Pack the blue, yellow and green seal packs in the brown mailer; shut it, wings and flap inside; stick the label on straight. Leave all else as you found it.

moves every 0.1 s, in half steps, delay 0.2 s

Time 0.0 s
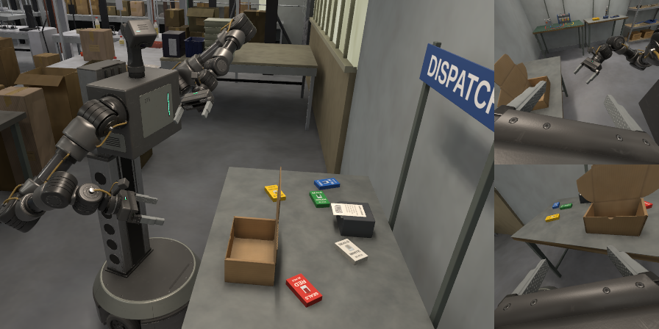C527 R437670495584541535538502407110e329671490 L453616561481541411410530533110e497550665

hold
R500498500 L500496500
R500490500e500490500 L500490500e500490500
R500480500e500480500 L500480500e501482498
R500472500e499470502 L500472500e501472498
R500464500e500464500 L499464502e500464500
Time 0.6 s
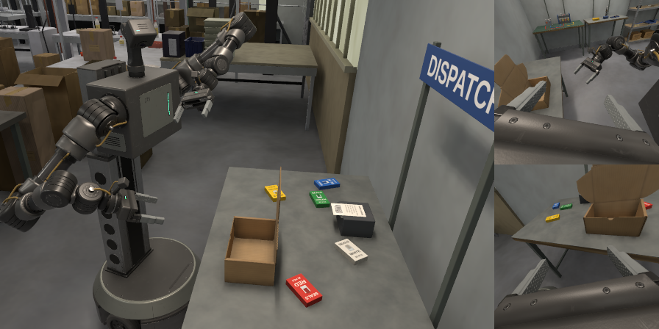C527 R437669495584541535538502407110e329671490 L454614561481541411410530533110e497549665

R500456500e501458498 L499456502e497456503
R499446502e501452496 L500446500e493450505
R499448502e501454496 L500450500e496452505
R500454500e500456497 L500454500e499456502
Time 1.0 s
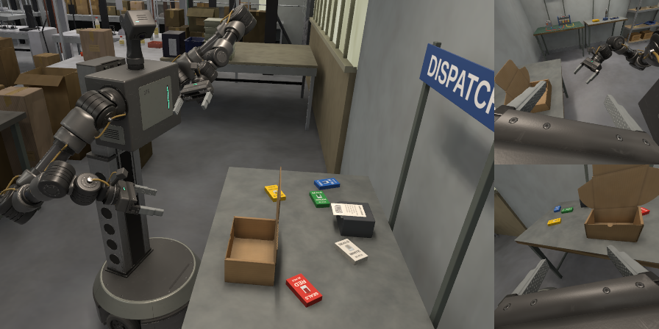C527 R437660495584541535538502407110e329663490 L453606561481541411411530533110e497541665

R502458501e500458500 L500458500e500458500
R502458501e500458500 L500458500e500458500
R500460500e500460503 L500460500e501460498
R500458500e499458502 L500458500e500458500
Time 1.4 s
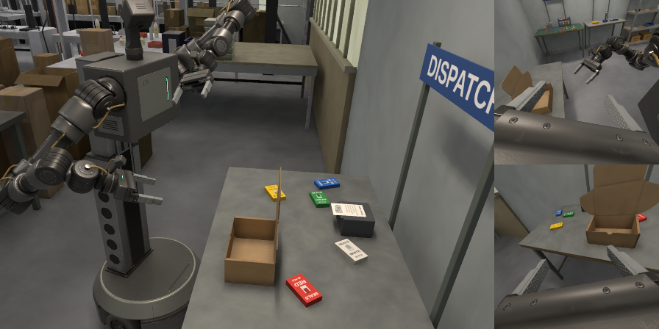C527 R437651495584541535538502407110e329654489 L453596561481541411410530533110e496532666

R500460500e499458502 L502460501e501458498
R500456500e500456500 L502458501e500456500
R500456500e500458500 L500456500e500456500
R500456500e500458500 L500456500e500458500
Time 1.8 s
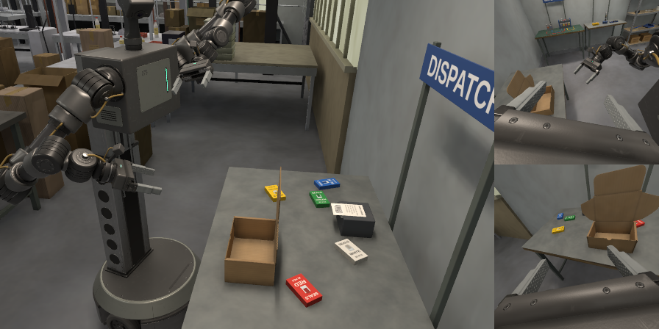C527 R437642495584541535538502407110e329645489 L454587561481541411411530533110e496523666

R499456502e500456500 L499454502e500456500
R499456502e500456500 L499456502e500456500
R500458500e500458500 L500458500e501458498
R500458500e500458500 L500458500e501458498
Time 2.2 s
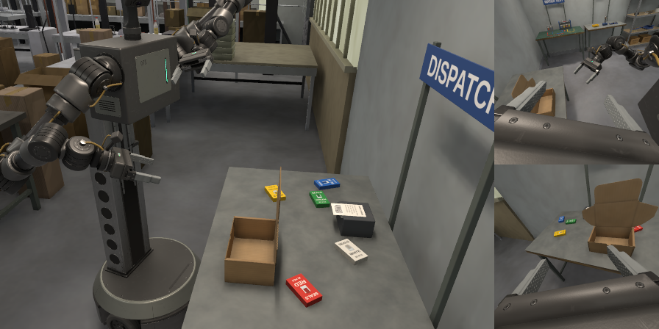C527 R437632495584541535538502407110e329636489 L453578561481541411410530533110e496513666

R500458500e500458500 L500458500e500458500
R500456500e500458500 L500458500e500458500
R500458500e500458500 L500458500e501458498
R500458500e500458500 L500458500e501458498
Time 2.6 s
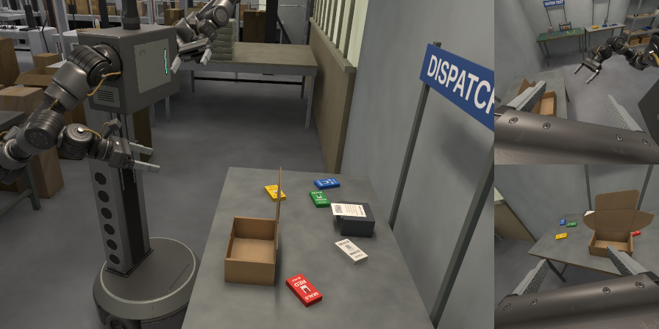C527 R437624495584541535538502407110e329627489 L453569561481541411410530533110e496504666

R500460500e499458502 L500460500e501458498
R500456500e500458500 L500458500e500458500
R502456501e500458500 L500456500e500458500
R500460503e500458503 L499458502e503460500
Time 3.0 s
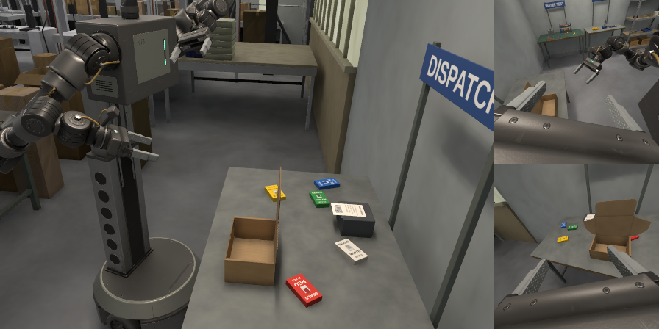C527 R437615495584541535538502407110e329618489 L453560561481541411410530533110e496496665

R499466502e499462507 L499466502e507464495
R500476500e499470507 L502476501e508472494
R500486500e500482503 L502486501e504484495
L500494500
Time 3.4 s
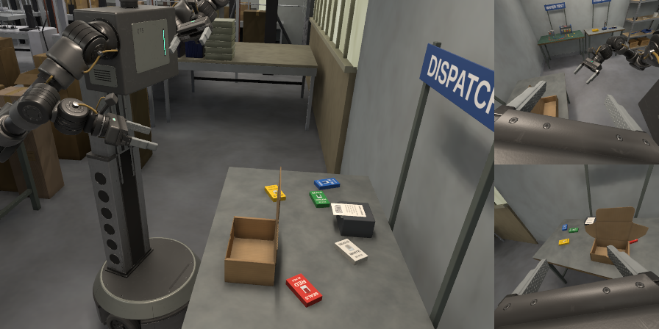C527 R437607495584541535538502407110e329609490 L453552561481541411410530533110e497487665

hold
hold
R500498500
hold
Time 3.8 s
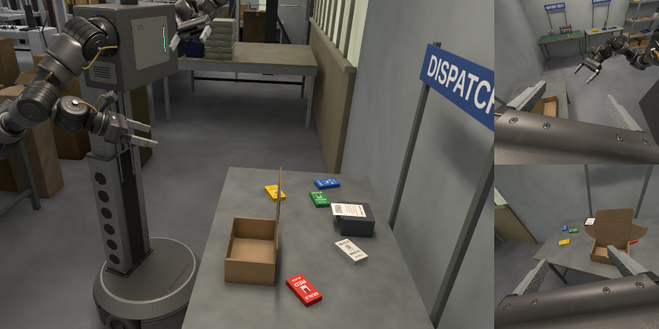C527 R437606495584541535538502407110e329607490 L453552561481541411410530533110e498485664

B501500498
B504500490
B511500477
B518499461
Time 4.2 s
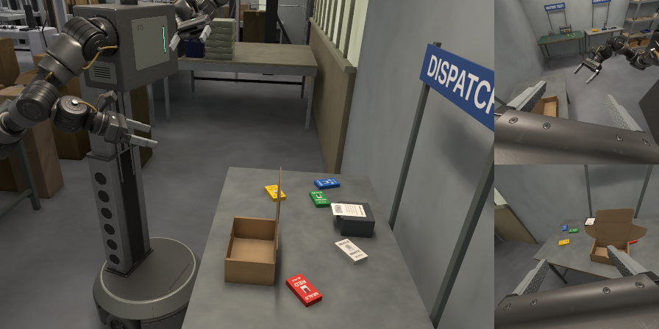C527 R437606495585541535537502407110e329607490 L453551560481541411411530533110e498485664

R502502494 B524499448
L504502491 B528498439
R501502496 B532498432
B534498427
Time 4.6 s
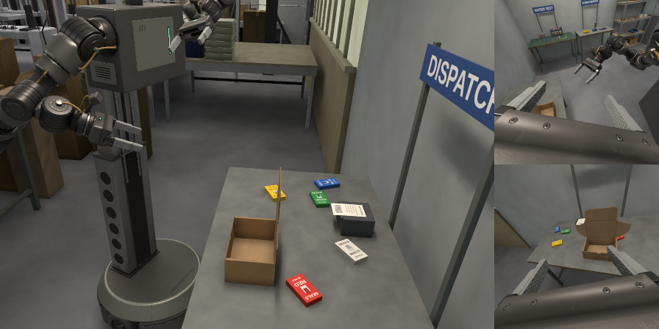C527 R429606486588541524526502403110e322607494 L454551549470540414415530544110e509485650

B534498426
B533498427
B531498433
B528498442
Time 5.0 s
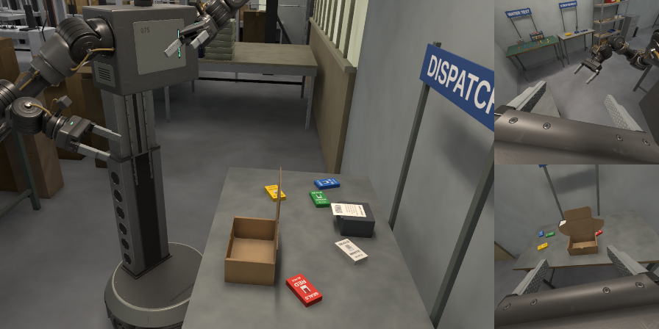C527 R414606473591541505505502400110e312607504 L452551529452541422427530561110e526485617

B522499453
L499498504 B516499467
R499496506 B509499481
R501496506
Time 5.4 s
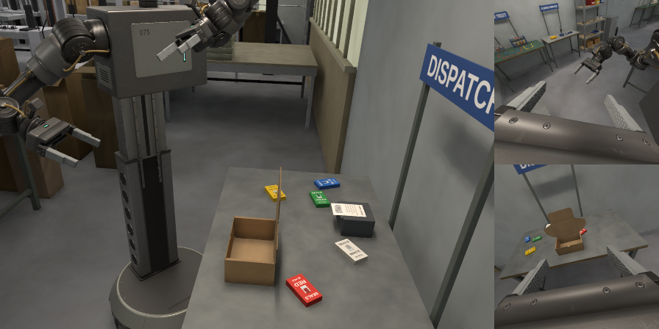C527 R401606465591541490488502401110e304607513 L447552514440541431437530572110e535485587

L501498506
hold
hold
hold
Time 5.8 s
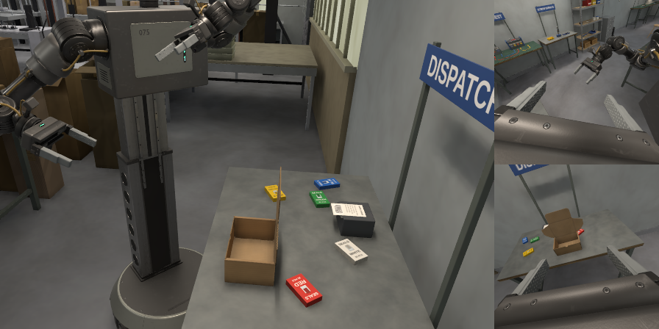C527 R399606465591541488486502401110e303607515 L447551513439541432439530573110e537485581

L511524484502494502500
L523550474503488505500
L536574462505482507500
L547590456507478507496e532590445
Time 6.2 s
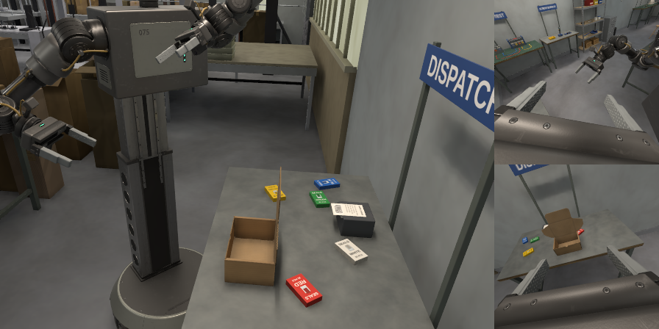C527 R399606465591541488486502401110e303607515 L448554511440540431437529572110e537487580

L551598454509474508500e534600449
L553598457508472510494e534606459
L556600461508470510500e534612472
L561596468508468510500e533614486
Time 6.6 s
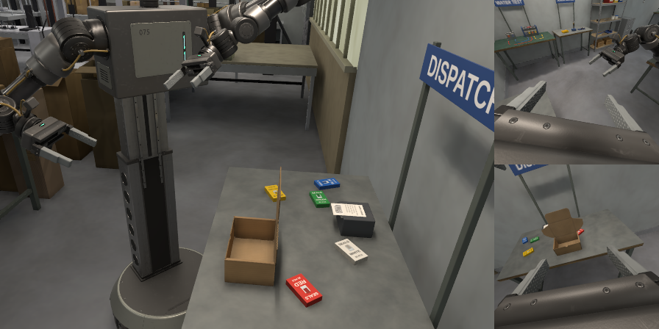C527 R400606464591541488486502401110e303607515 L457573502450541424424522561110e544505569

L566596475508464512500e535616496
L570594484510464512496e531612510
L572592493510464512500e537622529
L573584499510462512500e531616540
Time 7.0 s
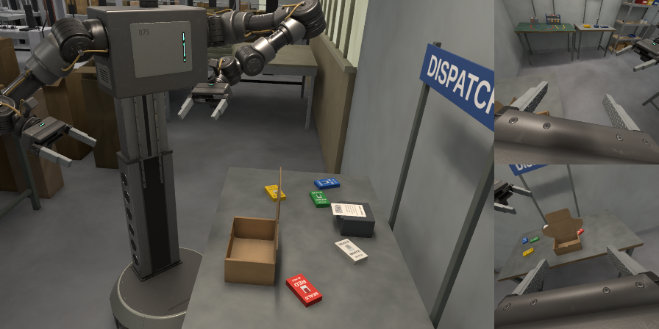C527 R399606465591541488486502401110e303607515 L470594496466543416410512542101e552529565

L576580508510462512500e526600547
L576576516510464512497e520582546
L577574524510464512500e517572550
L580572529510462514500e516564556
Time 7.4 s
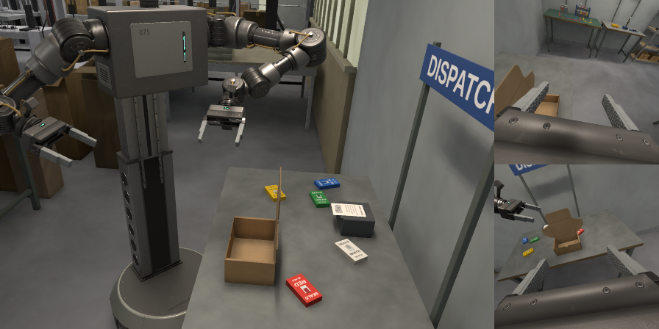C527 R400606465591541488486502401110e303607515 L484609495483547413402502521101e558552572

L581568535510462514500
L582566541510464512500e513564574
L583562548510464512500e512554577
L582558552510464512496e510534567
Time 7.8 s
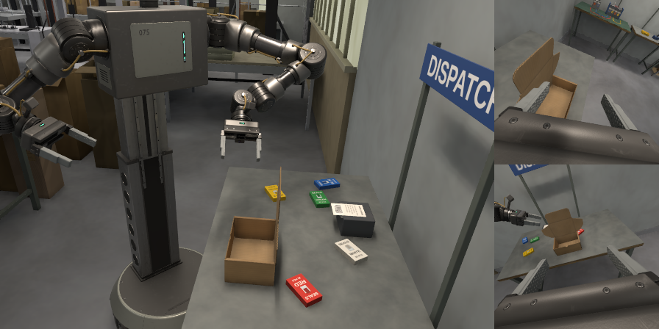C527 R399606464591541488486502401110e303607515 L502626502503553415401491491098e561566584

L583556556510462512500e510516557
L584554560512462512495
L584552564512464512500
L583550568510464512500
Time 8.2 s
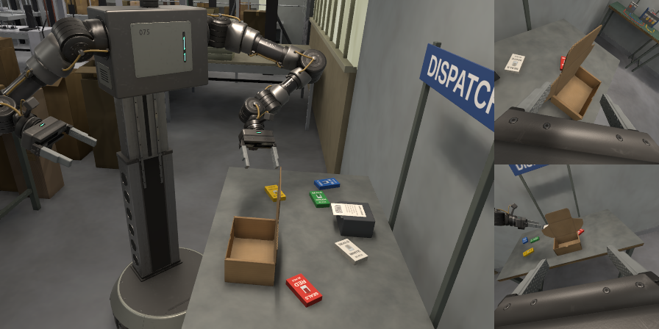C527 R400606465591541488486502401110e303607515 L520639514520560423408484464093e564574598

L582550574510464512500
L584546576512464512497e509480548
L581544578512464512500e508474542
L583542580512462512500e508474544
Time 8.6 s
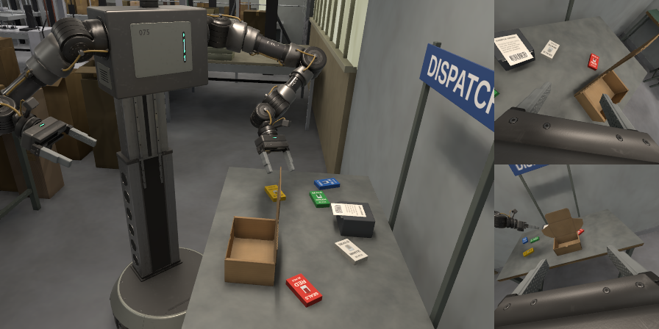C527 R400606465591541488486502401110e303607515 L538649528532568434422480440090e566573611

L580542584512462512500e504482545
L580540586512464512500e502482543
L578538585512464512500
L577538587512464512500
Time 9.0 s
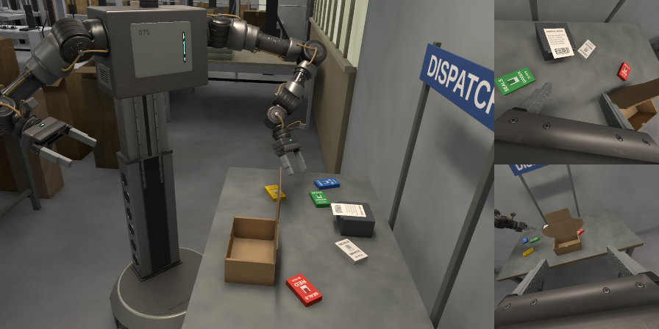C527 R399606464591541488486502401110e303607515 L555658545541576450443479421090e567568621

L575536587512464512500
L573534589512464512500
L571532588512462512500e500488524
L567532588512462512500e499490514
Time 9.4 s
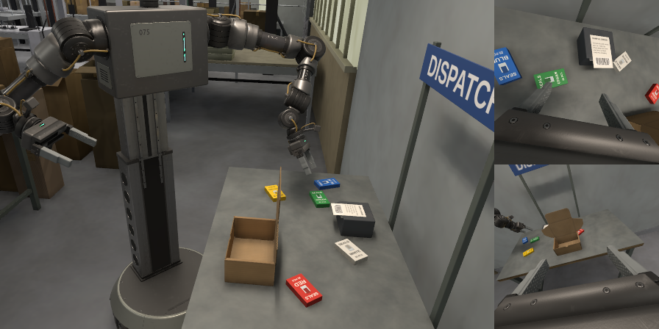C527 R400606465591541488486502401110e303607515 L571666563545584468467482407090e567566630

L564530583512464512500
L560530582512464512500
L557528580512464510500
L551528576512462510500
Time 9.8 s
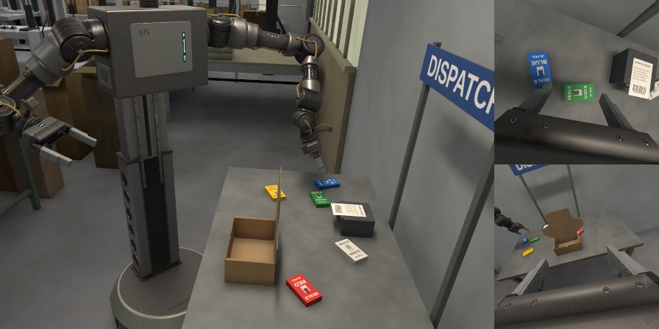C527 R399606465591541488486502401110e303607515 L585673582543590487495488401090e567564635

L546530570512464512500
L539534562510466512500
L529538544507478507500
L517542528504490503500e497522481
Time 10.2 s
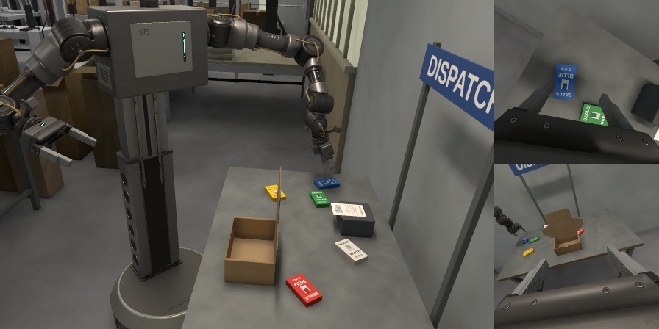C527 R399606465591541488486502401110e303607515 L595679597536593505521497402090e566566635

L508526512e499514486
Le502502490
L498500498
hold
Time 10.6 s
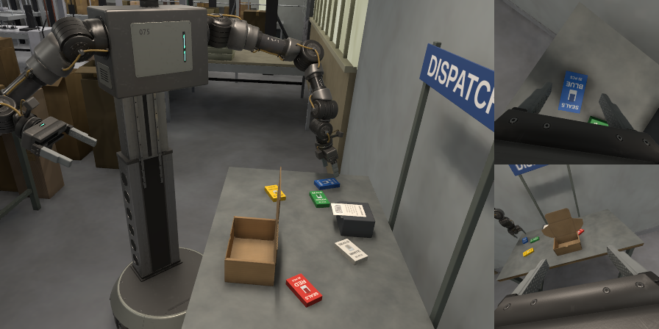C527 R400606465591541488486502401110e303607515 L599686602533594510529500404090e566570631

L498504500
L496528501
L493552503502500500500
L493564503
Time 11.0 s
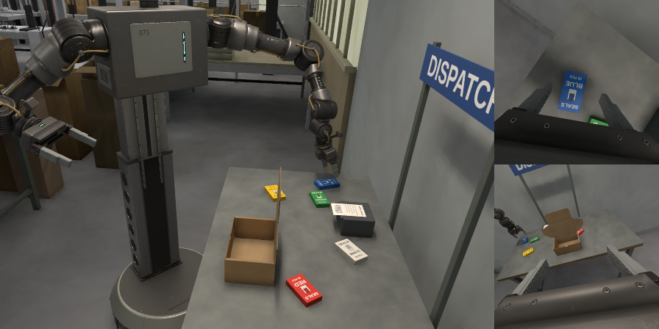C527 R399606465591541488486502401110e303607514 L599686602533594509529499404090e566570631

L496562499
L498552500
L498538500
L500518500
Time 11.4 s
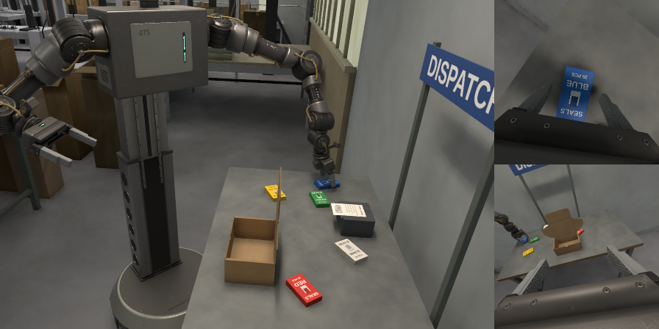C527 R400606464591541488486502401110e303607514 L597699602533594510529501404090e564578625

L500506500
hold
L500500500500498500463
hold
L500500500500500500500
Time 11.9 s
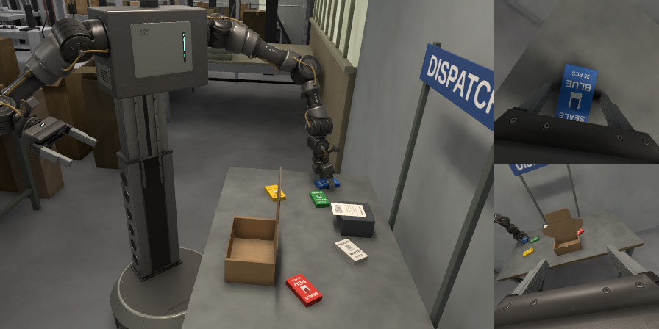C527 R400606465591541488486502401110e303607514 L597703602533594510529500404090e563582623

hold
hold
hold
hold
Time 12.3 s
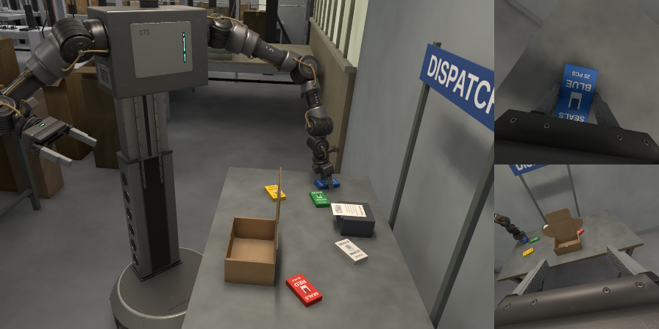C527 R400606465591541488486502401110e303607514 L597703602533594511529500404056e563583623

hold
L498476500
L492454497500502500500
L467444478500512502500
L435448457501524506500
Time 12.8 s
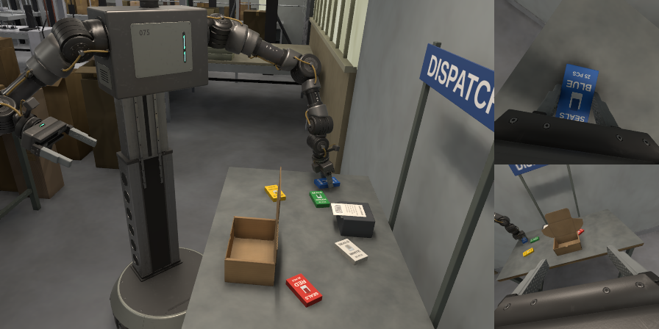C527 R400606464591541488486502401110e303607514 L597700602533594510529500404055e563581624

L413456443501530508500e510466500
L408466438501530506500e507478483
L406472434501530506500e505490472
L406472434501530506500e504494466
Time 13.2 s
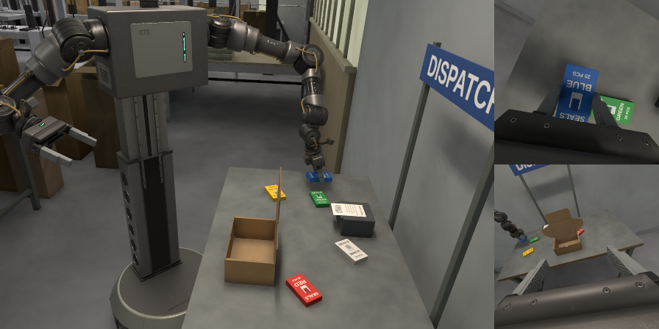C527 R399606465591541488486502401110e303607515 L583690593531595505513501401055e566573627

L408474434501530506500e502498454
L409476432499530506500
L409476428499530504500
L409478428499528504500
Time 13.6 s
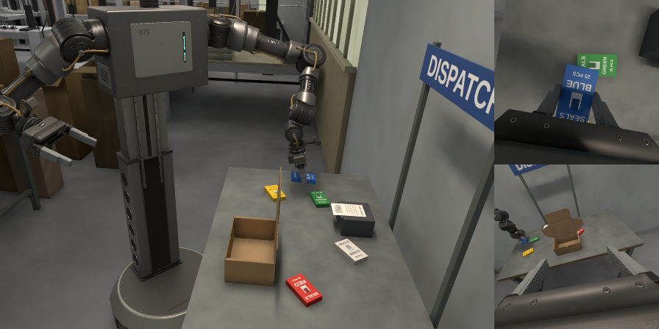C527 R400606465591541488486502401110e303607515 L564684579527596499491502400055e567571620

L410478424499530504500e489508417
L412480425499530504500e484506410
L417480422498532502500e479504407
L418480418498532502500
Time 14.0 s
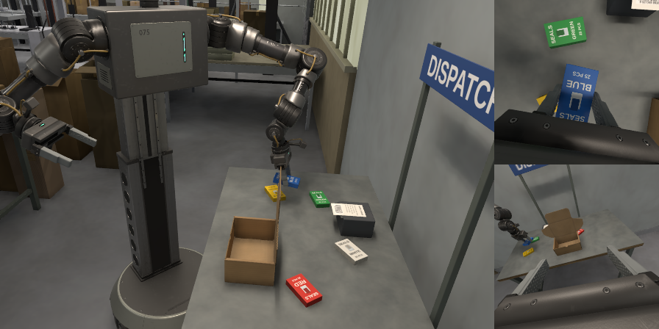C527 R400606465591541488486502401110e303607515 L545679564524597493469500405055e565573606

L420482416498532502500
L421482412498534502500
L427484409498536500500
L434486405498536500500e457494413
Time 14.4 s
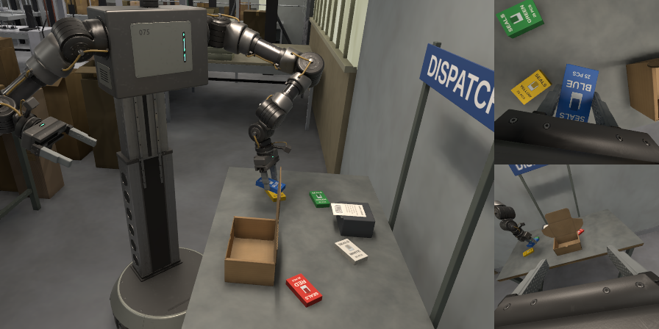C527 R400606465591541488486502401110e303607515 L528676547521597486448499415055e560574586

L439488399496538499500e454490418
L446490396496538497500
L457492392496538497500
L468494386494538497500
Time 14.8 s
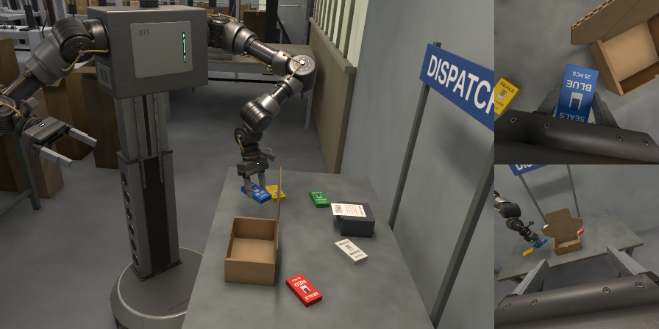C527 R399606464591541488486502401110e303607514 L514673526516596479427498432055e551574568

L483498385494538497500
L493500385495536495500
L505504385495534495500
L512504388495530495500
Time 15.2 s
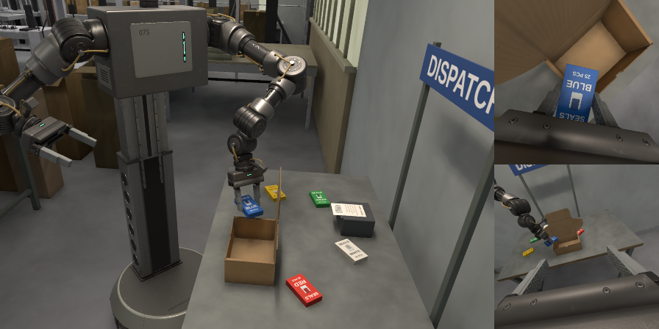C527 R399606464591541488486502401110e303607515 L508672502512595473411498455055e542572556

L518504404494522497500
L515504428494514497500
L511504461496508499500
L506502487498502500500
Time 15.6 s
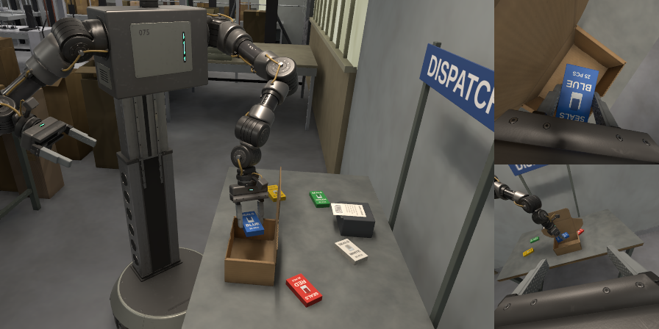C527 R399606464591541488486502401110e303607515 L510673481509594468404500472055e533572547

hold
hold
hold
hold
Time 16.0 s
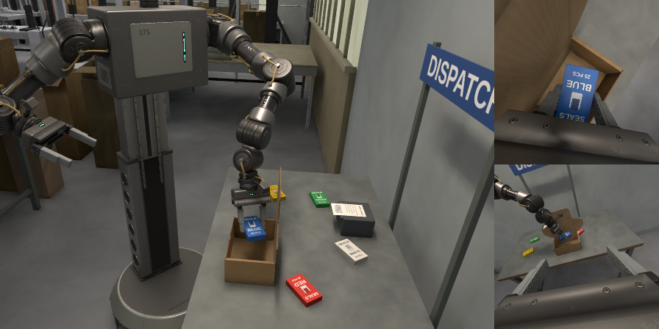C527 R400606465591541488486502401110e303607515 L511674477509594466403500475055e530573545

hold
L502500502
hold
hold
hold
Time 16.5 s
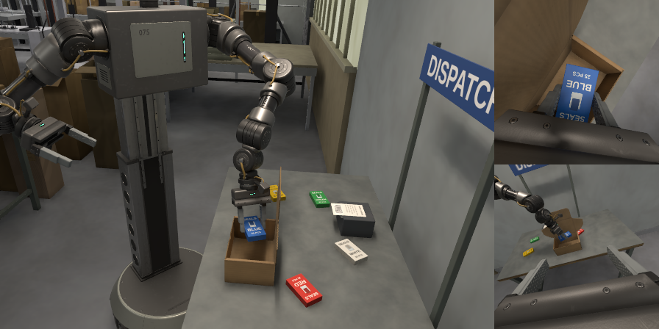C527 R399606464591541488486502401110e303607515 L511674478509594466403500474055e530573545

L502518502
L504538503e486522497
L504560503
L508570501
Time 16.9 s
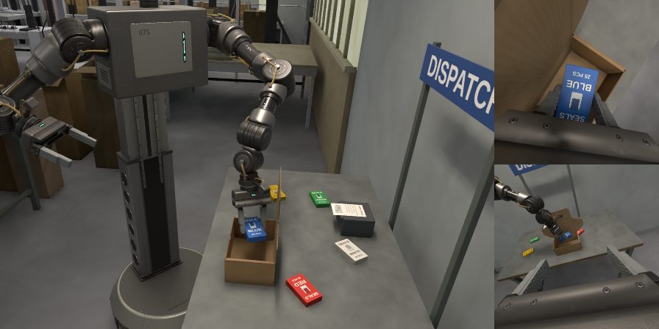C527 R399606464591541488486502401110e303607515 L512676478509594467403500474055e530574546

L506578503
L508574503
L506566501
L508554501
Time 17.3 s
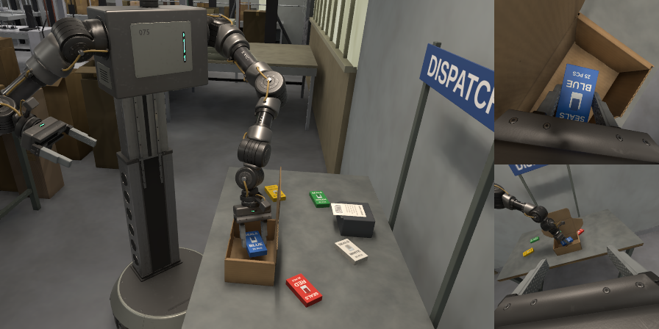C527 R400606464591541488486502401110e303607515 L513689478509594467403500474055e524583546

L502538500
L504522503e487526506
L502508500e497516508
L502502500500500500517
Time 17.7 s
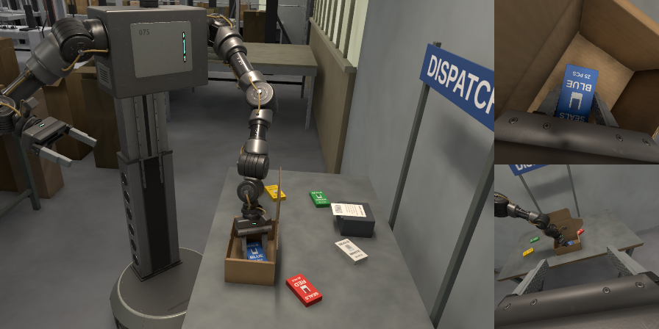C527 R399606464591541488486502401110e303607515 L514701478509594466403500474055e517593546

hold
hold
hold
hold
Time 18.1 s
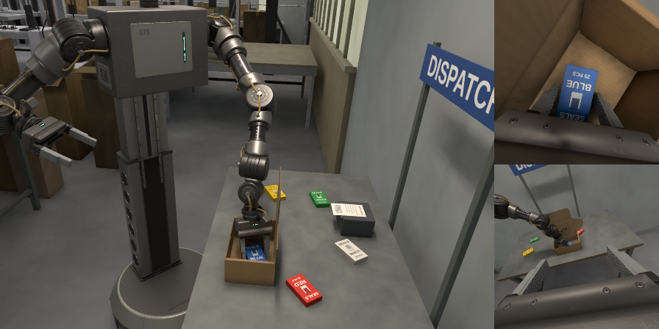C527 R400606465591541488486502401110e303607515 L514702478509594467403500474072e516595547

hold
L498478502
L496454501
L496430499
L492420501
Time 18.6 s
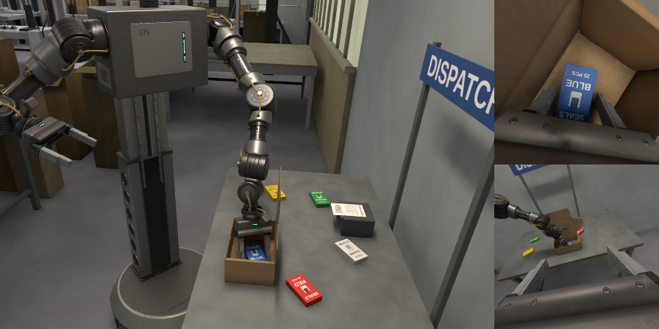C527 R399606464591541488486502401110e303607515 L514701478509594467403500474072e518594547

L491412504
L487416514500500500504
L485436548
L484460585502500500507e560466538
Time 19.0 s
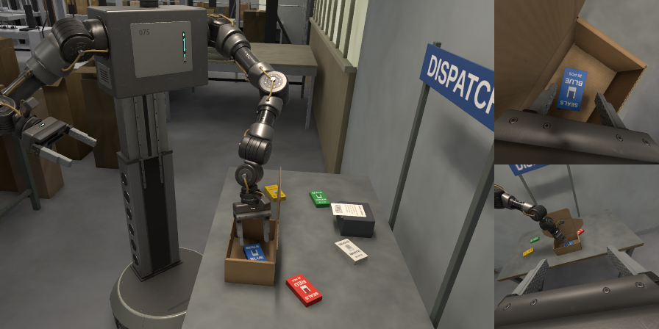C527 R400606464591541488486502401110e303607515 L512684479509594466403500474072e528582548

L491478606e560478548
L496486611e559488556
L504490613e556494561
L510492612502498500504e554494563
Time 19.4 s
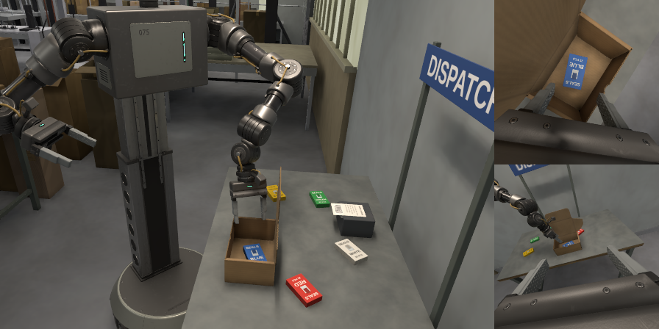C527 R399606464591540488486502401110e303607515 L509674493509594466403500474079e540574554

L518494611e552494569
L524498610504498503500e547496574
L531500607504498503500
L537502607504498501504
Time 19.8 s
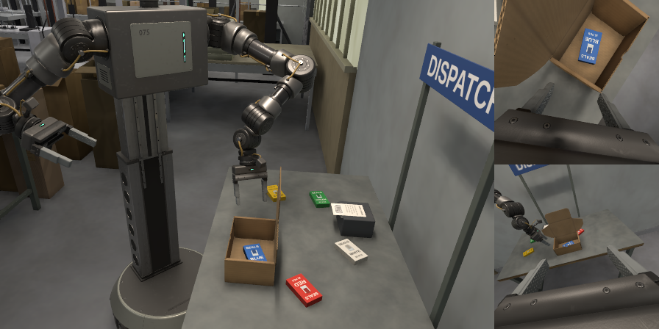C527 R399606464591541488486502401110e303607515 L511672516510594467404501474083e551573568

L544504604502498500500
L549508600502498500500
L551512601504496501500e536494616
L551514599e524500626
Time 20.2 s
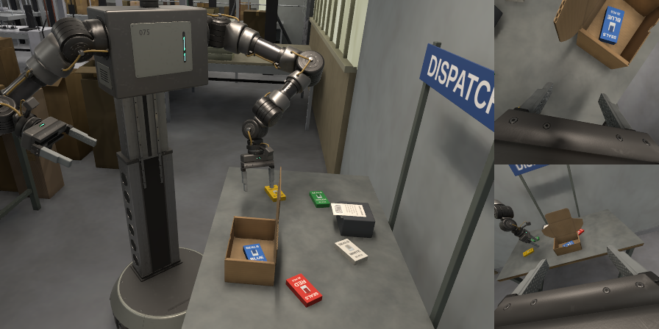C527 R400606465591541488486502401110e303607515 L519672538509595469404500472087e561573587

L552516595502498502500e513504637
L552522595502498502500e504502633
L547530596502496500500
L540536591502496500500
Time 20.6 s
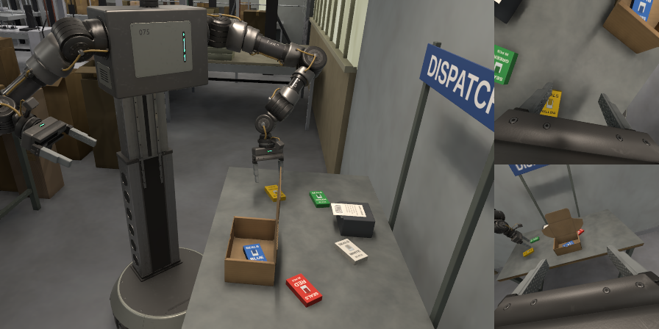C527 R400606464591541488486502401110e303607515 L530675559509595471405500470087e566573614

L525540566
L514540535
L504526511
hold
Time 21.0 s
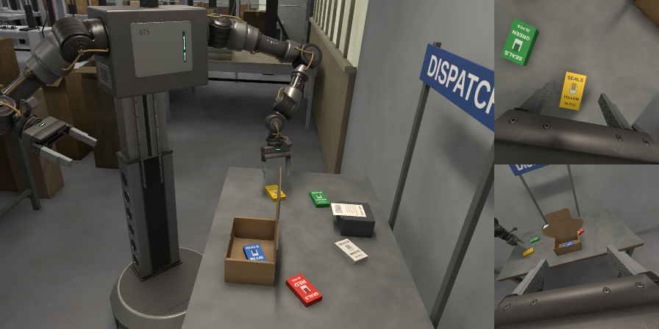C527 R400605465591541488486502401110e303607515 L538682577509596472405500468087e565573634

hold
L500500500
L500504500
L498528502
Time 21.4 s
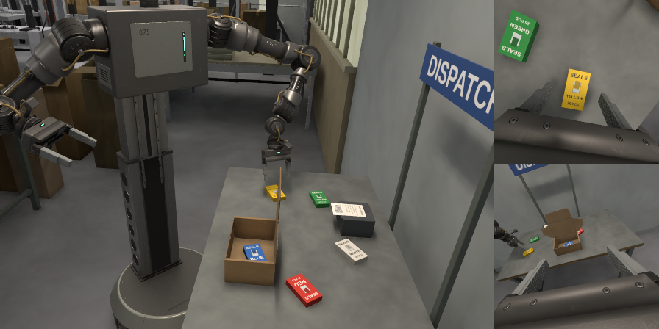C527 R400606464591541488486502401110e303607515 L538685578509596472405500468087e564575635

L496554501
L496566499
L498562500e484548489
L500550502e485540495
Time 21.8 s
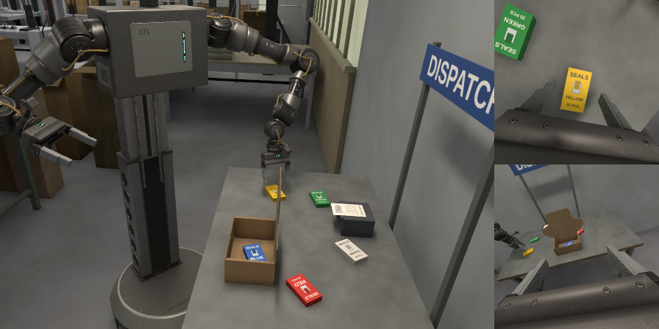C527 R399606465591541488486502401110e303607515 L538691579509596472405500468087e563579633

L500538502
L500518500
L500506500
hold
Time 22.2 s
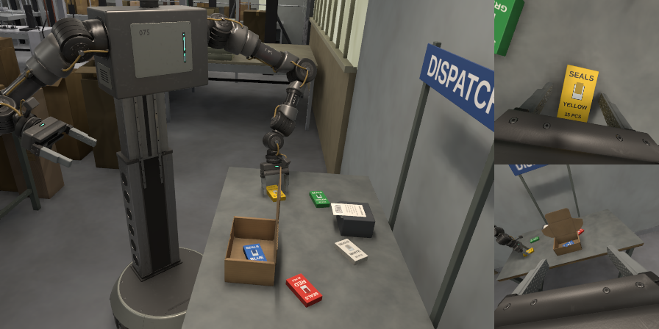C527 R400606465591541488486502401110e303607514 L538702579509596472405500468087e560587631

hold
L500500500500498500466
hold
hold
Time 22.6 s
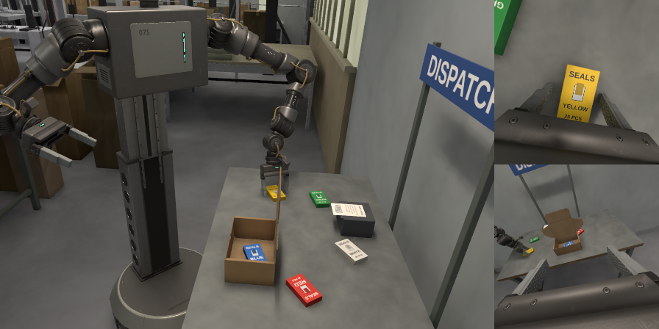C527 R400606464591541488486502401110e303607514 L538703579509596472405500468087e560587630

hold
hold
hold
hold
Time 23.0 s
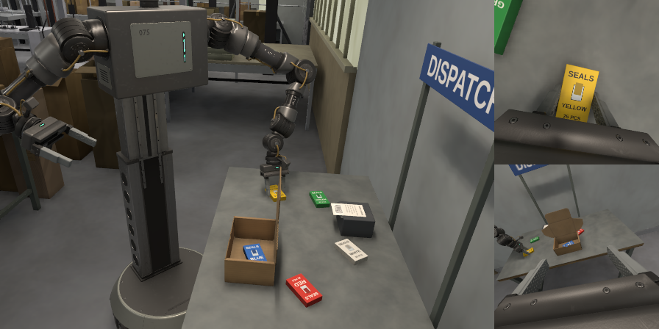C527 R400606465591541488486502401110e303607515 L538703579509596472405500467055e560587630

hold
L500478500
L497454495
L485438473500502500500
L469434448
L459440423
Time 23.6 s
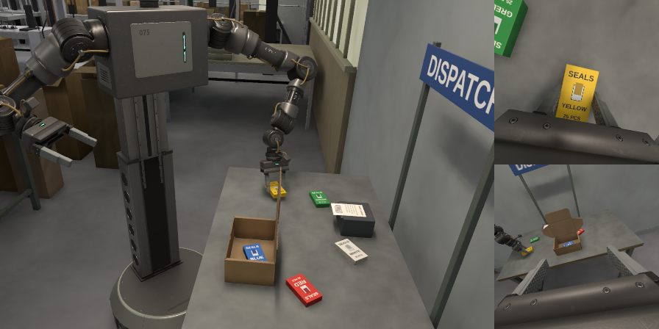C527 R400606465591541488486502401110e303607514 L537697578509596472405500467055e561585632

L455450410500502500500e506496410
L455460404
L457464405502502500500
L458468407502502500500
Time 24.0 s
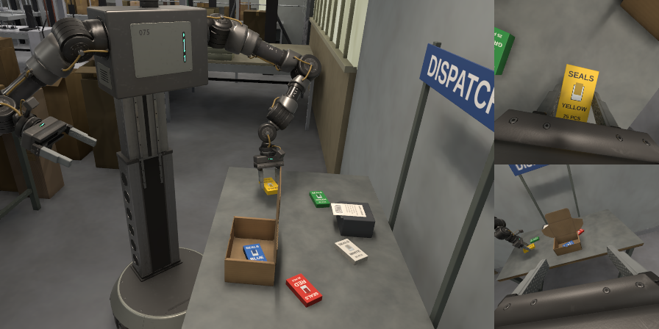C527 R399606465591541488486502401110e303607515 L529685562509596472405500469055e563582621

L459470401
L460474399500502500500
L464476398500504500500
L469478395e464486396
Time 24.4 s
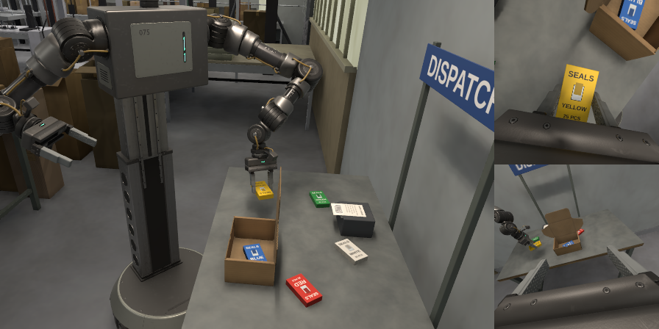C527 R400606465591541488486502401110e303607514 L520679542508596472405500470055e561582598

L472482397
L477484394500502498500
L479488394500504498500
L483492391500504500500
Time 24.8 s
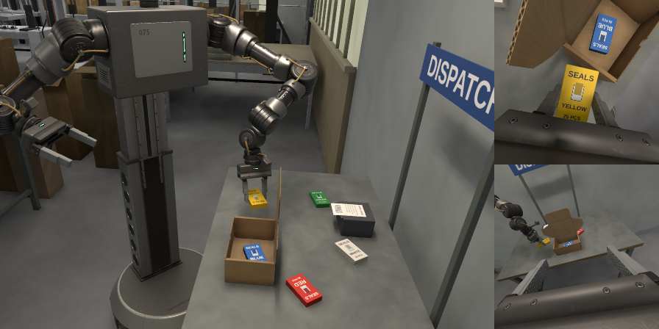C527 R400606464591541488486502401110e303607515 L514675522508596472404500472055e553580576

L487496392
L489498392
L491498393498502500500
L492498409
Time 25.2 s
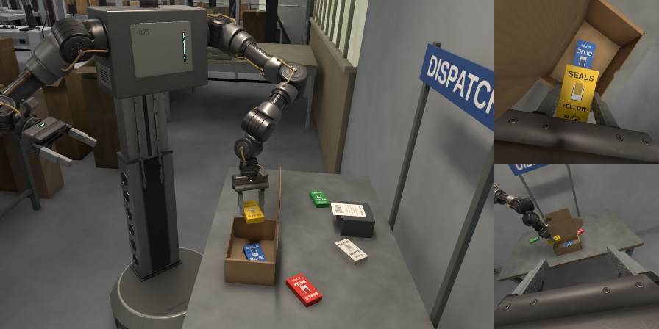C527 R400606464591541488486502401110e303607515 L510673497507596473404500474055e543579560

L495498430
L499500461
hold
L502500500
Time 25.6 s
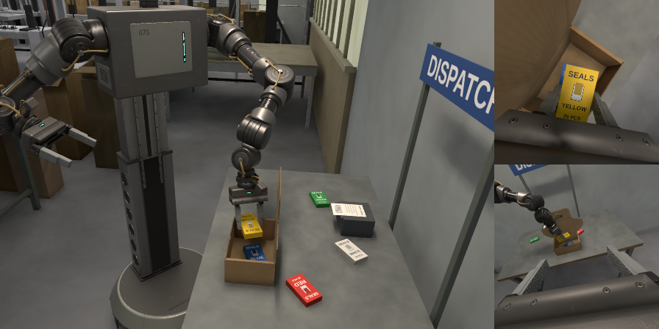C527 R399606464591541488486502401110e303607515 L509673479507596472403500475055e530579548

hold
L502502500
L504520501
L506544501
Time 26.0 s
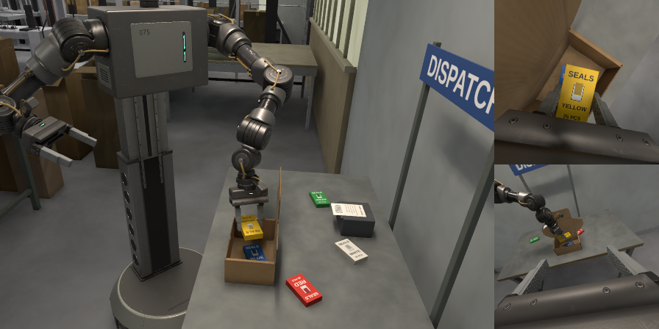C527 R400606465591541488486502401110e303607515 L509673479507596472403500475055e529579547

L508566501498498500500
L512578500
L512576500
L510568500
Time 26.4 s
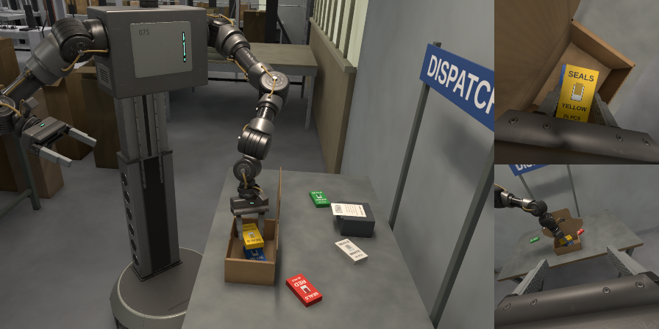C527 R399606464591541488486502401110e303607515 L510682479508596472403500474055e526584547

L506546499
L504526501
L502510500
L502504500500500500517
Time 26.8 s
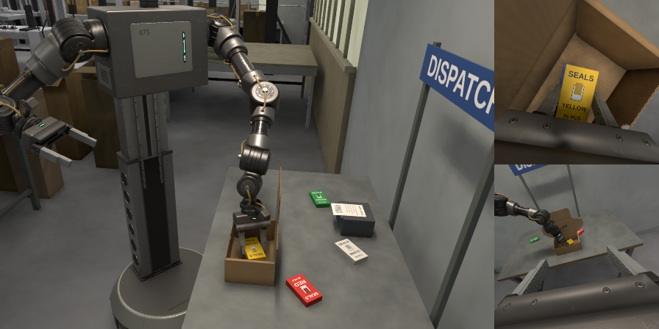C527 R399606464591541488486502401110e303607515 L512696479508596471403500474055e519592547

hold
hold
hold
hold
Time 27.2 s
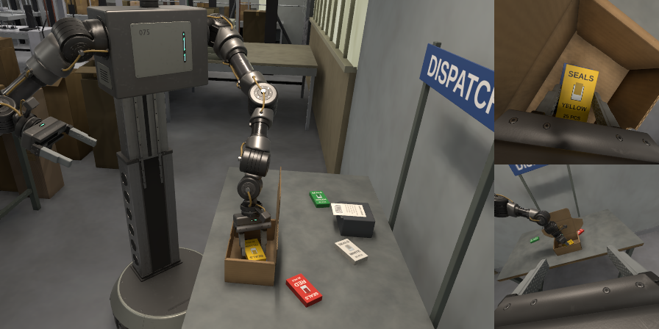C527 R400606465591541488486502401110e303607515 L513697479508596471403500474065e518593547

hold
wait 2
L498478500
L494452501
L492430501
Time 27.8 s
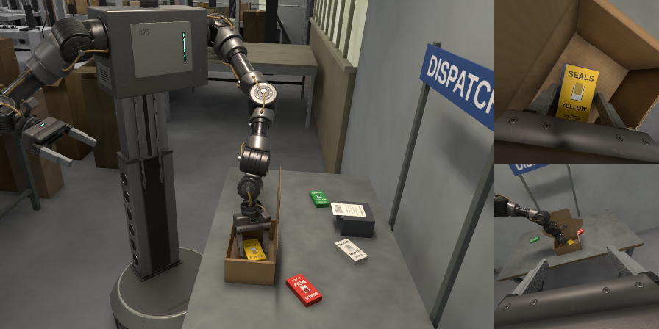C527 R400606464591541488486502401110e303607515 L513697479508596472403500474072e518593547

L489418504500500500503
L485412514e548442505
L484414530500500500506
L487430561
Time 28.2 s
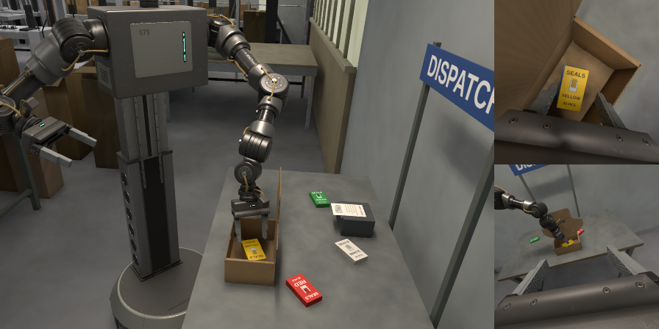C527 R400606464591541488486502401110e303607515 L511682479508595471403500474075e526585548

L490448588500502502500
L497468605500504502500
L504480611500504500504
L512490610500504500500
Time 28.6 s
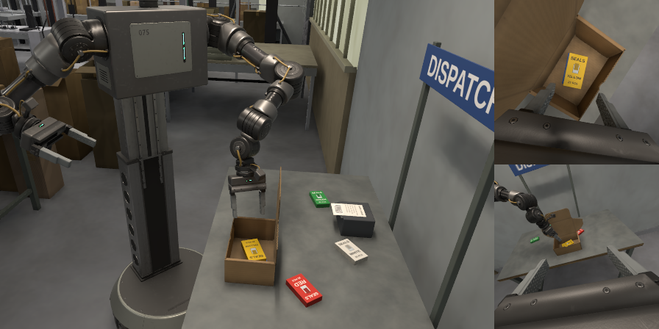C527 R399606464591540488486502401110e303607515 L508668493508595470403500475078e538577554

L521496608500506500500
L531502605500506500500
L544506604500504500504e555496598
L555508598498504500500e551492607
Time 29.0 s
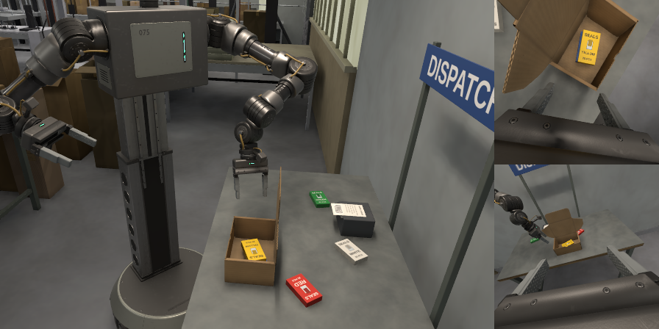C527 R399606464591540488486502401110e303607515 L511666515507595469402500478082e551576569

L562510593
L570514586500504500500
L575516579500504502500
L582516572
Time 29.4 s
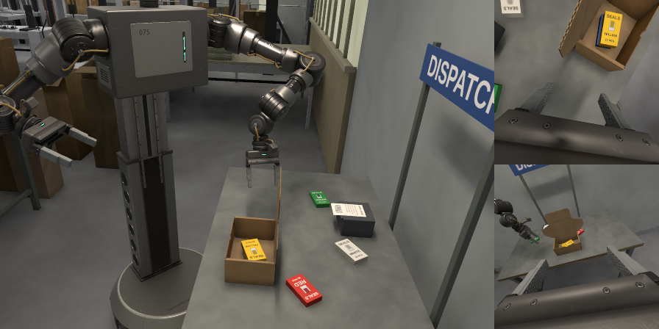C527 R400606465591541488486502401110e303607515 L523667535507594468402500481086e562574591

L585516567498502500503
L590518561498504500500
L591520555e504480578
L595520550498502500500
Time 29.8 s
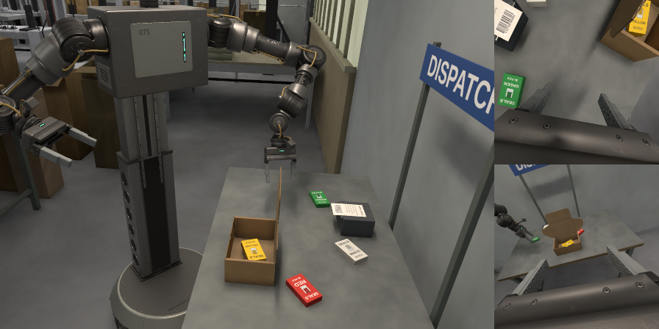C527 R400606465591541488486502401110e303607515 L540671550505594467401500483086e566573616

L597520546
L598522544500502500500
L600524541
L601528537
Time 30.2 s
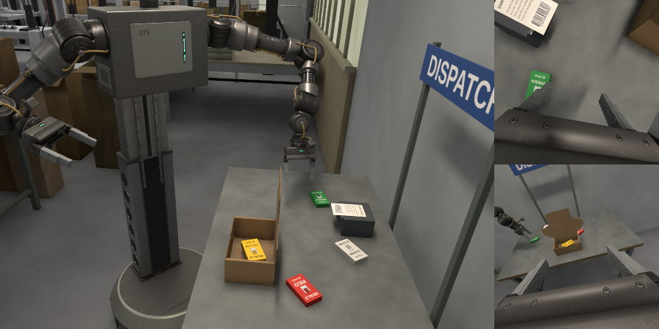C527 R399606464591541488486502401110e303607514 L560675560505594466401499485089e566569630

L595530534
L569534523
L539534511498500498500
L513524505
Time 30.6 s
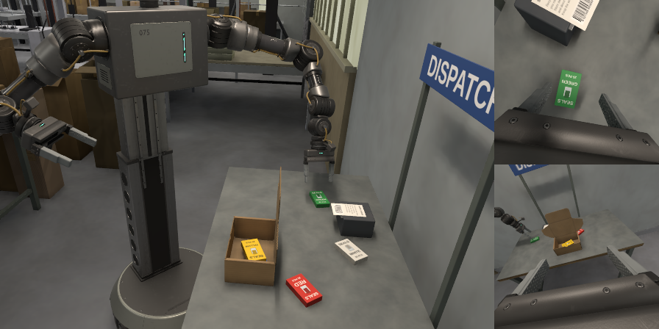C527 R400606465591541488486502401110e303607514 L581681568504594466401499485089e566570634

hold
hold
hold
hold
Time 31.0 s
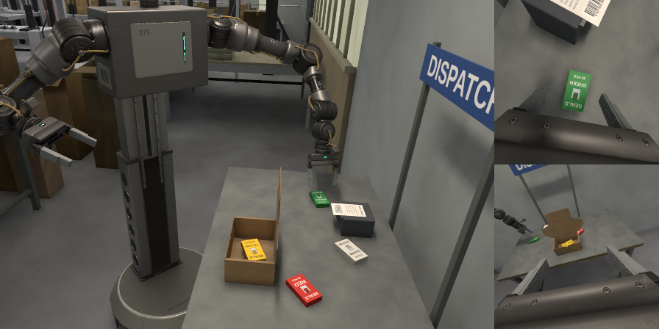C527 R400606465591541488486502401110e303607514 L584685569505594466401500486089e565573632

hold
L498528500502500500500
L496556499e494532466
L496568499
L498562498
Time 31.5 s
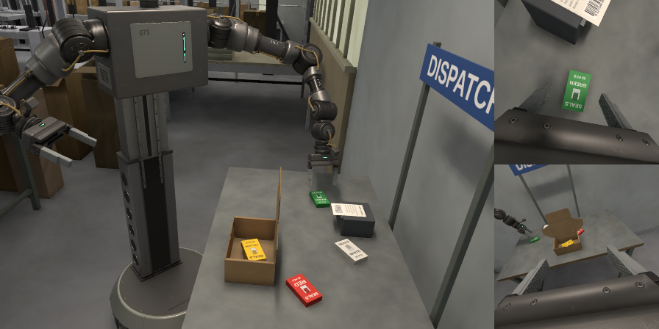C527 R400606465591541488486502401110e303607514 L583687569505594466401500485089e565574631

L498550500
L500536500
L500520502
hold
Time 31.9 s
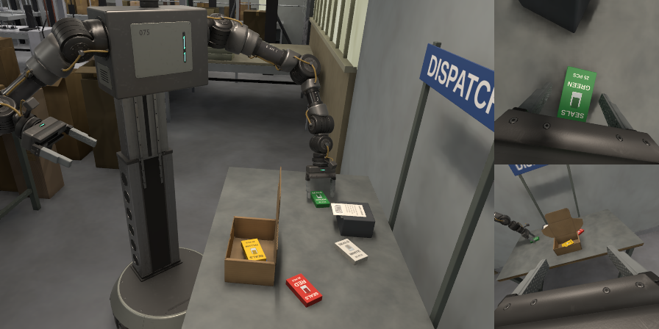C527 R400606464591541488486502401110e303607515 L583700569505594466401500486089e563583624

hold
L500500498500502500464
hold
L500500500
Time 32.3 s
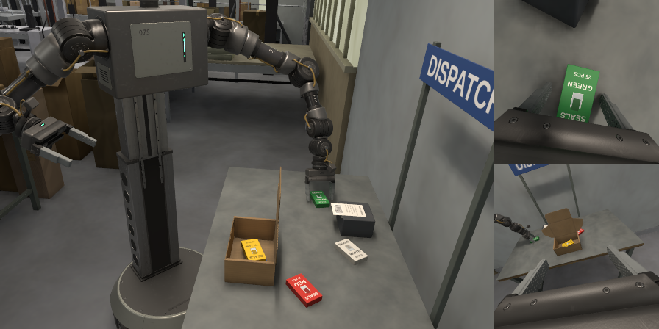C527 R400606465591541488486502401110e303607515 L583703569505594466401500486089e562585623

hold
hold
hold
hold
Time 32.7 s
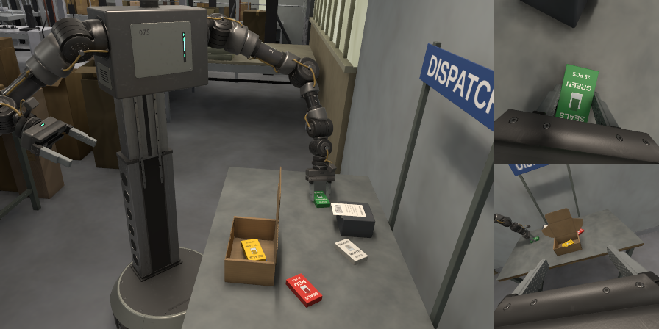C527 R400606465591541488486502401110e303607515 L583703569504594466401500486055e562585623

hold
hold
hold
L500498500
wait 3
L498476500
L492454499
L465440490500498500500
L433442477
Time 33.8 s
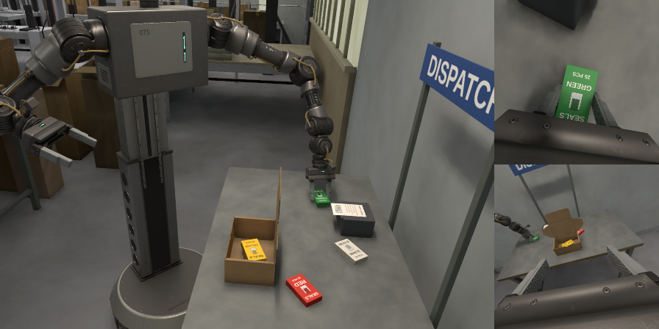C527 R400606464591541488486502401110e303607515 L583700568505594466401500486055e562584624

L412446470500498500500
L404454468
L403460464500498500500
L401464462e504494476
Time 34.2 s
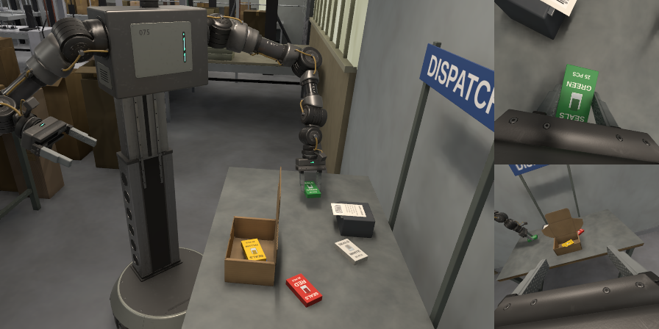C527 R399606465591541488486502401110e303607515 L568688564505594466401500485055e565576629

L400466459500498500500
L402470456500498500500
L401472451500496502500
L404474446
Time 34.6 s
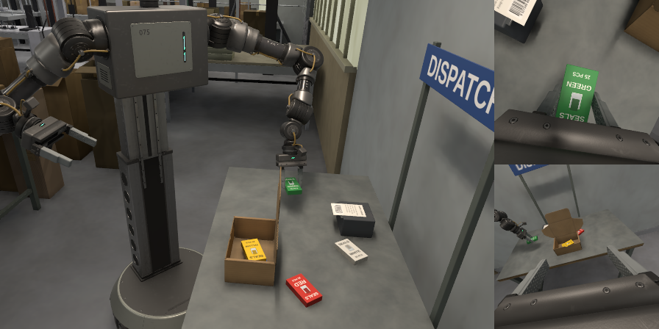C527 R400606465591541488486502401110e303607515 L548681556506594467401501483055e565575625

L409480441500498500500
L413482431500496500500e481518391
L423486423e475514382
L430490416502496500500e467514380
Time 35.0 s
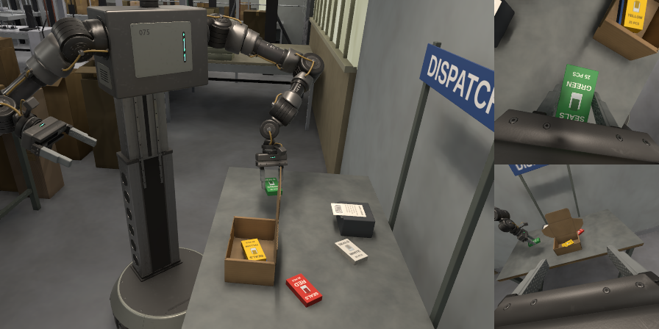C527 R400606465591541488486502401110e303607515 L528676544507594466402500481055e564579611

L442494406502496500500e459512383
L454496398500496500500e453506390
L466498396500496500500
L475498394500496500500
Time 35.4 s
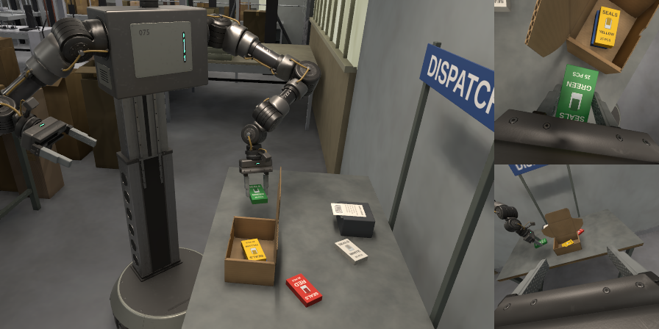C527 R399606464591541488486502401110e303607514 L515674526508594467402500478055e557582586

L486498390500496500500
L492498389500496500500
L494496389
L497496394
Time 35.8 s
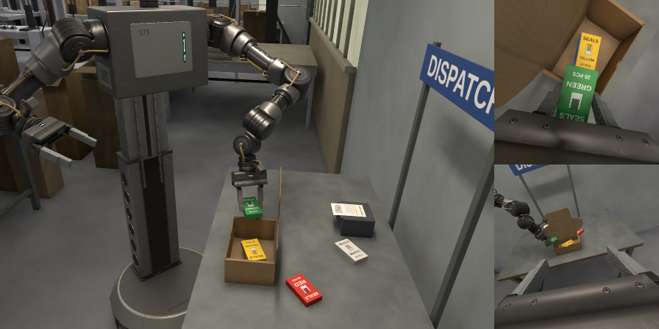C527 R400606465591541488486502401110e303607515 L510674503508594468403500475055e547583567

L499496408
L501496429498498500500
L501498460
hold
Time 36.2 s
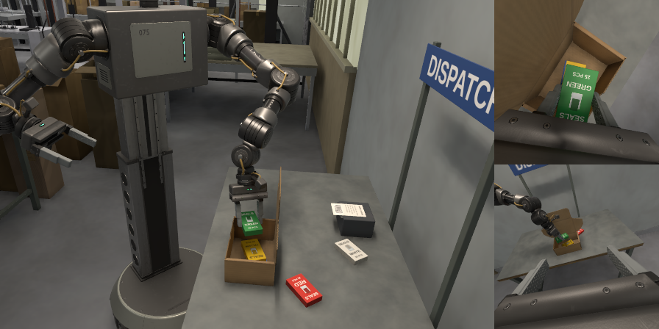C527 R399606464591541488486502401110e303607515 L509673482508594468403500475055e535581553

hold
hold
hold
L504518501
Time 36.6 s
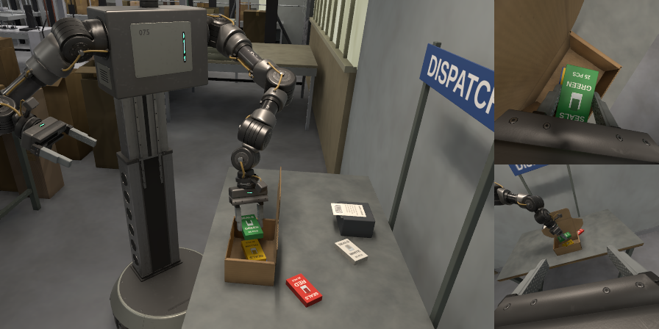C527 R400606465591541488486502401110e303607515 L509673479509594468403500474055e531581550

L506538499
L510556500
L512564500
L514562501498500500500
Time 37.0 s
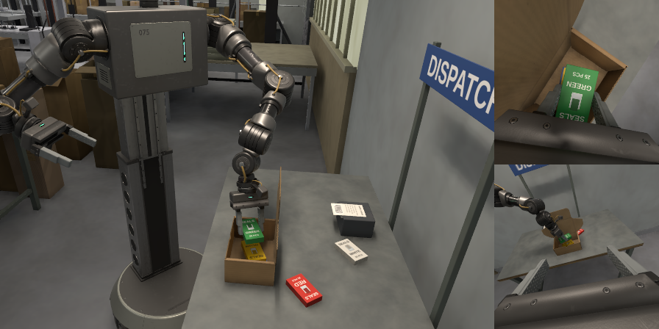C527 R399606464591541488486502401110e303607515 L510678478509594468403500474055e530583550

L508552499
L506536501
L504520501
hold
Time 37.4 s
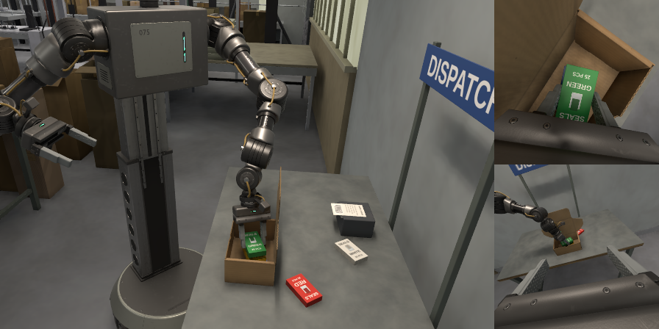C527 R400606464591541488486502401110e303607515 L512691478509594467403500474055e525591551

L500502500500502500517
hold
L500498500500500500500
L500498500
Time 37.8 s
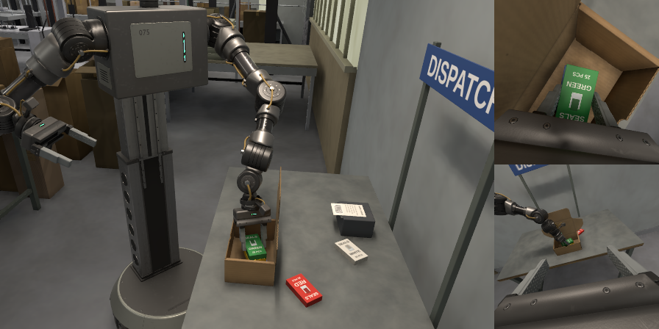C527 R400606464591541488486502401110e303607515 L513692479509594467403500475055e524592551

hold
hold
L496480501
L492456501
L490432500
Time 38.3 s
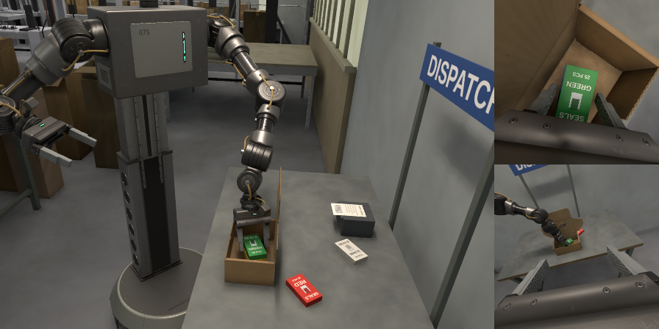C527 R399606464591541488486502401110e303607515 L513692478509594467403500474072e524592551

L487422506500502500500
L482414519500512500500
L481414539500522500500e556442518
L481426561500530500500
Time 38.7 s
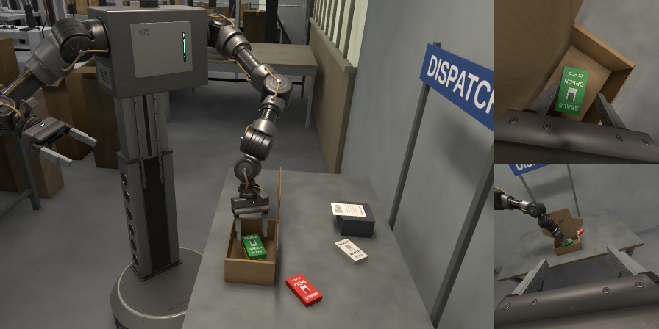C527 R400606464591541488486502401110e303607515 L510680479509594467403500475072e530585551

L481444580502534500500
L483460590502538500500
L485468591502538502500
L486476589502538502500
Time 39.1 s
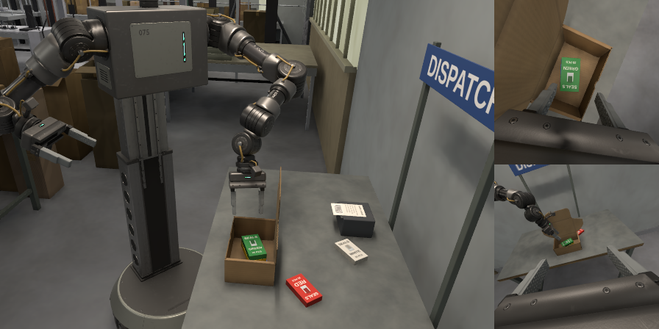C527 R399606464591540488486502401110e303607515 L506664490503594465400500494072e542575558

L487480583502536500500
L489484573500530500500
L491488559500524500500
L493494535502514500500
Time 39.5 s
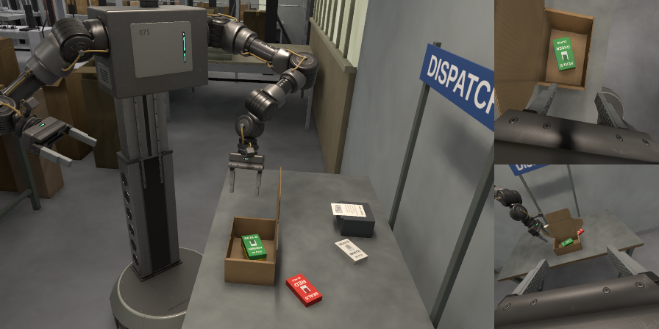C527 R400606465591541488486502401110e303607515 L504658508493594466402500520072e553571569

hold
hold
L500500498
hold
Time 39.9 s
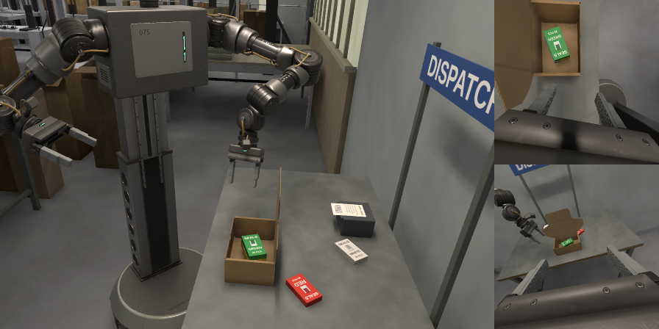C527 R400606465591541488486502401110e303607515 L502657517490594467405500531072e556570574

hold
L502500502
hold
hold
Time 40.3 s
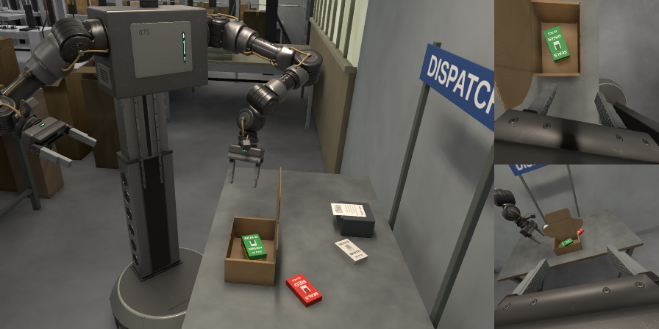C527 R399606464591541488486502401110e303607515 L502657516489594468405500531072e556570574

hold
B500500501
B500500505
B500500511
B500500518
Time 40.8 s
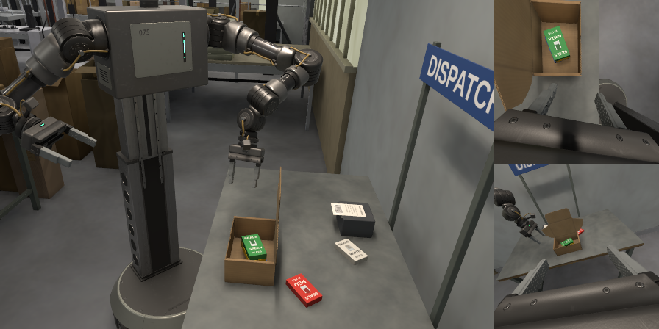C527 R400606464591541488486502401110e303607514 L502657517490594468405500531072e556570574

B500500524
B500500529
R502500500 L501500502 B500500534
B500500539
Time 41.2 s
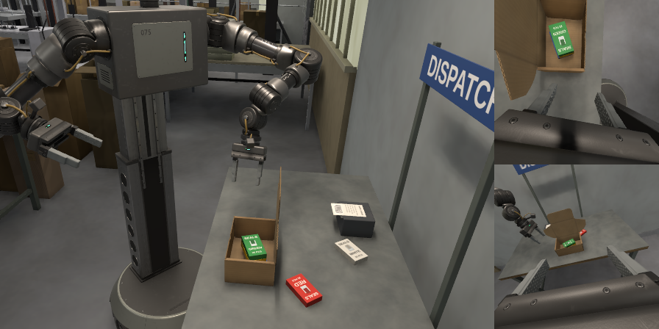C527 R405606464591541493491502400110e307607509 L506657521491594467404500527072e557570581

B500500545
B500500550
B501500554
R502498501 B501500558
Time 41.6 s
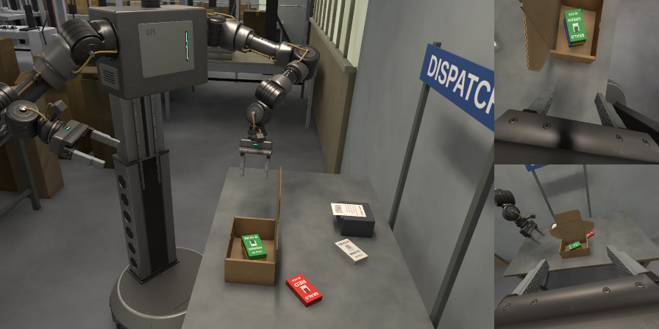C527 R420606464591541503502502400110e317607498 L513657532495594467401500516072e557570598

R502500501 L502500501 B501500564
R502500501 B500500569
B501500572
R501498503 B501500573
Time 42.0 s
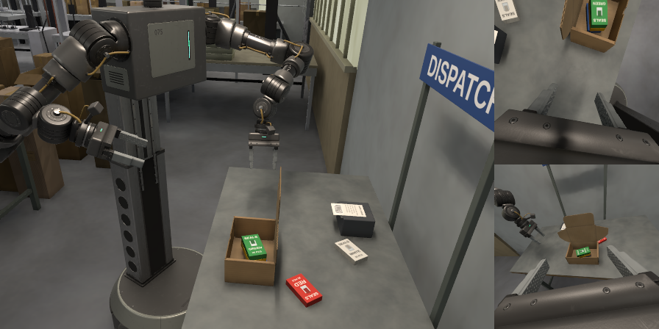C527 R442606467590541518519502402110e334607483 L522657550501594466400500499072e554570622

B501500577
B501500580
B501500583
B501500585
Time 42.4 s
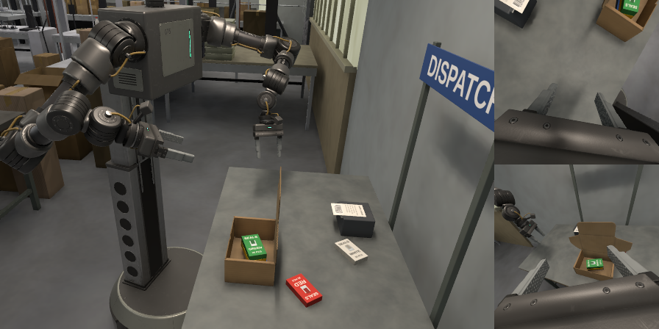C527 R465606475584541535538502407110e360607468 L528657571507594467402500480072e544570652

B501500587
B501500587
L498500501 B501499588
B501499588
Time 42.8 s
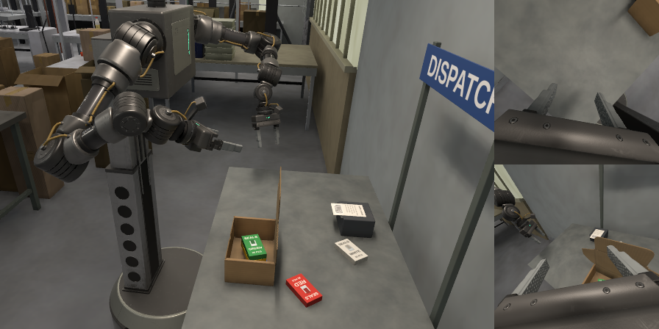C527 R495606494572541557562502421110e392607459 L529657604516594470411500454072e524570682

B501499588
B501499587
B501499586
B501499585
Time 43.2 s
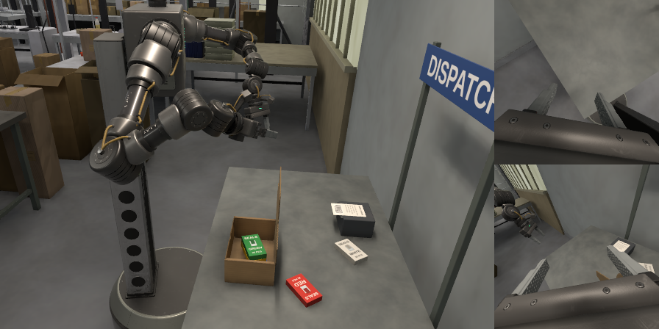C527 R517606518554541573580502440110e427607458 L521657633523594475426500432072e497570708

B501499585
B501499583
B501499580
B501499577
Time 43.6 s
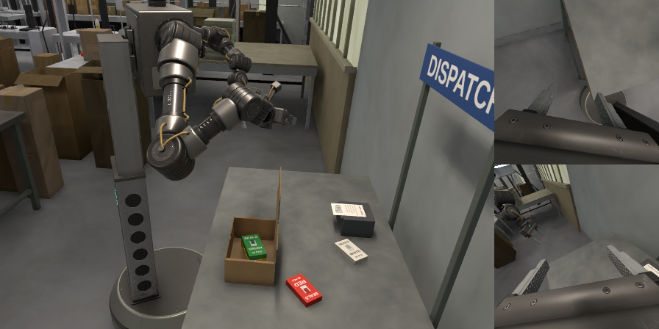C527 R531606543537541584591502459110e460607466 L509657656528594481443500418072e465570726

B502499574
B502499570
B501499568
B501498564
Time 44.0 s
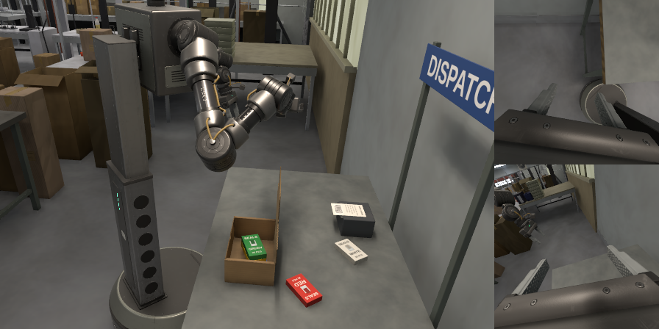C527 R539606575514541590599502484110e487607480 L489657679532594489466500406072e433570734

B501498558
B501498554
B501498549
R501500498 B501498543
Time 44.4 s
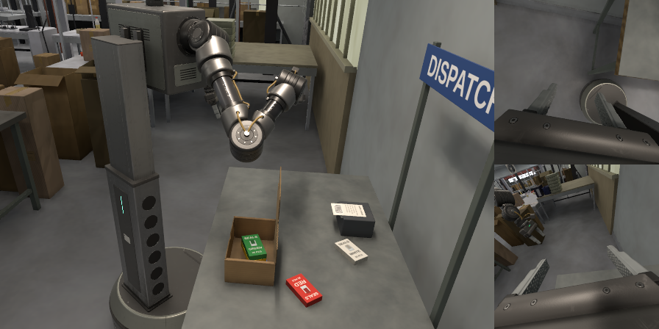C527 R540606599497541591600502503110e507607496 L472657692534594495485500401072e406570735

L503498499 B501498539
B501498533
B502498527
B502498521
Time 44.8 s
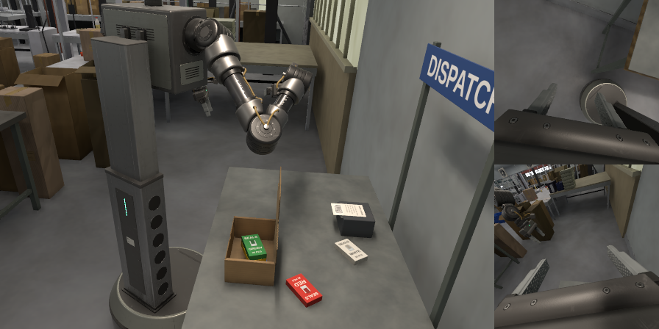C527 R538606616485541590599502516110e518607509 L457657698534594499498500400072e386570733

R501500498 B502498517
L503502499 B501498511
R499500497 L501500498
B496498501
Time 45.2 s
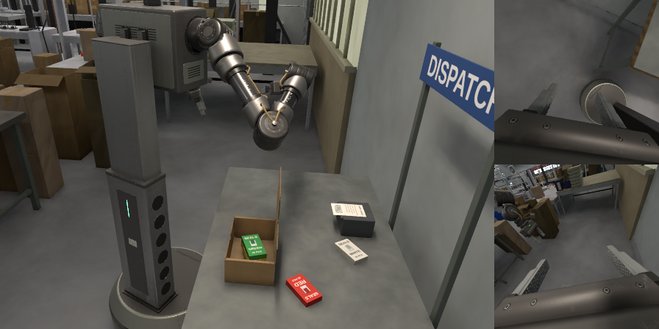C527 R536606624479541589597502523110e524607516 L450657701534594502505500400072e377570731

B487498499
B476498496
B466499488
B456500485
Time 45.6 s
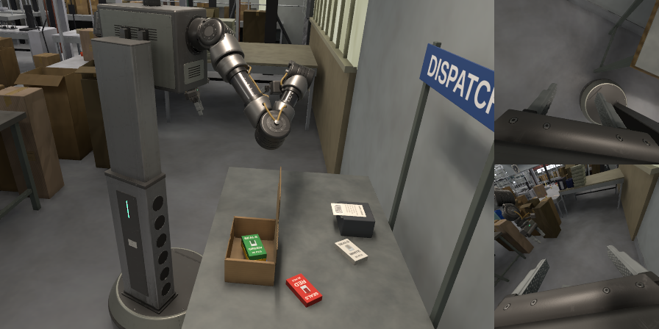C527 R534606626476541588597502525110e524607517 L447657700534594502508500400072e372570727

B446500485
B440501486
B436502487
B433502488
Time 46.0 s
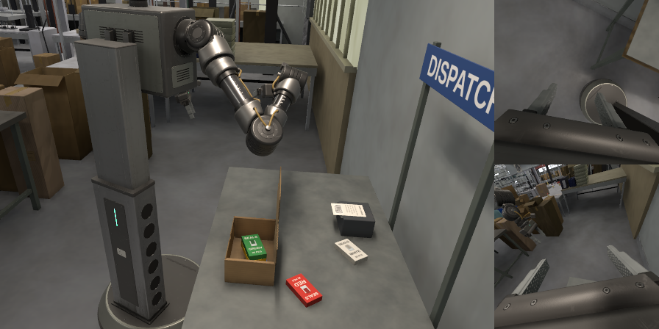C527 R525606610476541588597502526110e516607502 L437657685534594503508500400072e363570711

B431502491
B432502492
L500500500 B435503493
B440503495
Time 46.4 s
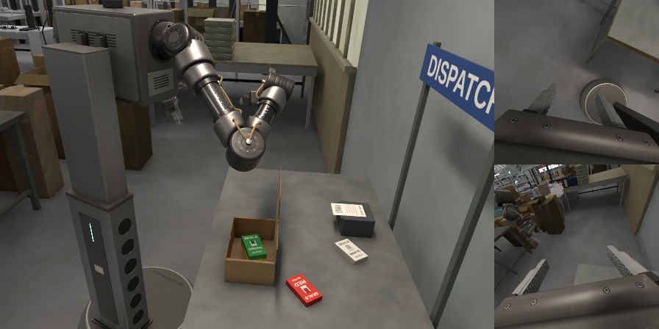C527 R512606584477541588597502525110e502607476 L425657659534594502507500400072e351570687

B446503498
B455502501
B464502502
B473502502
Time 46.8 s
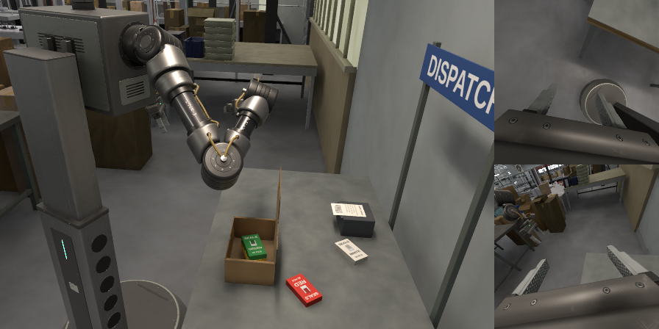C527 R499605559478540589597502523110e488607452 L413656636534594502505500400072e340570665

B484502502
B494502502
B500502496
B501502486
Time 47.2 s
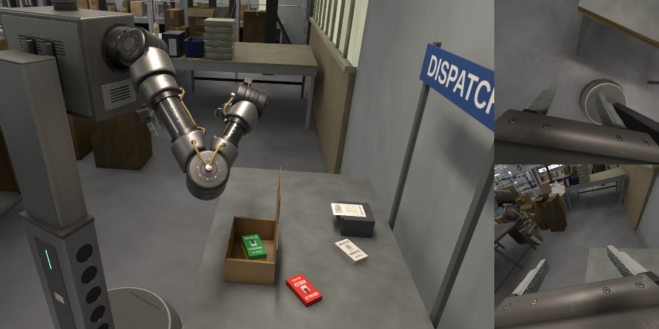C527 R493605548478540589597502523110e481607441 L407656625534594502505500400072e335570655

B501502474
B500502465
L501496494 B500502457
R501500494 L502498496 B500502450
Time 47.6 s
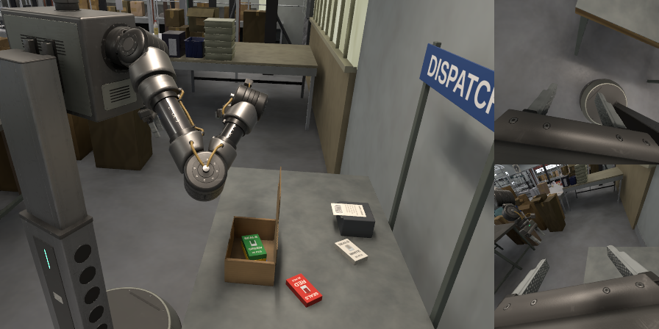C527 R495606545481541589598502520110e479607437 L412657625534594500502500400072e339570656

R501500498 B500502443
B500502436
L500500500 B500502430
L499500497500502500500 B500502425
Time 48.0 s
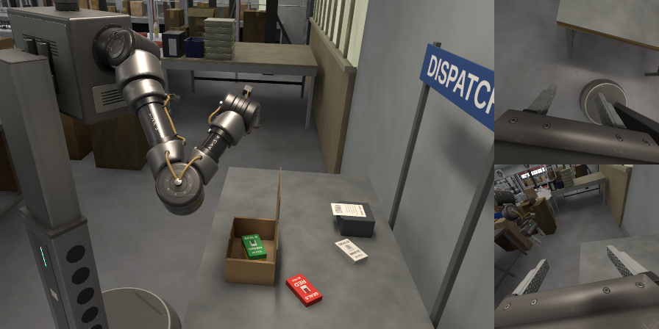C527 R497606526494541591600502506110e466607422 L427657617534594496488500401072e360570659

R499500496 B500502421
L500498498 B501502419
B501502418
B501502416
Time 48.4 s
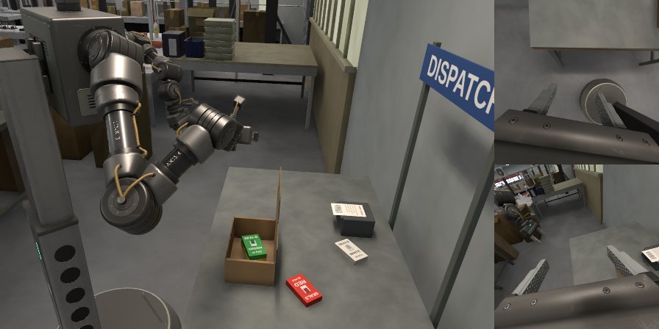C527 R496606498514541590599502484110e443607403 L447657602532594488465500406072e391570658

B501502415
B501502418
B501503420
B501503423
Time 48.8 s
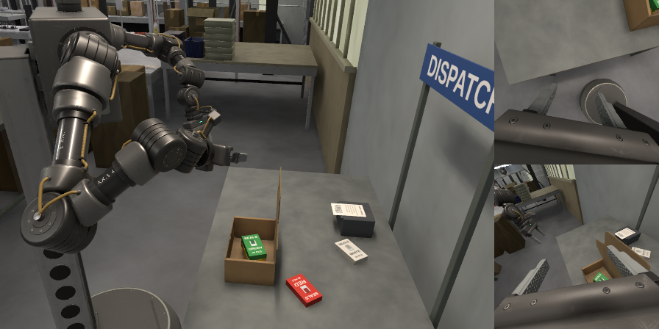C527 R488606468536541584592502460110e414607389 L466657581528594481444500417072e425570648

B502503427
B502503432
B502503438
B502503443
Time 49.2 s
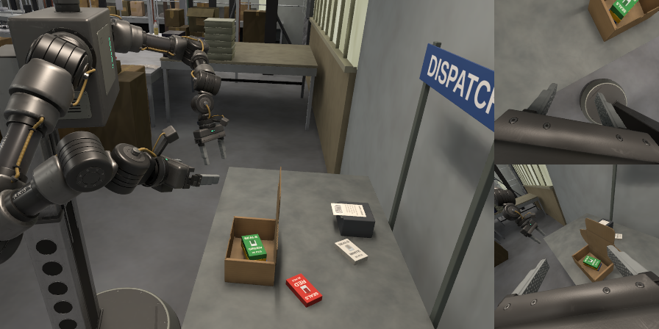C527 R473606441554540574580502440110e383607382 L478657557523594475426500433072e453570632

L498500501 B503503451
B502503459
R502500504 B502503467
B501503476
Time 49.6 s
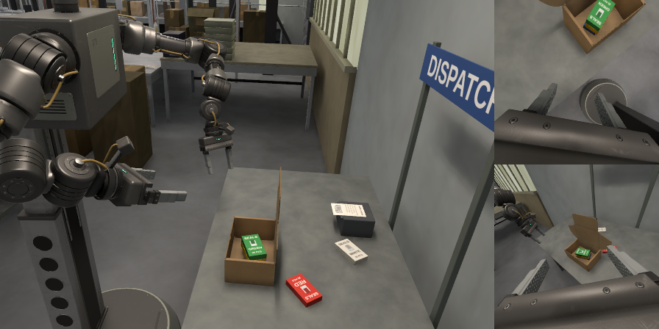C527 R460606425565540564569502428110e361607382 L483657538518594472416500446072e472570616

L499500503 B501503486
R501498502 L500500504
R501498502
hold
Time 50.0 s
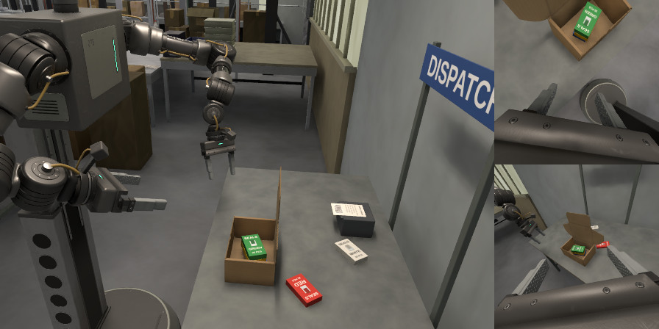C527 R453606419570541559563502423110e351607383 L485657530516594470412500452072e479570608

hold
L499500498500498500500
L499500498
hold
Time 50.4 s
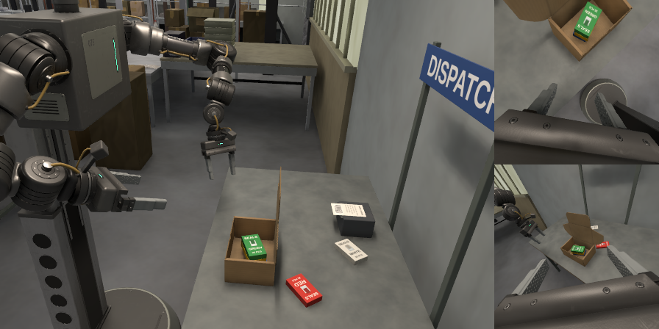C527 R453606419570541559564502423110e351607382 L485657530516594470412500452072e479570609

hold
R524484497500500500496 L525490498500502500492 B500500500
R551468491500498500488 L554476496500506500480
R579458486503498501500 L582464491501518502500
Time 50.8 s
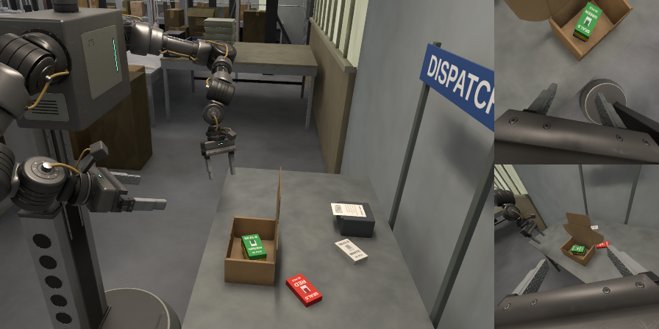C527 R453606419570541559564502423110e351607382 L485657530516594470413500451072e479570609

R595452482506496501486 L599460487501528502478
R603450480508494502500 L606458485503534501500
R604454481511492502491 L606460485502536499494
R607464482513490501500 L604468481500538500500
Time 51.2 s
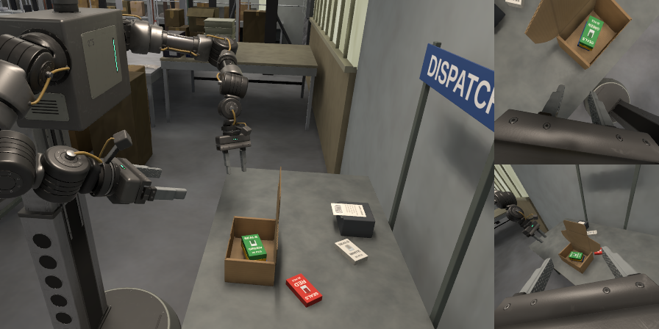C527 R468598417569540561565504424091e367601372 L500650528512594469408500462042e481563606

R608474484515488502491e607462482 L602480478498540501500
R610488483517486501500e615476498 L594500473497540499500
R612504483517486501490e619484512 L581518470497536499500
R611522489515488502500e622488525 L552532474499526498500
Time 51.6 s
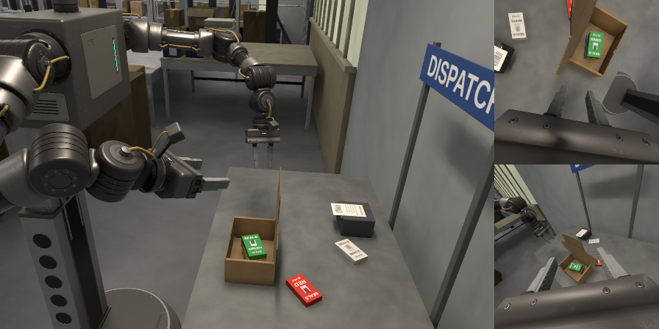C527 R490590413563535569570512430073e389590365 L522644524503594467401499489036e485556593

R607536494515488502489 L525536480498514497500
R598550502511490502500 L505528492
R589560510506494501491
R578572519498494501500e598470542
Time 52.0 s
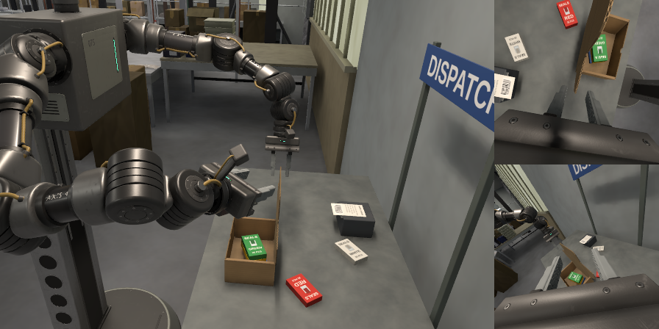C527 R513594409555527579576521439051e415586369 L534649518496594466400499509036e486559573

R564578523490490499494e593458543
R547574522478484499500e586442543
R529562520469480500500e577436539
R515552519465478501500e560442535
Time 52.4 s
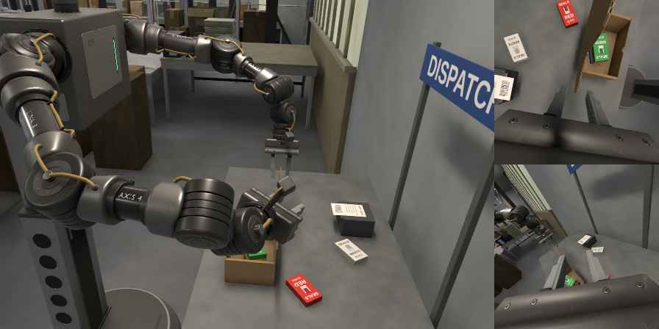C527 R529608413550527582580521444036e436579378 L534651519497594465400500509036e486560573

R508548521465478501500e550454535
R501544521463478502500
R498542520463478502500
R498540520464480504500
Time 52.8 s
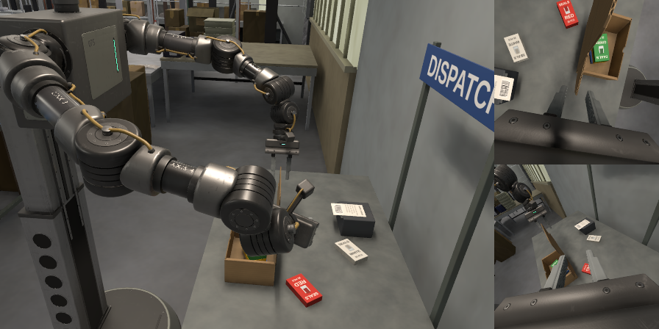C527 R534619416538545581588510454036e450567385 L534651519497594465400500509036e486560573

R496538519464480504500
R492536521465480505500
R489534524465480505500
R487532525464480506500
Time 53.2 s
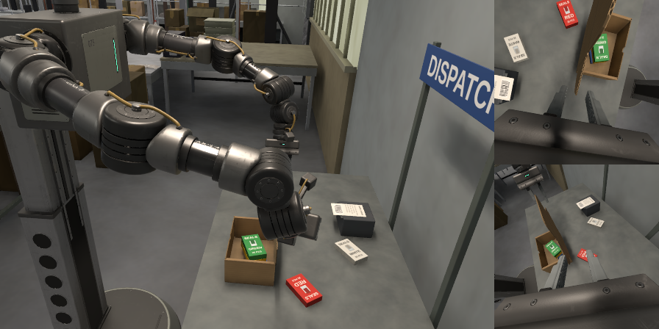C527 R534627420525565571594501466036e457562392 L534651518497594465400500509036e486560573

R486530526464480506500
R485530528465480508500
R482534531466482510500
R479546542469486508500
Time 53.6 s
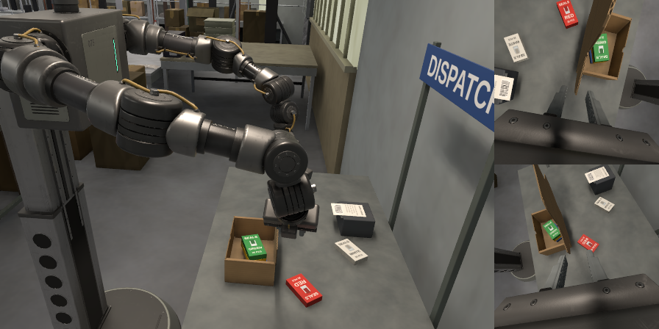C527 R531634426513582555598498481036e462558399 L534651519497594465400500509036e486560573

R477558550474492504500
R483558544485496502500
R494548528
R498530511
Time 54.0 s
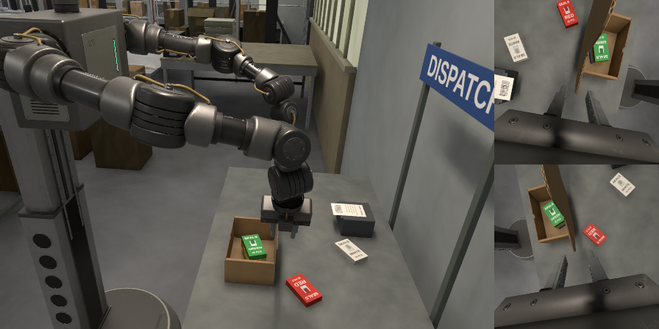C527 R527644434503593536600500491036e466558405 L534651519497594465400500509036e486560573

R500510504
R500500500
hold
hold
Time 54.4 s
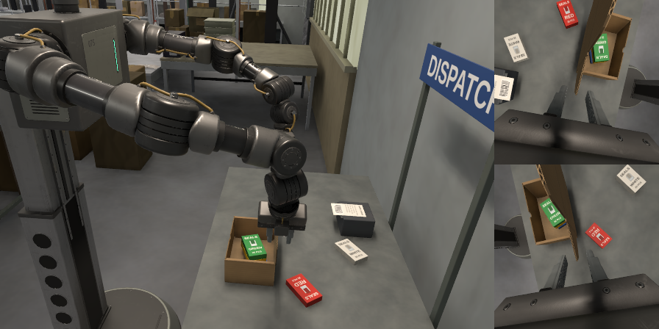C527 R527651438503594534600500492036e467562408 L534651519497594465400500509036e486560573

hold
L501500497
hold
hold
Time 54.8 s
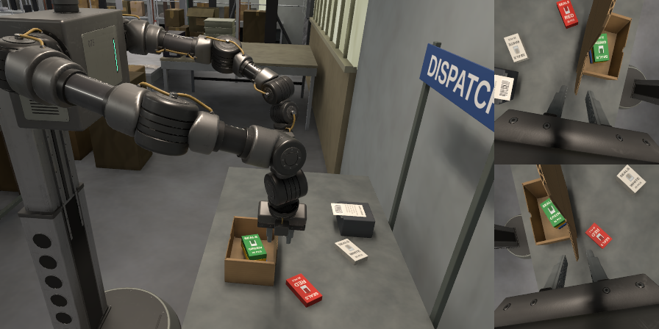C527 R526651438503594534600500492036e467562408 L534651519497594465400500509036e486560573

hold
R498524508497500499500 L496524493503500501500
R498548515 L492548484
R498554520 L492556479
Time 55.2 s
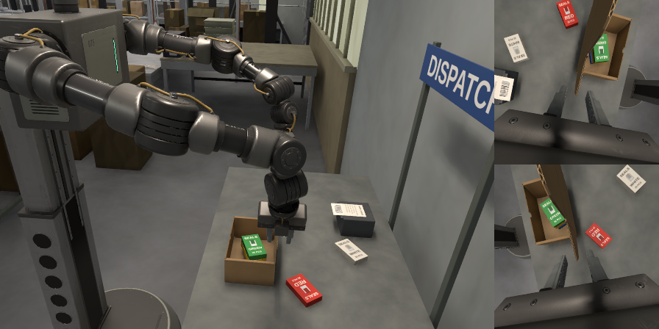C527 R527651438503594534600500491036e467562408 L534651518497594466400500509036e486560573

R502542515 L499544484
R501524509 L499524491
hold
hold
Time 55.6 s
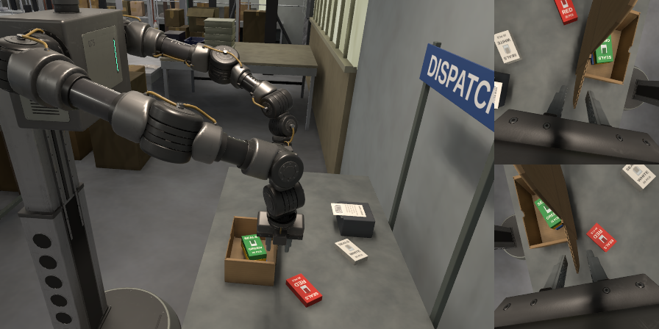C527 R527661441503594533600500492036e468568413 L533661515497594467400499509036e484567565

R500498500500502500463 L500498500499500498464
hold
R500500500500500500500
hold
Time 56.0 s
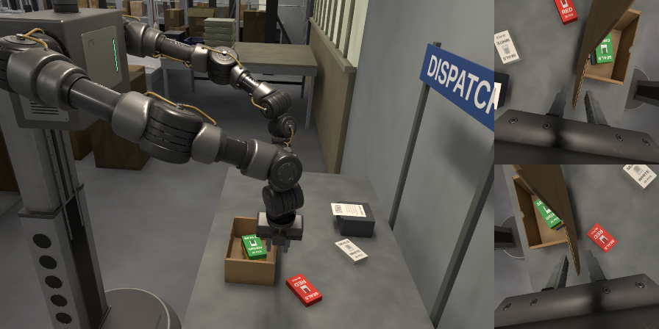C527 R526661441503594533600500491033e468569413 L532661515497594466400500509032e483568565

hold
hold
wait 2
R496500500500510500500 L496500500500490500500
R491500501500520500500 L490500499500478500500
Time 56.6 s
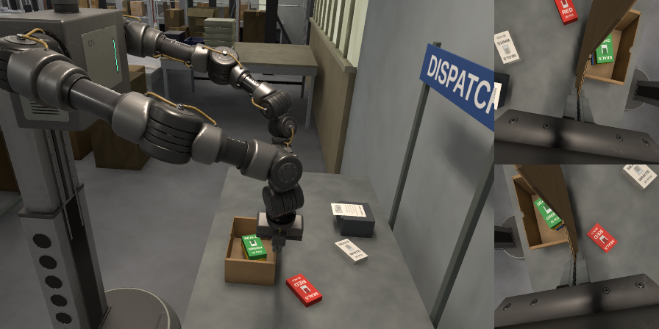C527 R526661441503594533600500491002e468569413 L533661514497594466400500509002e483568565

R485500502500530500500 L486500500500470500500
R483500503502538499500 L483500499500464500500
R483500506502540499500 L482500497498460501500
R484500508503540501500 L482500497498458501500
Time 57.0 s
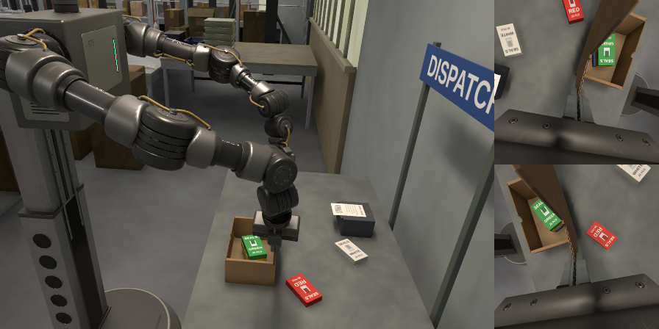C527 R525661441507594532598500479002e464570407 L531661514502594467400500495002e484568571

R484500508503540501500 L482500495498460501500
R485500510503542501500 L482500495498460501500
R485500510503542501500 L483500492498460501500
R486500511503540501500 L485500491498460501500
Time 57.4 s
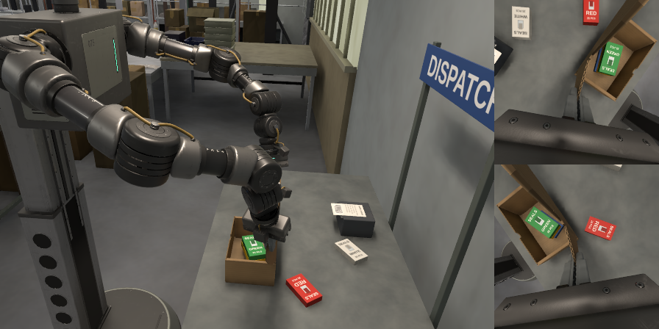C527 R522661442516594529589499455002e458573398 L528661514511594468405501470002e484571580

R487500513500540500500 L485500491498460501500
R487500513500540500500 L486500490498460501500
R488500515501540502500 L485500488499460503500
R488500515501540502500 L487500487501460502500
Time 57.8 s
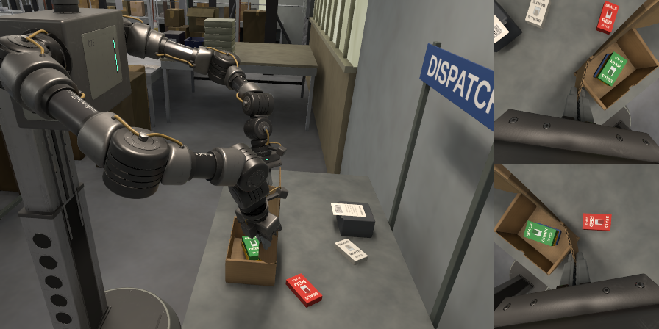C527 R519661445525594523569499428002e455576395 L524661512520594473419501441002e483574582

R491500515500540500500 L487500487500460500500
R492500517500540500500 L489500486500460500500
R492500517500540500500 L489500486500460500500
R493500519500540500500 L490500485500460500500
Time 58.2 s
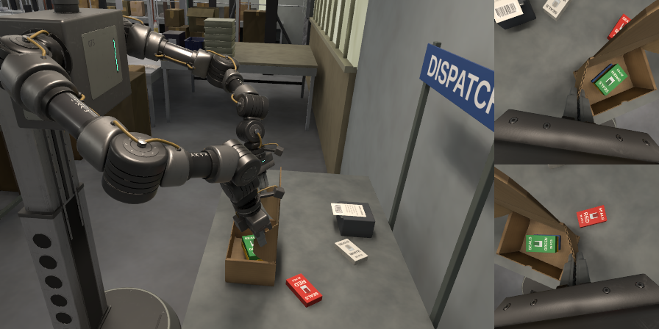C527 R516661448530594515545500411002e454579395 L522661509527594480440500420002e482576578

R493500519500540500500 L490500485500460500500
R492502517501538497500 L489502483499460498500
R488506519501538494500 L485506484500460496500
R483512518501538490500 L479512485497462492500
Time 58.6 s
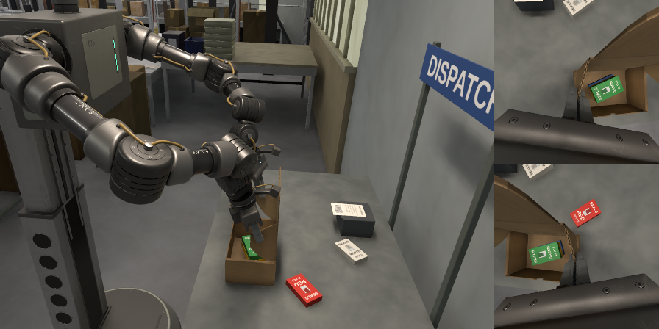C527 R515661451533594505517500401002e456582400 L520661506532594489466500406002e481579571

R473524517502532485500 L469524489495468484500
R462536515503524479500 L460536492494478480500
R460548511503512475500e461542480 L457548496494488475500
R462554507502502473500e456534471 L462554500495496473500
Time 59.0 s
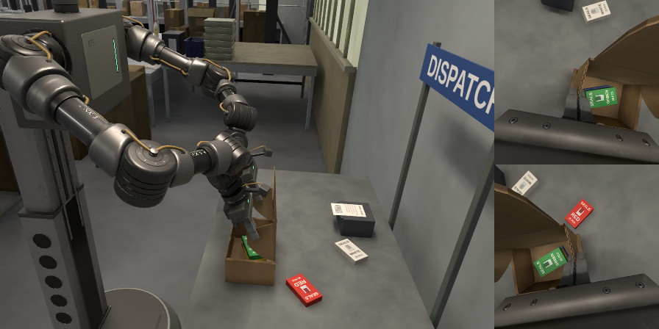C527 R512663455543590496490500400002e455587403 L516663503543590496493500400002e478584565

R470554505500498474500 L468552501496502474500
R481546503501498478500 L478544502497502481500
R488532500500498488500 L487530501498502489500
R494518499
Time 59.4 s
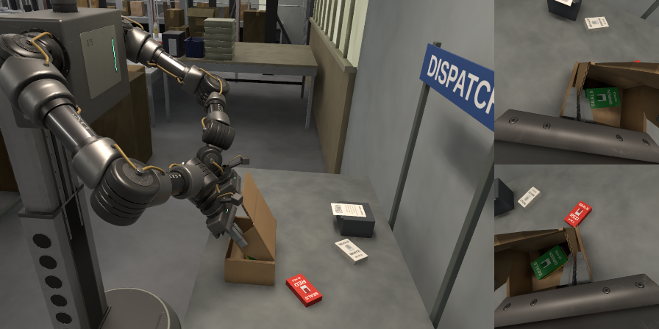C527 R505671457562578494485504401002e447594398 L509672503562578496498496400003e474593567

hold
hold
R500510500500500504520
hold
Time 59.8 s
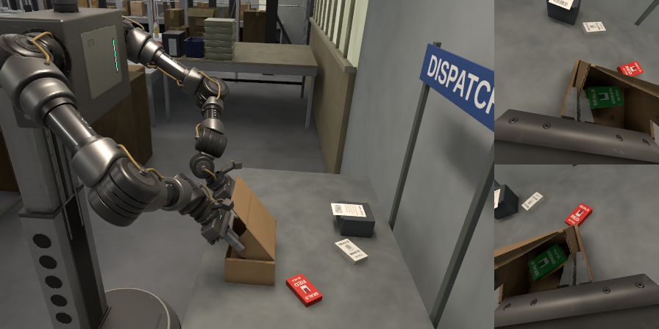C527 R503674457567574493486504401002e447593397 L507674503568573495497495400002e473594567

hold
R500506500
R498500501 L498508501
R489486502
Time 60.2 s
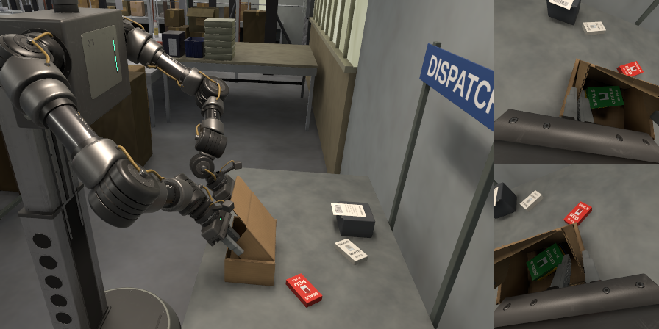C527 R503675457567574493485504401022e447594398 L507674503568573495497495400002e473594567

R476472503
R464462504508500505500 L498508501500500504500
R460458504515500509503
R465460501523500514500
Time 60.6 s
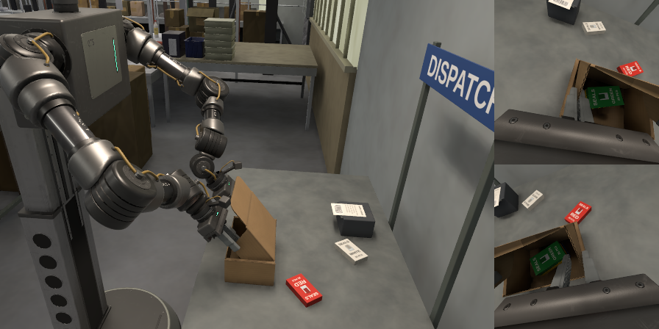C527 R500671457566575494486505401022e446594396 L507674503568573495497495400002e473594567

R475470497530502517505
R484478494533502519500
R490482492534502521500
R495484492534502521500
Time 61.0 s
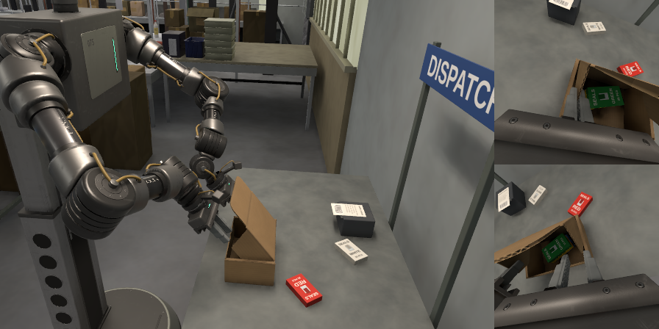C527 R493664457558581507483521404027e439593388 L507674503568573495497495400002e473594567

R497486492533502519500
R499488491532502520500
R501488490532502520504
R502488489533502519500
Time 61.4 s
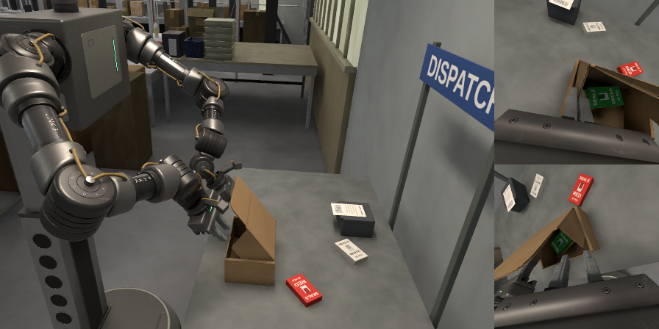C527 R492661456548584525478539410027e434588380 L507674503568573495497495400002e473594567

R502488489533500519505
R502488489533500519500
R505488490533502519500
R505490490533502519500
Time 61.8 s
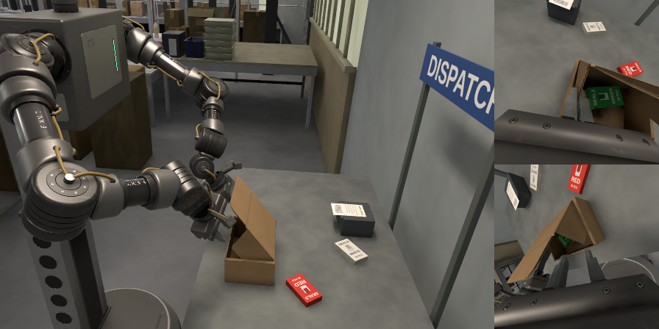C527 R492658453535581547470557423032e429584375 L507674503568573495497495400002e473594567

R505488490533502519500
R505490490533502519500
R507488489534502521504
R508488490534500521500
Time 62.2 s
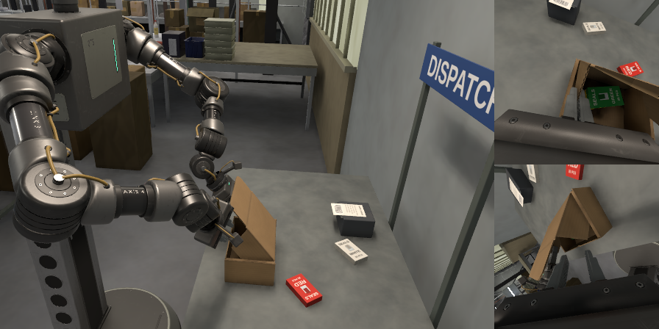C527 R493655451525572565460569439032e427584374 L507674503568573495497495400002e473594567

R507488493533502519500
R507488493533502519500
R506488491533502519500
R507488493533502519500
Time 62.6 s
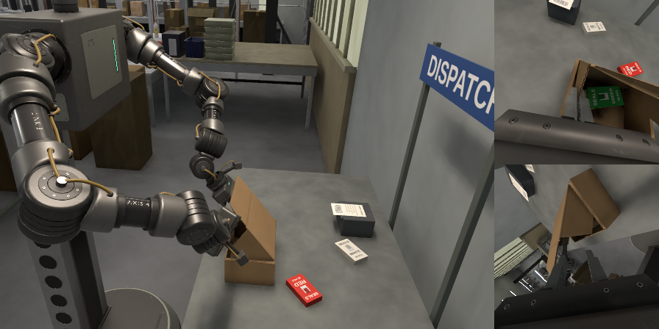C527 R494653449517559579450574455036e427585375 L507674503568573495497495400002e473594567

R508488495533502519500
R511488498533502519500
R510488501533500519500
R509488504532500520500
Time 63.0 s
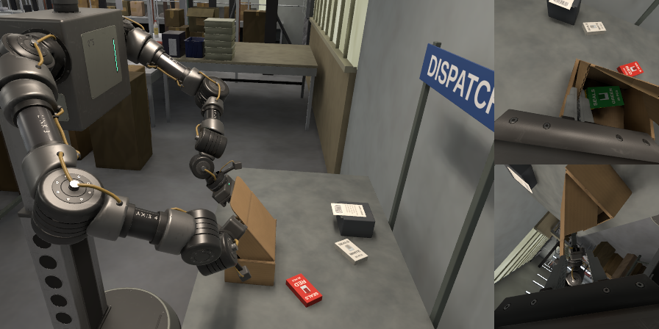C527 R496650447511538592438575477036e430588378 L507674503568573495497495400002e473594567

R510486508532502520500
R510488515533502519500
R509490525533502519500
R510492541526502514500
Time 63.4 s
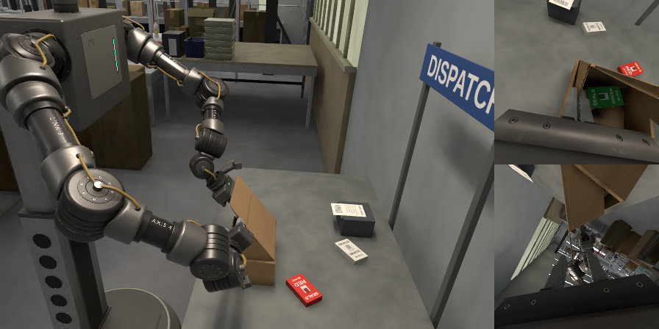C527 R498648448508516598427568495036e436592385 L507674503568573495497495400002e473594567

R508496557516502511500
R506498558509500506500
R504500552
R504500533
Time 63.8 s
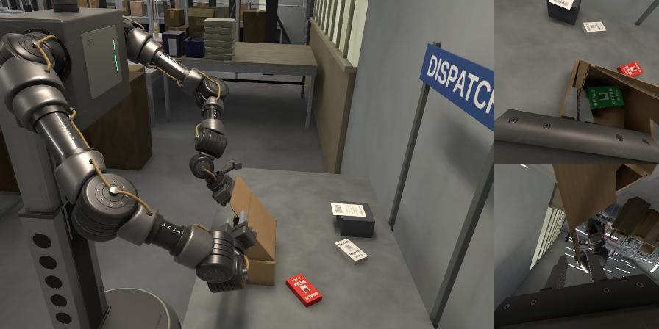C527 R499646457508501600421560506036e439599393 L507674503568573495497495400002e473594567

hold
hold
R500500500500500500464
hold
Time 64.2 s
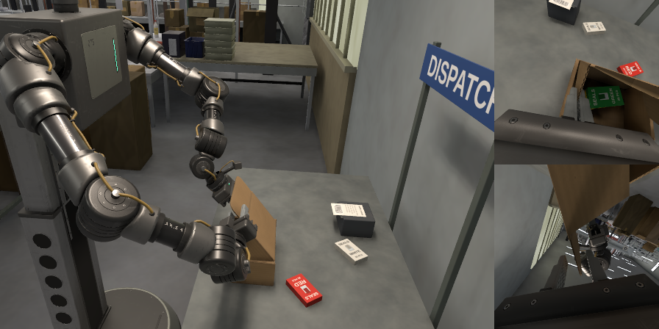C527 R500646463508500600420560506036e439601396 L507674503568573495497495400002e473594567

hold
hold
hold
hold
hold
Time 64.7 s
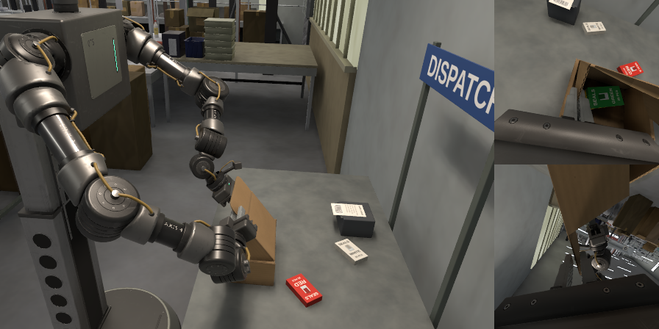C527 R500646463508500600420560506008e439601395 L507674503568573495497495400002e473594567

hold
L498508501500502504520
hold
L500504500500500504500
hold
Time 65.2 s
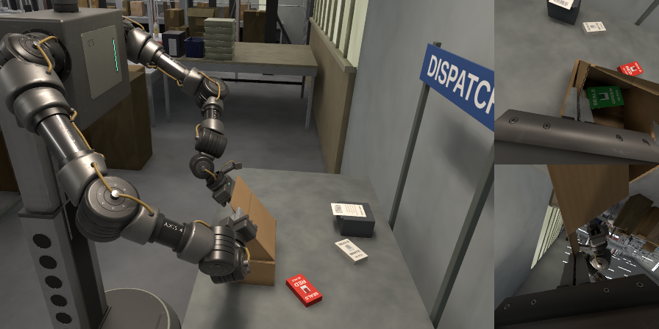C527 R500646463508500600420560507002e439601395 L507675503568573495497495400008e473594567

L496496500
L481480503
L467464504501502502511
L460450504504510502500
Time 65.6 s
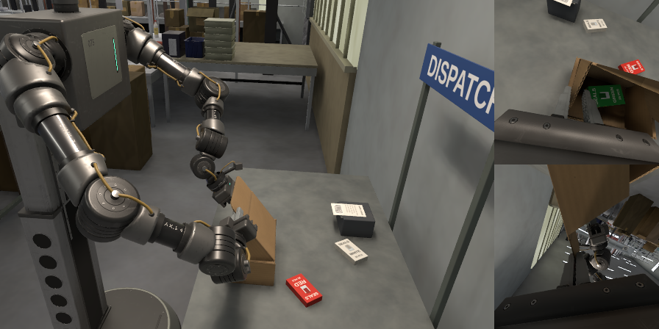C527 R500646463508500600420560507002e439601395 L507675503566575495497495400022e473594567

L462446507505520504521e498504520
L476454511508528505500
L491468513510534505511
L500478514511538507500
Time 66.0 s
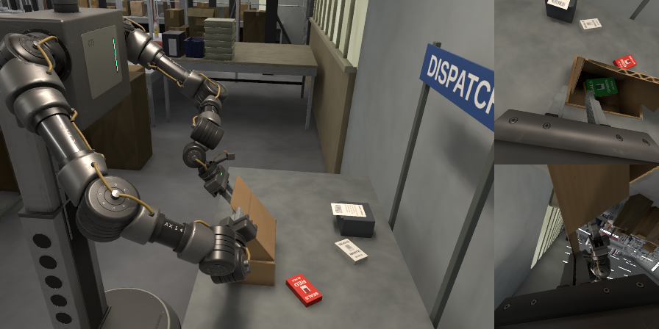C527 R500646463508499600420560507002e439601395 L499666504564576491490497401040e472597571

L503482517510538508508
L506486517511538510500
L506490517511538510507
L511494517510538508500
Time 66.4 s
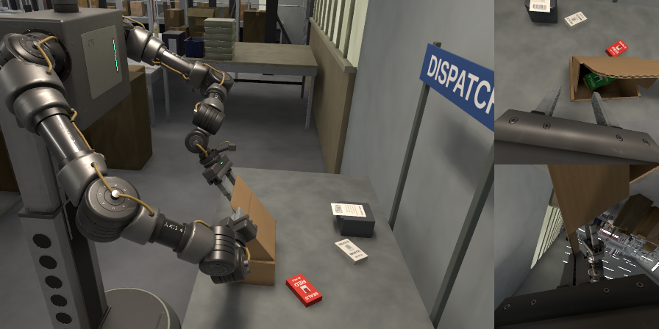C527 R500646463508499600420560507002e439601395 L498660507557580481465503406059e478588580

L510496515510538508507
L512498516510538508500
L514500515510538508507
L517504513510538508500
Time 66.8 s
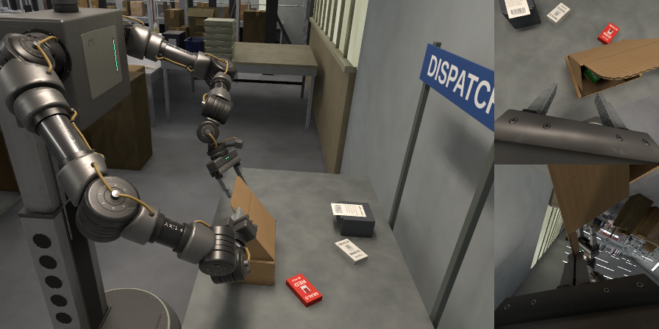C527 R500646463508499600420560507002e439601395 L500659510548584474443507418073e481579589

L516506511510538508507
L518506510510538508500
L519508507510538508503
L521510503510538508500
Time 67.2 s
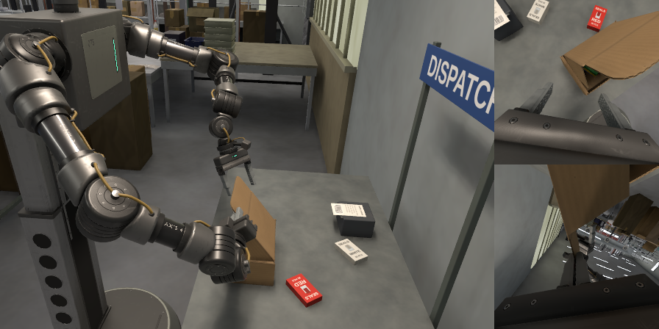C527 R500646463508499600420560507002e439601395 L503659513533589469420509440087e482574594

L522510501511538507500
L524514497511538507500
L525516494510538508500
L525520491510536508500
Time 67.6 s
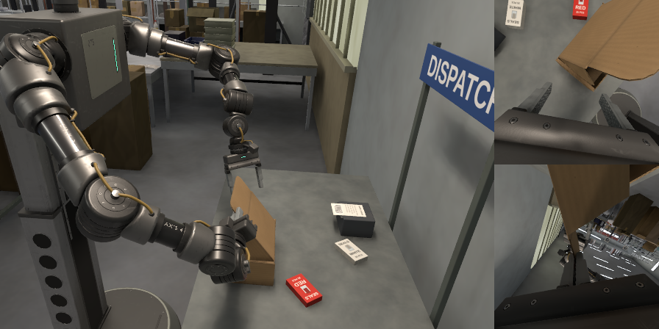C527 R500646463508499600420560507002e439601395 L507661514521592468408508462090e483570591

L527526487511536507500
L526538481513538509500
L524550478510534508500
L515566479505520504500
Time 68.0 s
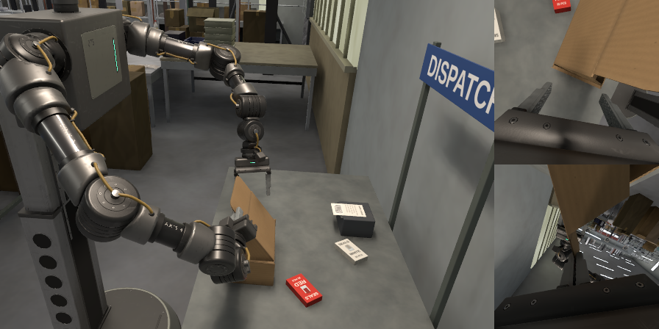C527 R500646463508499600420560507002e439601395 L513665512506596472400504492090e484569580

L509574485503508501500
L505560492
L503538498
L503524501
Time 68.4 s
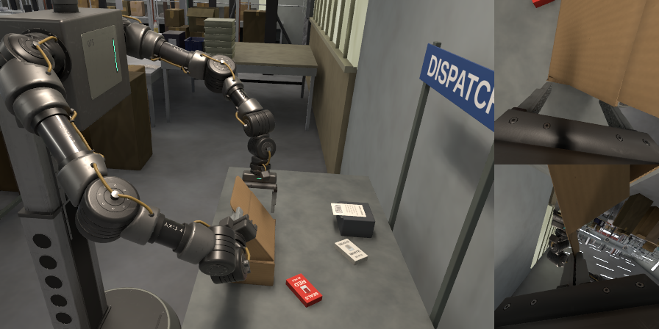C527 R500646463508499600420560507002e439601395 L516678508497597477400499509090e480577561

L501516502
L499516503
hold
hold
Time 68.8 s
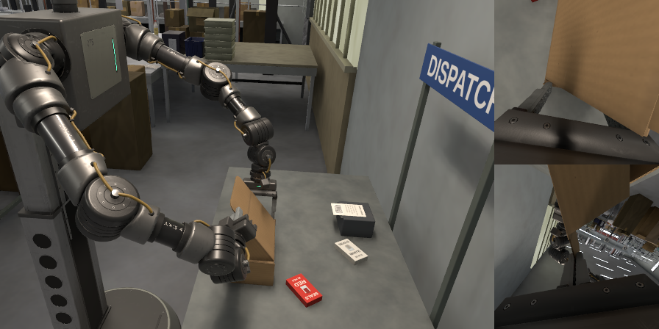C527 R500646463508500600421560507002e439601396 L516683507498597476400500509090e478580558

R491512501499500491500
R478524502497500481500
R463536505496500472500
R457542503496500464500
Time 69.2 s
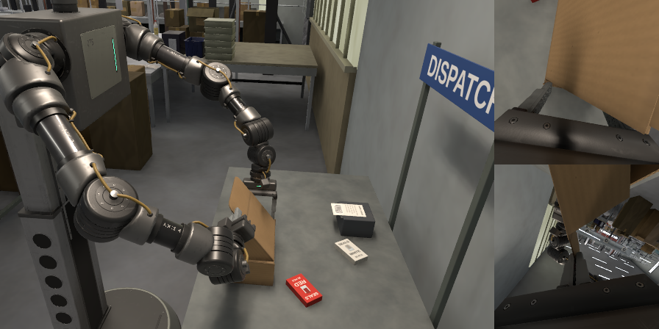C527 R498647463508499600424564506002e439602395 L516683507498597476400500509090e478580558

R457548503495500463500
R462552503497498462500
R466554503495498463500
R469556503497498462500
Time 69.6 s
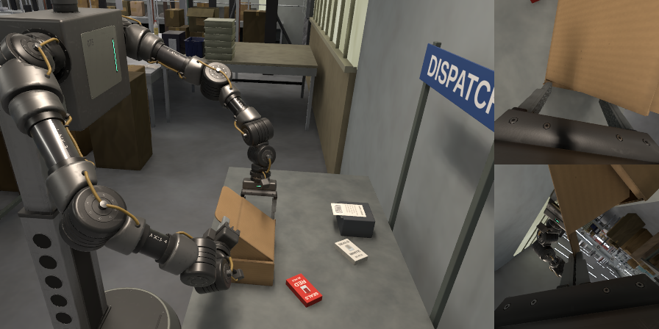C527 R490656464508500600443582505002e432605393 L516683507498597476400500510090e478580558

R473558503497498462500
R478558502494498461500
R482552502494500461500
R488546500495500463500
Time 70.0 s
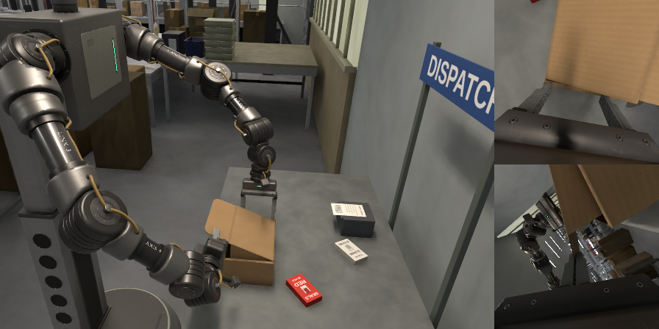C527 R484667464508500600468595503002e431610396 L516683507498597476400500510090e478580558

R493540500497500462500
R497530499496498460500
R500522500496500460500
R502516499496500460500
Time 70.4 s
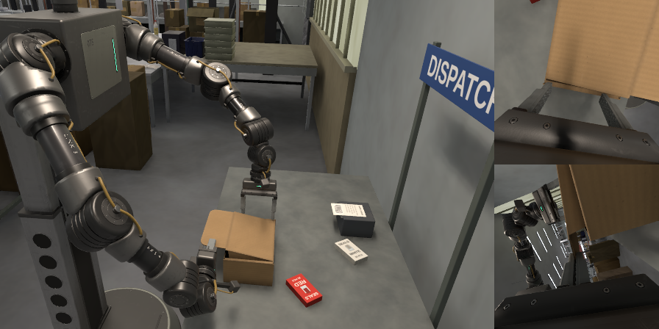C527 R481675465508500600492600501002e431614403 L516683507498597476401500510090e478580558

R504508500496500460500
R509502499496500460500
R511496498497500457500
R513494499497500457500
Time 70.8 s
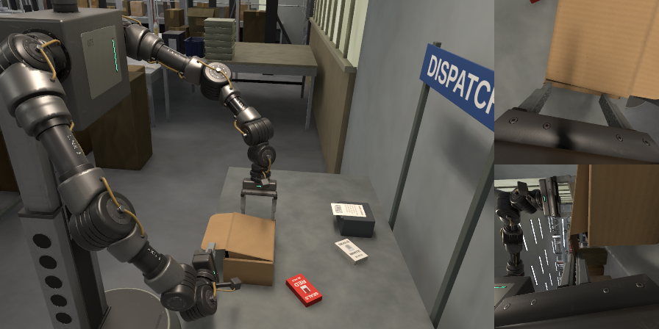C527 R482678465508500600523597498002e431616406 L516683507498597476401500510090e478580558

R518488498497500457500
R522480498498500459500
R529472498498500459500
R536468496497500462500
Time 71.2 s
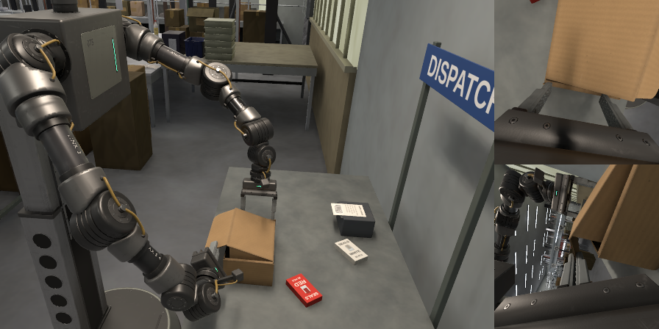C527 R484677464508501600547588496002e432615406 L516683507498597476401500510090e478580558

R544458496497500469500
R547452496500500481500
R534464497500500500500
R512482500501500513510
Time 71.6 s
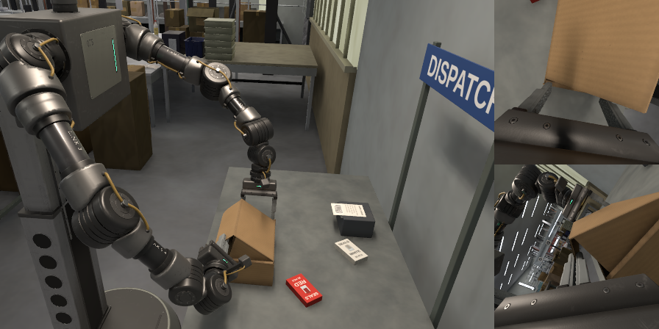C527 R491669464508501600569572494002e435612403 L516683507498597476400500510090e478580558

R503494501502500511508
hold
R503500501500500500500
hold
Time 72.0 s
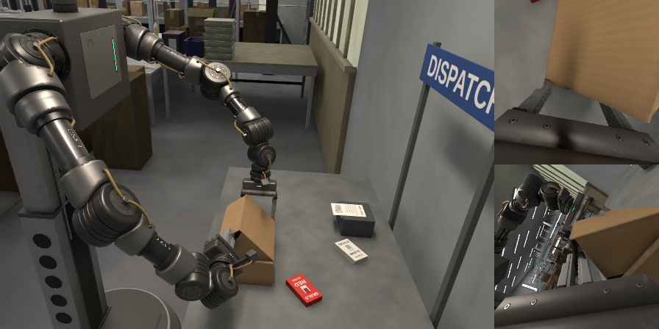C527 R494665463508501600565576494010e436608401 L516683507498597476400500510090e478580558

hold
hold
R502504477
R500504455500500500503
R498502437492504495500
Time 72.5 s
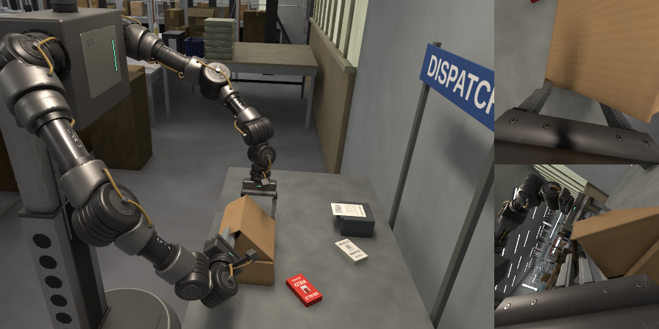C527 R494664463508501600565575494010e436608401 L516683507498597476400500510090e478580558

R500500436486506490506
R498494449478508483500
R499490468473508479506
R499482479470508479500
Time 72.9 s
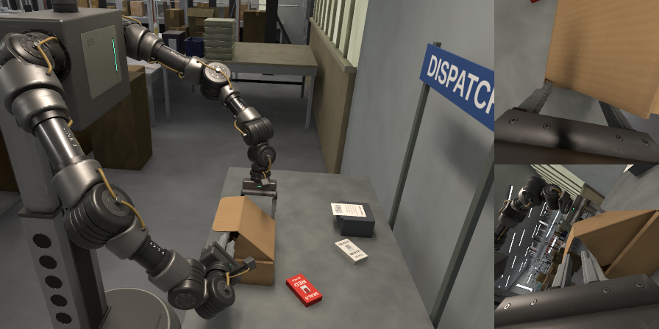C527 R493664453510505599568573489019e434605395 L516683507498597476400500510090e478580558

R501480487468508480504
R501478490468508480500
R500476493468506480505
R502476496466504479500
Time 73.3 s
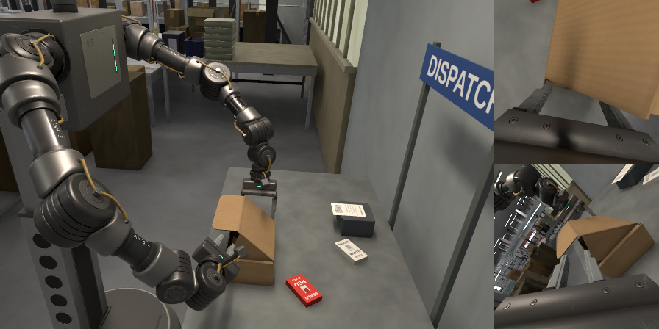C527 R492661448518524595577557471029e431592381 L516683507498597476400500510090e478580558

R506476501465502482504
R507476503465502482500
R509474506465500482505
R510476508465500482500
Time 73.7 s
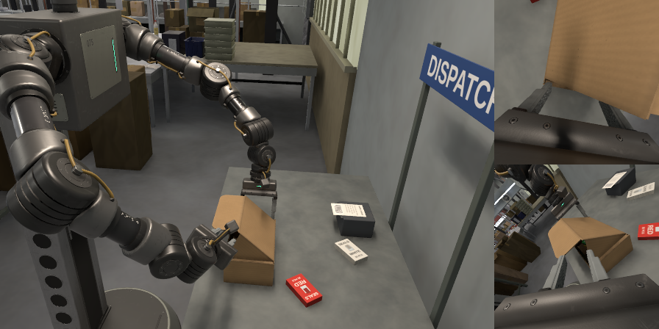C527 R492656447527543586582536456038e430577372 L516683507498597476400500510090e478580558

R511478510466498484504
R509480511465498486500
R511478514464498487504
R512480516463496486500
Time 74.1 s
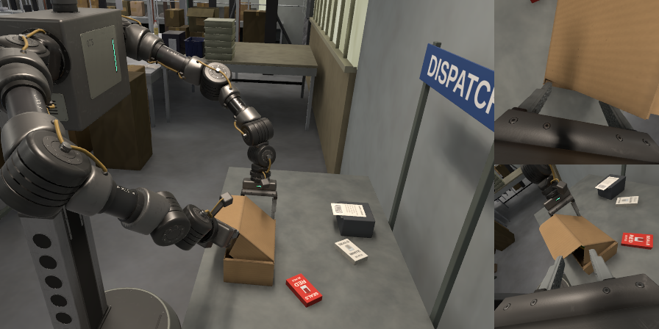C527 R493650448534559573586513450047e430568369 L516683507498597476400500510090e478580558

R512482519464494487503
R513484520462494489500
R513486525463494490500
R513488527462494493500
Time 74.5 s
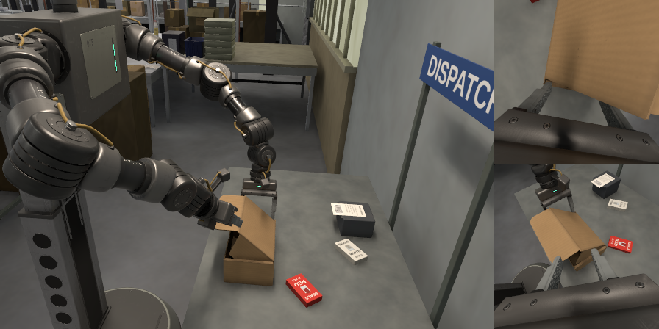C527 R495646452539573557587491452054e435561371 L516683507498597476400500510090e478580558

R513492527462494493500
R513494532461492494500
R512496535462492496500e582462585
R512500537462492496500e586460599
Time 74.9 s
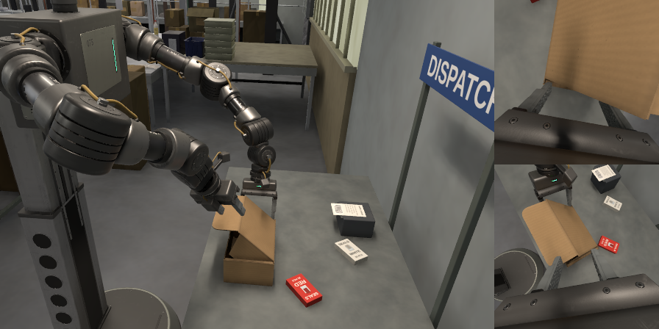C527 R497643457542583537588473461054e446555379 L516683507498597476400500510090e478580558

R510504541461490499500
R508508547461490499500
R510508550462492500500
R509510548468494501500
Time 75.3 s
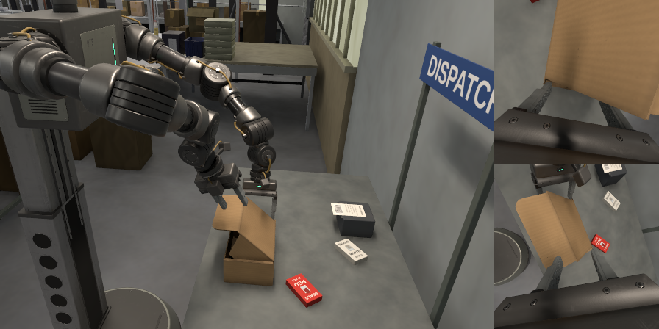C527 R498642465543589517589461476054e463548399 L516683507498597476400500510090e478580558

R508510542473494503500
R503508524
hold
R501504497500500500500
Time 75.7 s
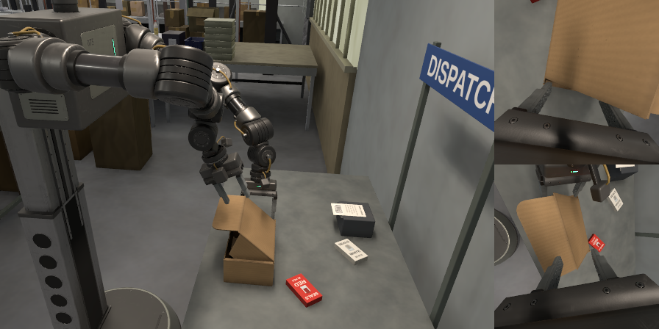C527 R499644474543590498590457491054e474545425 L516683507498597476400500510090e478580558

hold
R503502501
hold
hold
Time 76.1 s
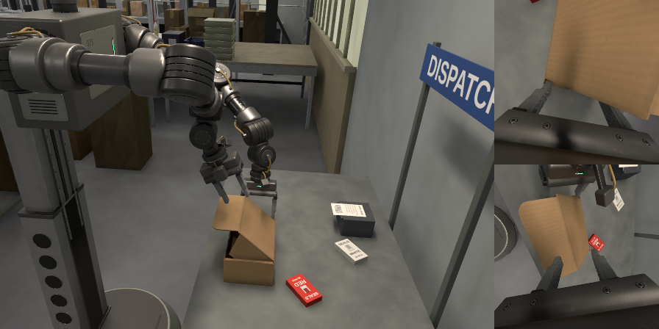C527 R499644475543590496590457492054e475545428 L516683507498597476400500510090e478580558

R506504501
R507504500
R507504500
hold
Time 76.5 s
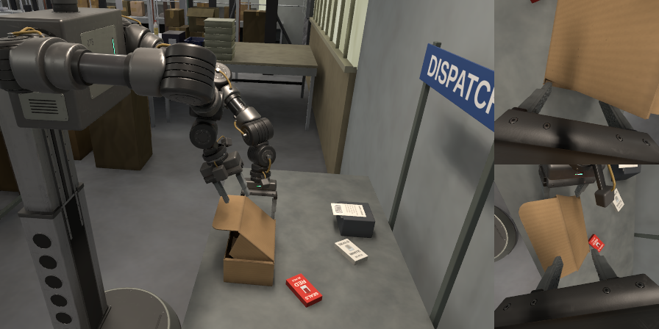C527 R499644476543590496590457492054e475545428 L516683507498597476400500510090e478580558

hold
R494520499
R486540500
R481558500
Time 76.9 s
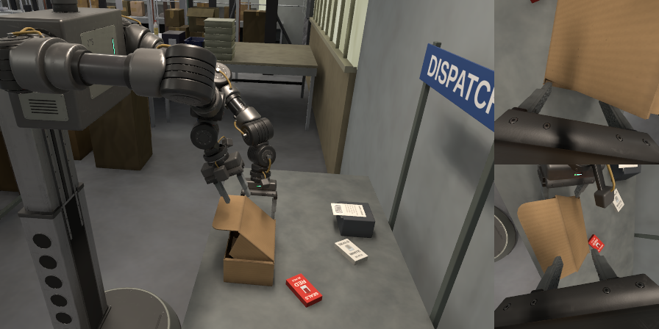C527 R500644476543590496590457492054e475545428 L516683507498597476400500510090e478580558

R486566500
R501560497
R519548497
R536538496
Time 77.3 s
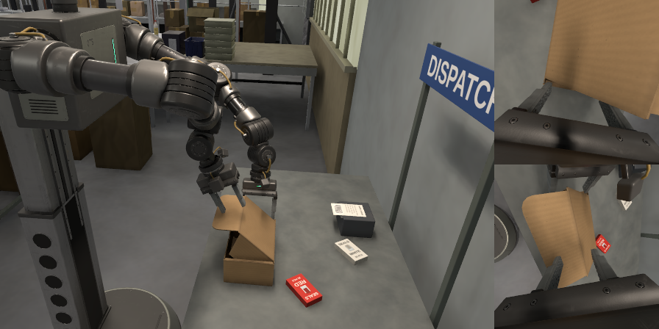C527 R496655476543590496590457492054e475554429 L516683507498597476400500510090e478580558

R542536495
R537536495500500500500
R528540496
R513546499
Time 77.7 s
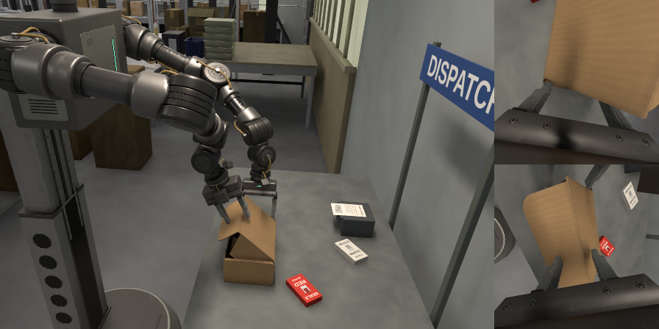C527 R501663475542591496590458492054e474561429 L516683507498597476400500510090e478580558

R499548498e489548498
R493544500e488546496
R494536499e492532498
R500520500e497516502
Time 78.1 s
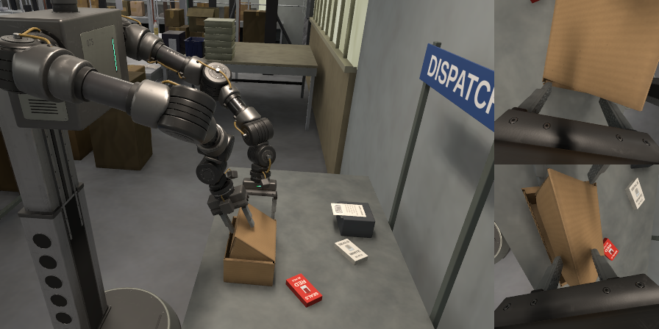C527 R503672475542591496590458492054e473568429 L516683507498597476400500510090e478580558

Re498508501
hold
R503504501
R501504502499500503507
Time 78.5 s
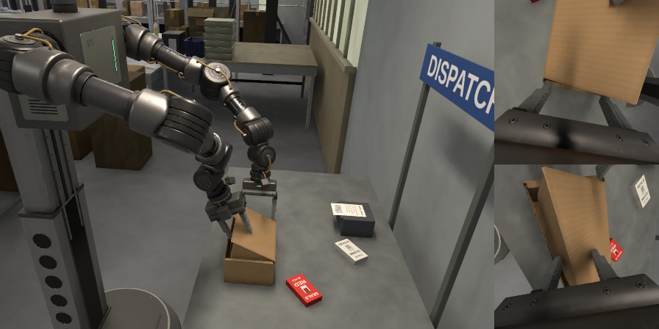C527 R502676475543590496590457492055e472572429 L516683507498597476400500510090e478580558

R494506502
R485508502
R475510502
R466512503
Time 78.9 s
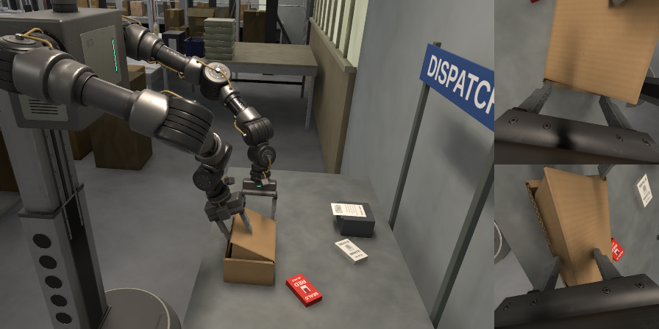C527 R501676475542591496590458492062e472572429 L516683507498597476400500510090e478580558

R466520503
R471526502500500500500
R478528502
R485526502
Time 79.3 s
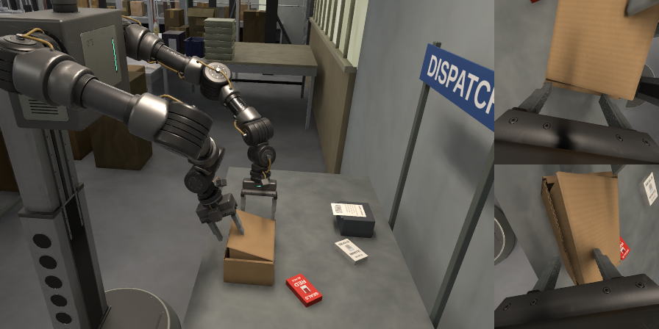C527 R494679476542591496590458492062e471575429 L516683507498597476400500510090e478580558

R489526502
R496526500e489526493
R499522498e486528490
R499518498e488522489
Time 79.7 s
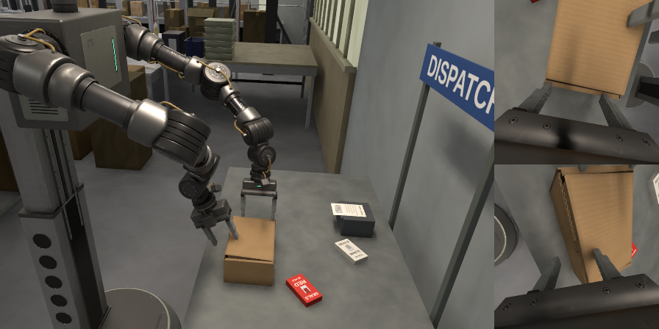C527 R491684476543590496590457492062e470579430 L516683507498597476400500510090e478580558

Re494512494
hold
hold
hold
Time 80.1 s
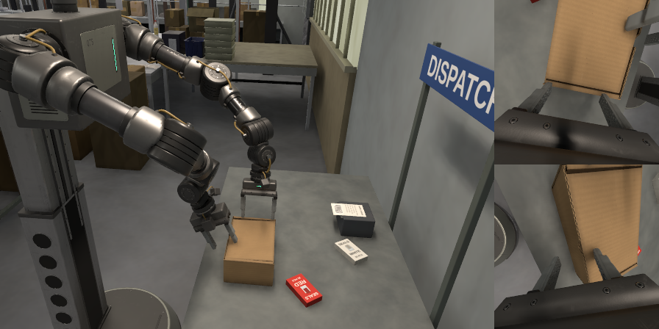C527 R490687476542590496590457492062e468584428 L516683507498597476400500510090e478580558

R504462502 L501494509
R509420506 L501472516502498499500
R524398520 L508448528501490490500
R533404534 L513438539498484482500
R523440528 L519448552497478476500
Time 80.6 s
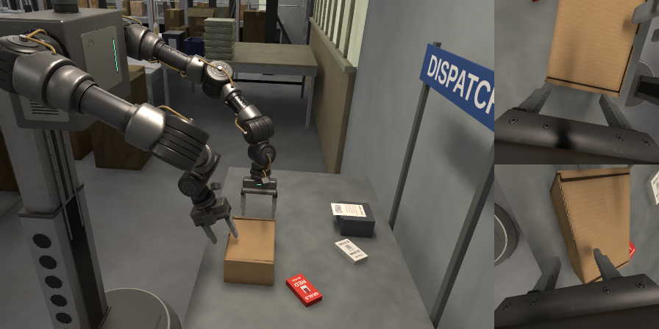C527 R491679476542591496590458492062e469579427 L516681508498597476400500509090e480578561

R509478514 L523466559496476474500
L528482563495476473500
L532492562493476471500
L530500566493476471500
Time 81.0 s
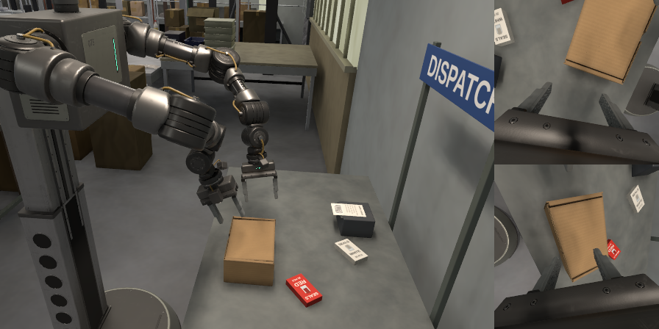C527 R496666481542591496590458492062e473571431 L520670519517596476401516495090e484571581

L528500570492476472500
L529502572492476472500
L529506569491478470500
L529506564489478471500
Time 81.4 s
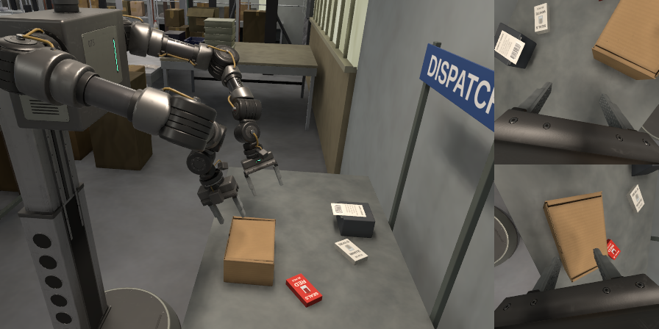C527 R496666481542591496590458492062e473571431 L527669532540588476409535477090e481572599

L528506563487478473500
L528504563486478471500e472524546
L526506564488480470500
L525504562485482469500
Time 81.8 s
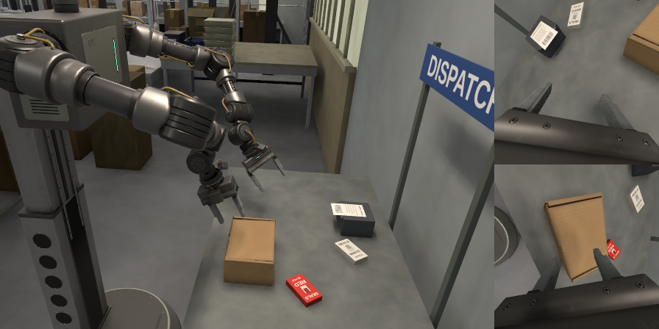C527 R496666481542591496590458492062e473571431 L533670546561576478423550459090e476578612

L525504562485482469500
L527504561484482470500e465552522
L526504559484482470500e462558515
L521504555486486474500
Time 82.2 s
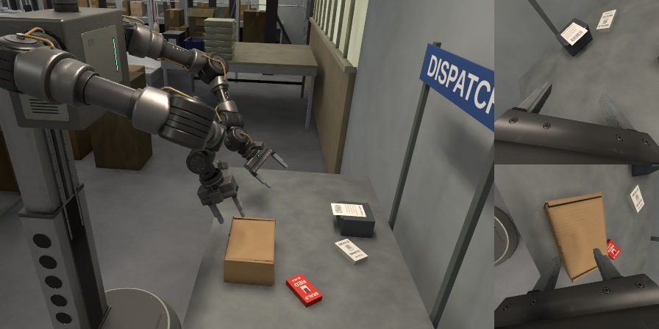C527 R496666481542591496590458492062e473571431 L538671560578559482442559444090e470584619

L517500546483486480500
L511500524454474494500
R499500498 L503500508420462508500
L500500500403456514500
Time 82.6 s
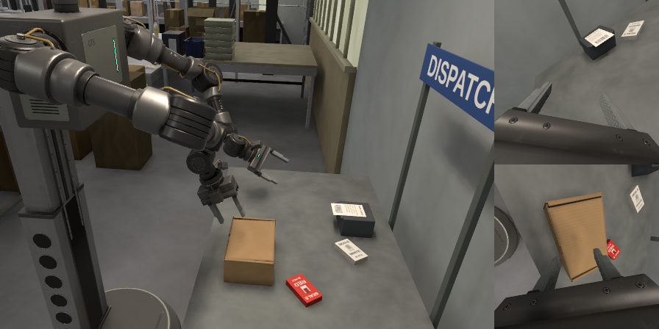C527 R496666481542591496590458492062e473571431 L543672571589543485460561431090e463593621

L499500498398454515500
L499500498398454515500
L500500500398456515500e468530506
L500498500398456515500
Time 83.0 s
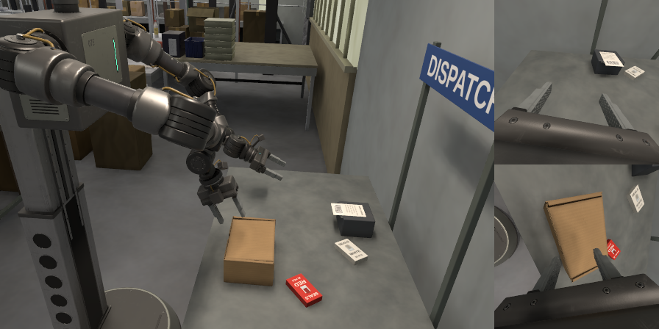C527 R496666481542591496590458492062e473571431 L543672572590541486484502401090e456601624

L500500500399456516500
L499500498397454518500
L499498498396454516500
L499500498398454515500e468530494
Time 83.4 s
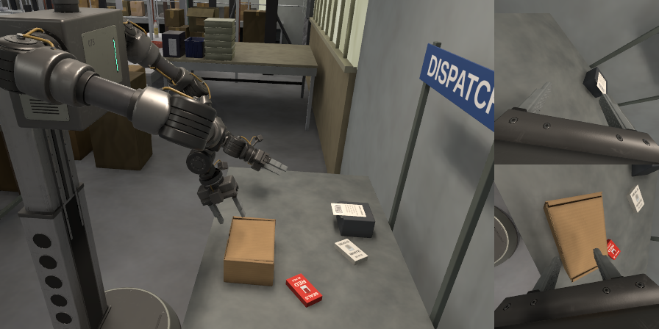C527 R496666481542591496590458492062e473570431 L543672572590540485517434426090e449607625

L499500498407458514500
L500500500440474510500
L500500500476490503500
hold
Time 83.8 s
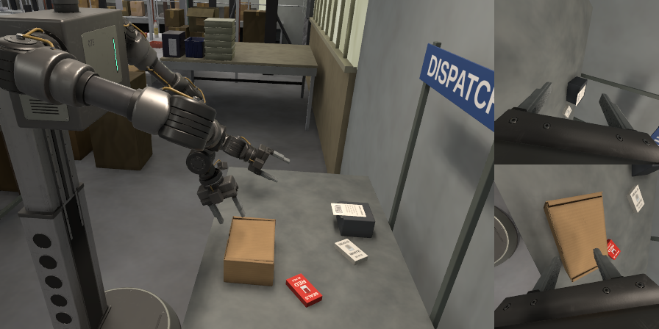C527 R496666481542591496590458492062e473571431 L543672572591540486540408497090e442614624

hold
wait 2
R497500499
R497498499
R497498499
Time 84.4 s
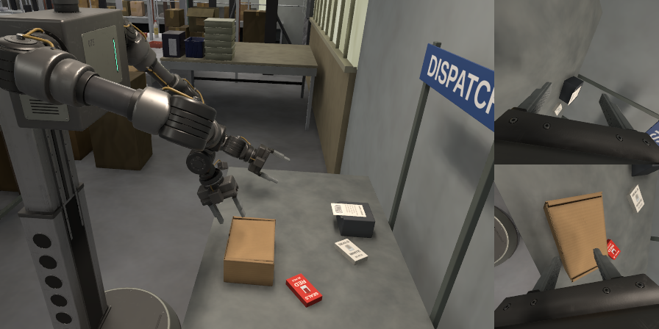C527 R496666481542591496590458492062e473571431 L543672572591540485541409508090e441615623

hold
hold
hold
B505500492
B516500477
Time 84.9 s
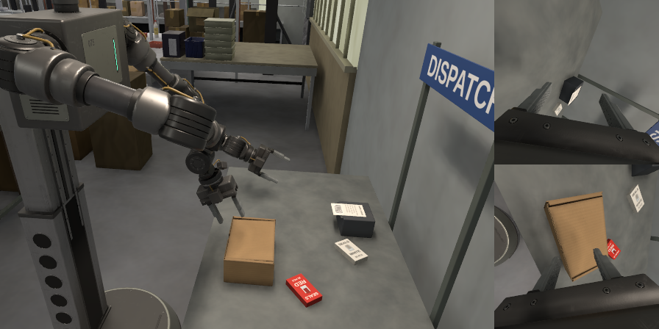C527 R495666481542591496590458492062e473570431 L543672572591540485541409508090e441615623

R501502497 L502502496 B529499458
R507506493 B539498444
L510506490501502502500 B543498438
B542498442
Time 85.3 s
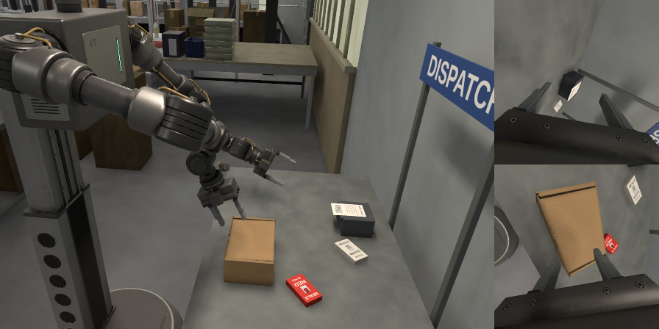C527 R498665473542590493589457487062e473570424 L551671562590539480541409506090e453615618

L497496500500500500500 B536498449
L493496504 B525499464
B511500484
R496496507 L493496510
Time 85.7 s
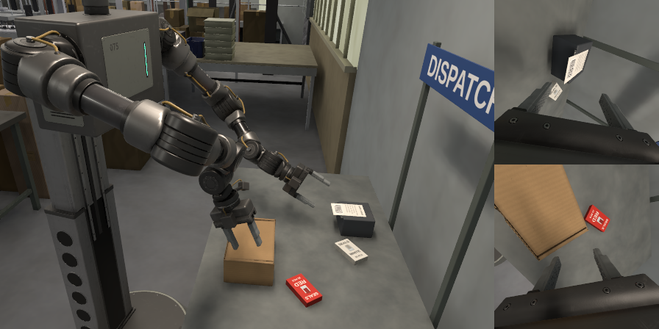C527 R508667447539591486586458471062e473570405 L576673525584540464542409498090e487615599

R496496507
hold
hold
hold
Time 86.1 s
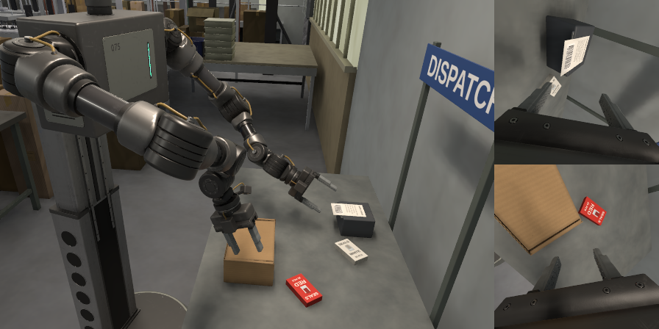C527 R508666444540591485585458469062e473571402 L578672521583540462542409497090e492615596

hold
hold
hold
hold
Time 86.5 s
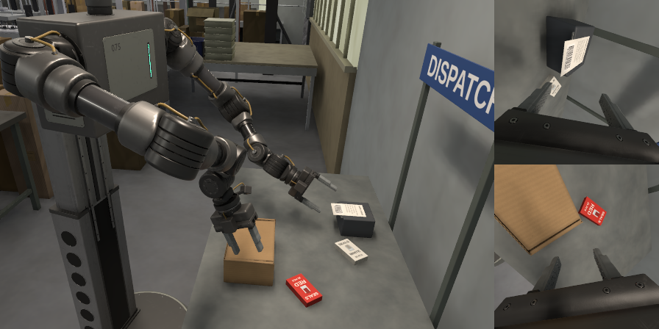C527 R508666444539591485585458469062e473571402 L578672520583540462542409497090e492615596

hold
R509504505507502504484 L484490482500500500495
R513506515514506508462 L466478466501498501486
R519508523523508510500 L450464451502496504500
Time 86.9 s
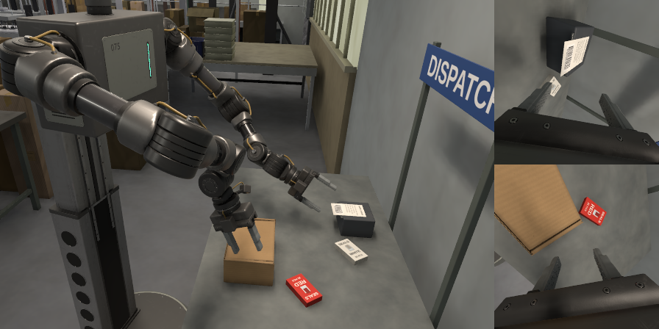C527 R508666444540591485585458469062e473570402 L578672520583540462542409497090e492615596

R522510529529510513460 L443454444505494507489
R528510531533512514462 L440444444509488511500
R528510531535512516469 L447436454511484515484
R528510531535512516500 L468428481512480519500
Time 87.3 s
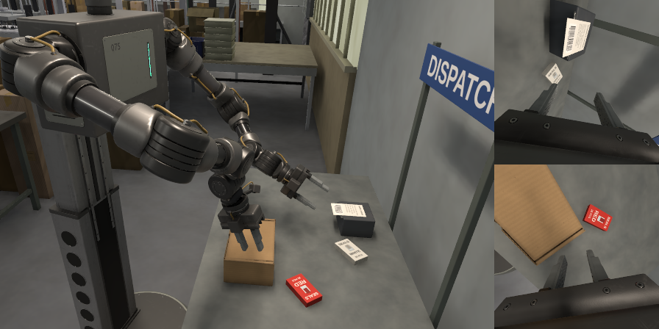C527 R511668449532595497586470459031e471572399 L568665512583543465545411497065e491616595

R528508531533510514500 L491426510512480519482
R525506529527510512500 L520438543509484514500
R521506525522508509500 L544454568504494504493
R512504517512504505500 L557484577497506494500
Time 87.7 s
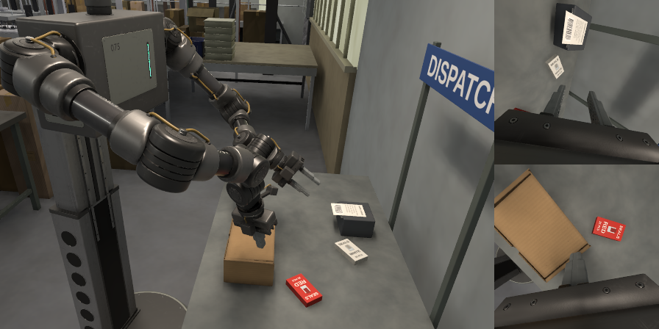C527 R518670455522596518584491447000e470575399 L561651507580556479556417496035e494615591

R505500507 L558512575491514486500
L549546562487518482500
L539570544486520479500
L522588526489516482500
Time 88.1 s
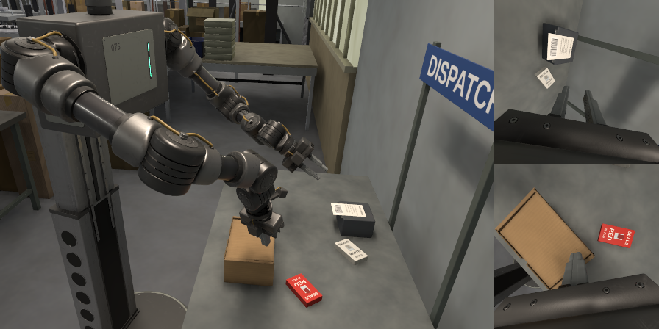C527 R520671459518595527582500443000e470577400 L571647521581554478554416495028e489615601

L510592512492512488500
L502584504495508493500
L499568501498504496500
L499538501
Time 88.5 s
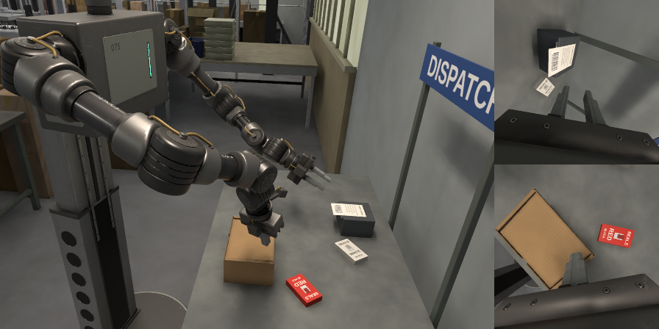C527 R520670459518595527582500443000e470577400 L577663528583542465544410497028e484617604

hold
hold
hold
L506516500
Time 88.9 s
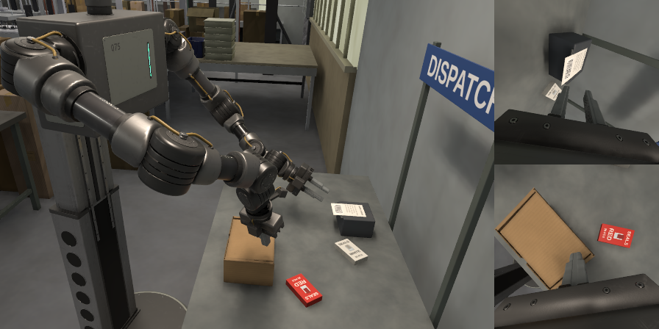C527 R520670459518595527582500443000e470577400 L577672528584540463542409497028e482620600

L513534498
L518550498
L524554498
L531542496
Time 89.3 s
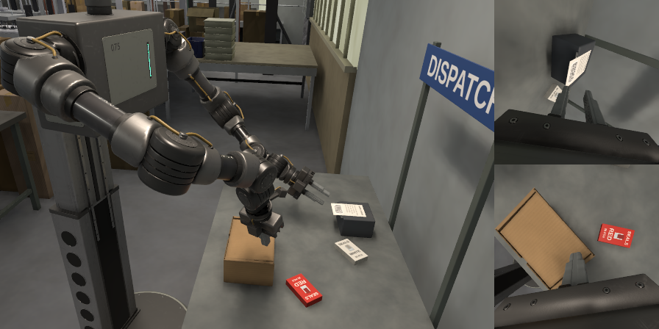C527 R520670459518595527582500443000e470577400 L578676528584540463542409497028e483621598

L535524497
L534508499
L525502499
L513492498
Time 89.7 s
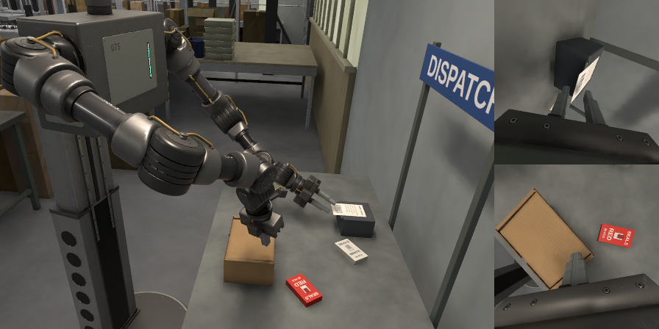C527 R520671459518595527582500443000e470577400 L585685527584540463542409497028e486623588

L504486501
L500488500
L500494500
hold
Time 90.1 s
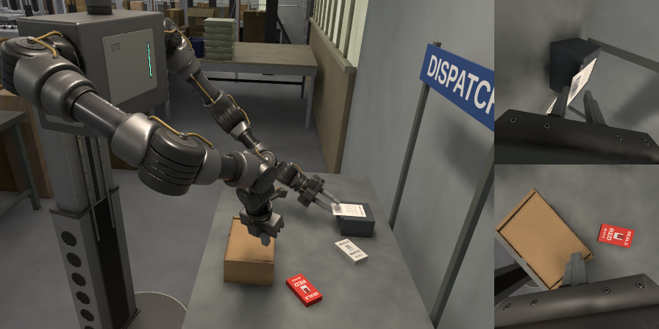C527 R520671459518595527582500443000e470577400 L588683527584540463542409497028e488622586

L500500500500500500472
hold
hold
hold
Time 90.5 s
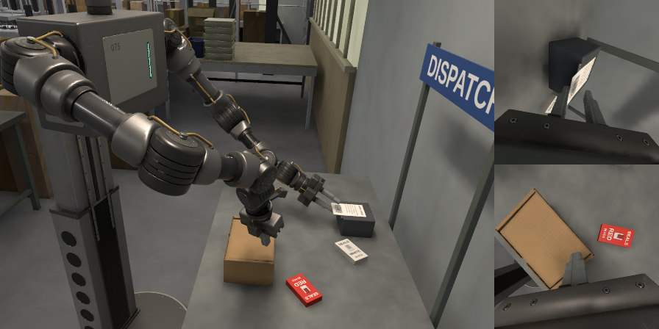C527 R520671459518595527582500443000e470577400 L588683527584540463542409497028e488622587

hold
hold
hold
hold
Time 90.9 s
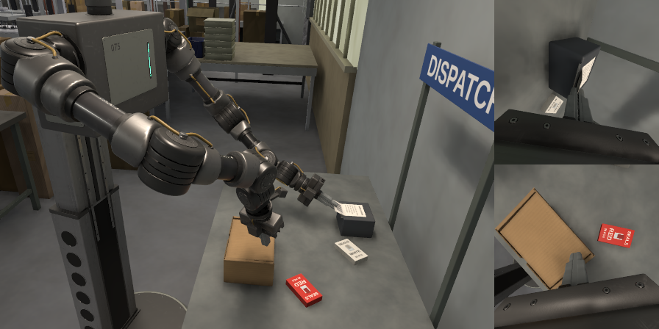C527 R520671459518595527582500443000e470577400 L588683527584540463542409497000e488622587

L503480500
L506460500
L508438500e514476538
L506428497
L478428482
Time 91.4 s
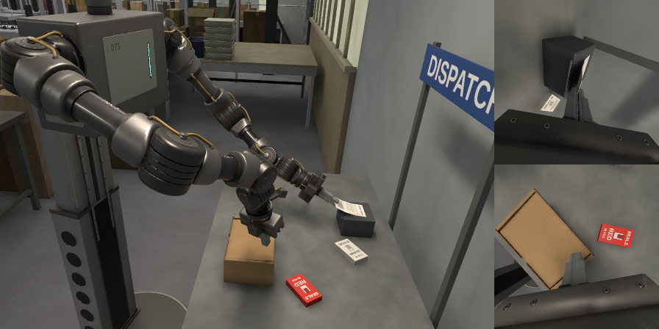C527 R520671459518595527582500443000e470577400 L589678527584541463542410496000e488621589

L446438464
L420448451
L410456447
L404468444
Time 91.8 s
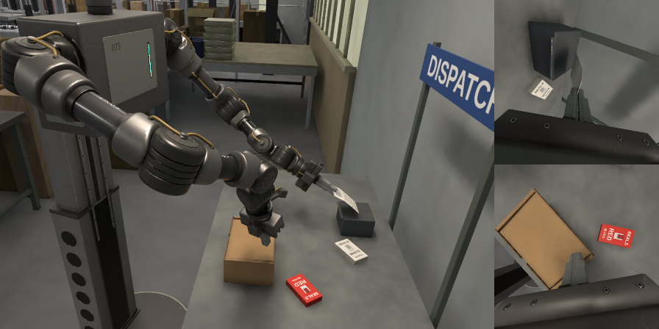C527 R520671459518595527582500443000e470577400 L582663522584541463542409497000e488617598

L404474444
L404480444
L403484443
L402490445
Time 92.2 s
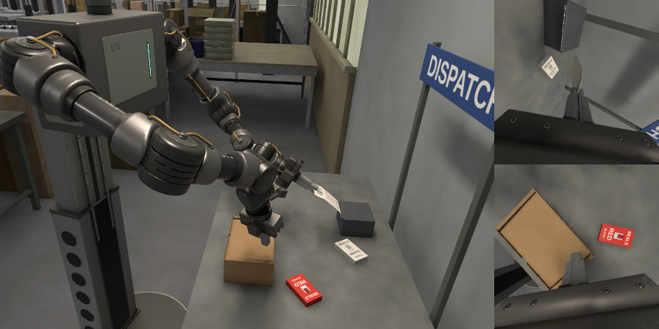C527 R520671459518595527582500443000e470577400 L562657511583541463543410496000e482622598

L402494445e456540451
L402500445
L402508445
L402516445
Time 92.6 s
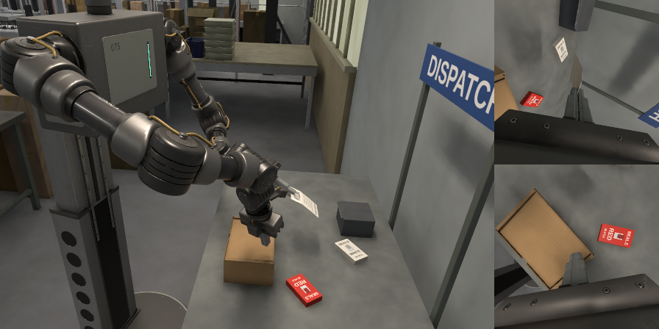C527 R520670459518595527582500443000e470577400 L541655499583541462543410496000e473629590

L404518447
L403522446
L406526449
L419524455
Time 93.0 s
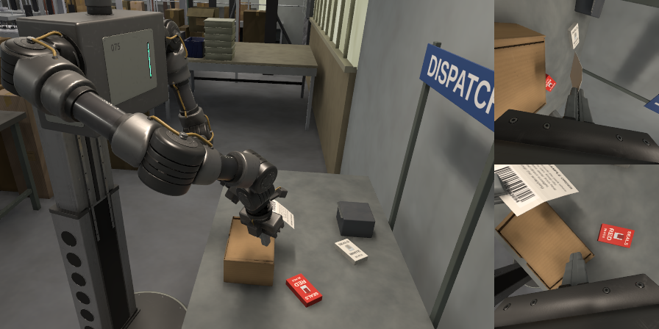C527 R520670459518595527582500443000e470577400 L521658488583540463542409497000e459638577

L439518466500502500500e438510467
L467510480e455506483
L488504495
hold
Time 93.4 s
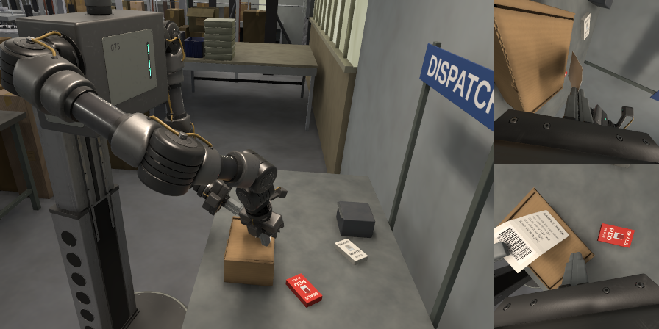C527 R520670458518595527582500443000e470577400 L505662479583540462542409496000e444641567

hold
hold
hold
L493514502
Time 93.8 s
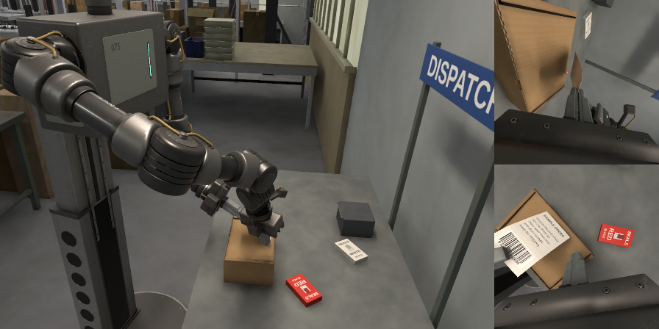C527 R520671459518595527582500443000e470577400 L505663479583540462542409496000e442641566

L487528505499498499500
L487540505
R500500506 L487542502500500500500
R502506527 L487542502
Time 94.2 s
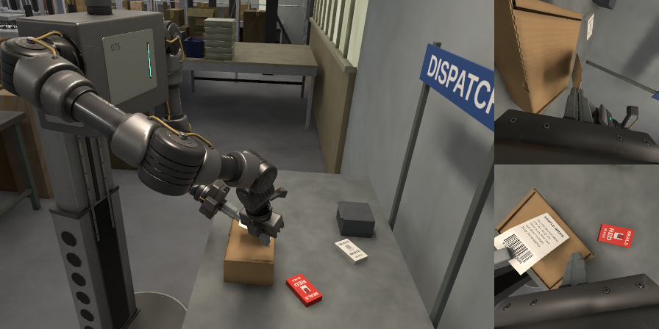C527 R520671459518595527582500443000e470577400 L503666480584540462542409497000e441642567

R505514554 L489540500
R506522582 L490536502
R508528592 L493528502
R506538573 L496516502
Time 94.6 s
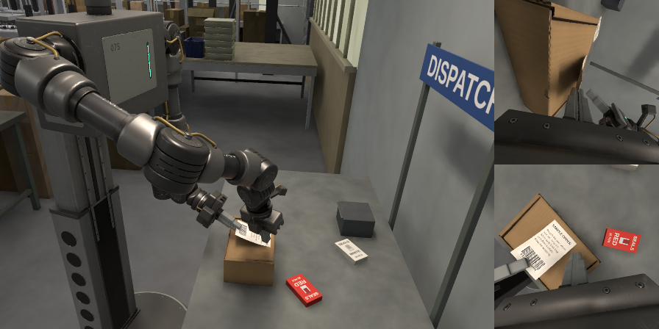C527 R521673466518595527582500443000e471579404 L501675480584540462542409497000e439642567

R505544542
R501536517
R500522503
R500510500
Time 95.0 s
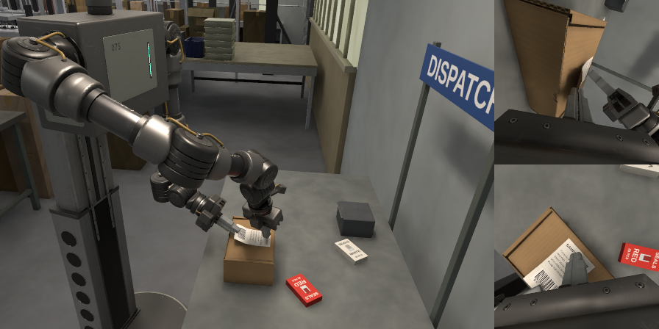C527 R522681479518595527582500443000e474585418 L500678480584540462542409497000e438642567

L500500500500500500510
hold
hold
hold
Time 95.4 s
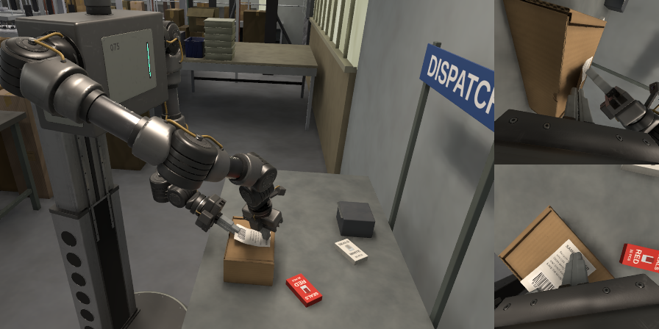C527 R522682479519595527582500443000e474586420 L500678480584540463542409496007e438642566

L499498501
L489492506
L475486515500500500507
L458480537e479500538
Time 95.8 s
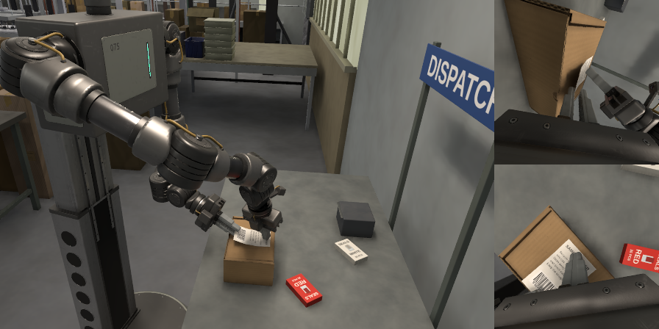C527 R522682479519595527582500443000e474586420 L500678480584540462542409497010e438642567

R497506500 L453476560500500500516
R486494501 L464480584e467490583
R470484503 L481484600500500500519e464482598
R456488503 L492488609e482476608
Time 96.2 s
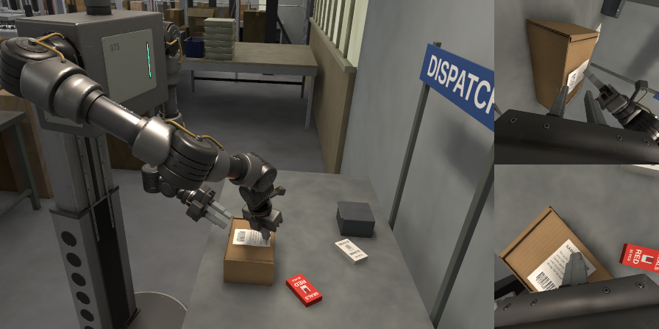C527 R522681479519595527582500443000e474586420 L491673489583540462542409496033e433642574

R451502503 L499490608499500499513e501472605
R466516501 L502492592e509472587
R489520500 L503494571e508474565
R500516500 L502498540
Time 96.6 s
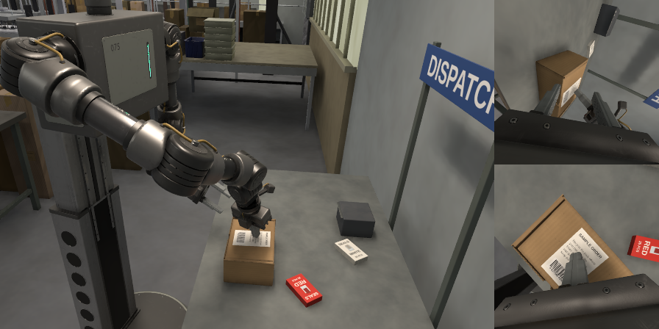C527 R513680480519595527582500443000e472587414 L490671512583540462542409497060e429637596

hold
L503502500
R497506500
R486494501
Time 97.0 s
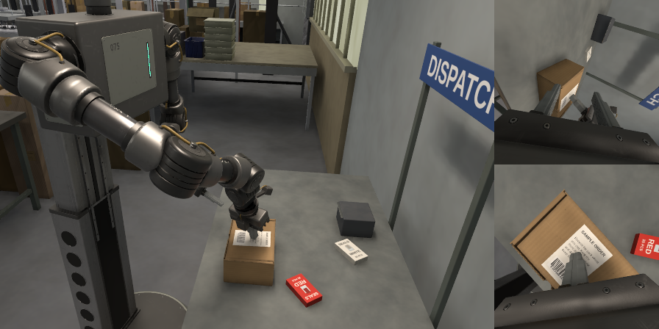C527 R513682480519595527582500443000e471588414 L490670519583540462542409497060e431633605

R472484501
R459486506
R452502505
R465518503
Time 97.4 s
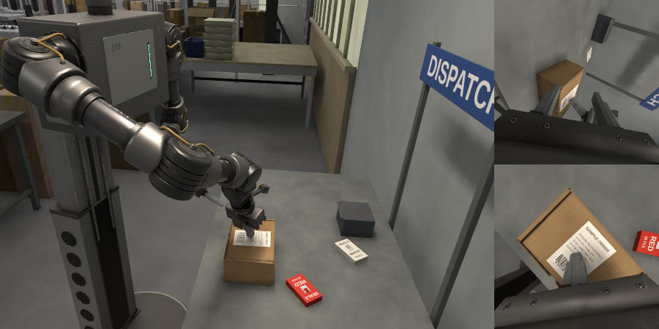C527 R509680480519595527582500443000e471588412 L490671519583540462542409497060e431633605

R486522501
R500516500
hold
hold
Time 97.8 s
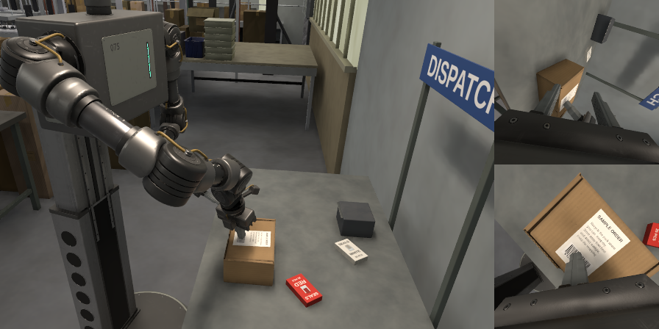C527 R503682481519595527582500443000e469590410 L490670519583540462542409497060e431633605

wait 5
L503500500
hold
hold
R501488499
R500466494500500500519
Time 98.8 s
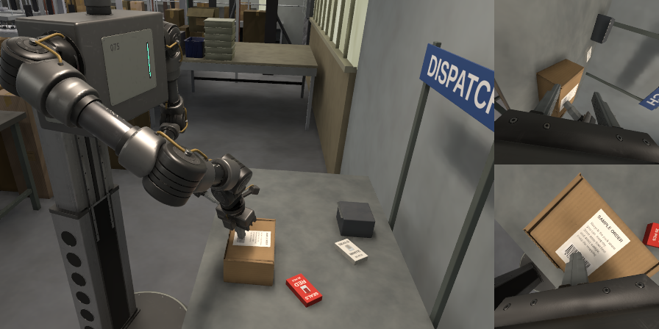C527 R503682481519595527582500443000e469590410 L490670519583540462542409497060e431633605

R497450468
R485450434501500501540
R479456410501500501540
R478466398500500500540
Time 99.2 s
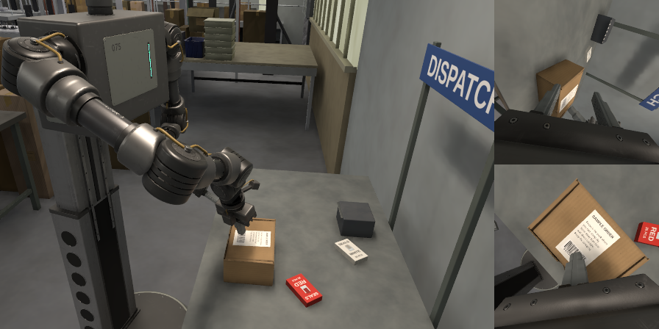C527 R503675476519595526582500443000e469586406 L490670519583540462542409497060e431633605

R477472398500500500540
R478474400500500500540
R481476414500500500540
R486482433500500500531
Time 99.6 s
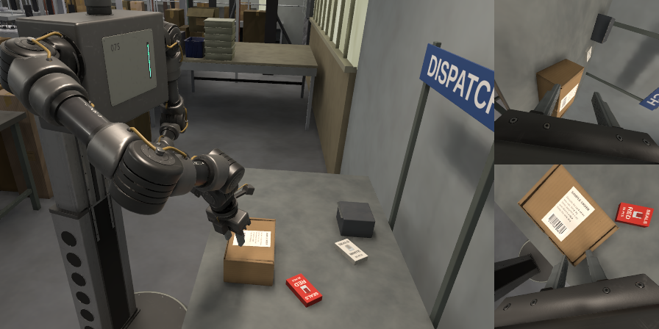C527 R498668456519594527582500443042e461579388 L490670518583540462542409497060e431633605

R491490462
hold
hold
hold
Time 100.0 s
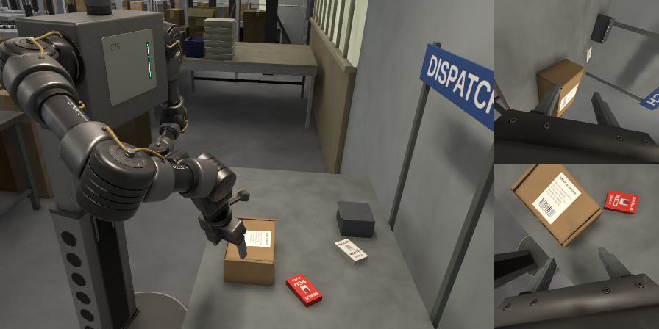C527 R495665444519594527582500443080e453575376 L490670518583540462542409497060e431633605

hold
hold
hold
hold
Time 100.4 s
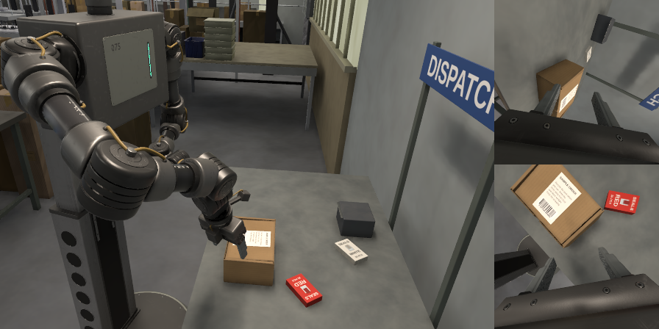C527 R495665444519594527582500443080e453575377 L490670519583540462542409497060e431633605

hold
hold
hold
hold
hold
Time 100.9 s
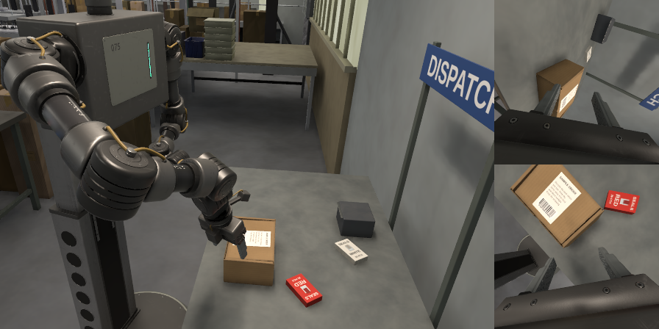C527 R495665444519594527582500443080e453575377 L490670519583540462542409497060e431633605

hold
hold
hold
hold
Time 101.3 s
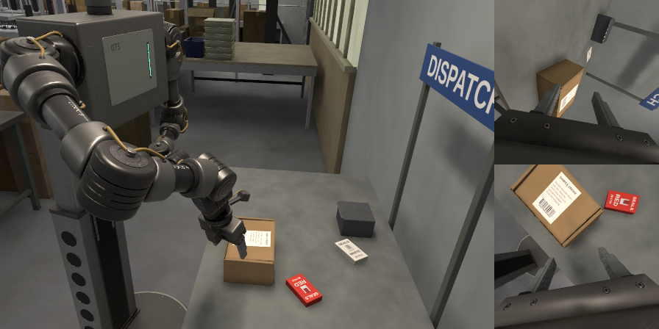C527 R495665444519594527582500443080e453575377 L490670519583540462542409497060e431633605

hold
hold
hold
hold
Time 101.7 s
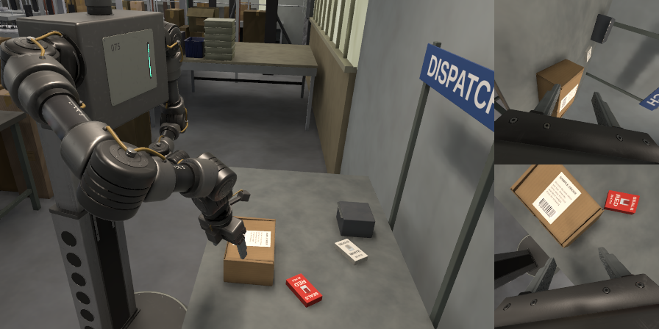C527 R495665444519594527582500443080e453575377 L490670519583540462542409497060e431633605

done
